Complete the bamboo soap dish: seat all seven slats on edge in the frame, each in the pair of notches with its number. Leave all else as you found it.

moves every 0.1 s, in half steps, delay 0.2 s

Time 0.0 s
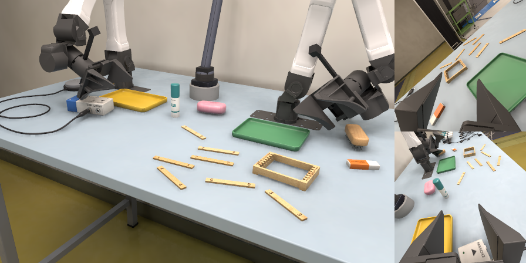C523 R458568478575553461454500411075 L565564432428528436463562569075

hold
R500478500498500500500 L504492481
R500444500497498503460 L507478453502502500460
R501428494487492507460 L501474444507508496460
R505438485476486512460 L483482455517518492474
R510466483469482516500 L467494475524522490500
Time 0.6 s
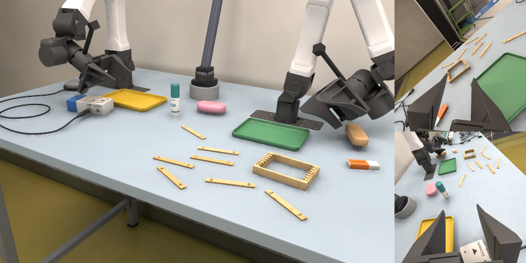C523 R458562478575553462455499411058 L566563427428530438464561571043

R514486482467478518500 L458506489528526489500
R512496483465478518500 L458514496530524487500
R512502481465478518500 L456518496529524485500
R510506481465478518500 L454518495528524481500
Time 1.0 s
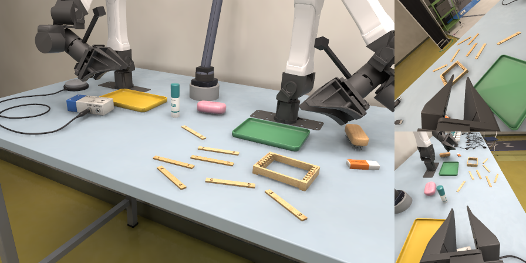C523 R460556475575553460467478408029 L560563423422544457480549585027

R512510481466478520500 L453522491526524479500
R512510481466478520500 L447524486526524479500
R512508483465478518500 L439522484525524476500
R512508481465478518500 L431524479525522474500
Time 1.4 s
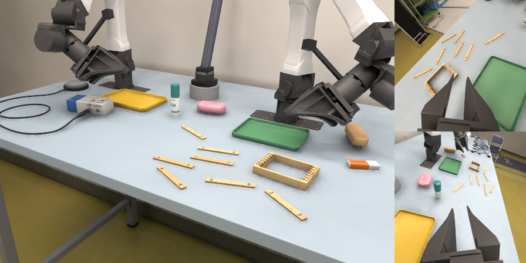C523 R462558472574553459484454412029 L551567423422560480500532595027

R510508481465478518500 L424528475524520472500
R512508481465478518500 L415530469523518468500
R511508479465478518500 L403530465518516465500
R511508479465478518500 L395528463516514463500
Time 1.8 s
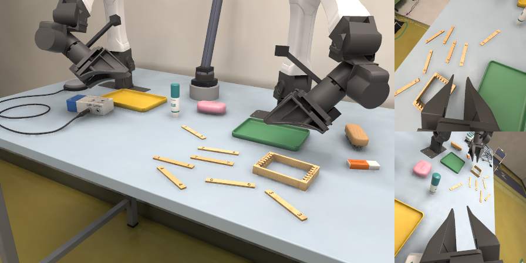C523 R464559469574552458502435424029 L539572419432574503519514597027

R511508479465478518500 L393528464514514462500
R512508481466478520500 L406534469509510469500
R512508481466480520500 L432544481506506480500
R511508479465480518500 L462540495
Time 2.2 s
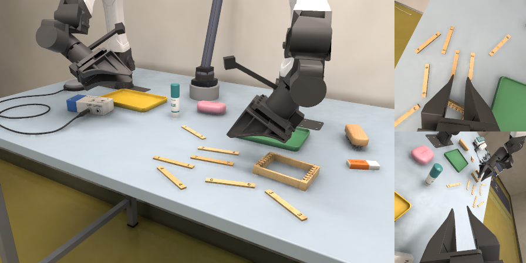C523 R466561465574551457520421442029 L520577413453586518531497595027

R513508476463480519500 L481524496
R515508476463480519500 L492508494
R515506476465480518500
R515504476465480518500
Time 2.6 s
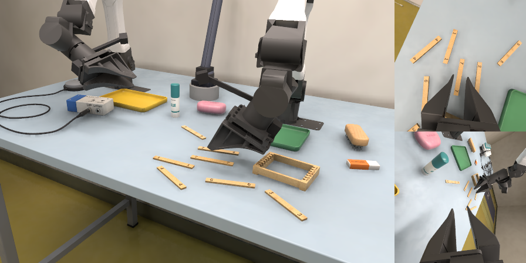C523 R468562462574550455535414462029 L513583412458589520533494594027

R516504474463480519500
R517502475463480519500
R516502474463480519500
R518500473463482519500
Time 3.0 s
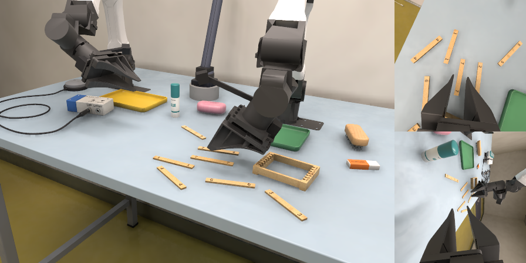C523 R471563458574548453548413487029 L513583412458589520533494594027

R520502473463482517500
R522502472463482517500
R520500471463482517500
R520498471463482519500
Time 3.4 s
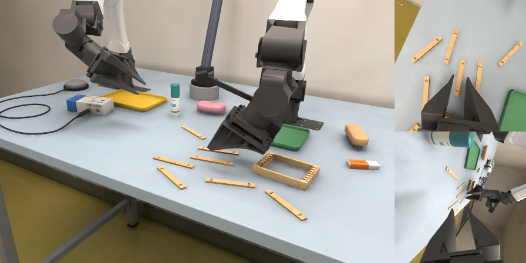C523 R475563453575545451559421517029 L513583412458589520533494594027

R520498471463482517500
R521500468463482517500
R521502468463482517500
R523500468461482517500
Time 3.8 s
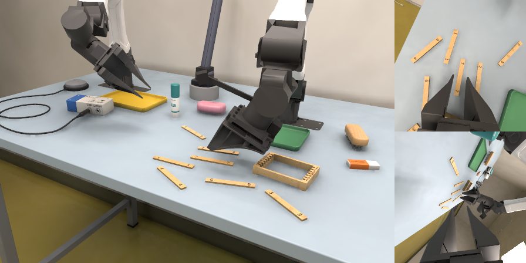C523 R478563449575542450563433538029 L513583412458589520533494594027

R523498468461484517500
R523496468461484517500
R523498468463484517500
R523498468462482515500
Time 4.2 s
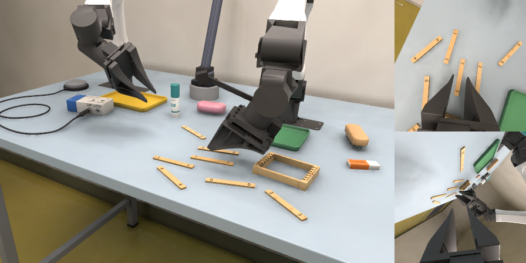C523 R483563443577538448564455562029 L513583412458589520533494594027

R523498468462482515500
R523498468463484517500
R523496468463484517500
R523496468461482515500
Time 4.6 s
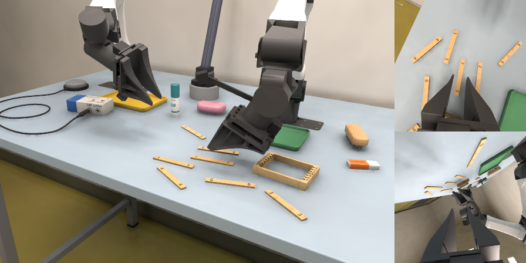C523 R487563437579533448560478577029 L513583412458589520533494594027

R525498467461482515500
R526498469463482517500
R526498469463482517500
R524496470462484515500
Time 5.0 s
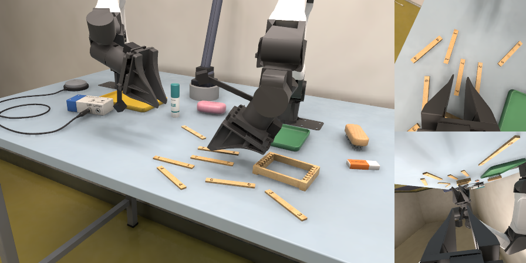C523 R491562431581529449552505586029 L513583412458589520533494594027

R524498472462484515500
R520498479472486511500
R514498489485492506500
hold
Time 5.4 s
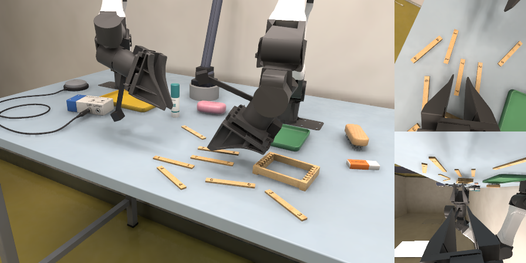C523 R495562426583526451541530586029 L513583412458589520533494594027

hold
L500506498501498498496
L498516500
L495526505501500498500
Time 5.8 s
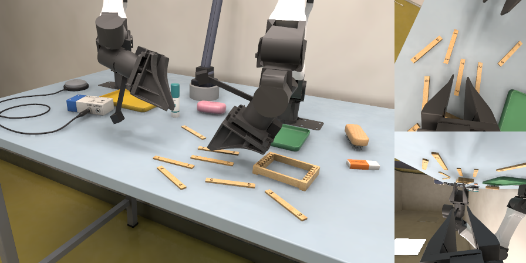C523 R496562425584525452539533586029 L513583412458589520533494594026

L494534510501502498500
L493536512
L494534510
L495528505501500498500
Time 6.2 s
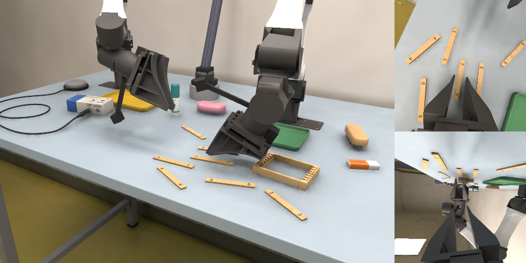C523 R496562425584525452539533586029 L512587413459589521533493594023

L499524502
L502522500
L502516501
L501516504501502498476
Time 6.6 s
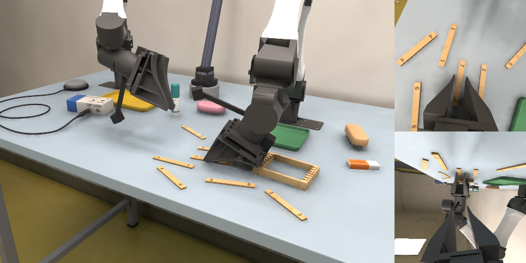C523 R496562425584525452539533586029 L511591413459589521533493594023

L502516501501500498500
hold
hold
hold
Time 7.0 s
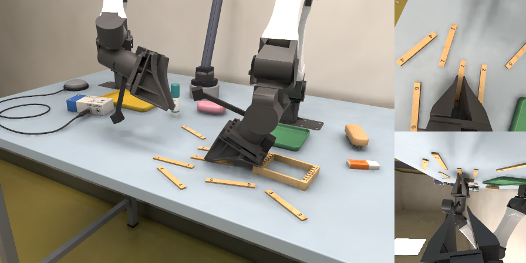C523 R496562425584525452539533586029 L511591413459589521533493594011

hold
L504512499
L509490496
L515464492500500500500
L523440484496500507500
R507498496498498500516 L528424479488502517500
R522494491498498499500 L529428483484504526500
R539488485497498497500 L528440489483506531500
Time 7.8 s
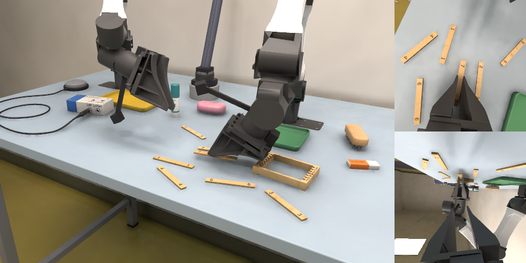C523 R496562425584525452539533586029 L514586412458588522533492594011

R557488480497500495500 L527450492483506533500
R565490479499500494500 L526456498485506534500
R562498477 L523462501488506529500
R556504475 L519468502489504525500
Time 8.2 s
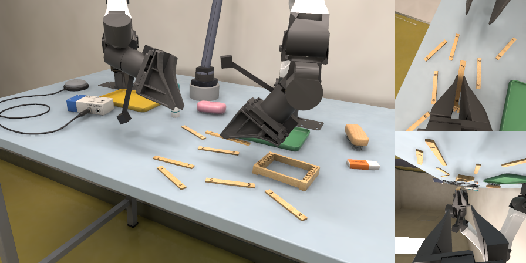C523 R502560423585523452539534585045 L519574409443581514536510593011

R546508477500500498500 L513480501493502516500
R539510481
R524508488
R513504495
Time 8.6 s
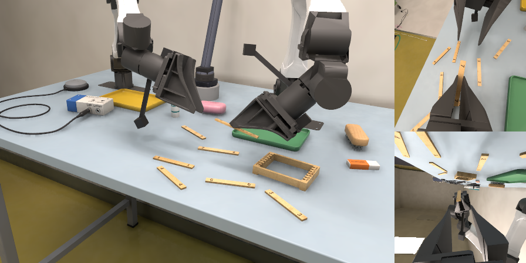C523 R511560419585522452540534585045 L522569409432572510536521591011

hold
hold
R510504491501500496479
R519506485501500494500
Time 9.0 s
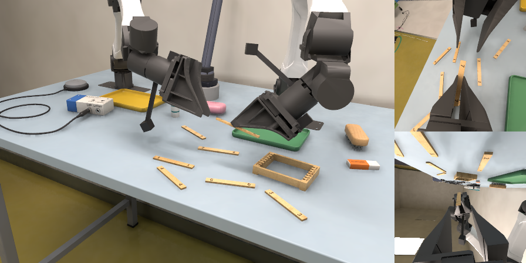C523 R515561418585521452539534585045 L523569409431572510536522591011

R526510481502500491500 L500496502
R529510483502500491500
R527508483502500491500
R523504484501500494500
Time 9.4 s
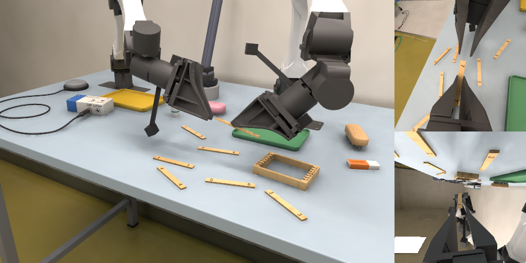C523 R518562415586518452541531586024 L523569409431572510536522591011

R518502488
R511502493500500498476
hold
R503504497
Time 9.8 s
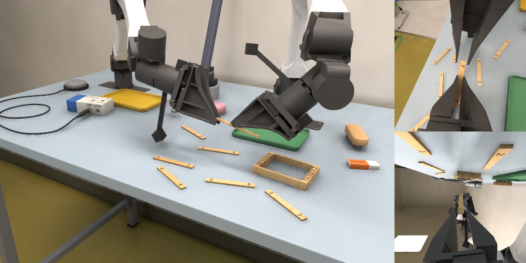C523 R522563413587516453542530586023 L523569409431572510536522591011

hold
L500496502500502502517
hold
hold
hold
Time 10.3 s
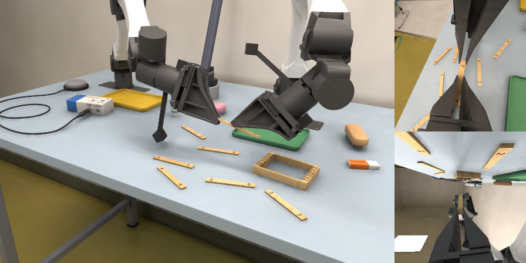C523 R522563413587515453542529586011 L523569409431571510536522591015

R503504497503502497500 L500498500498500500500
R503504497520504489500 L502498500496498493500
R508504500536506479500 L506496499494496485500
R509504502547508474500 L506496499493496479500
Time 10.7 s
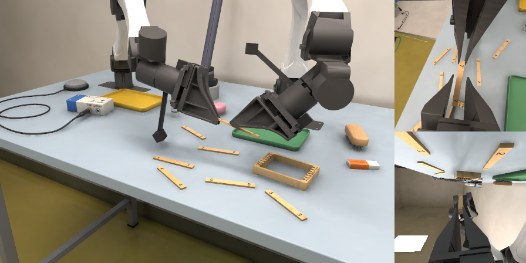C523 R522563413587515453542529586011 L523569409431571510536522591028

R502502501551508472500 L502496501493496477500
R498500499553508471500 L502496500490496476500
R497502497553510471500 L504494499490496476500
R498502499553510471500 L504494499490496474500
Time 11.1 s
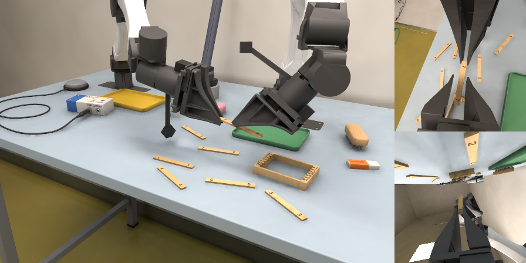C523 R523563414587515453548498588011 L524569409440579506537521591028

R500504500553508471500 L504494499490494474500
R500504500551508472500 L504494499490494474500
R500504500551508474500 L505494497490494474500
R500502500553508473500 L505494497490496474500
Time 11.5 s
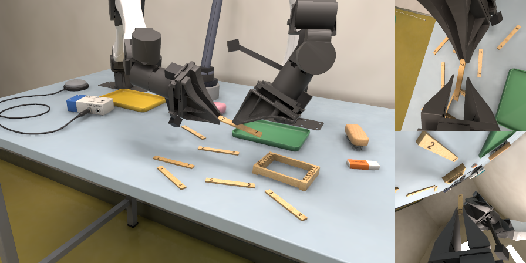C523 R523563413587515452550464579011 L524569409452588501538520590028

R500502498557510470500 L503494497490496476500
R500500498571512461500 L500498498494496483500
R500502500582514454500 L498502499496498493500
R500500500562510467500
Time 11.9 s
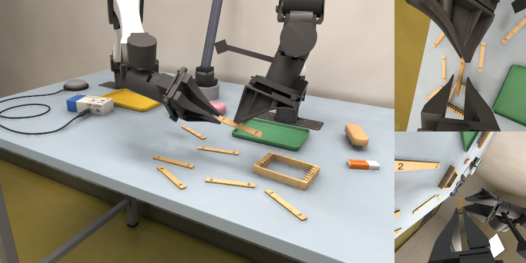C523 R523563414587515453544432559011 L525568409468595494539519590028

R500500498
hold
hold
L502508500498496500490
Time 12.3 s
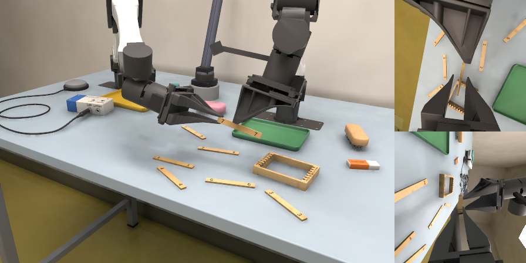C523 R523563414587516453527406519011 L525569409473596492539519590028

L502514500498494500500
L500516502
L501510498498496500500
hold
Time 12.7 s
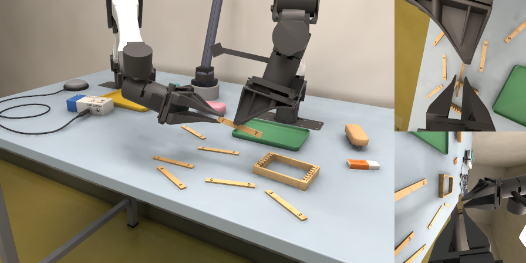C523 R523562414587516453527406519011 L525570409465593487528524593018

hold
hold
L502500500500498498482
hold
hold
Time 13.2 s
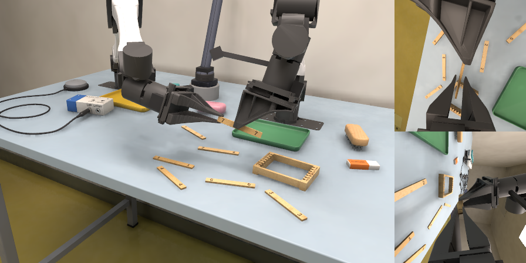C523 R523562414587515453527406519011 L525571408472596490536520591018

hold
hold
hold
hold
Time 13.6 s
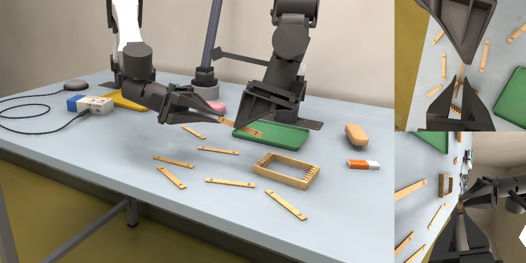C523 R523562414587515453527406519011 L525571408473596490535520591007

hold
R497502497501500498517
hold
hold
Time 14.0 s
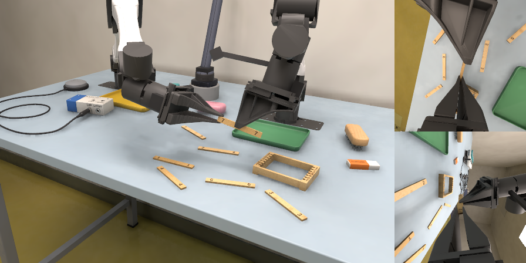C523 R523562414587516453527406519011 L525571408473596490535520591003

R500502498
R483500506498500500500
R451494518495500503500
R443492530488498509500 L514504490496502499500
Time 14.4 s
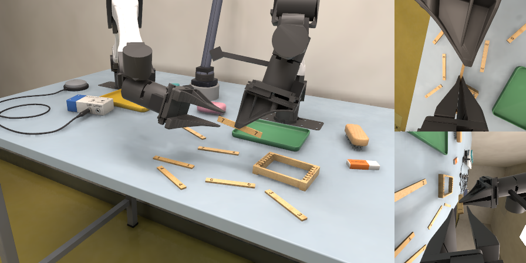C523 R523562414587515453527406519028 L525571408473596490535520591003

R455486525475494514500 L534510471487508497500
R475484514463492519500 L555518454478514495500
R488484509460492522500 L567524443474518494500
R491488506462492521500 L573528442474520494500
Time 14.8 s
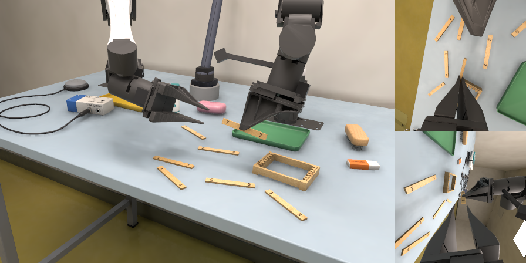C523 R514562418587516453533410529028 L529572405473595485539524589003

R488492503462492521500 L575530443473520492500
R491496504464492521500 L565530452476518493500
R488496503464494521500 L548530466481514496500
R491494504464492523500 L527530483487510497500
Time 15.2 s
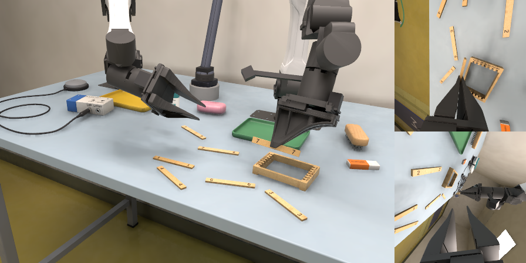C523 R513561419587517453542426552028 L543577394475593472550538578003

R493492504462492523500 L508528500
R493492504462492523500 L499520506
R495494505462492521500 L501512506
R495494505462492521500
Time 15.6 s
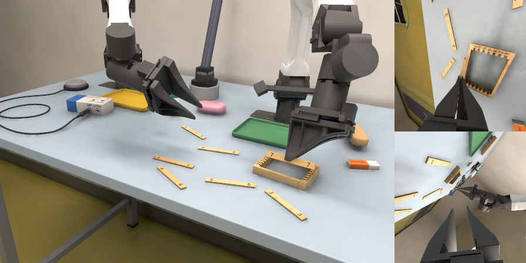C523 R511561419587518454548447570028 L547581391475591466555542572003

R495496505462492521500
R495494505462492523500
R495492505464494523500
R495492503462494521500
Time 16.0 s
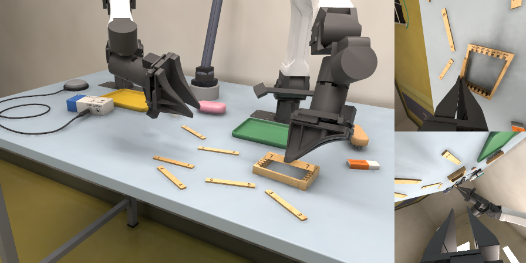C523 R510561419587519454550473582028 L547582391475591466555542572003

R495492503462492521500
R495494503462492521500
R495492503462492521500
R495492505462492521500
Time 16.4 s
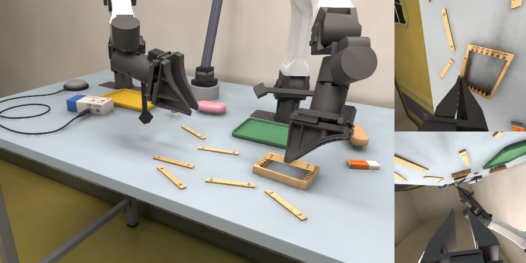C523 R509560420586520453548500588028 L547582391475591466555542572003

R495492503462492523500
R497492503469494518500
R499494502482496510500
hold
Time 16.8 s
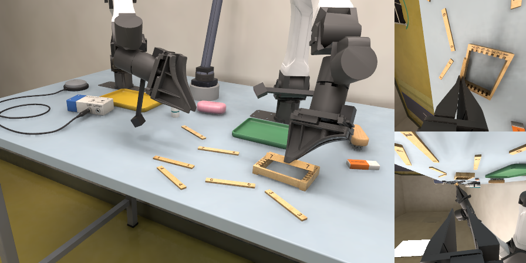C523 R508560420586521453542524587028 L547582392475591466555542572003

R500494502496500501500
R500494502
hold
L497506503
L495512505
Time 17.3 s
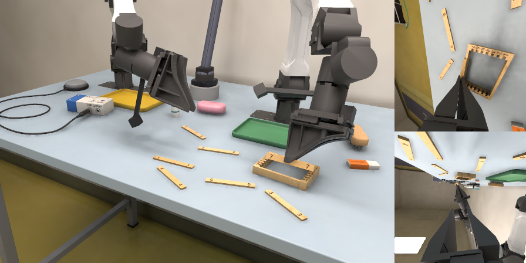C523 R507560420585521452540533586028 L547582392475591466555542572003

L494516508
L492516508
L492518508
L492520510
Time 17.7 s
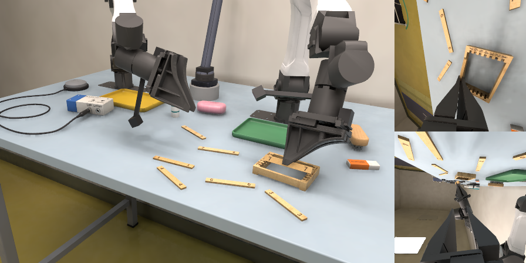C523 R508560420585521452540533586028 L546584392475591466555542572003

L494518510
L496516507502500500500
L497510505
L496506507
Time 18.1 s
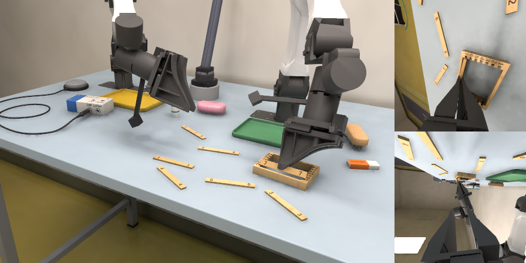C523 R508560420585521452540533586028 L545587394475591466556542572003

L496504509
L496504509
L497504507
hold
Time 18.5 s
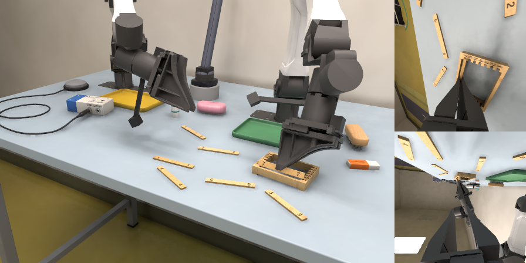C523 R508560420585521452540533586028 L544588395475591466555542572003

hold
L497504507504502501500
L497504507509502504500
L498504511519500495500
L502504510527498483500
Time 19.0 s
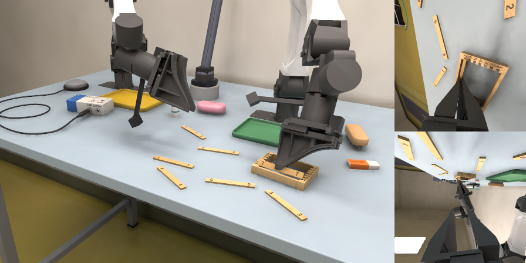C523 R508560420585521452540533586028 L544588395474591467555542572003

L508502508531498476500
L506504507531500474500
L503506505531502474500
L503508503531500474500
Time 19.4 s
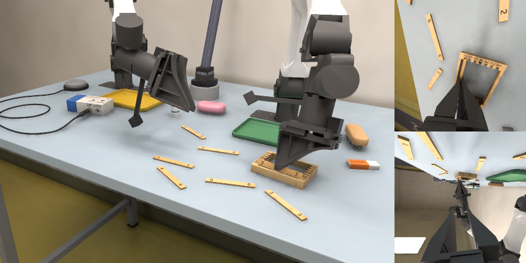C523 R508560420585521452540533586028 L544588396483597482558525578003

L503510497529498477500
L507512494526496478500
L505510495517496486500
L503508495508498492500
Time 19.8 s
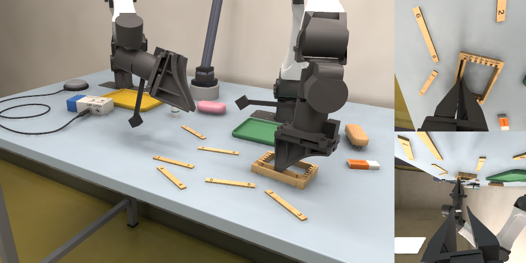C523 R508560420585521452540533586028 L545589396498600501560501580003

hold
hold
L501510498500500498510
L501510498500500498506
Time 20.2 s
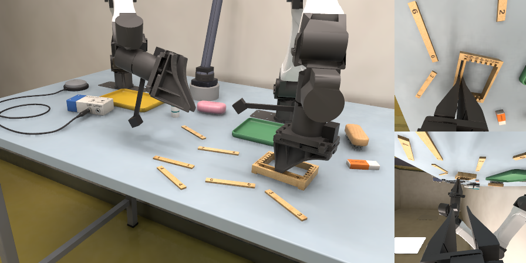C523 R508560420585521452540533586028 L545588396502600506559494581003

L503510497
hold
R500494502 L500506500
R494490508 L502500501
R489488513 L504490501
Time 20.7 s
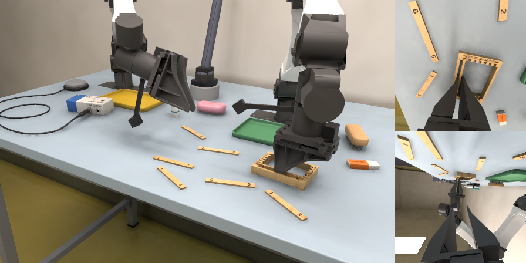C523 R507560420585521452540533586028 L545588395501600506559494581008

L502474501
R493492504 L503456497500498498500
L491442496500494500500
L477438491499488502500
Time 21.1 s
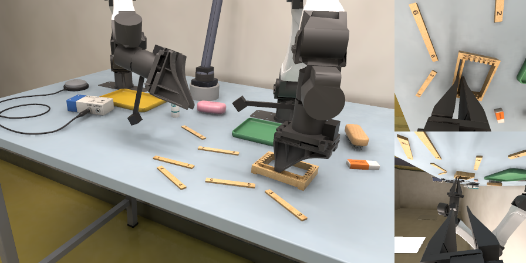C523 R506559422585521452540533586028 L545586396502600507558493581008

L459458485501478506500
L438482482505468511520
L426502483505464513500
L424510483508462515500
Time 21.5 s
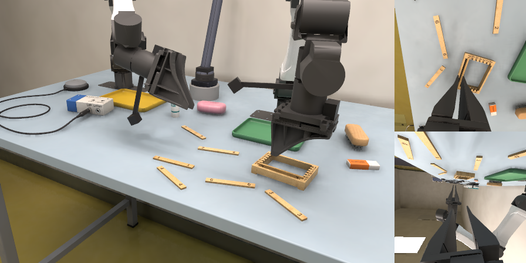C523 R506559422585521452540533586028 L540577394498600508550494586008

L426514481508464515500
L431518479506464515500
L447530486504474509500
L466538494503484505500
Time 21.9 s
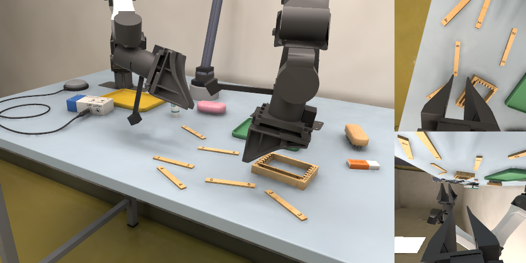C523 R506559422585521452540533586028 L526579391487599511528493596028

L483532498
L492518502
hold
hold
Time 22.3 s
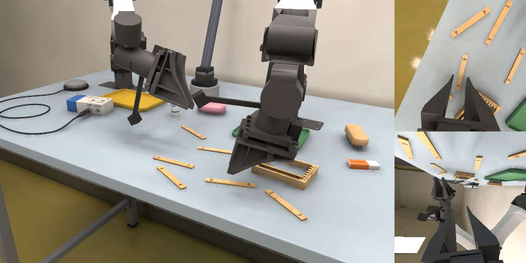C523 R506559422585521452540533586028 L521584389482598510519493598028

L494518508502500501496
L488530511
L486536511502502501500
L488532509
L491526506
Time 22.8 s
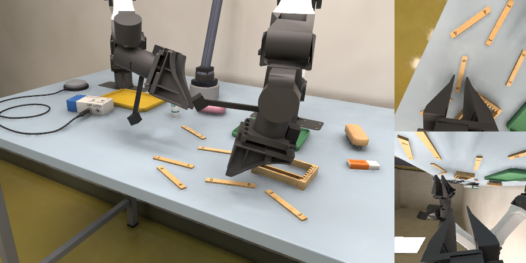C523 R506559422585521452540533586028 L520586390482598511519493598024

L493524506
L495522503502500501500
L497520503502500501476
L497516505
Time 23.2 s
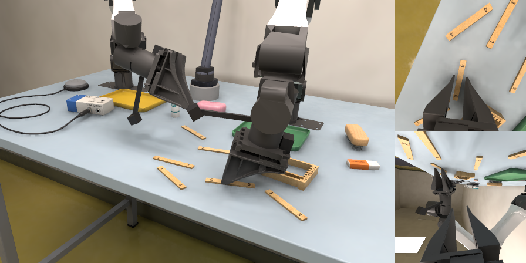C523 R506559422585521452540533586028 L519590391482598511520493598024

L496518507
hold
L499514504
L503490505
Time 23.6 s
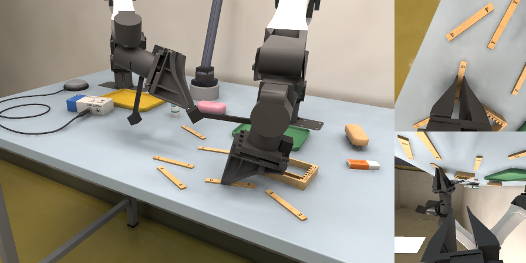C523 R506559422585521452540533586028 L518592390481598510520493598011

L506462509500502502500
L507436519494506510500
R498494500498500500506 L508420527486510520500
R513496493497502497500 L510424541482514529500
R525498484499502494500 L511438555483516531500
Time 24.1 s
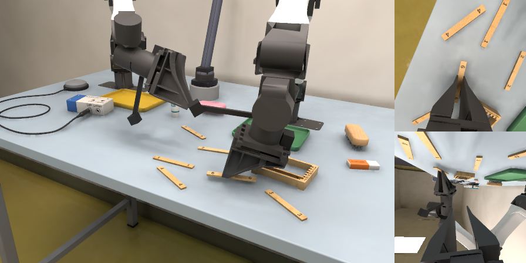C523 R506559422585521452540533586028 L519589392481597512521492597011

R542504478500502492500 L511454563485518530500
R552512475502500491500 L511460563485518530500
R554516477 L509464557486518528500
R550514478501500498500 L508468550488514526500
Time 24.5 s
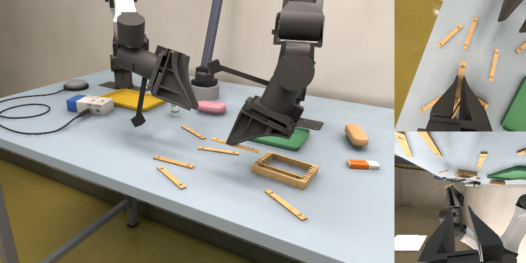C523 R510559420585518451542532585034 L521575401463593503531509595011

R544510479 L503478532492510516500
R537508483
R522506489 L501496506
R511506495
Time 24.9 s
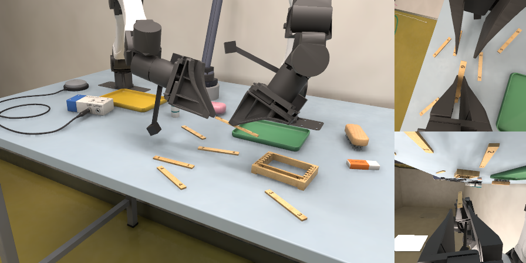C523 R519561416586517452542530585034 L522569410449586500537522590011

hold
hold
R508510500504502499490
R512514499
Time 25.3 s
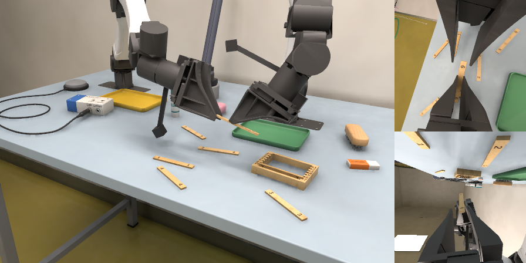C523 R522561414586516451542531585034 L523569411449586500537523590011

R512510499
hold
hold
R503500497500500500476
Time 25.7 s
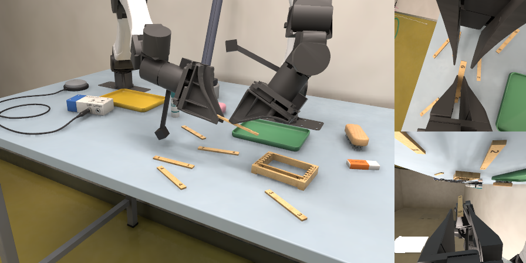C523 R523563414586517451543529585034 L522569411449586500537523590011

hold
hold
hold
L500498502499500502517
R504502499
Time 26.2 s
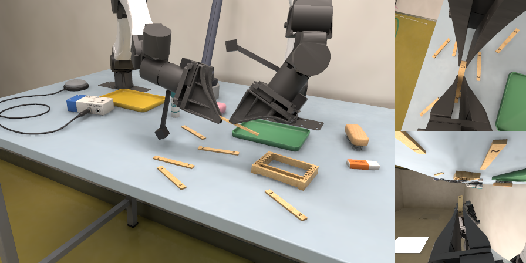C523 R523563414585517451543529585011 L523569411449586500537522590011

hold
L500498500
R504502501520504487500 L502496501499498496500
R506502501556512466500 L507494503497496488500
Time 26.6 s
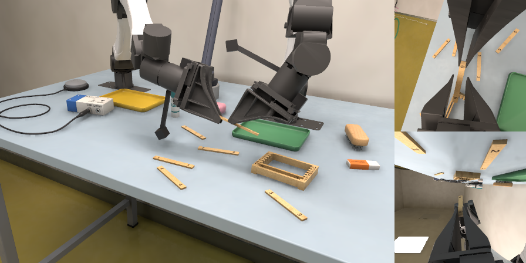C523 R523562414585517451543529585011 L523569411448586500537523590028

R509500502585516449500 L511490502493494481500
R504500501597520442500 L511488502493494477500
R498500500601520441500 L511488502492494475500
R498502499603520441500 L515490501492494473500
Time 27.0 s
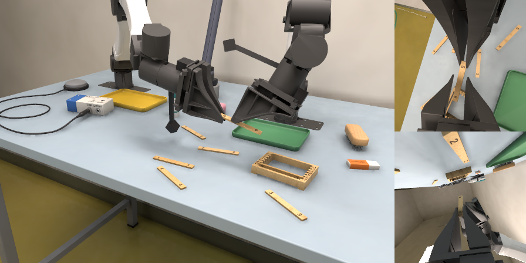C523 R524562415586516451551485585011 L524568411456590497537521590028

R498502499602520443500 L511492502493496479500
R500502500601520441500 L504498501
R500500500582514454500 L500502498499498496500
R500500498547508472500
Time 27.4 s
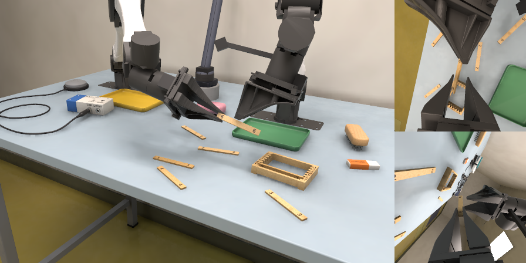C523 R524562415585517450542421544011 L526567412470595492537520591028

hold
hold
hold
L493504497500500498490
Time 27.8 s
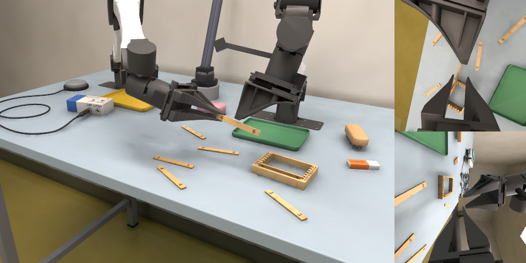C523 R524562415585517451529406518011 L526568412471595492537519591028

L488506493500502498500
L488506493
L492504492
hold
L497500495498500499500
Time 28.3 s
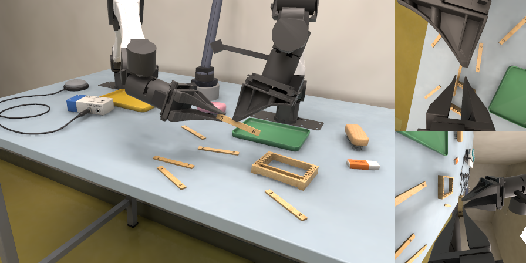C523 R524562415585517451529406518011 L525568411471595492538519591018

hold
L497498497498500500482
hold
L497498497
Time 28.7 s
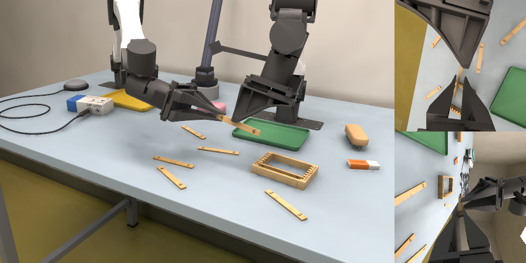C523 R524562415585517451529406518011 L524569411472596492538519590018

hold
R497504497500500500517
hold
hold
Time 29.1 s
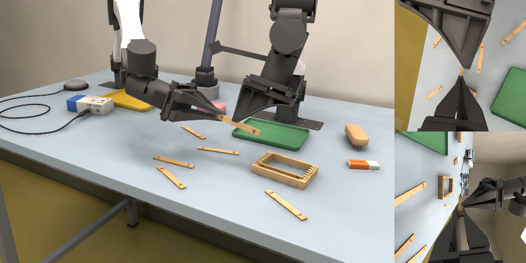C523 R524562415585517451529406517011 L524569411471595491538520590003

hold
R482500504498500500500
R454494521495500503500
R439490531488498509500 L512504489496502499500
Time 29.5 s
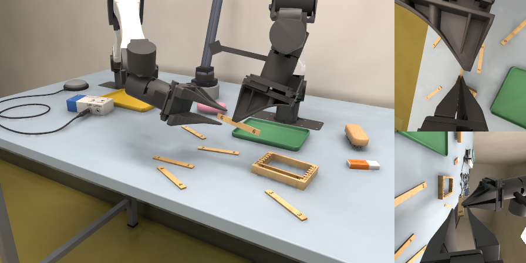C523 R524562415586517451529406518028 L524569411471595491538520590003

R447486527475494514500 L535516473487508497500
R467484516465492518500 L556526458478514495500
R480488511462490521500 L571536450474516494500
R485490508462490521500 L574540448471518492500
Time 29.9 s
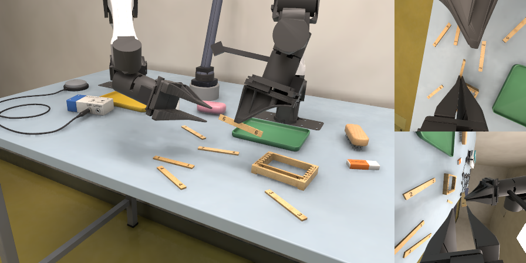C523 R515562419585518451533409525028 L527570409472595488540523589003

R485492508462490521500 L578544449471518492500
R483494506462492523500 L568542459474516494500
R483496506462492523500 L552542475480514494500
R482496504462492523500 L529536491487510497500
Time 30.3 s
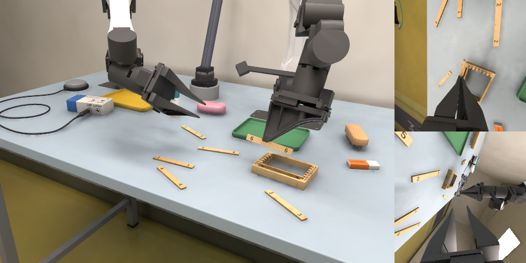C523 R512560421586518452543423548028 L540576399474593474551536578003

R482496504462492521500 L511532504
R482494504464492521500 L502522508
R483494506464490523500
R485492506462490523500
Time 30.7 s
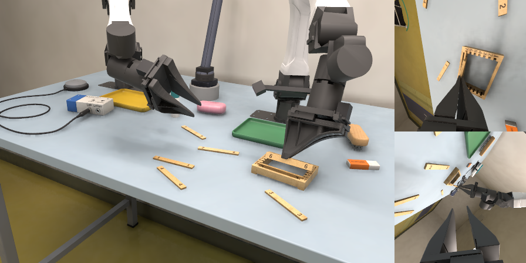C523 R510561421586518452550445567028 L547583396474591466556543571003

R485494506462490521500 L500504502
R483496506464492521500
R485496506464492521500
R482494504462492523500
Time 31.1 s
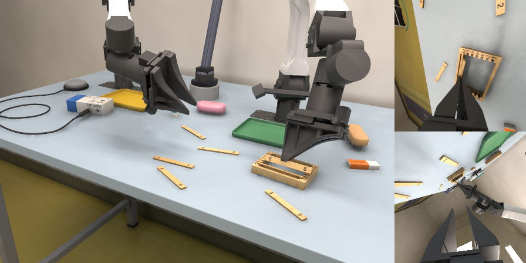C523 R507560422586520452551467579028 L547584396474591466556542571003

R485492506462492523500
R481492505462492521500
R480494503462492521500
R485496506462492523500
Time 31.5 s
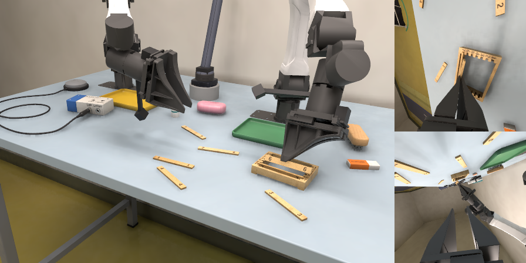C523 R505560423586521453549497587028 L547584396474591466556542571003

R485496506462492523500
R484494502469494518500
R492494502481496508500
hold
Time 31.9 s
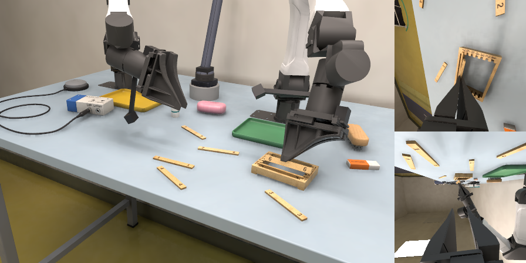C523 R502560424585522452542525587028 L547584396474591466556542571003

hold
R498494500498500500500
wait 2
L493508506500498500500
L490516511
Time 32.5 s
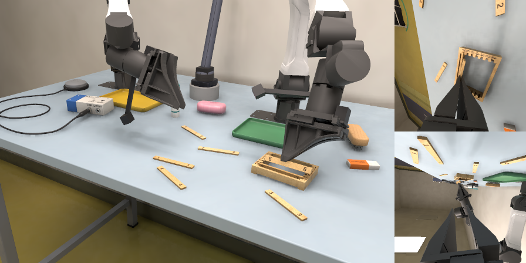C523 R501560424585522452539533586028 L547584396474591466556542571003

L492516510500498498500
L493512506
L495504503
L495500505
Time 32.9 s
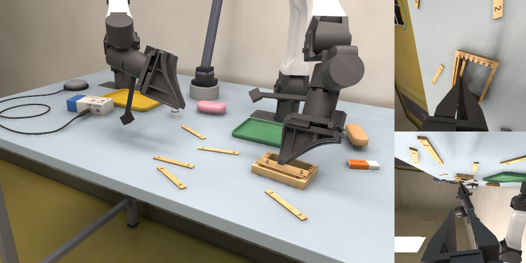C523 R501560424585522452540533586028 L546587398475591467556541572003

L494500510
hold
L497500505
hold
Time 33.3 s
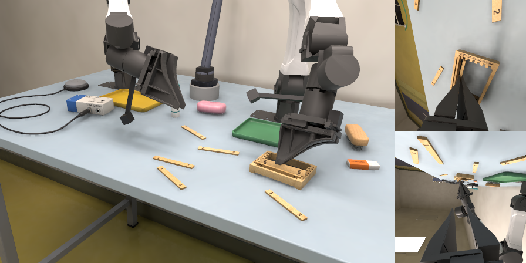C523 R501560424585522452540533586028 L545587399475591466556542571003

hold
L498494500501500504500
L497486497503502505500
L495476489500506502500
L500472482498506499500
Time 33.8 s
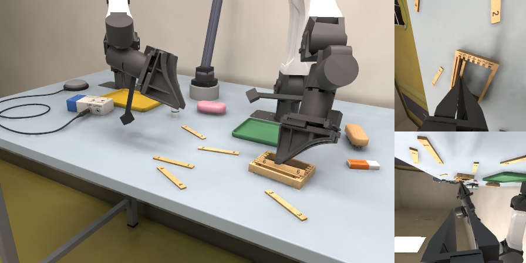C523 R501560424585522452540533586028 L545587399475591466556542572003

hold
L500498498
L497510505
L499514506
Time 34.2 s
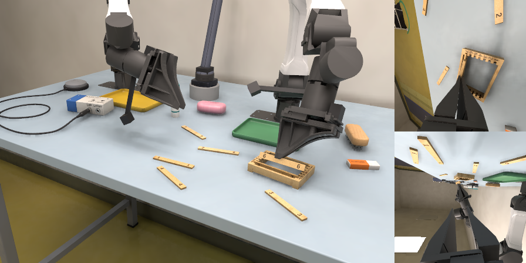C523 R501560424585522452539533586028 L544583397473590467558543570003

L499514506
L499512506
L499508504
hold
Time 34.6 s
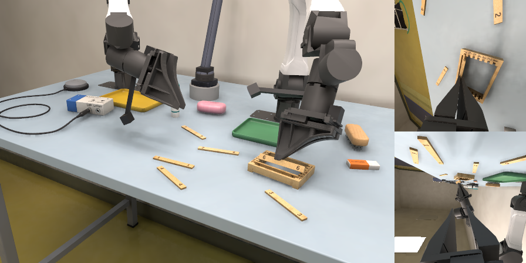C523 R501560424585522452539533586028 L544584398473590467558543570003

L499504502
hold
L499504502500500498500
L497508505499502496500
L496510509
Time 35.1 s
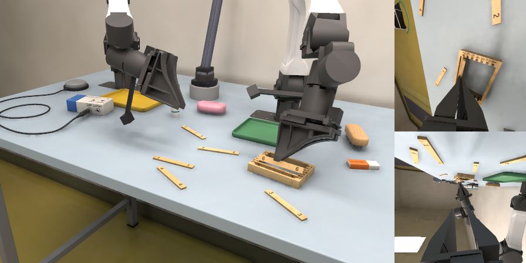C523 R501560424585522452540533586028 L544585398473590467558543570003

L497510507
L497508505500500498500
L497506507
L497506513
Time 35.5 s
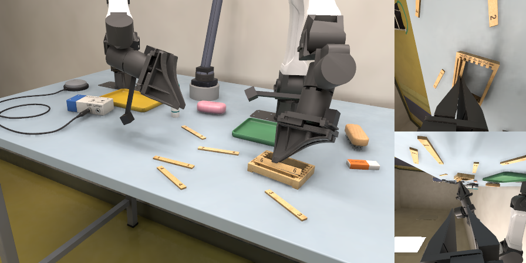C523 R501560424585522452540533586028 L543586399474591467559542569003

hold
L498504509
hold
hold
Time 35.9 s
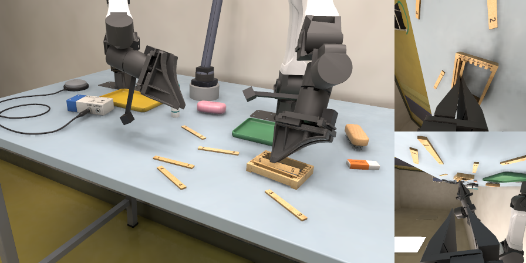C523 R501560424585522452540533586028 L542587400474591466559542569003

hold
L499504506505500503500
L500506508511498504500
L500504510521498495500
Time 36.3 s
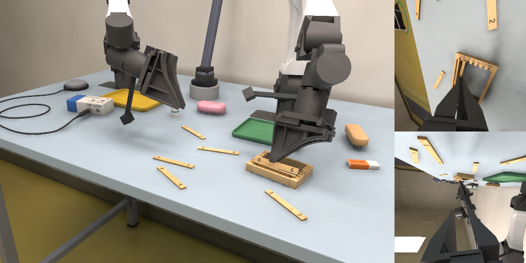C523 R501560424585522452540533586028 L542587400474591466559542569003

L506502509529498483500
L508502506531498474500
L505502505530500472500
L503504503528500473500
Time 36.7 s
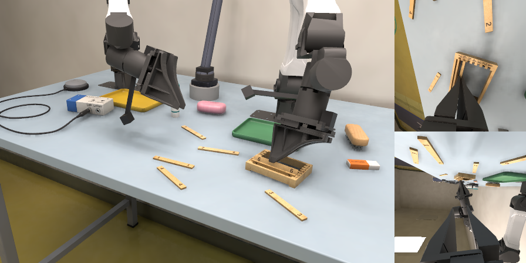C523 R501560424585522452539533586028 L542587401479595479560530574003

L504506501529500475500
L505510497529498475500
L508512492526496478500
L506510492517496484500
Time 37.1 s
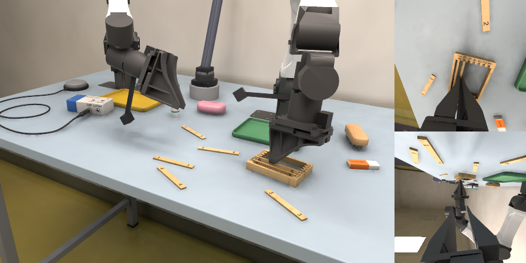C523 R501560424585522452540533586028 L543587401495600497563506577003

hold
hold
L503508497501500498510
L503508497501500498506
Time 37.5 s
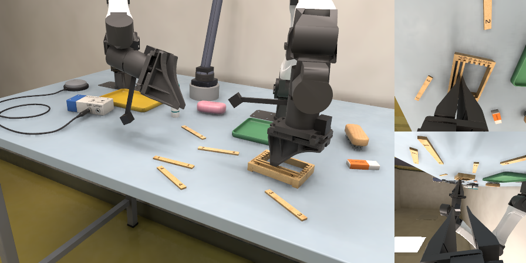C523 R501560424585522452540533586028 L544587400503600506562494578003

L501508498499500496500
hold
R498492499 L502504500
R495490489 L502496501
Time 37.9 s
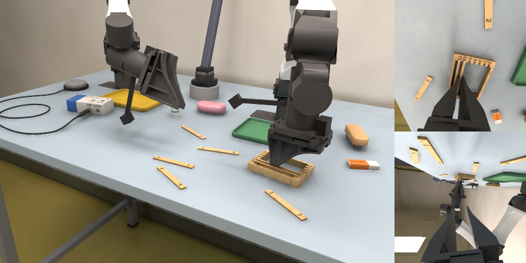C523 R501560424585522452540533586028 L544587400503600506562493579007

R495488481 L502486501
R497488480 L500468502
L500452500500500500500
L492436508500502502500
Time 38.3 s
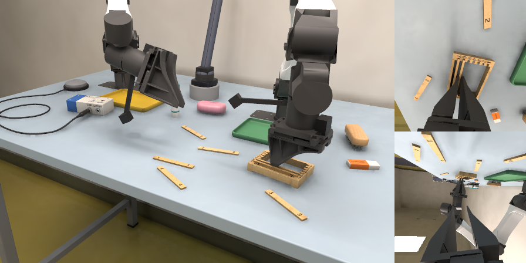C523 R501558422585521452540534585028 L544586401504600507561492579007

L477434524503504505500
L459452551509508510500
L440478576514510515520
L427498591519512518500
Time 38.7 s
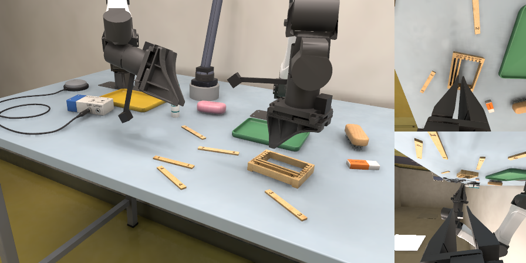C523 R501558422585521452540534585028 L542576403502600509563492577007

L423506598521512518500
L423506600521514518500
L423506600519514520500
L423506600519512520500
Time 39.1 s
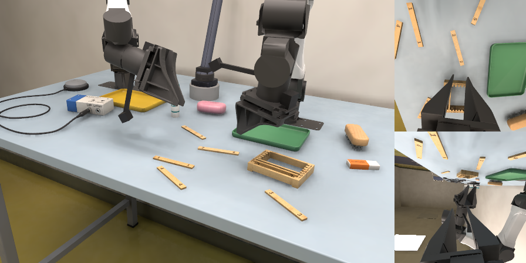C523 R501558422585521452540534585028 L528576420492598521570491571027

L423506600521512520500
L423506598521512518500
L428510589518512516500
L446524566513508511500
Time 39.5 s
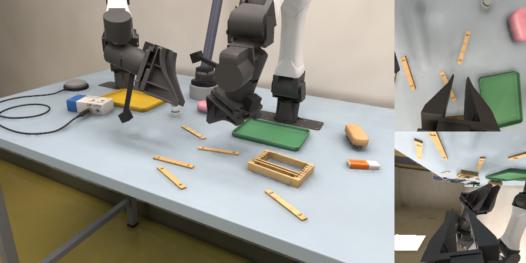C523 R501558422585521452540534585028 L515577436483593532576492564027

L467536543508504506500
L485532522
L496518509
hold
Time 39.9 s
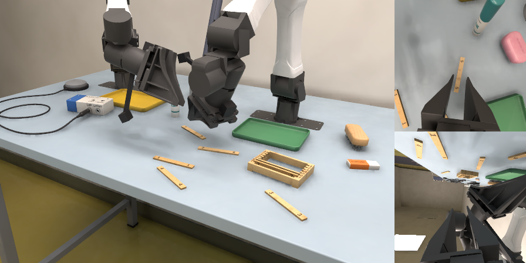C523 R501558422585521452540534585028 L505582449478588542581493558027

hold
L498514509502500500496
L496524509
L496530511
L494530510502502500500
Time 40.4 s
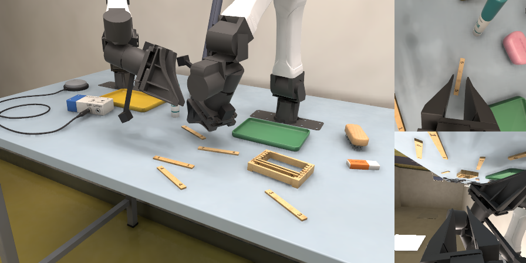C523 R501558422585521452540534585028 L504583450478588541581493558023

L494526510
L496524507
L497520507
L499518504
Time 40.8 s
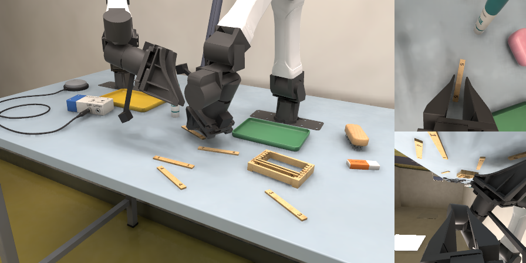C523 R501558422585521452540534585028 L504588451479588542582492557023

hold
L499512504502498500477
hold
L499514504502500500500
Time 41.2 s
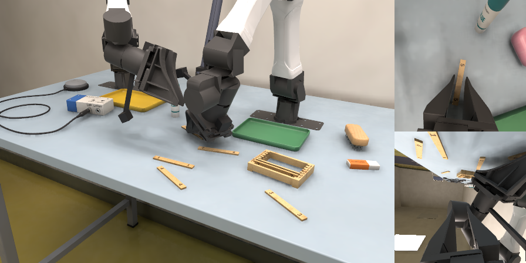C523 R501558422585521452540534585028 L503590451478588542581493558023

hold
hold
hold
L506498501
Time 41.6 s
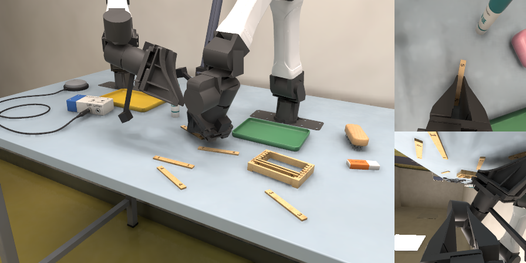C523 R501558422585521452540534585028 L503590451477588542581493558011

L511468493
L516442474497496505500
L522430444493484516500
L529436421493474522500
L533450414495470524500
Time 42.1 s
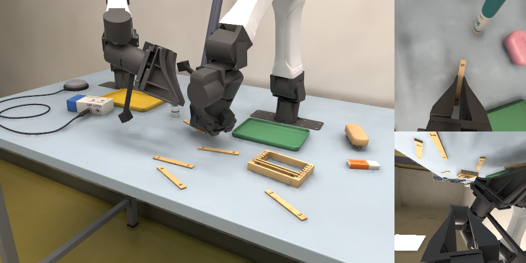C523 R501558422585521452540534585028 L505584449476587542580493560011

R509510496502500500506 L535460414496468526500
R529510493503500497500 L537464413496466528500
R546510487503502493500 L539464413494466528500
R565508487502502491500 L539464411494466528500
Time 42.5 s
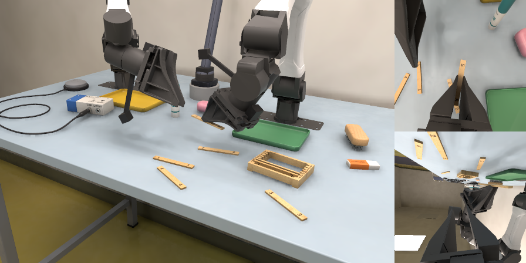C523 R502558422585521452540534585028 L510576435457584534568505573011

R570508483 L537466413494468526500
R565508480501500496500 L536470418496468526500
R556508476499500496500 L529478433496476519500
R546510479 L518488463496488511500
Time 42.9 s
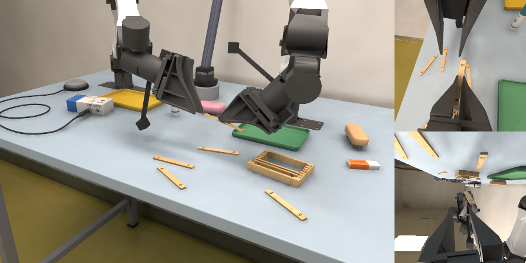C523 R513560419585518451542531585034 L518569416435574517545519587011

R533510484
R520506491
hold
hold
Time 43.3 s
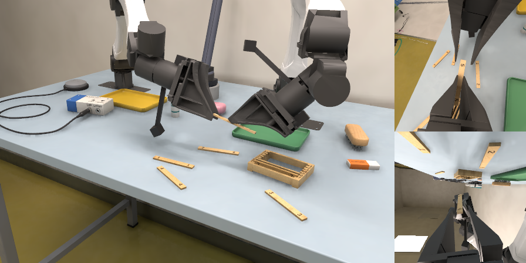C523 R521562415586517451542530585034 L521568410430570510536523590011

R503502497502500500500
hold
hold
R506502499501500498490
R508500498
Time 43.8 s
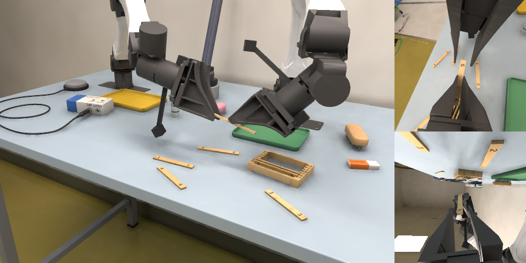C523 R521561415586517451542530585034 L521568410430570510537523590011

R508500498
R505500497500500498500
R503502497501500498476
hold
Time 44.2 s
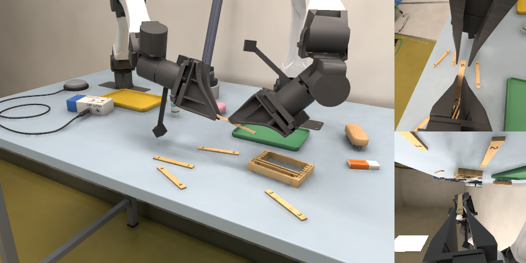C523 R522561415586516451543530585024 L521568410430570510536523590011

hold
R506502499500500500500
L499498496500500502517
R504502499
hold
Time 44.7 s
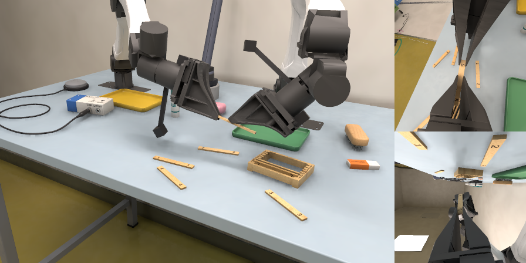C523 R522561415586516451543529585011 L521568410430570510537523590011

hold
R504504499503500497500 L500498498498500500500
R504504499520504489500 L501496498496498493500
R509502502536506479500 L504494499494494485500
R509500502547508472500 L504492499491494480500
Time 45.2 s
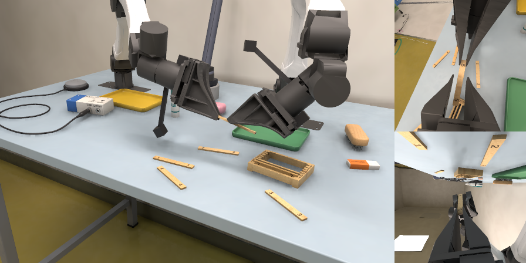C523 R521561414586516451544529585011 L521568410430570511537523590028

R504500501550508470500 L504492501491496478500
R500500500551510472500 L505494503490496476500
R498502499551510472500 L505494503490494474500
R500502498553510471500 L504492501489492472500
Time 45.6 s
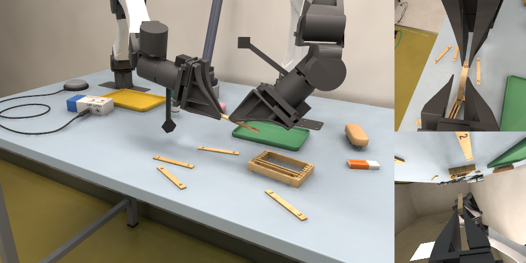C523 R523561415586515451549498587011 L522567410438578506537522590028

R500504498553508471500 L506492501489492472500
R500504500553508471500 L506490501491494471500
R500502500552508469500 L506490501492494473500
R500502500552510469500 L504490501490494474500
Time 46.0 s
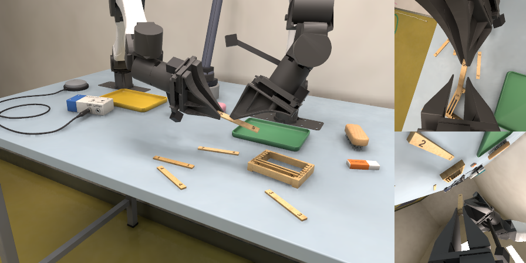C523 R523561415586515451551460577011 L523566411453588498537521591028

R500502498554510469500 L504490501490494474500
R500500500569512461500 L502494500
R500498498582514454500 L499500496496498493500
R500500498560510465500
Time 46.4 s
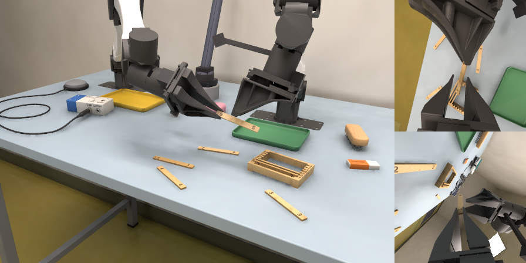C523 R523561416586515451544428554011 L524565411470595492537519591028

R500500498529506483500
hold
hold
L500508502500498500490
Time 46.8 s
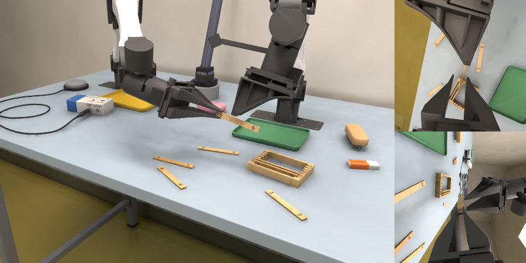C523 R523561416586516451528406519011 L524566411473596491537519591028

L502516501
L501516506500500500500
L501512504
hold
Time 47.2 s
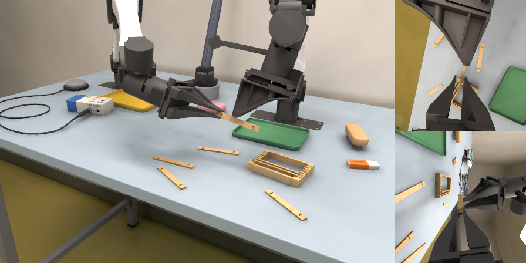C523 R523560416586516451528406518011 L525566411473596491537519591018

hold
hold
L500500502498500500482
hold
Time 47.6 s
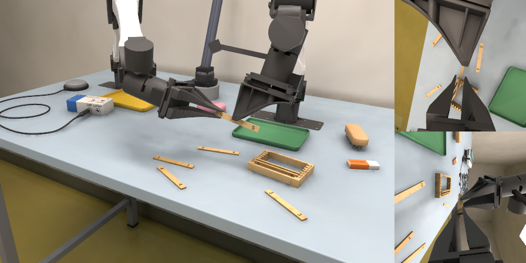C523 R523560416586516451528406518011 L525568411473596491537519591018

hold
hold
R497502497500500500517
hold
R500500498
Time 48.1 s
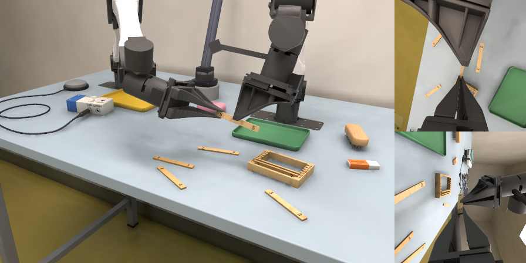C523 R523560416586516451528406518011 L525568411473596490537520591003

hold
R481500505498500500500
R454496521494500501500
R441492530487498507500 L513504493496504499500
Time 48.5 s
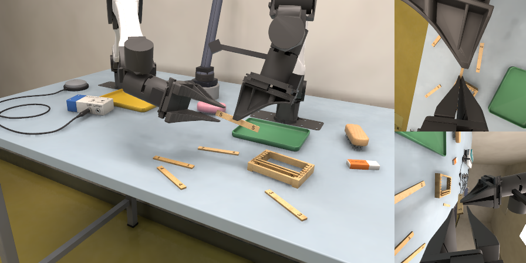C523 R523560416586516451528406518028 L525568411473596490537520591003

R449486526475494514500 L532516480487510499500
R466484514464492521500 L552526467479516497500
R478488509462490521500 L567534460474520494500
R483494508462490523500 L572534456472522494500
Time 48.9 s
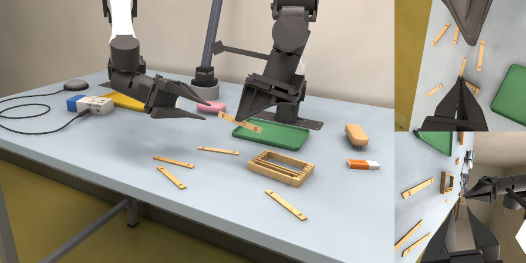C523 R515560419586516451532409525028 L527569410473595488539523589003

R483496506462492523500 L571536454472524494500
R483498506462492523500 L563540463476520493500
R482498504464492521500 L548546478480516494500
R484496504464492521500 L530542495487512497500
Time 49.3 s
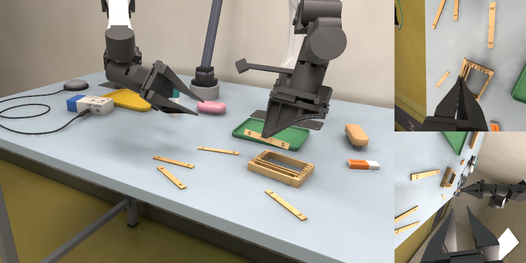C523 R511559421586517452542424549028 L540575402473593474552536578003

R485496506462492523500 L514536505
R485494506462492523500 L502522508
R480494503462492523500 L499512506
R484496504462492523500
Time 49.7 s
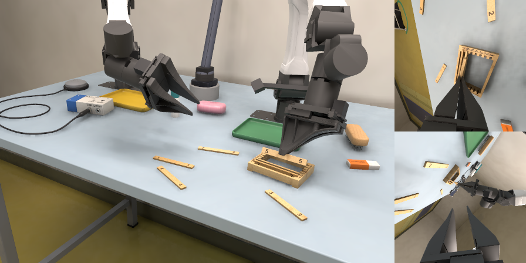C523 R509560422586518453548444567028 L546583399474591467559542569003

R484496504464492523500
R482496502464492521500
R486496503462492521500
R487498505462492523500
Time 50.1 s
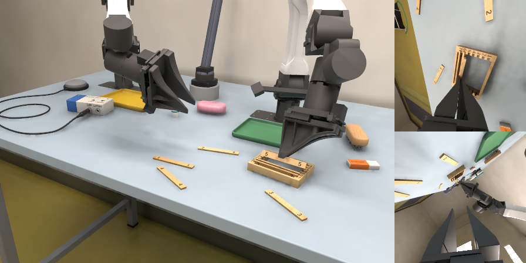C523 R507559422586519453551467579028 L546584400474591467559542569003

R482496502462494523500
R482494500462492521500
R482494502462492521500
R489494505462492523500
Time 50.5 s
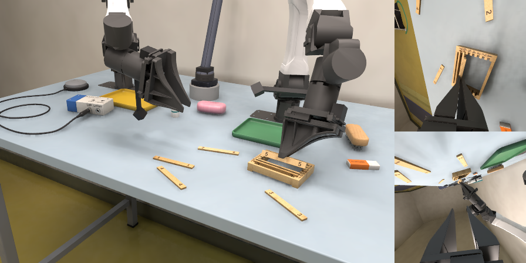C523 R505560423586521453549494587028 L546584400474591467559542569003

R485496506462492523500
R486496503469494518500
R495496503482496510500
hold
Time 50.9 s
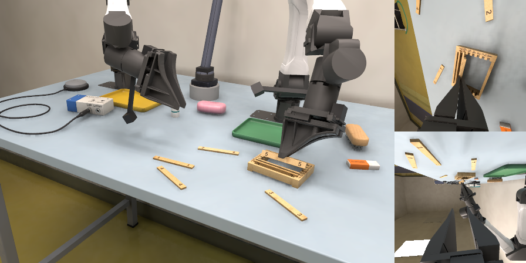C523 R501559423585522452542525587028 L546584400474591467559542569003

hold
hold
L497512507
L494520510500498500500
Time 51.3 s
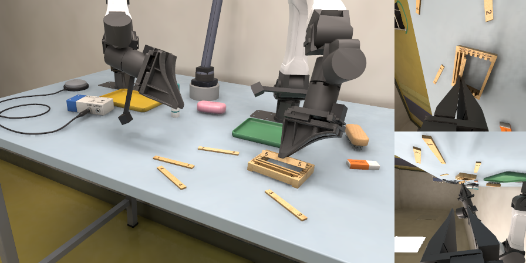C523 R501560423585522452539533586028 L546584400474591467559542569003

L496522511
L496514507
L495506505500500500500
L494504508
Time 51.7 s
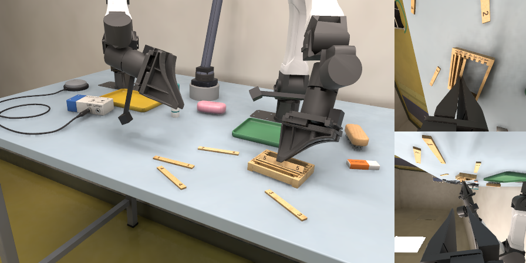C523 R501560423585522452539533586028 L546587401474591468558541570003

L496504511
L498504511
hold
hold
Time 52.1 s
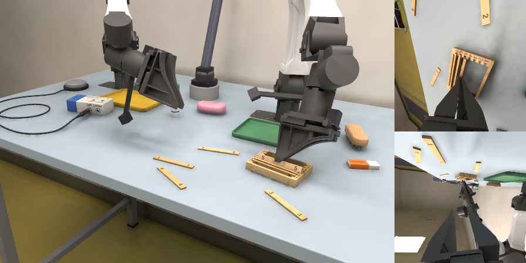C523 R501560423585522452539533586028 L545587402474591467558542570003

L497502503501504498500
L495502503500508498500
L493502504500508498500
L493504506
L496506507
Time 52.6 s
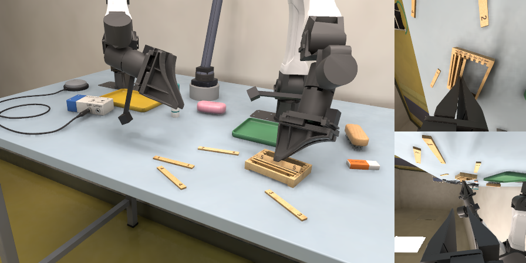C523 R501560423585522452539533586028 L545587402474591467559542569003

L498506509
hold
hold
hold
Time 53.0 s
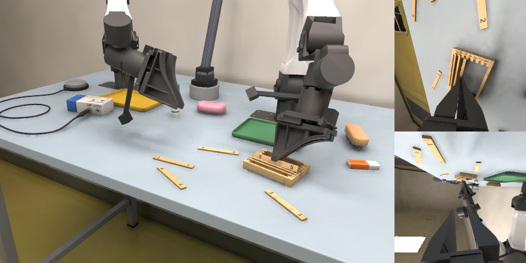C523 R501560423585522452539533586028 L544587402473590467561543567003

L499506504503504497500
L497504503503506497500
L495504503
L496504507
L496506509
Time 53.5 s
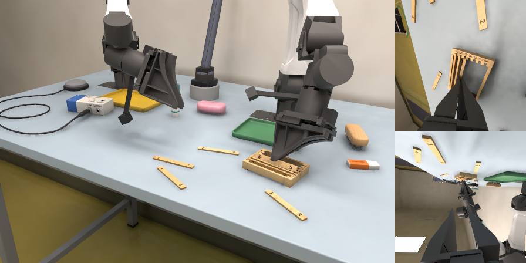C523 R501560423585522452539533586028 L543587402473591468562542566003

L498506511
hold
hold
hold
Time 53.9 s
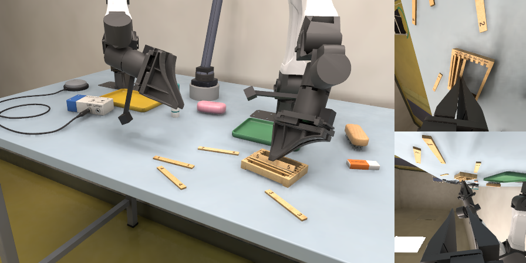C523 R501560423585522452539533586028 L542587403473591468562542566003

L497504505502504500500
L495502503
hold
L497504503
L497504505
L497506507
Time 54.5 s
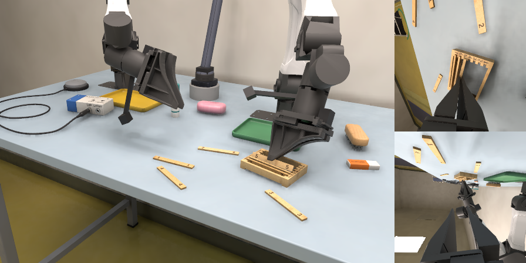C523 R501560423585522452539533586028 L542587403472591468563542565003

hold
hold
L499508506506502501500
L498508509511500502500
L500508510520500491500
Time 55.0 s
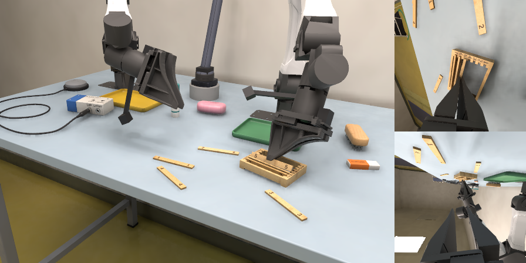C523 R501560423585522452539533586028 L541587403472591468563542565003

L505506511528498479500
L509506510530500472500
L509506510530500470500
L508508508530500468500
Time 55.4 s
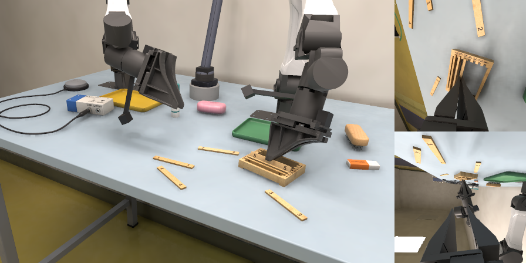C523 R501560423585522452539533586028 L541587403474593475564536568003

L508512506530500468500
L509514502528498471500
L512516499525496474500
L510514500516496482500
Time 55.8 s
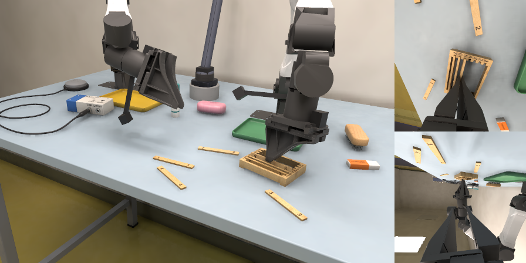C523 R501560423585522452539533586028 L542587404491599492568513572003

hold
L506512501505498495500
L506512501
hold
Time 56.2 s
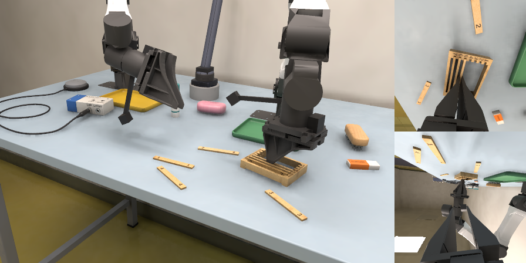C523 R501560423585522452539533586028 L543588403503600504568495573003

L504512501503500495510
L506512501503500495506
L506512501
hold
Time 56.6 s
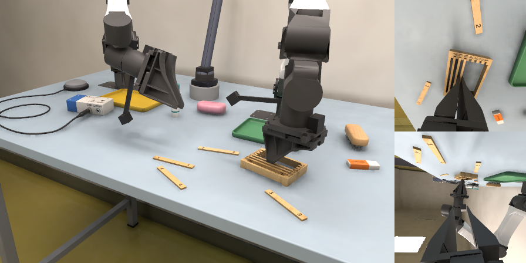C523 R501560423585522452539533586028 L543587403503600505568494573003

hold
hold
R501494504
R513492513 L507504503
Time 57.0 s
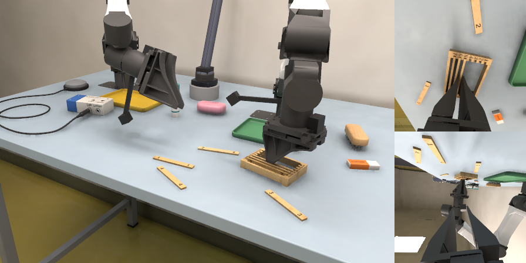C523 R501560423585522452539533586028 L543587403503600505568494573008

R524492523 L507494503
R534492531500500498500 L505478503
R534494529 L502462500
R521496518 L493446497
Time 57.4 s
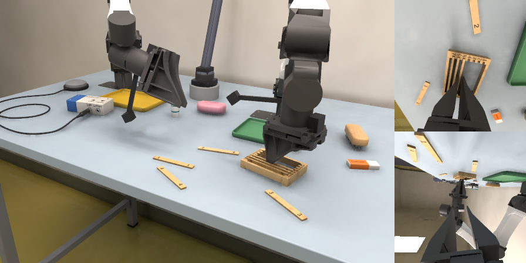C523 R503559425585522452539534585028 L543587404504600506567493573008

L482438492498502499500
L448460490498506500500
R500492502 L415490487500510502520
L395514490505512503500
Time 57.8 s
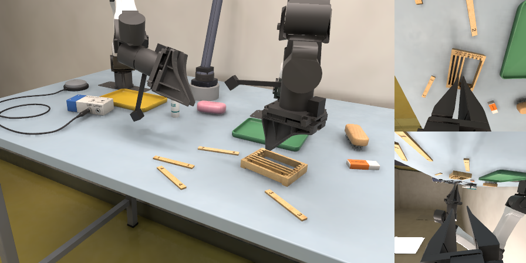C523 R507559429585522452539533586028 L541578403504600507568492573008

L391522489505514503500
L391520489505514505500
L391518489503512505500
L392520488503512505500
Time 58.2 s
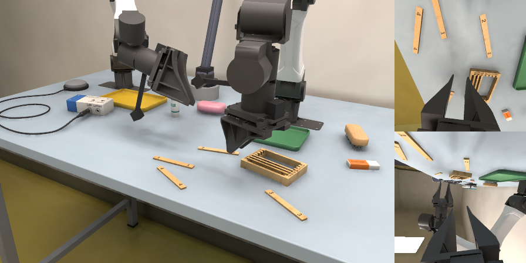C523 R507559429585522452539533586028 L522579401503600508574493567028

L395524490505512505500
L397524489505512505500
L406522493505512503500
L438514498
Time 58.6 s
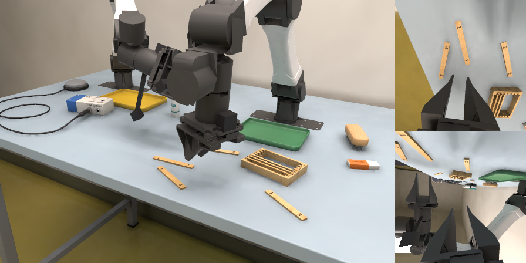C523 R507559429585522452539533586028 L502583398500599510580494560028

L469506499
hold
hold
L502520501502500500496
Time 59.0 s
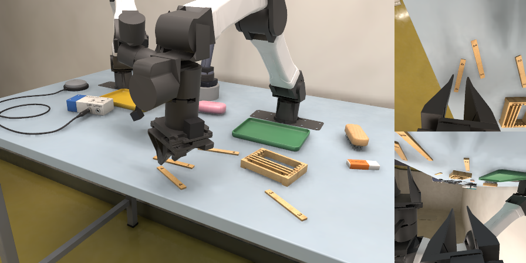C523 R507559429585522452539533586028 L492585397500599512582494556028

L507534503
L507538503
L506536499
L506532499
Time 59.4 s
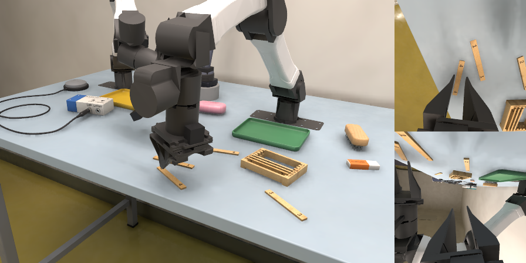C523 R507559429585522452539533586028 L492587397499599511583494556024

L504530499
L504528501
L504524501504500499476
L504524501
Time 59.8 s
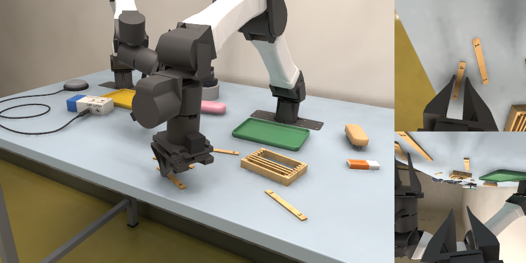C523 R507559429585522452539533586028 L493591396499599511583495556024

L500526498
hold
L500522498
L499494496
L503462497500498500500
L519440504497488507500
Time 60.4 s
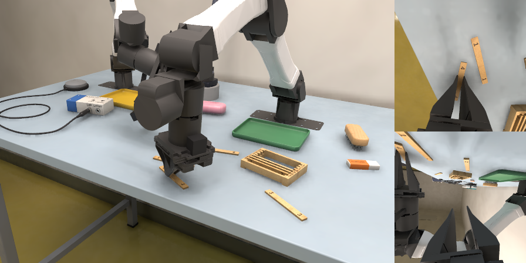C523 R507559429585522452539533586028 L493591397499599512582494556011

L538434514497478515500
L555436522495468522500
R504494499498500499506 L562450527494466526500
R511494485499502496500 L567464533496464526500
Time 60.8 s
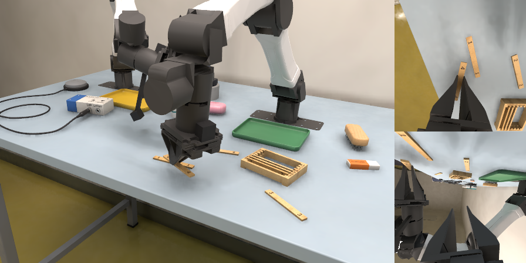C523 R507559429585522452539533586028 L495584397496599512580496560011

R519498467500502492500 L568472537498464525500
R531504449502502489500 L568472537500464525500
R540510445502502491500 L568470537499466523500
R546512452503502493500 L564472534497468523500
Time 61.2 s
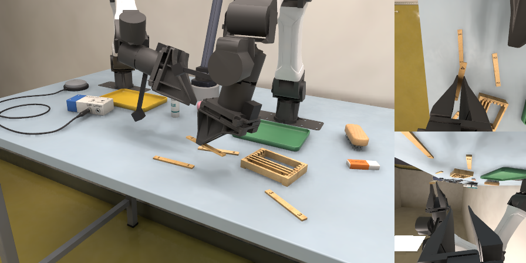C523 R508559427585520452540533585034 L507576401478597504564511576011

R547510462 L556476530497470521500
R545508471501500498500 L538484520499480515500
R540508478 L517490510
R525506486
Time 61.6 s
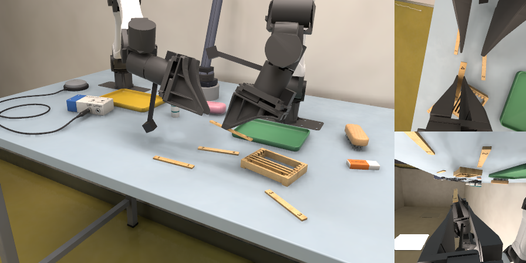C523 R516560417586516451543530585034 L521571408462592494541522589011

R513506495
R504506499502500500500
hold
hold
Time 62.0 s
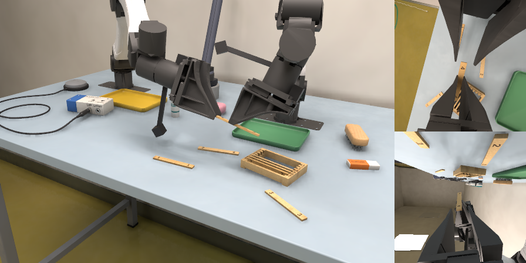C523 R521560415586515451543530585034 L523569409460591493537523590011

R509508496500500500490
R512512491
R510510491
R507506496500500500476
R505500497
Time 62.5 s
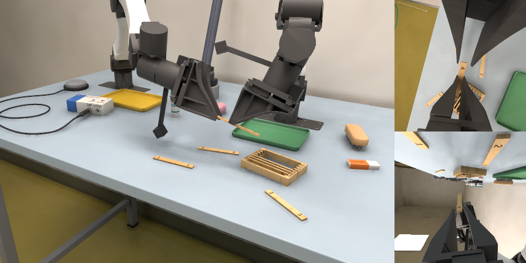C523 R522561414586515451543530585025 L523569409460591493537523590011

hold
hold
L500500502500500502517
R506502501
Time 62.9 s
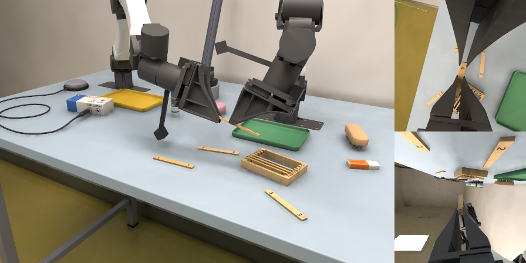C523 R522562413586516451543530585011 L523570409460591493537523590011

hold
hold
R506502501507500496500 L501498504500498500500
R506502501538506479500 L503496503499498496500
R509502504572512458500 L509490502498498492500
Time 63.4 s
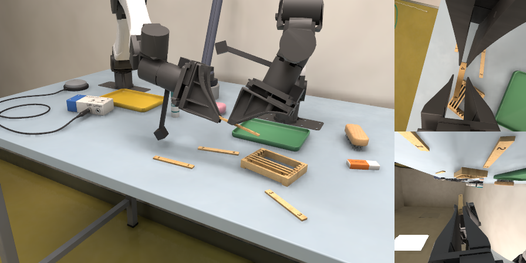C523 R522562413586516451543530585011 L523570409460591493537523590028

R507502504594516445500 L511488504497498488500
R502504501601518441500 L511484502497498486500
R498502499603518441500 L509482502496496484500
R498500499602518443500 L506482501497496486500
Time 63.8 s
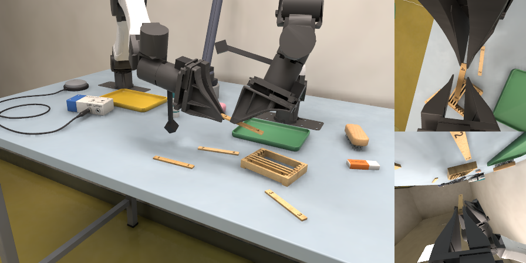C523 R524562414586515451550495587011 L524569410463593493537522590028

R500500498602518443500 L502490501496498491500
R502500500596516446500 L500498498
R500502498565512464500 L498500499
R500502498529506483500
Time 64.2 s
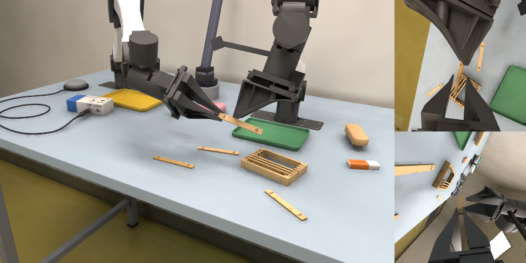C523 R524561414586515451540421546011 L525567411472596490537520591028

L500500500500500500500
hold
L498502500500500500490
L501508496
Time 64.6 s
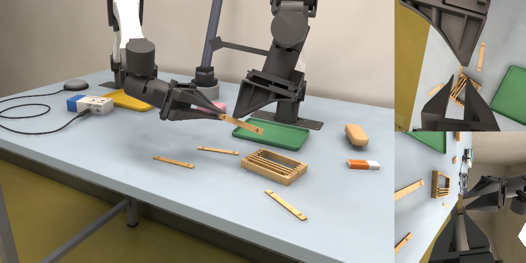C523 R524561414586515451528406519011 L525567410473596490537520591028

L508514492500498500500
L508516492500498500500
L507514494
hold
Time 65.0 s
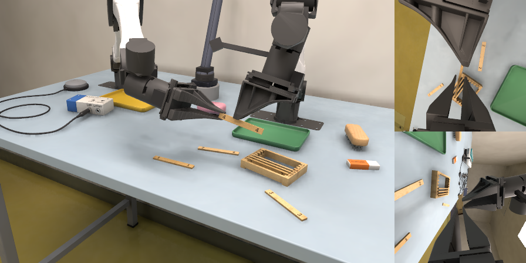C523 R524561414586515451528406519011 L526568410473596489537521591018

R498506499
hold
L502504500500500500482
hold
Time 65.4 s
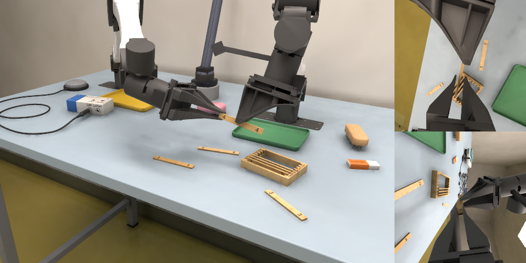C523 R524560414586515451528406520011 L526569409473596489536521591018

hold
hold
R498506499502500500517
hold
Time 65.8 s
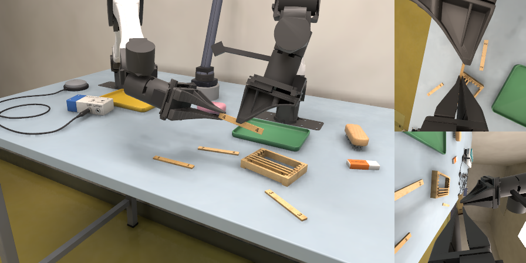C523 R524561414586515451528406519011 L526569409473595488536521591003

hold
hold
R483504506500500502500
R456498523497498503500
R443494530488496509500 L512510497496504499500
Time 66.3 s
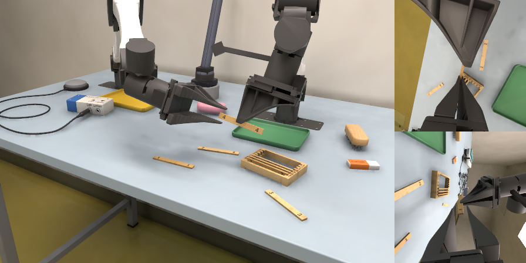C523 R524561414586515451527406519028 L526569409473595488536521591003

R451490526475494514500 L530520489489512498500
R473484515465492518500 L545528481481520496500
R486486510462492521500 L554530477476526495500
R491490506462492521500 L554532477474528496500
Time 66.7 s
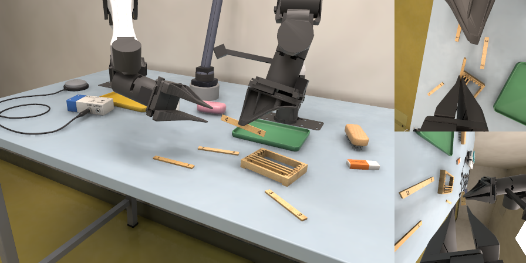C523 R516562418586517452532409526028 L528571408473595487539523589003

R486494503462492521500 L558534474472530496500
R486496503462492521500 L552536477475526498500
R493496506462492523500 L542536486479522497500
R490496502462492523500 L526536498487516499500
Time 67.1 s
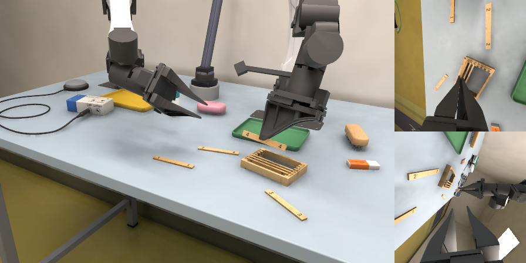C523 R513560419586517452542423549028 L539577403472593476554536576003

R490494502462492523500 L512534509494510499500
R493494504464492521500 L503524512
R493494506464492521500 L500514508
R493494506464492523500
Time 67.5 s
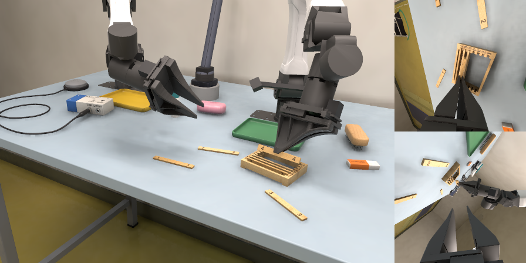C523 R512560420586518453549444567028 L544583402471591469563542565003

R495496503462492523500
R495496503462492523500
R495496503462492523500
R493494504462492523500
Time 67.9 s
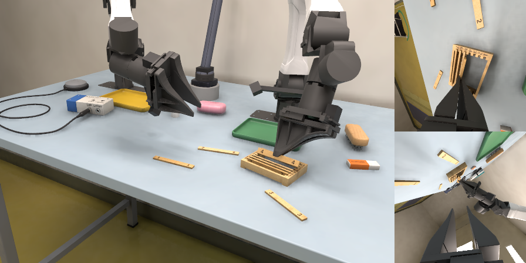C523 R511560420586519453551466579028 L545585403471591470563542565003

R493494504462492521500
R493494506464492521500
R495496505464492523500
R495494503462492523500
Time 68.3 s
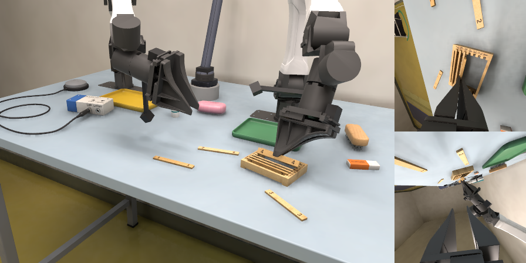C523 R509560420586520452549498587028 L545585403471591470563542565003

R495494503462492523500
R495494503469492518500
hold
hold
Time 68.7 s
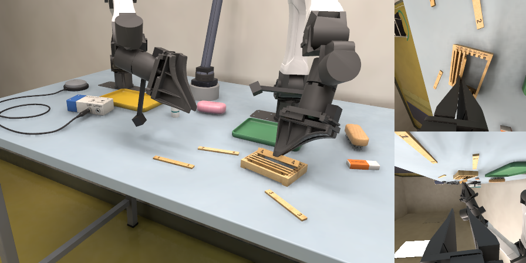C523 R508560421585521452542525587028 L545585403471591470563542565003

hold
L496504507500500500500
L495510512500500498500
L496510511
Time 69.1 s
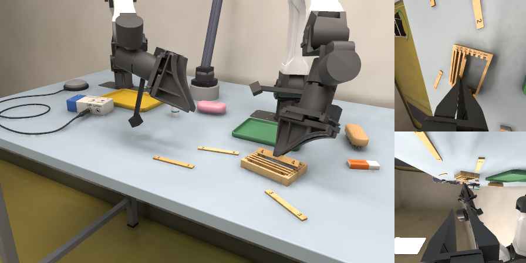C523 R508560421585522452540532586028 L545585403471591470563542565003

L496508507
L497506505
L497506505
L497504505
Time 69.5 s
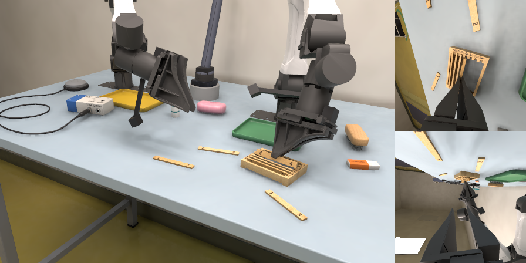C523 R508560421585522452540532586028 L544586404472591470563541565003

L499502504
L499500504
L499500506
L499500504500498500500
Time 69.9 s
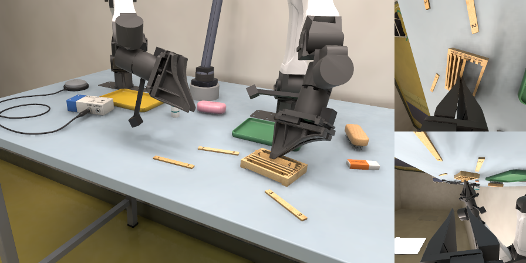C523 R508560421585522452540532586028 L543587405471591469563542565003

hold
hold
L499502502500502500500
L497502503502504500500
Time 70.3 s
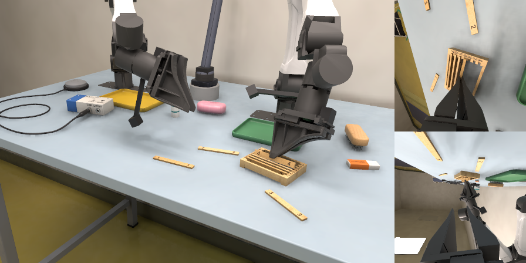C523 R508560421585522452540532586028 L543587406472591469563542566003

L497504503505504503500
L499504502509500504500
L501504504517498494500
L506502507526496481500
L508502506528498473500
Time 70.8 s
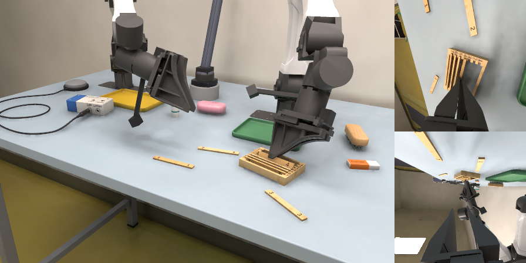C523 R508560421585522452540532586028 L543587406470591471563542566003

L506502507528500471500
L503506505528500471500
L504506501527500473500
L509506494525498476500
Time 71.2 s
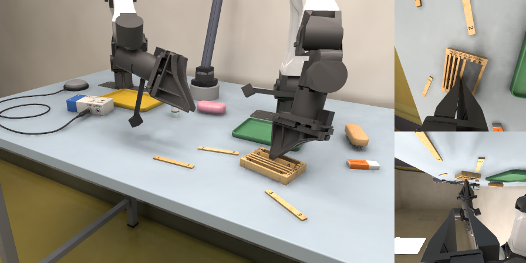C523 R508560421585522452540532586028 L544587407483598487567521572003

L513504487520496481500
L519502483515492486500
L519500483508492490500
L513504487
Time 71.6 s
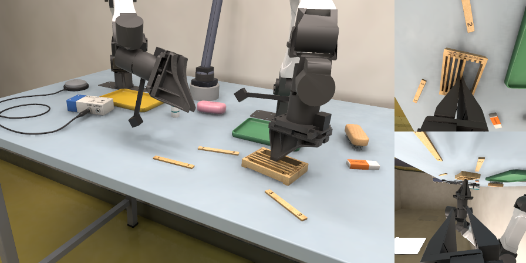C523 R508560421585522452540532586028 L545588405498600503567499574003

L506508492
L501508496
hold
hold
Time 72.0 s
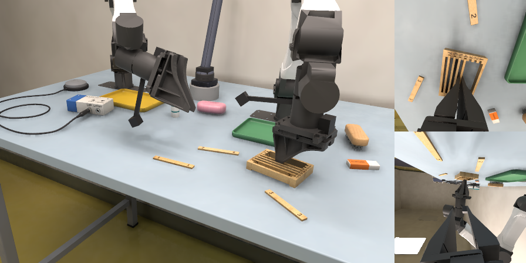C523 R508560421585522452540532586028 L547588404502600506565494576003

L503508495501498498510
L503508495501498498506
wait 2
R497492505 L501498498
R488490509496500501500 L501490498
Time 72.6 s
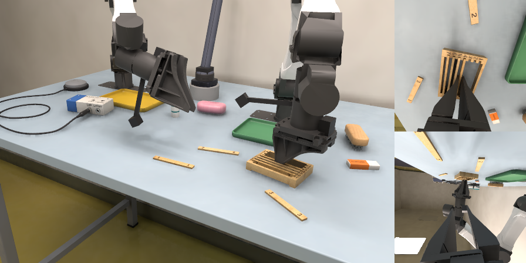C523 R508560421585522452540532586028 L547588404502600507565493576008

R489490513 L503478497
L505462495498498499500
R494492501 L502448489498502499500
L499438480498504500500
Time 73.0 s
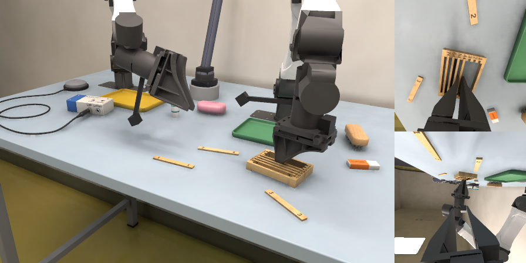C523 R506559422585522452540533586028 L547587404503600508565492576008

L496450458499512504500
L490484430504524507500
L485518411508532508520
L481536404508534508500
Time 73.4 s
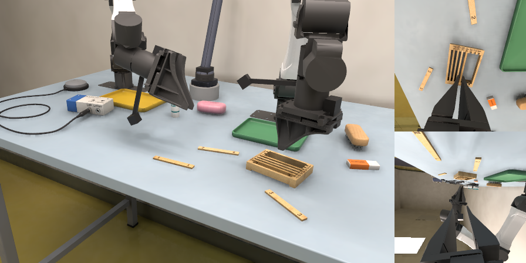C523 R506559422585522452540533586028 L547578401503600507566493575008

L481536410508532508500
L485530417506528509500
L489524437504522507500
L492514467
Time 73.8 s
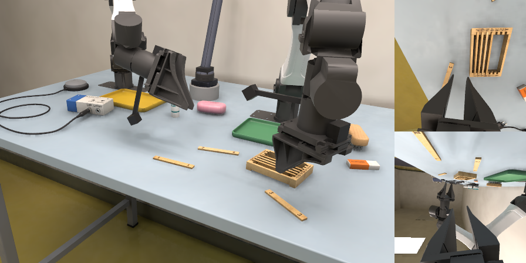C523 R506559422585522452540533586028 L544581383499599511582494557028

hold
hold
hold
L498522509500502500496
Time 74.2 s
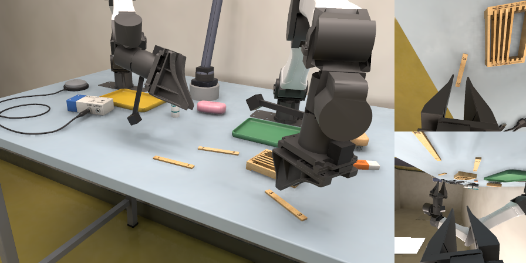C523 R506559422585522452540533586028 L543583375497599513587496549028

L498538519502504500500
L499544523504504499500
L497534513498506500500
L497520505496504501500
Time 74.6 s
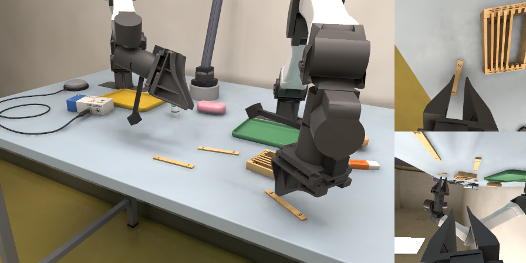C523 R506559422585522452540533586028 L543588377498599513587496548024

L497524505
L497528503
L496532501500502500476
L496532501
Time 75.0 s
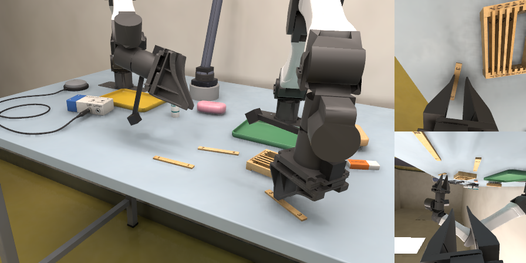C523 R506559422585522452540533586028 L543590378497599512588497548024

L500532502
L505534505
L503528505
L505504505
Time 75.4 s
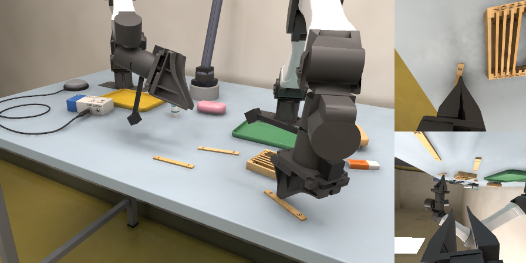C523 R506559422585522452540533586028 L542590377495599510588500548000

L502476508503498495500
L491456523502488501500
L480446536498478509500
L470444548493470514500
L464450556494468518500
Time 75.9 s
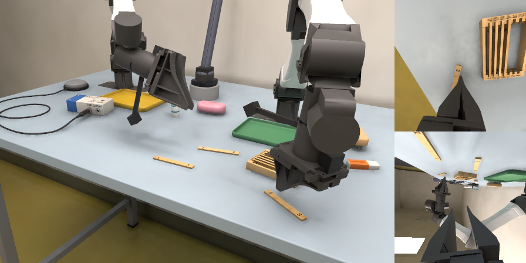C523 R506559422585522452540533586028 L541586381494599513585499552000

L463462562496466519500
R500492498498500499506 L462472566500466518500
R513494493499500496500 L464476566500464518500
R525498486500502492500 L464476566500464518500
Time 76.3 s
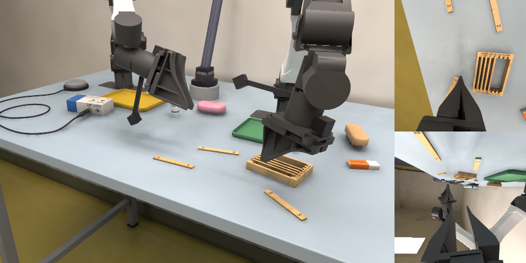C523 R506559422585522452539533586028 L534578391480598506572510569000

R542504478500502490500 L464476566498466519500
R557510478500500490500 L462476566498466519500
R559514478 L463474562500466518500
R553514479501500496500 L468476557500470516500
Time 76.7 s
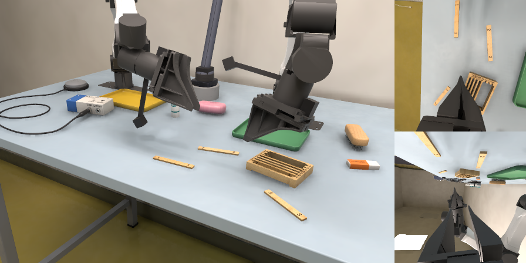C523 R511559420586518451542531585034 L527574402468595499553519583000

R542510480 L480484538501480512500
R535506483 L491494521
R524504488
hold
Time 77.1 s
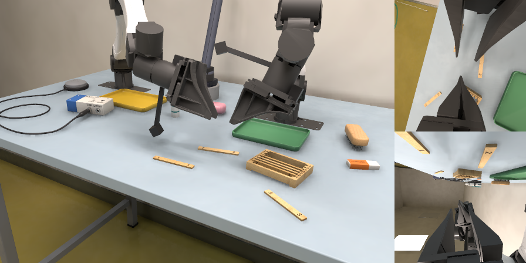C523 R520561416586516452543530585034 L522570411460591492536524590000

R505504497502500500500
R502504500
R499504504502500501494 L500502500500502500528
R472500519501498504500 L510510483501512494500
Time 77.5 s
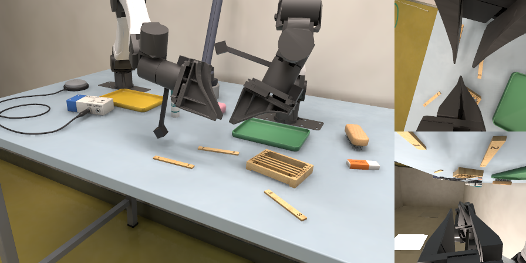C523 R522561415586515451543530585034 L522570411460591492536523590000

R440494535500498508500 L522520464503524487500
R417484538500498510500 L532526445502530483500
R417476532498500511500 L539530437502532483500
R443480522497500507500 L538530435502534481500
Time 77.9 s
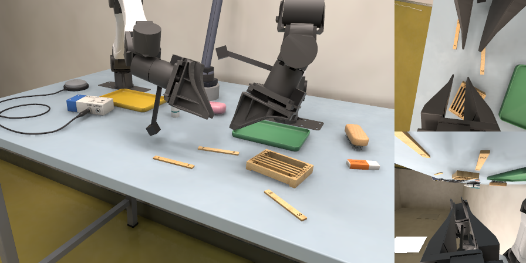C523 R515561419586518452541531586028 L525572407464593497546520587028

L536530436502534481500
L536530436502536481500
L537532438502534481500
L538534435502534481500
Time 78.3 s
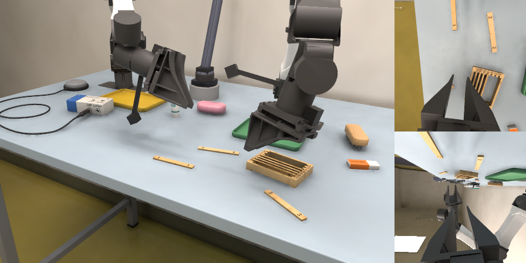C523 R506558422585521452540533585028 L531577395475597505566513574028

L538532435502534481500
R497500503 L538530435502534481500
L534526445502530483500
L522518464502518489500
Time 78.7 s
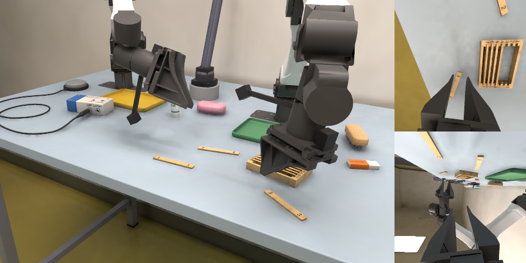C523 R506559422585521452540533585028 L538582383489599510582503558028

L512510483
L505504495500502498500
L504506499
hold
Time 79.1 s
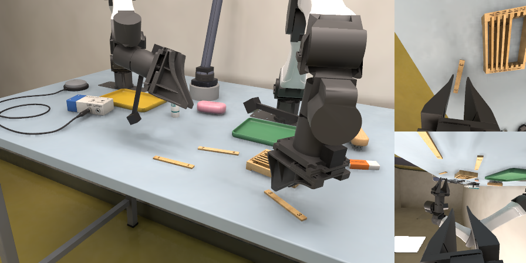C523 R506559422585521452540533585028 L542585377496599511587498549028

L502510500
L503522493501498498500
L505534486503496497500
L502536489501496498500
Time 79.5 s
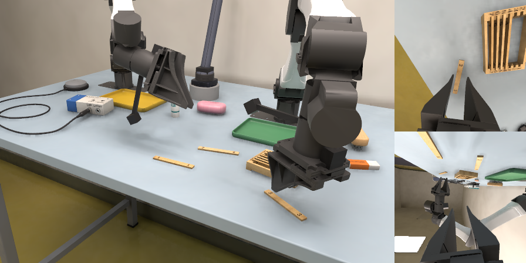C523 R506559422585521452540533585028 L542585377497599511587497548028

L503528493
L503520495
L501518498
hold
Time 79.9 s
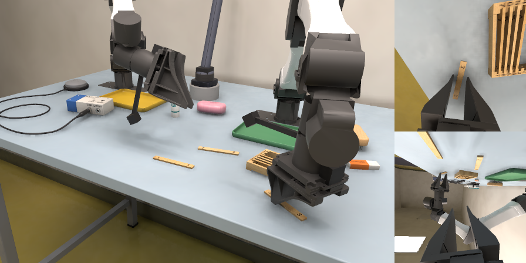C523 R506559422585521452540533585028 L542590375497599512587496550028

L506514501
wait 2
L502516501501500498494
L504518501501500498472
L506518499
hold
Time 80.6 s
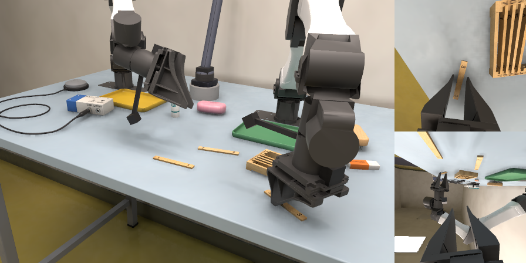C523 R506559422585521452540533585028 L541591375498599511587496549026

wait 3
L501512498
L501490498502498500500
L498462500500496502500
L489442515499488506500
L480438536496480511500
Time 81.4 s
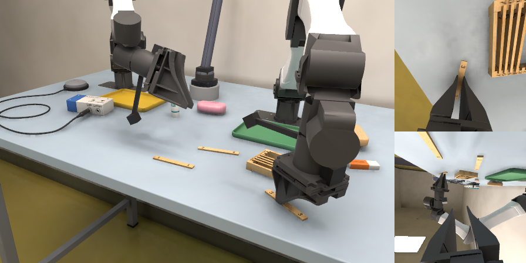C523 R506559422585521452540533585028 L542590375498599512587496550011

L471444552495472515500
L468456563496466519500
L463472568499466521500
R500500502500498500506 L460478573501466520500
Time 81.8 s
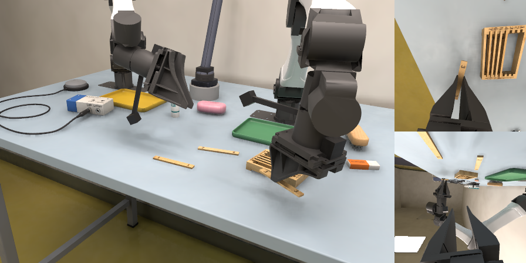C523 R506559422585521452540533585028 L539580381491599510581502559011

R513502495500500498500 L460476573500468518500
R525504486501502494500 L462474573498468519500
R542508476502502491500 L461472571498466519500
R554512475502500491500 L461474571499466521500
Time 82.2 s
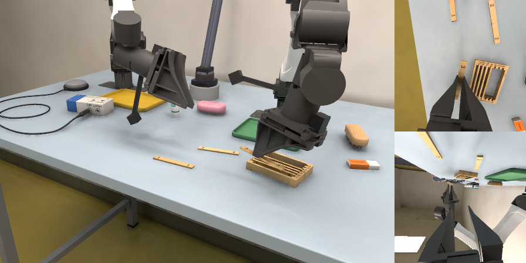C523 R506559422585521452540533586034 L532577391478597505567511574011

R556512476503500493500 L464476566498468519500
R553512479501500496500 L471480558498472517500
R544510479 L481488540498482511500
R537508483500500498500 L491496523501492506500
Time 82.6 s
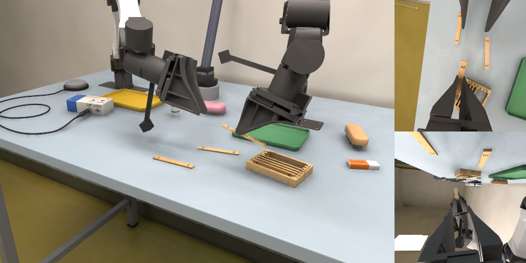C523 R515560418586517452542530586034 L525572406464593496545521587011

R524506488
hold
hold
hold
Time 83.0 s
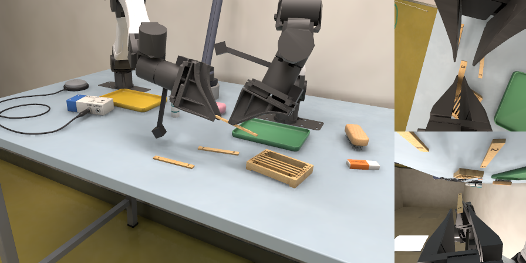C523 R522562415586516452543530585034 L522570410460591492537523590011

R505504497500500500490
R509504496
R507504496500502500500
R505504497500502500476
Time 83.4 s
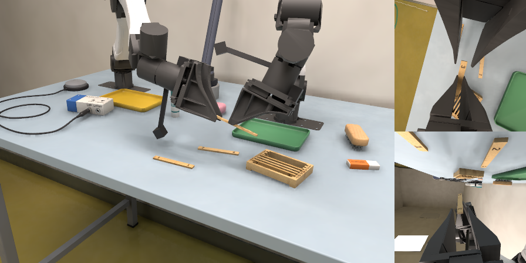C523 R522562414586516452542530585024 L522570410460591493537523590011

hold
hold
hold
R504504499 L499500504500500502517
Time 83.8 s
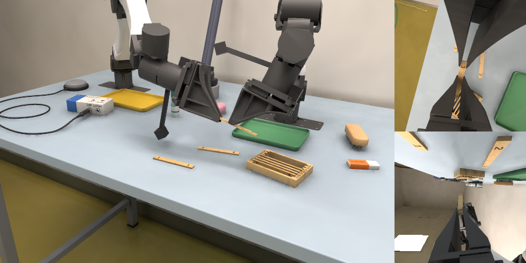C523 R523562414586516451543530585011 L522570410460591493537523590011

hold
hold
hold
R504504499505502497500 L499498504502500500500
R504504499538506479500 L503494503501498496500
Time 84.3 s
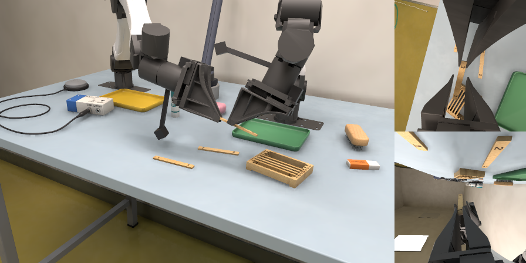C523 R523562414586516451543530585011 L522570410460591492537524590028

R507504503572512458500 L509490502498498492500
R507502503594516447500 L510484500496498491500
R502502501602520443500 L512482499495498489500
R500500498602520443500 L515482501495496489500
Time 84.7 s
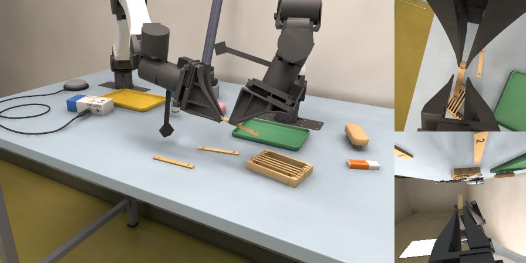C523 R523562414586516451549505587011 L523570411463592493537522590028

R498500499603520441500 L513484501495496489500
R498500499603520441500 L506490501496498491500
R500502500596518445500 L500498498
R500500500564512464500
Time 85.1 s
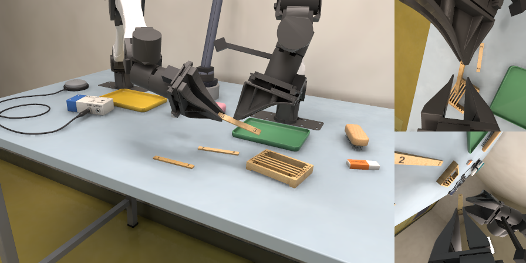C523 R524561415586516451546434559011 L526567411470595490537521590028

R500500498529504483500 L499500496
hold
hold
L498504499500498502490
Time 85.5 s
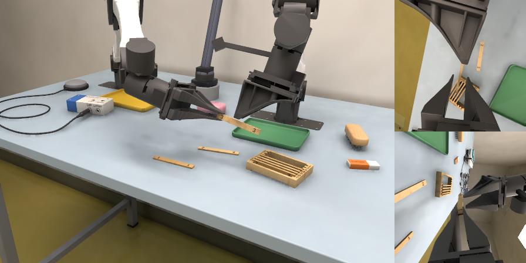C523 R524561415586516451529406519011 L526567411471595489537521590028

L497508497500494502500
L496510499
L500508498502496501500
hold
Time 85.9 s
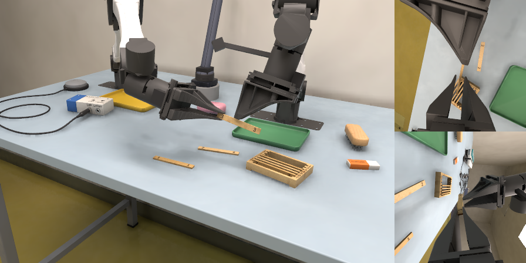C523 R524561415586516451529406519011 L526567411471595489536522591018

L498504500502500500482
hold
L501502498500498500500
hold
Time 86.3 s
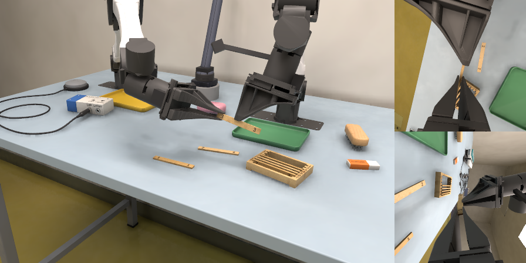C523 R524561415586516451529406519011 L525568411471595489535521591003

R498504499500500500517
hold
hold
hold
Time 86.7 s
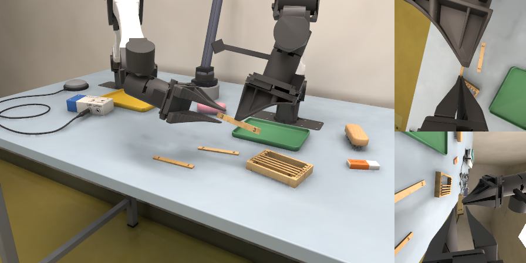C523 R524561415586516451529406520028 L526568411471595489535521591003

R494504499
R471500515499498502500
R450500530497496505500 L503504497500500500500
R448500533491490514500 L522514491491506498500
R463498525480484521500 L545524483483516496500
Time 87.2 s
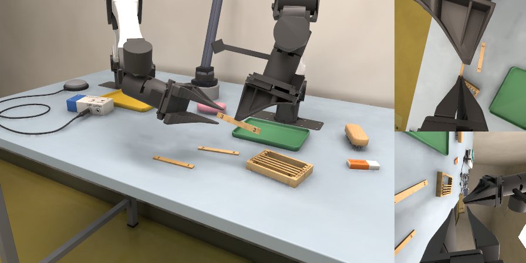C523 R521562416586517452529407520028 L526568411471595489535521591003

R481498517475478526500 L564532477478522495500
R493500512476476528500 L572532475474524494500
R497498507476478528500 L574532474471526492500
R492502502476480528500 L573534477474526494500
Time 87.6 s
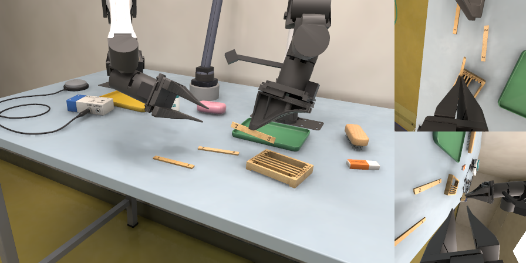C523 R515564421588525459540414533028 L534573407472594482544530584003

R495510505478480528500 L562538483478524495500
R497516507478478530500 L548540493483518496500
R500520508480478529500 L524536507489512498500
R500522508480478529500 L509528512
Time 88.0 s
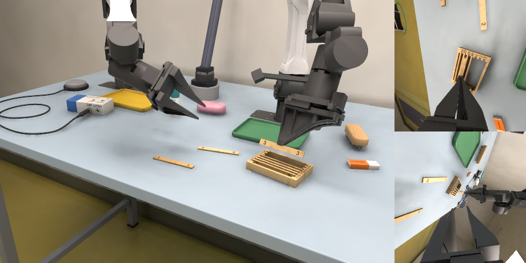C523 R514564422587535466548429551028 L547579403472591470558541570003

R498522509480478529500 L500516510
R497520507478478530500 L499506504500500500500
R497518505478480530500
R497516505478480530500
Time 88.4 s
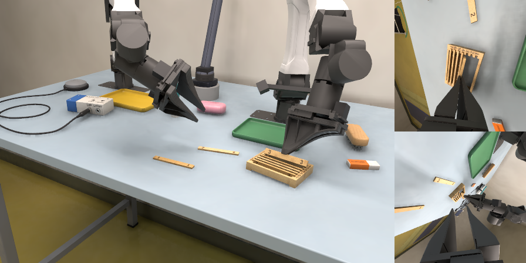C523 R513567424584547473551447567028 L549584405472591469561542567003

R497516505480480529500
R495518505478478530500
R496520507478478530500
R496520507478478530500
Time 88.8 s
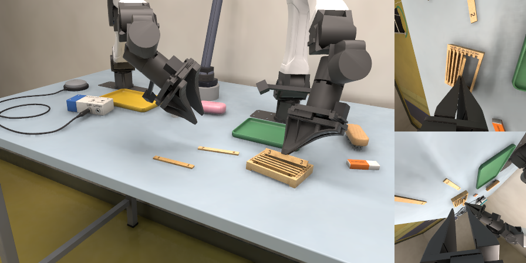C523 R512569425577559476550467580028 L549584405472591469561542567003

R497518505480478529500
R495518505478478530500
R497518505478480530500
R497522505480480527500
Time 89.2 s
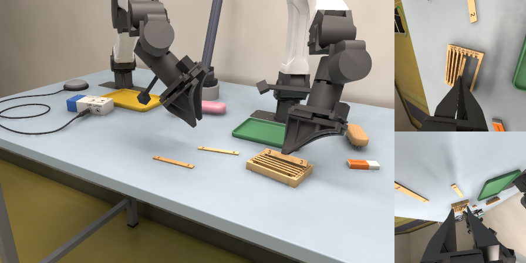C523 R511572426568570478541488590028 L549584405472591469561542567003

R503530503484486520500
R508538500491492512500
R510526498495496505500
R507506496
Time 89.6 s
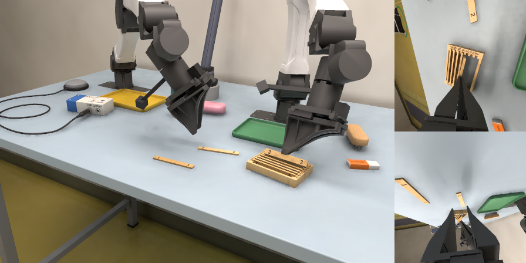C523 R511578427559577477532504595028 L549584405472591469561542567003

hold
hold
R510512498499498502496 L499502502498498499500
R518522496 L495504505
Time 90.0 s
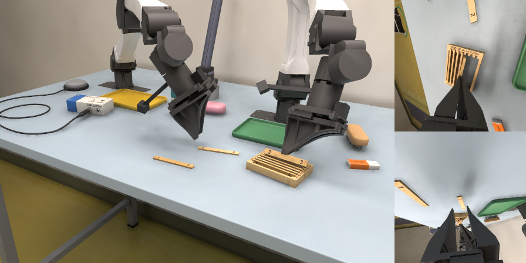C523 R512580426559577476531506595028 L549584405472591469561542567003

R523528494 L495506505
R521528495 L495506503
R517524494 L497508503
R513522495 L499508504
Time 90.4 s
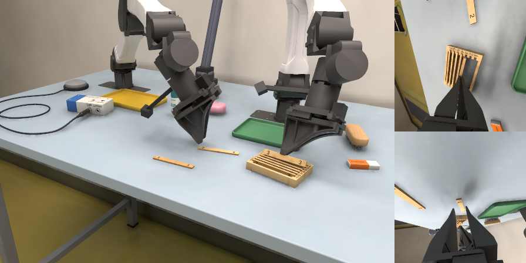C523 R515583426558578476530507595024 L548585405472591468561542568003

R507520496 L499506504
R505518497500500498476 L499504506
R504516501 L499504506
R505516505 L499502506
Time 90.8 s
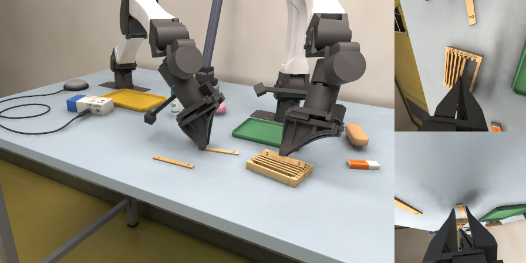C523 R516586425558577476530507595024 L548586406472590468561543567003

hold
R500514510
R493494512
R480472513505500503500
R481454517
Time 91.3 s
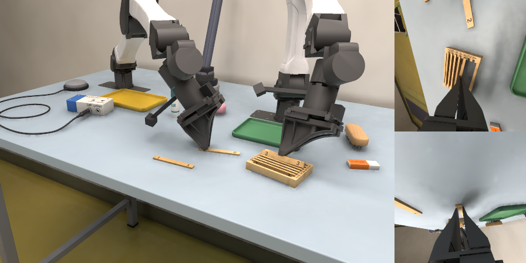C523 R517586424560576475530508595011 L548586406472590468561543567003

R482442510500498502500
R486448501
hold
hold
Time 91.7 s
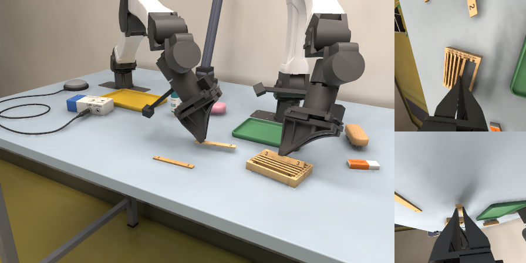C523 R514582427558579478529505595011 L548586406472590468561543567003

hold
L499504504507498503500
L499504504511496504500
L499504504521496493500
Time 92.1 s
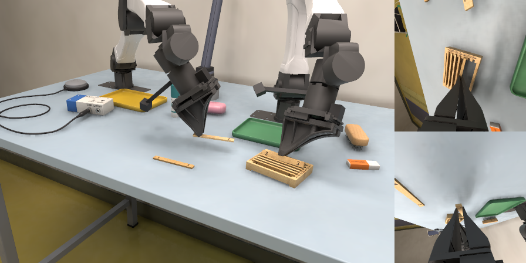C523 R513579427558579478529506595011 L548586406472590468561543567003

L503502505526496481500
L507500503528498473500
L505502505528500473500
L504504501528500473500
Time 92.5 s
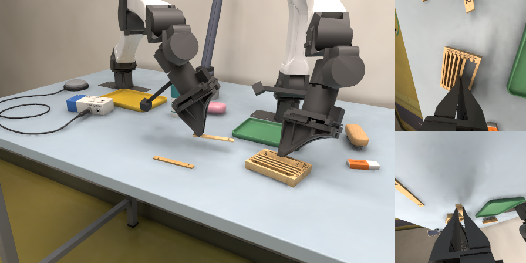C523 R513579427558579478529506595011 L548586407476594478560533573003

L504506499528500473500
L504510491528498473500
L503512487525496476500
L503510487515496484500
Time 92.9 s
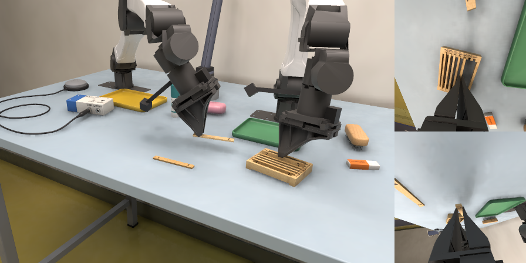C523 R513579427558579478529506595011 L548586407490599493564512576003

hold
hold
L501508496499500496510
L501508496499500496506
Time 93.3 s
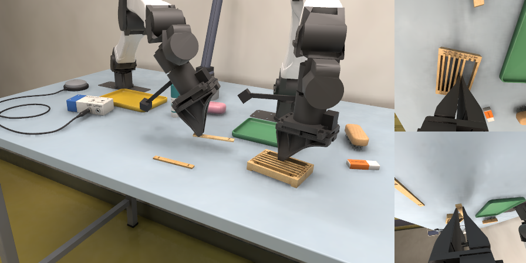C523 R513579427558579478529506595011 L549586406502600507563493578003

R501484498499502496500
R510480498505506488500 L501498496
R518476498513512478500 L501488498
R524478496520514473500 L500472500
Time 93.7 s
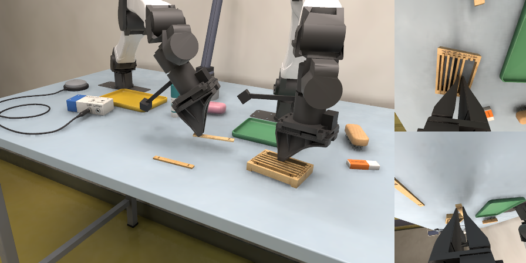C523 R513579427558579478530505595011 L549587405503600506563493577007

R525490500526516471500 L500456500
R525498502528516473500 L500440502496500501500
R524500507530516472500 L499432506491504504500
R524496505528516473500 L490438519483510508500
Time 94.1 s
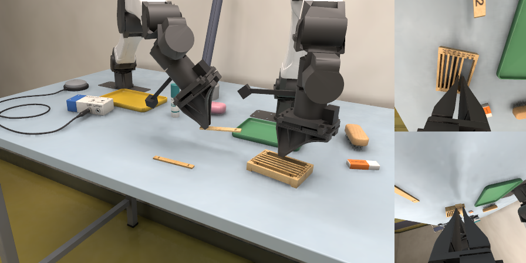C523 R517574427568571480537490592011 L549583406503600508563492577007

R525490502526516471500 L483448531478514513520
R525490502526516471500 L481462540477516516500
R524494505527516473500 L478472544477518516500
R522490505527516473500 L478478544475518516500
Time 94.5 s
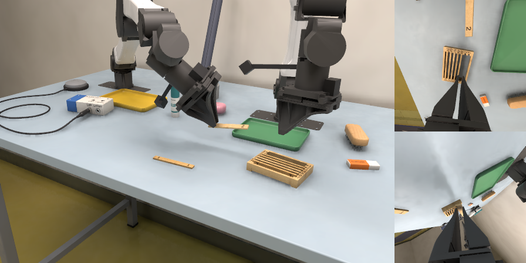C523 R522573428578561484543467584011 L547572408499600498566503575009

R524482505524516472500 L480478544475518516500
R523478503524516470500 L480478544475518516500
R523476501524516470500 L479478542475518516500
R523476501524516470500 L478480544476518518500
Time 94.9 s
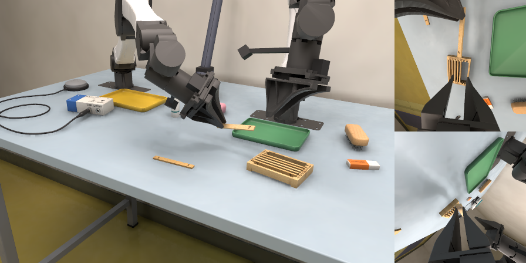C523 R527574428586549485544445571011 L543567416487598482573522565027

R523478501524516470500 L477484542477518516500
R518480500524516472500 L479496532482516512500
R516480500523516474500 L479510517488512509500
R510484500514510482500 L484522504493506506500
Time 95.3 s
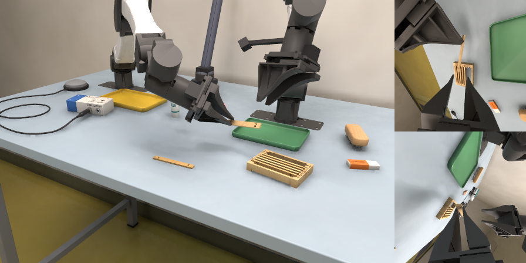C523 R532571429592535482539427556011 L539563423474591468576539551027

R502486501506504490500 L487524499
hold
hold
L498504500
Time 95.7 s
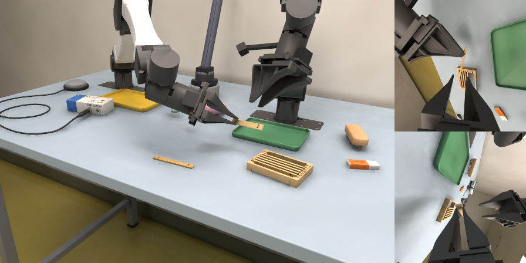C523 R534570428594527478534417544011 L536566425469588464577545545027

hold
L498506500
L493518497
L488532495
L484540493
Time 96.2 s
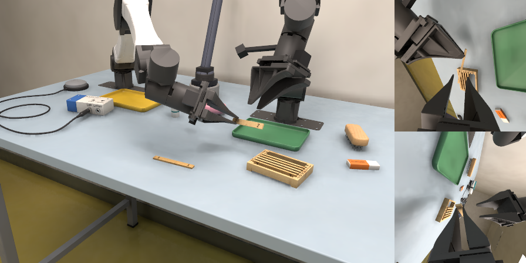C523 R534570428594526478533417544011 L536566424469588464577546544027

L484540493500500502500
L489528496
hold
hold
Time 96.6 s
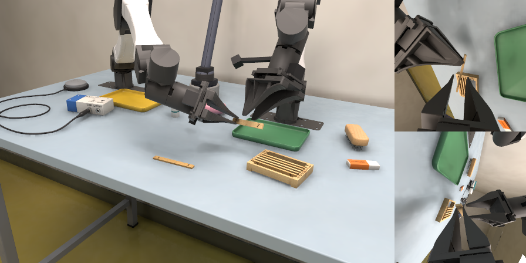C523 R534570428594526478533417544011 L533573423468588464577546544027

L498502500
L498504500500498500490
L497508497
L497512495500498498500
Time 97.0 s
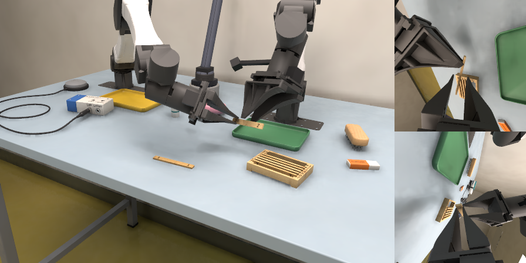C523 R534570428594526478533417544011 L533574423468588464577546544025

L497510495
L498508499
L498506500
hold
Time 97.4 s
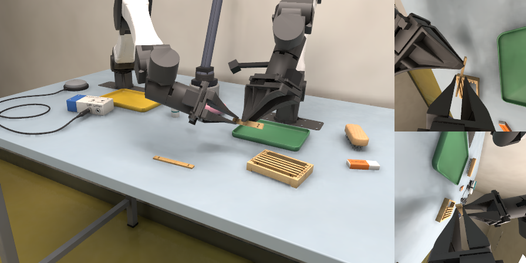C523 R534570428594526478533417544011 L532575422469588463577546545017

L500504500
L500504500500498500482
hold
hold
hold
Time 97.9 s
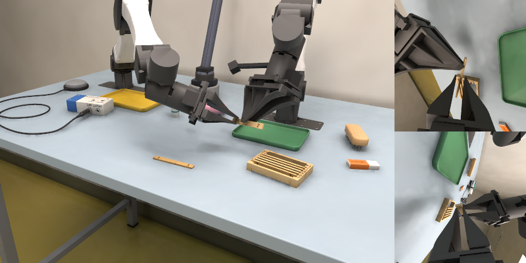C523 R534570428594526478533417544011 L532576422469588463576546545013

R501490504500498498517
hold
hold
hold
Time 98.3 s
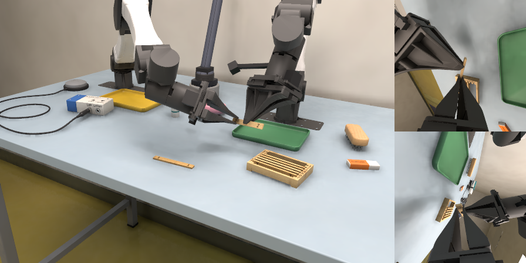C523 R534570428594526478534417544011 L532576422469588463576546545003

R497488505498500499500
R469482509496498499500
R442476516490498502500 L505502497
R435474511477498506500 L525508476504490501500
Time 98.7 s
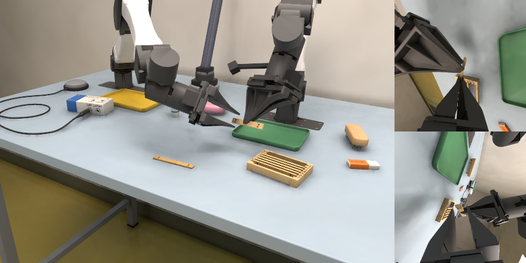C523 R534569428594526478533417545028 L532576422469588463576546545003

R448476504465498510500 L548514452509480504500
R464482502460496514500 L568516431514472505500
R471488501458498514500 L574514423514470507500
R473490498459498516500 L567516429512472505500
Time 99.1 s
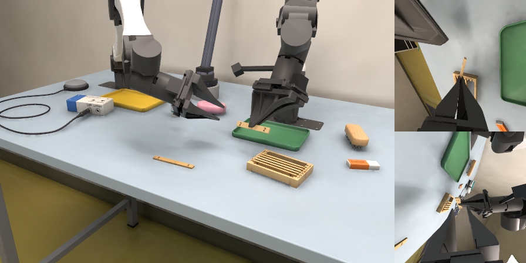C523 R525566430594526477535422552028 L535577420470588464574545549003

R472490496459498516500 L558522443508476506500
R472486494458498514500 L532526472505488503500
R472486496458498514500 L513524495
R474486496456498514500 L500514502
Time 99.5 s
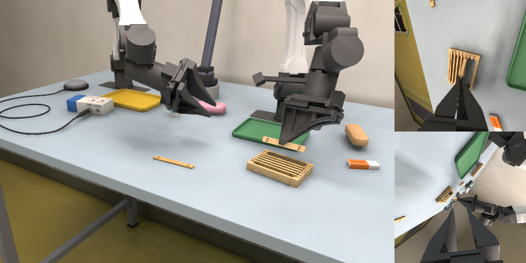C523 R519565430591529471541446574028 L549581406474591467560542568003

R474484496456498514500
R474486496456498514500
R474486494456498514500
R476486493456498514500
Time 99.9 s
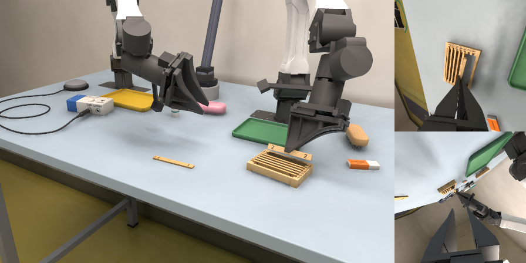C523 R514563429589528465543472586028 L550584406474591467558542570003

R474484494456498514500
R474484496456498514500
R472484496456498514500
R472486496458498514500
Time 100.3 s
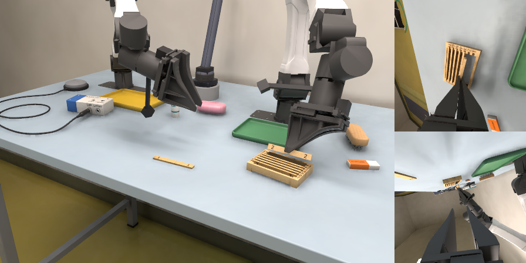C523 R511562429587527460543496590028 L551584406474591467558542570003

R474488496460500514500
R483490498471500509500
hold
hold
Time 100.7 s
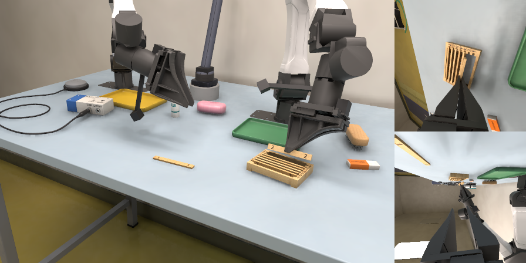C523 R505560428586523454540528587028 L551584406474591467558542570003

hold
L495512505500498500500
L491522506
L492520508500498500500
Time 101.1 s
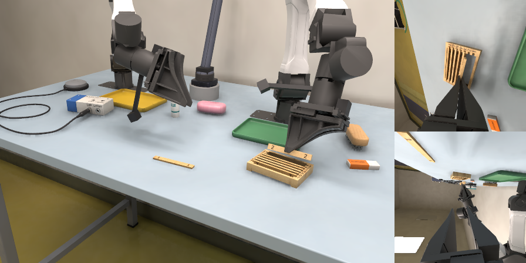C523 R505560428585522453539533586028 L550584406474591467558542570003

L495512505
L497508503
L497508503
L497504505
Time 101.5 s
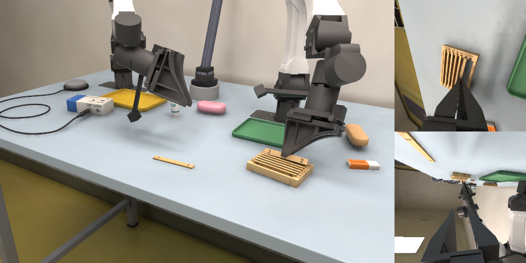C523 R505560428585522453539533586028 L549587407474591467557542570003

hold
L499502506
hold
L499500504
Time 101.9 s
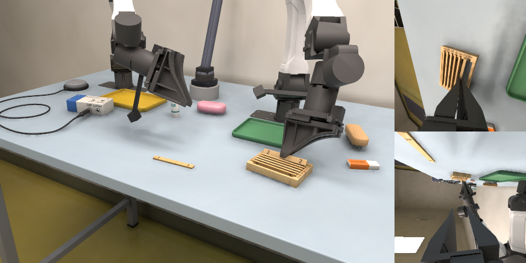C523 R505560428585522453539533586028 L549587407474591467557542570003

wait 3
L499504504505500503500
L499504506511500504500
L500504508521500495500
L504500507527498483500
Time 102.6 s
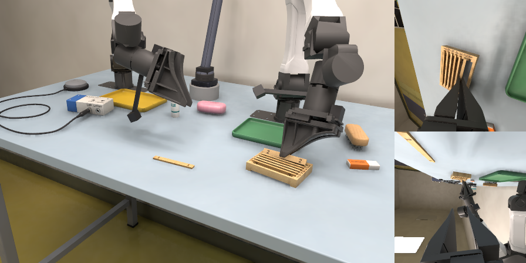C523 R505560428585522453539533586028 L549587407474591467557542570003

L507500504529498475500
L505500505528500473500
L504502501529500475500
L504504499529500475500
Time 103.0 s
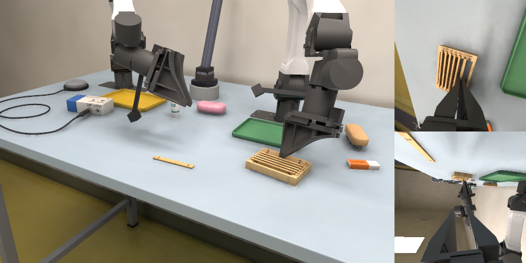C523 R505560428585522453539533586028 L549588409479595479559530575003

L504508489527498477500
L502510483524496478500
L502508483515496484500
hold
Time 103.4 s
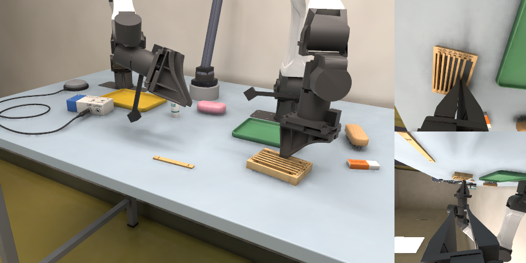C523 R505560428585522453539533586028 L550588409495600498562505579003

hold
L501508494500498498510
L501508494500498498506
hold
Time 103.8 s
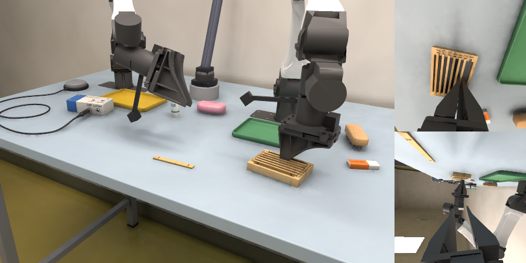C523 R505560428585522453539533586028 L550588407502600507560493579003

R495492497
R498492499 L501504496
R511488504 L503496495
R520486506 L503486497
R518488506 L502470500
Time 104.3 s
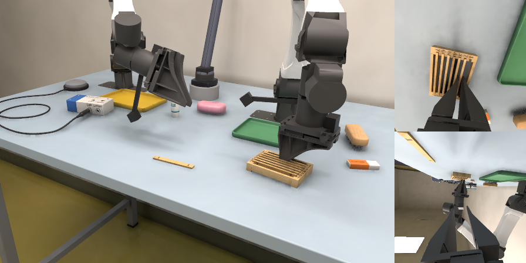C523 R505560428585522453539533586028 L550588407502600507560493580008

L502454500
L485438497499498502500
L465434498501496506500
L426456499507492513500
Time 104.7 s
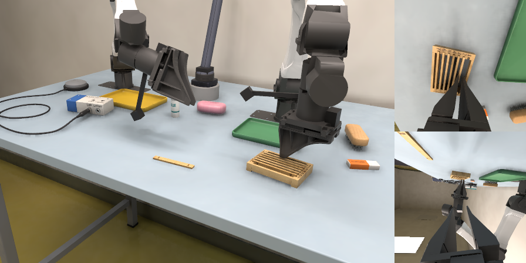C523 R508559429585522452539534586028 L550584408502600508560492580008

L390482503513488520520
L374504505516484525500
L370514506516484525500
L369514504516484525500
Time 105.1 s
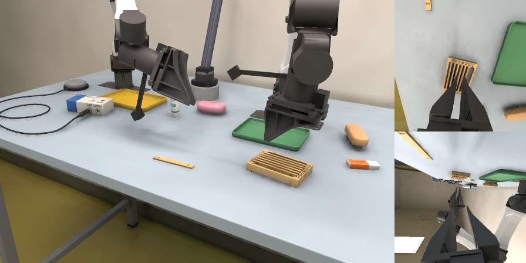C523 R508559429585522452539534586028 L538576407494599511557494582023

L365512501517484527500
L367512501517484527500
L373514501516486525500
L404528502510490518500
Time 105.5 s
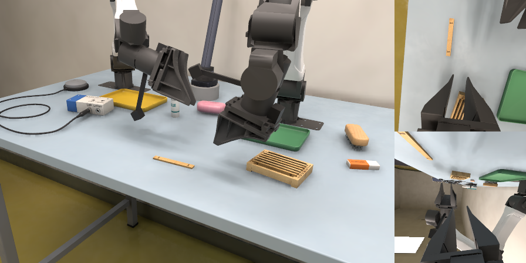C523 R508559429585522452539534586028 L514578408476595520549494587028

L437538505506494509500
L468532503503498503500
hold
hold
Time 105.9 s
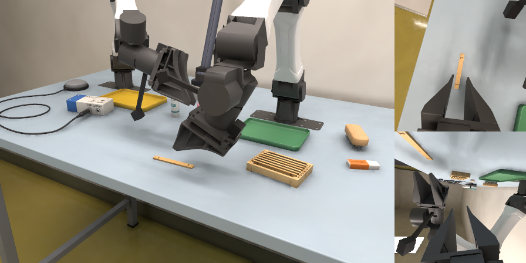C523 R508559429585522452539534586028 L496582408464590525544493590028

hold
L494514508502500501496
L491526512
L489532515
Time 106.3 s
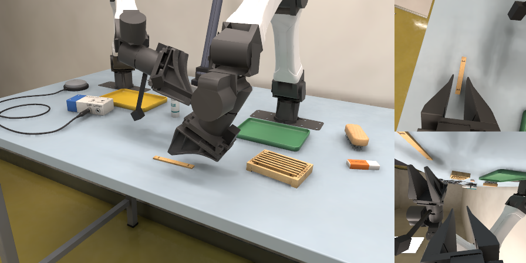C523 R508559429585522452539534586028 L493584408463589525543493590028

L489530513504500501500
L490526511
L494522508
L497520507
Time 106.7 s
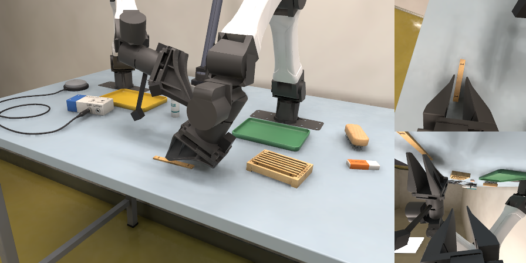C523 R508559429585522452539534586028 L492589410462589526544492590024

L497518505500498500476
L499516504
L499518504502500500500
hold
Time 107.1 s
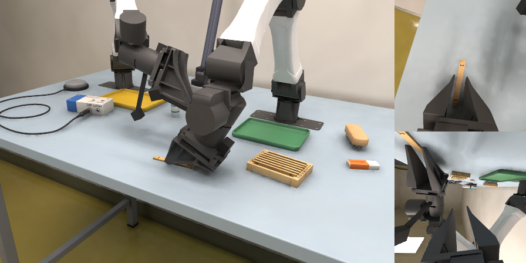C523 R508559429585522452539534586028 L491591411461589525543493590013

L501512506
L507490503
L516464500501500498500
L534438496497500505500
R503492497500500498506 L553422488491498514500
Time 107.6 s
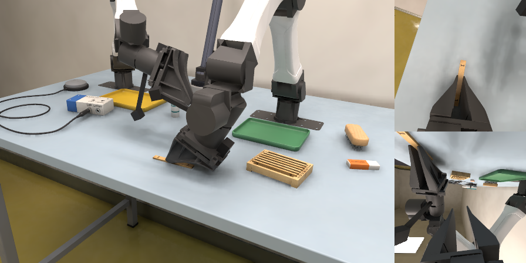C523 R508559429585522452539534586028 L492591411461588526543493590011

R512494483499500496500 L571424487486496526500
R527498465499500494500 L583438497485496532500
R535504449500502492500 L592450505485498534500
R541512447502502491500 L590456507488498536500
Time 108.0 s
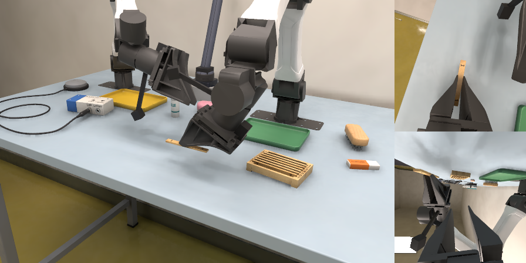C523 R508559429585522452540533586034 L498581409456587523542497591011

R547514454 L581460505487498534500
R547514462501500496500 L569464506490498529500
R545510473 L543474506492500518500
R539510481 L520486506
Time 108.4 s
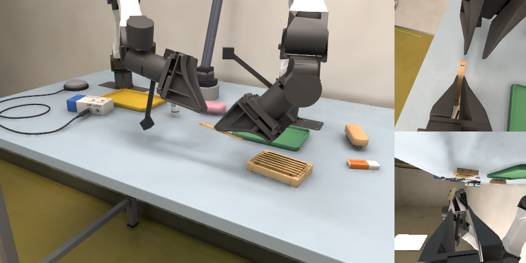C523 R515560419586517452542531585034 L517571409436575513538517591011

R526508488
hold
hold
hold
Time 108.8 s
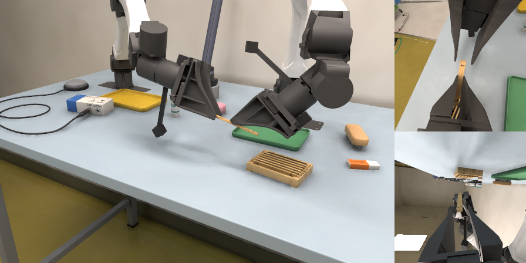C523 R522561415586516452542531585034 L522568410430571510536523590011

R507506496504502499490
R511510493
hold
R505508497502500500476
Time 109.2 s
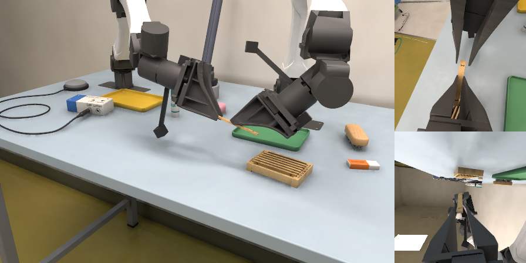C523 R523561414586516451543530585024 L522568410430571510537523590011

hold
hold
hold
L499496504500500502517
hold
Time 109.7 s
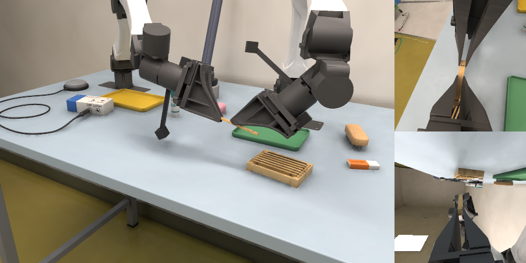C523 R523562414586516451543530585011 L522568410430571510536523590011

L500498502
hold
R506506499505500497500 L499496502500500500500
R504504501520504489500 L501496504498498492500
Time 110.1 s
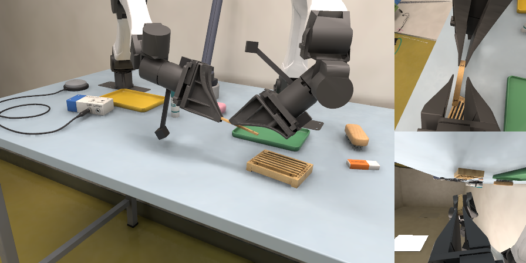C523 R523562414586516451543530585011 L522568410430571510536523590028

R507504504536506479500 L504496501494496485500
R507504504547508472500 L505494503493494479500
R504504501551508472500 L503494503493494477500
R500502498553510471500 L505496503492494475500
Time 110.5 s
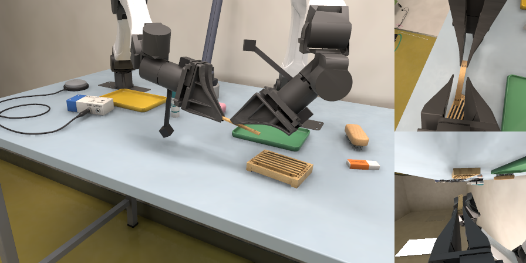C523 R524562414586515451547513587011 L523568410434575508536522590028

R497502497553510471500 L505496503490494476500
R498502499552510469500 L507494503490492474500
R500502500552508469500 L507492503490492474500
R500502500553508471500 L507494503492492473500
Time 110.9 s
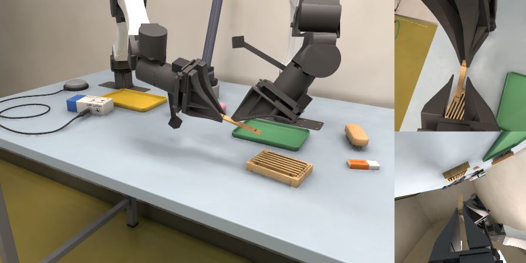C523 R524562414586516451551474582011 L524567410447585501536522591028

R500502498551508472500 L506492499492494473500
R500500498551510472500 L506490499490494474500
R500502500554510469500 L506490499488494476500
R500500500571512461500 L504496499492494483500
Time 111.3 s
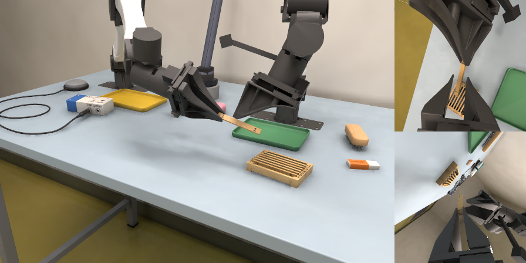C523 R524562414586516451548443567011 L525566411461592495536520591028

R500500498582514454500 L499502496
R500500498560512465500
R500502498529506483500
hold
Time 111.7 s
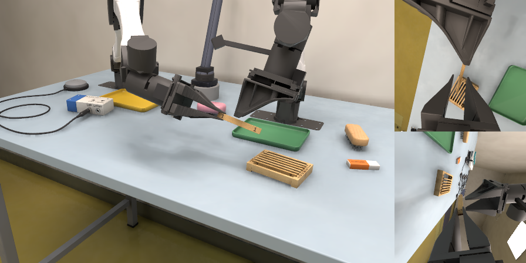C523 R524561415586516451531408525011 L526566410472595490536520591028

R498504499
L500502498500500500490
L500508500500502500500
L500514500
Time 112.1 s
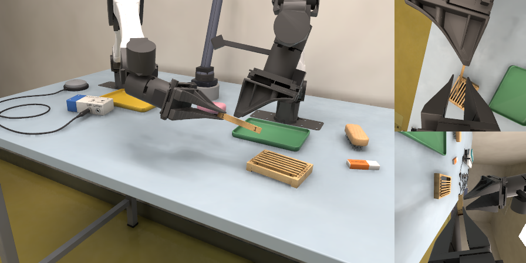C523 R524561415586516451528406519011 L526566410472595489535521591026

L500514502500504500500
L500512502
hold
hold
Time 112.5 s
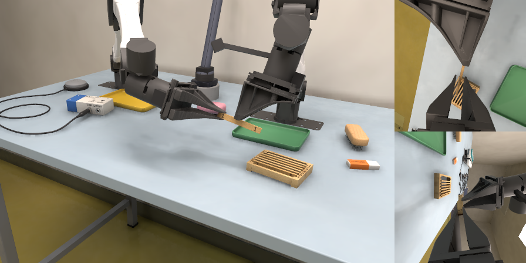C523 R524561415586516451528406519011 L526568410472595489537521591018

hold
L500504500500500500482
hold
hold
hold
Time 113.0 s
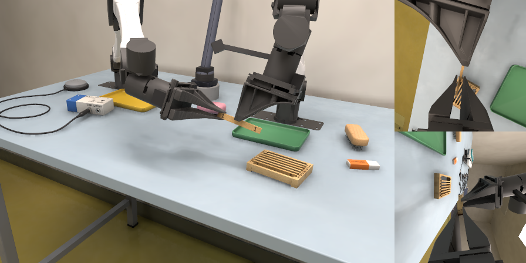C523 R524561415586516451528406519011 L526568410472595489537521590004

R498506499502500500517 L500502500
hold
hold
hold
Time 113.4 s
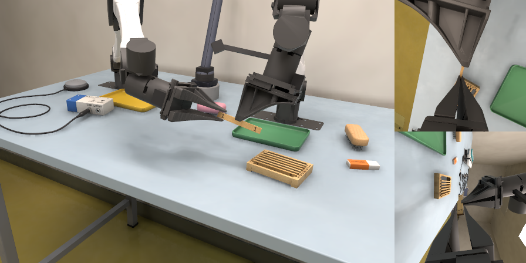C523 R524561415586516451528406519027 L526568410472595489537521590003

R488504503
R470500513
R451498526 L518510498496504499500
R436488536 L552524492485510495500
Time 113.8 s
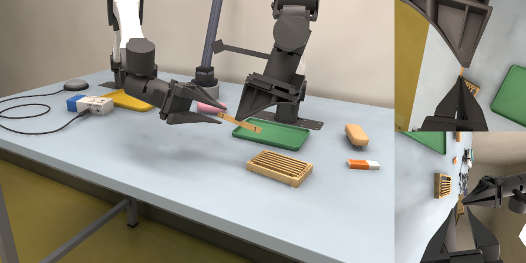C523 R524561415586515451528406519028 L526568410472595489537521590003

R438478535 L584536488474518494500
R448476531 L605540485465522492500
R466482522 L605542485465522492500
R483490514 L592544491470520493500
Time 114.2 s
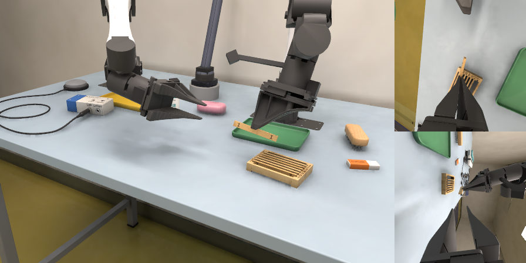C523 R512561421586517451528405517028 L536573409473594481545530584003

L564542499478514495500
L529536512489508498500
L507524513
hold
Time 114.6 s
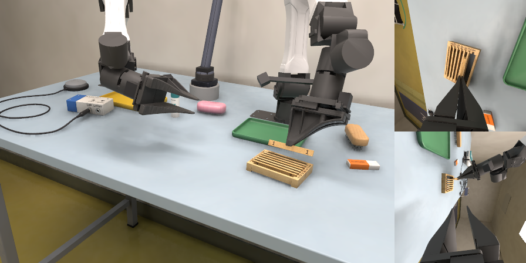C523 R509559423586516451528405517028 L552581407475591467555542573003

L501502504
hold
hold
L493506504
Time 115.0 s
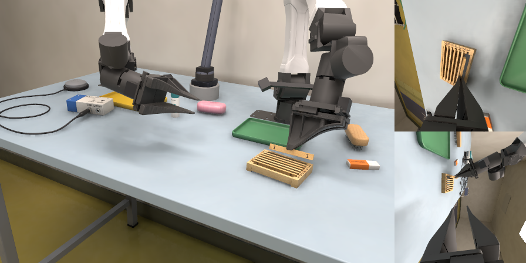C523 R509560423586516451528405517028 L552583408475591466555542572003

L487512505
L489512507
L493510504498502500500
L497508503
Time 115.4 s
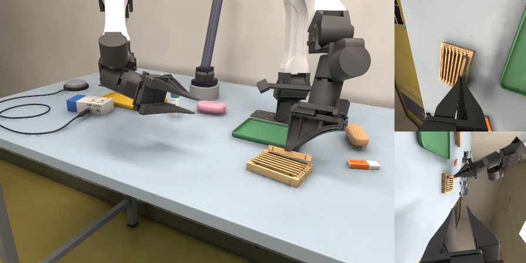C523 R509560423586516451528405517028 L551585409475591467555542572003

L497508503
L497504505
hold
L499500504500500500500
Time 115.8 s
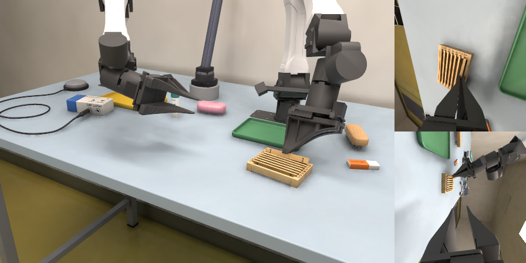C523 R509560423586516451528405517028 L550586410474591466556542571003

L499502504
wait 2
L497500503502502500500
L497500505502504500500
L499502502505504503500
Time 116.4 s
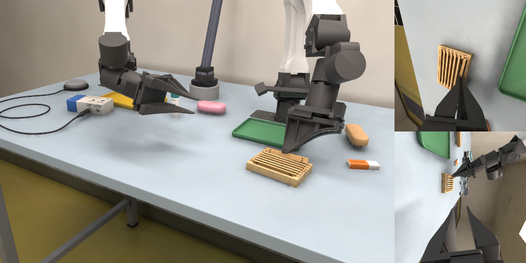C523 R509560423586516451528405517028 L550586410474590466556543571003

L499502502510502506500
L499502504520498497500
L504502507527496483500
L508504508531496474500
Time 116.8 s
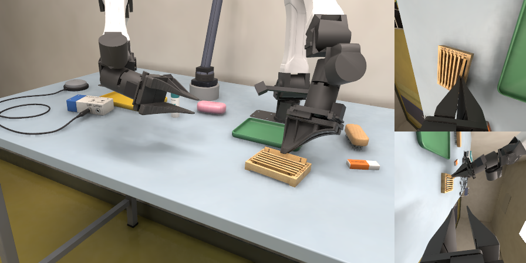C523 R509560423586516451528405517028 L550587410472591469556542571003

L505502505531500474500
L505504503531502474500
L504506499531500474500
L504510493529498475500
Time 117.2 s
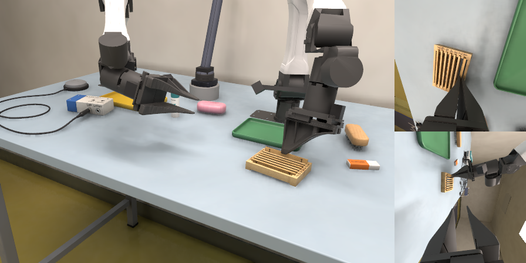C523 R509560423586516451528405517028 L551586411482597483558524577003

L505512486526496478500
L503510487515496484500
hold
hold
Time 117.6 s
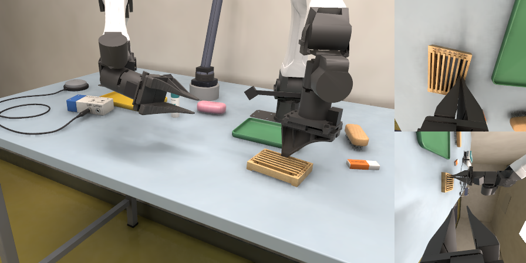C523 R509560423586516451528405517028 L551587410498600502560500580003

L503508493501498498510
L503508493501498498505
L501506496500500498500
L501500496
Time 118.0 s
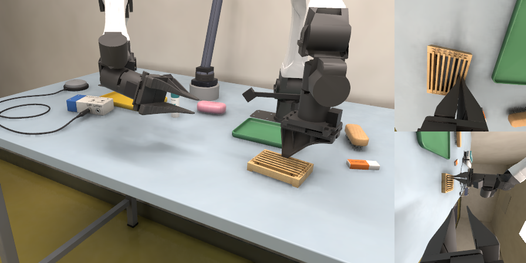C523 R509560423586516451528405517028 L551587409501600507559494580003

L500488498
L501470498
L503454495
L503444495
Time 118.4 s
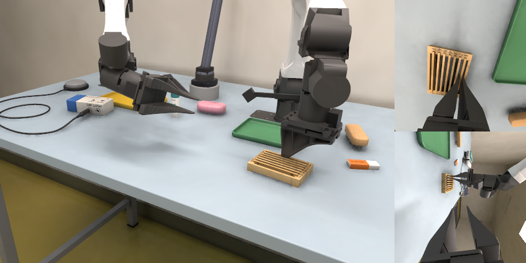C523 R509560423586516451528405517028 L551587409501600507559493580005

L502440501
L508438515
L511436528500500498540
L512444534500500498540
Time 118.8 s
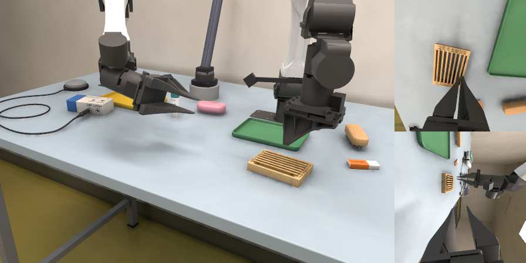C523 R509560423586516451528405517028 L551578409501600507559493581005

L513456530498500499529
L510472516
hold
hold
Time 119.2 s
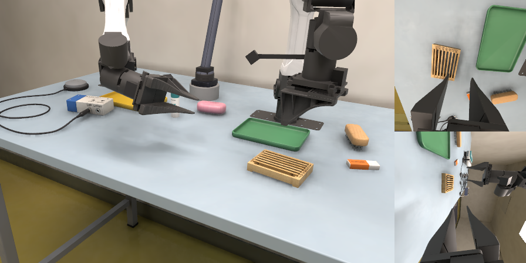C523 R509560423586516451528405517028 L553568415501600507559493581049

hold
hold
hold
hold
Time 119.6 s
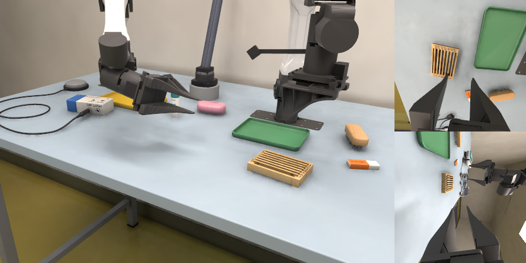C523 R509560423586516451528405517028 L553566416501600507559494581049

hold
hold
hold
hold
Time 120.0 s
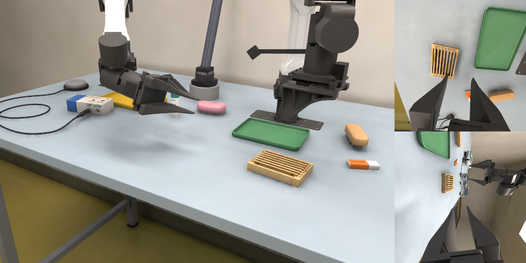C523 R509560423586516451528405517028 L553566416501600507559494581049

hold
hold
hold
hold
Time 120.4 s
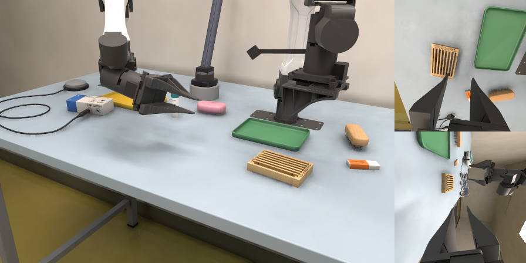C523 R509560423586516451528405517028 L553566416501600507559494581049

done
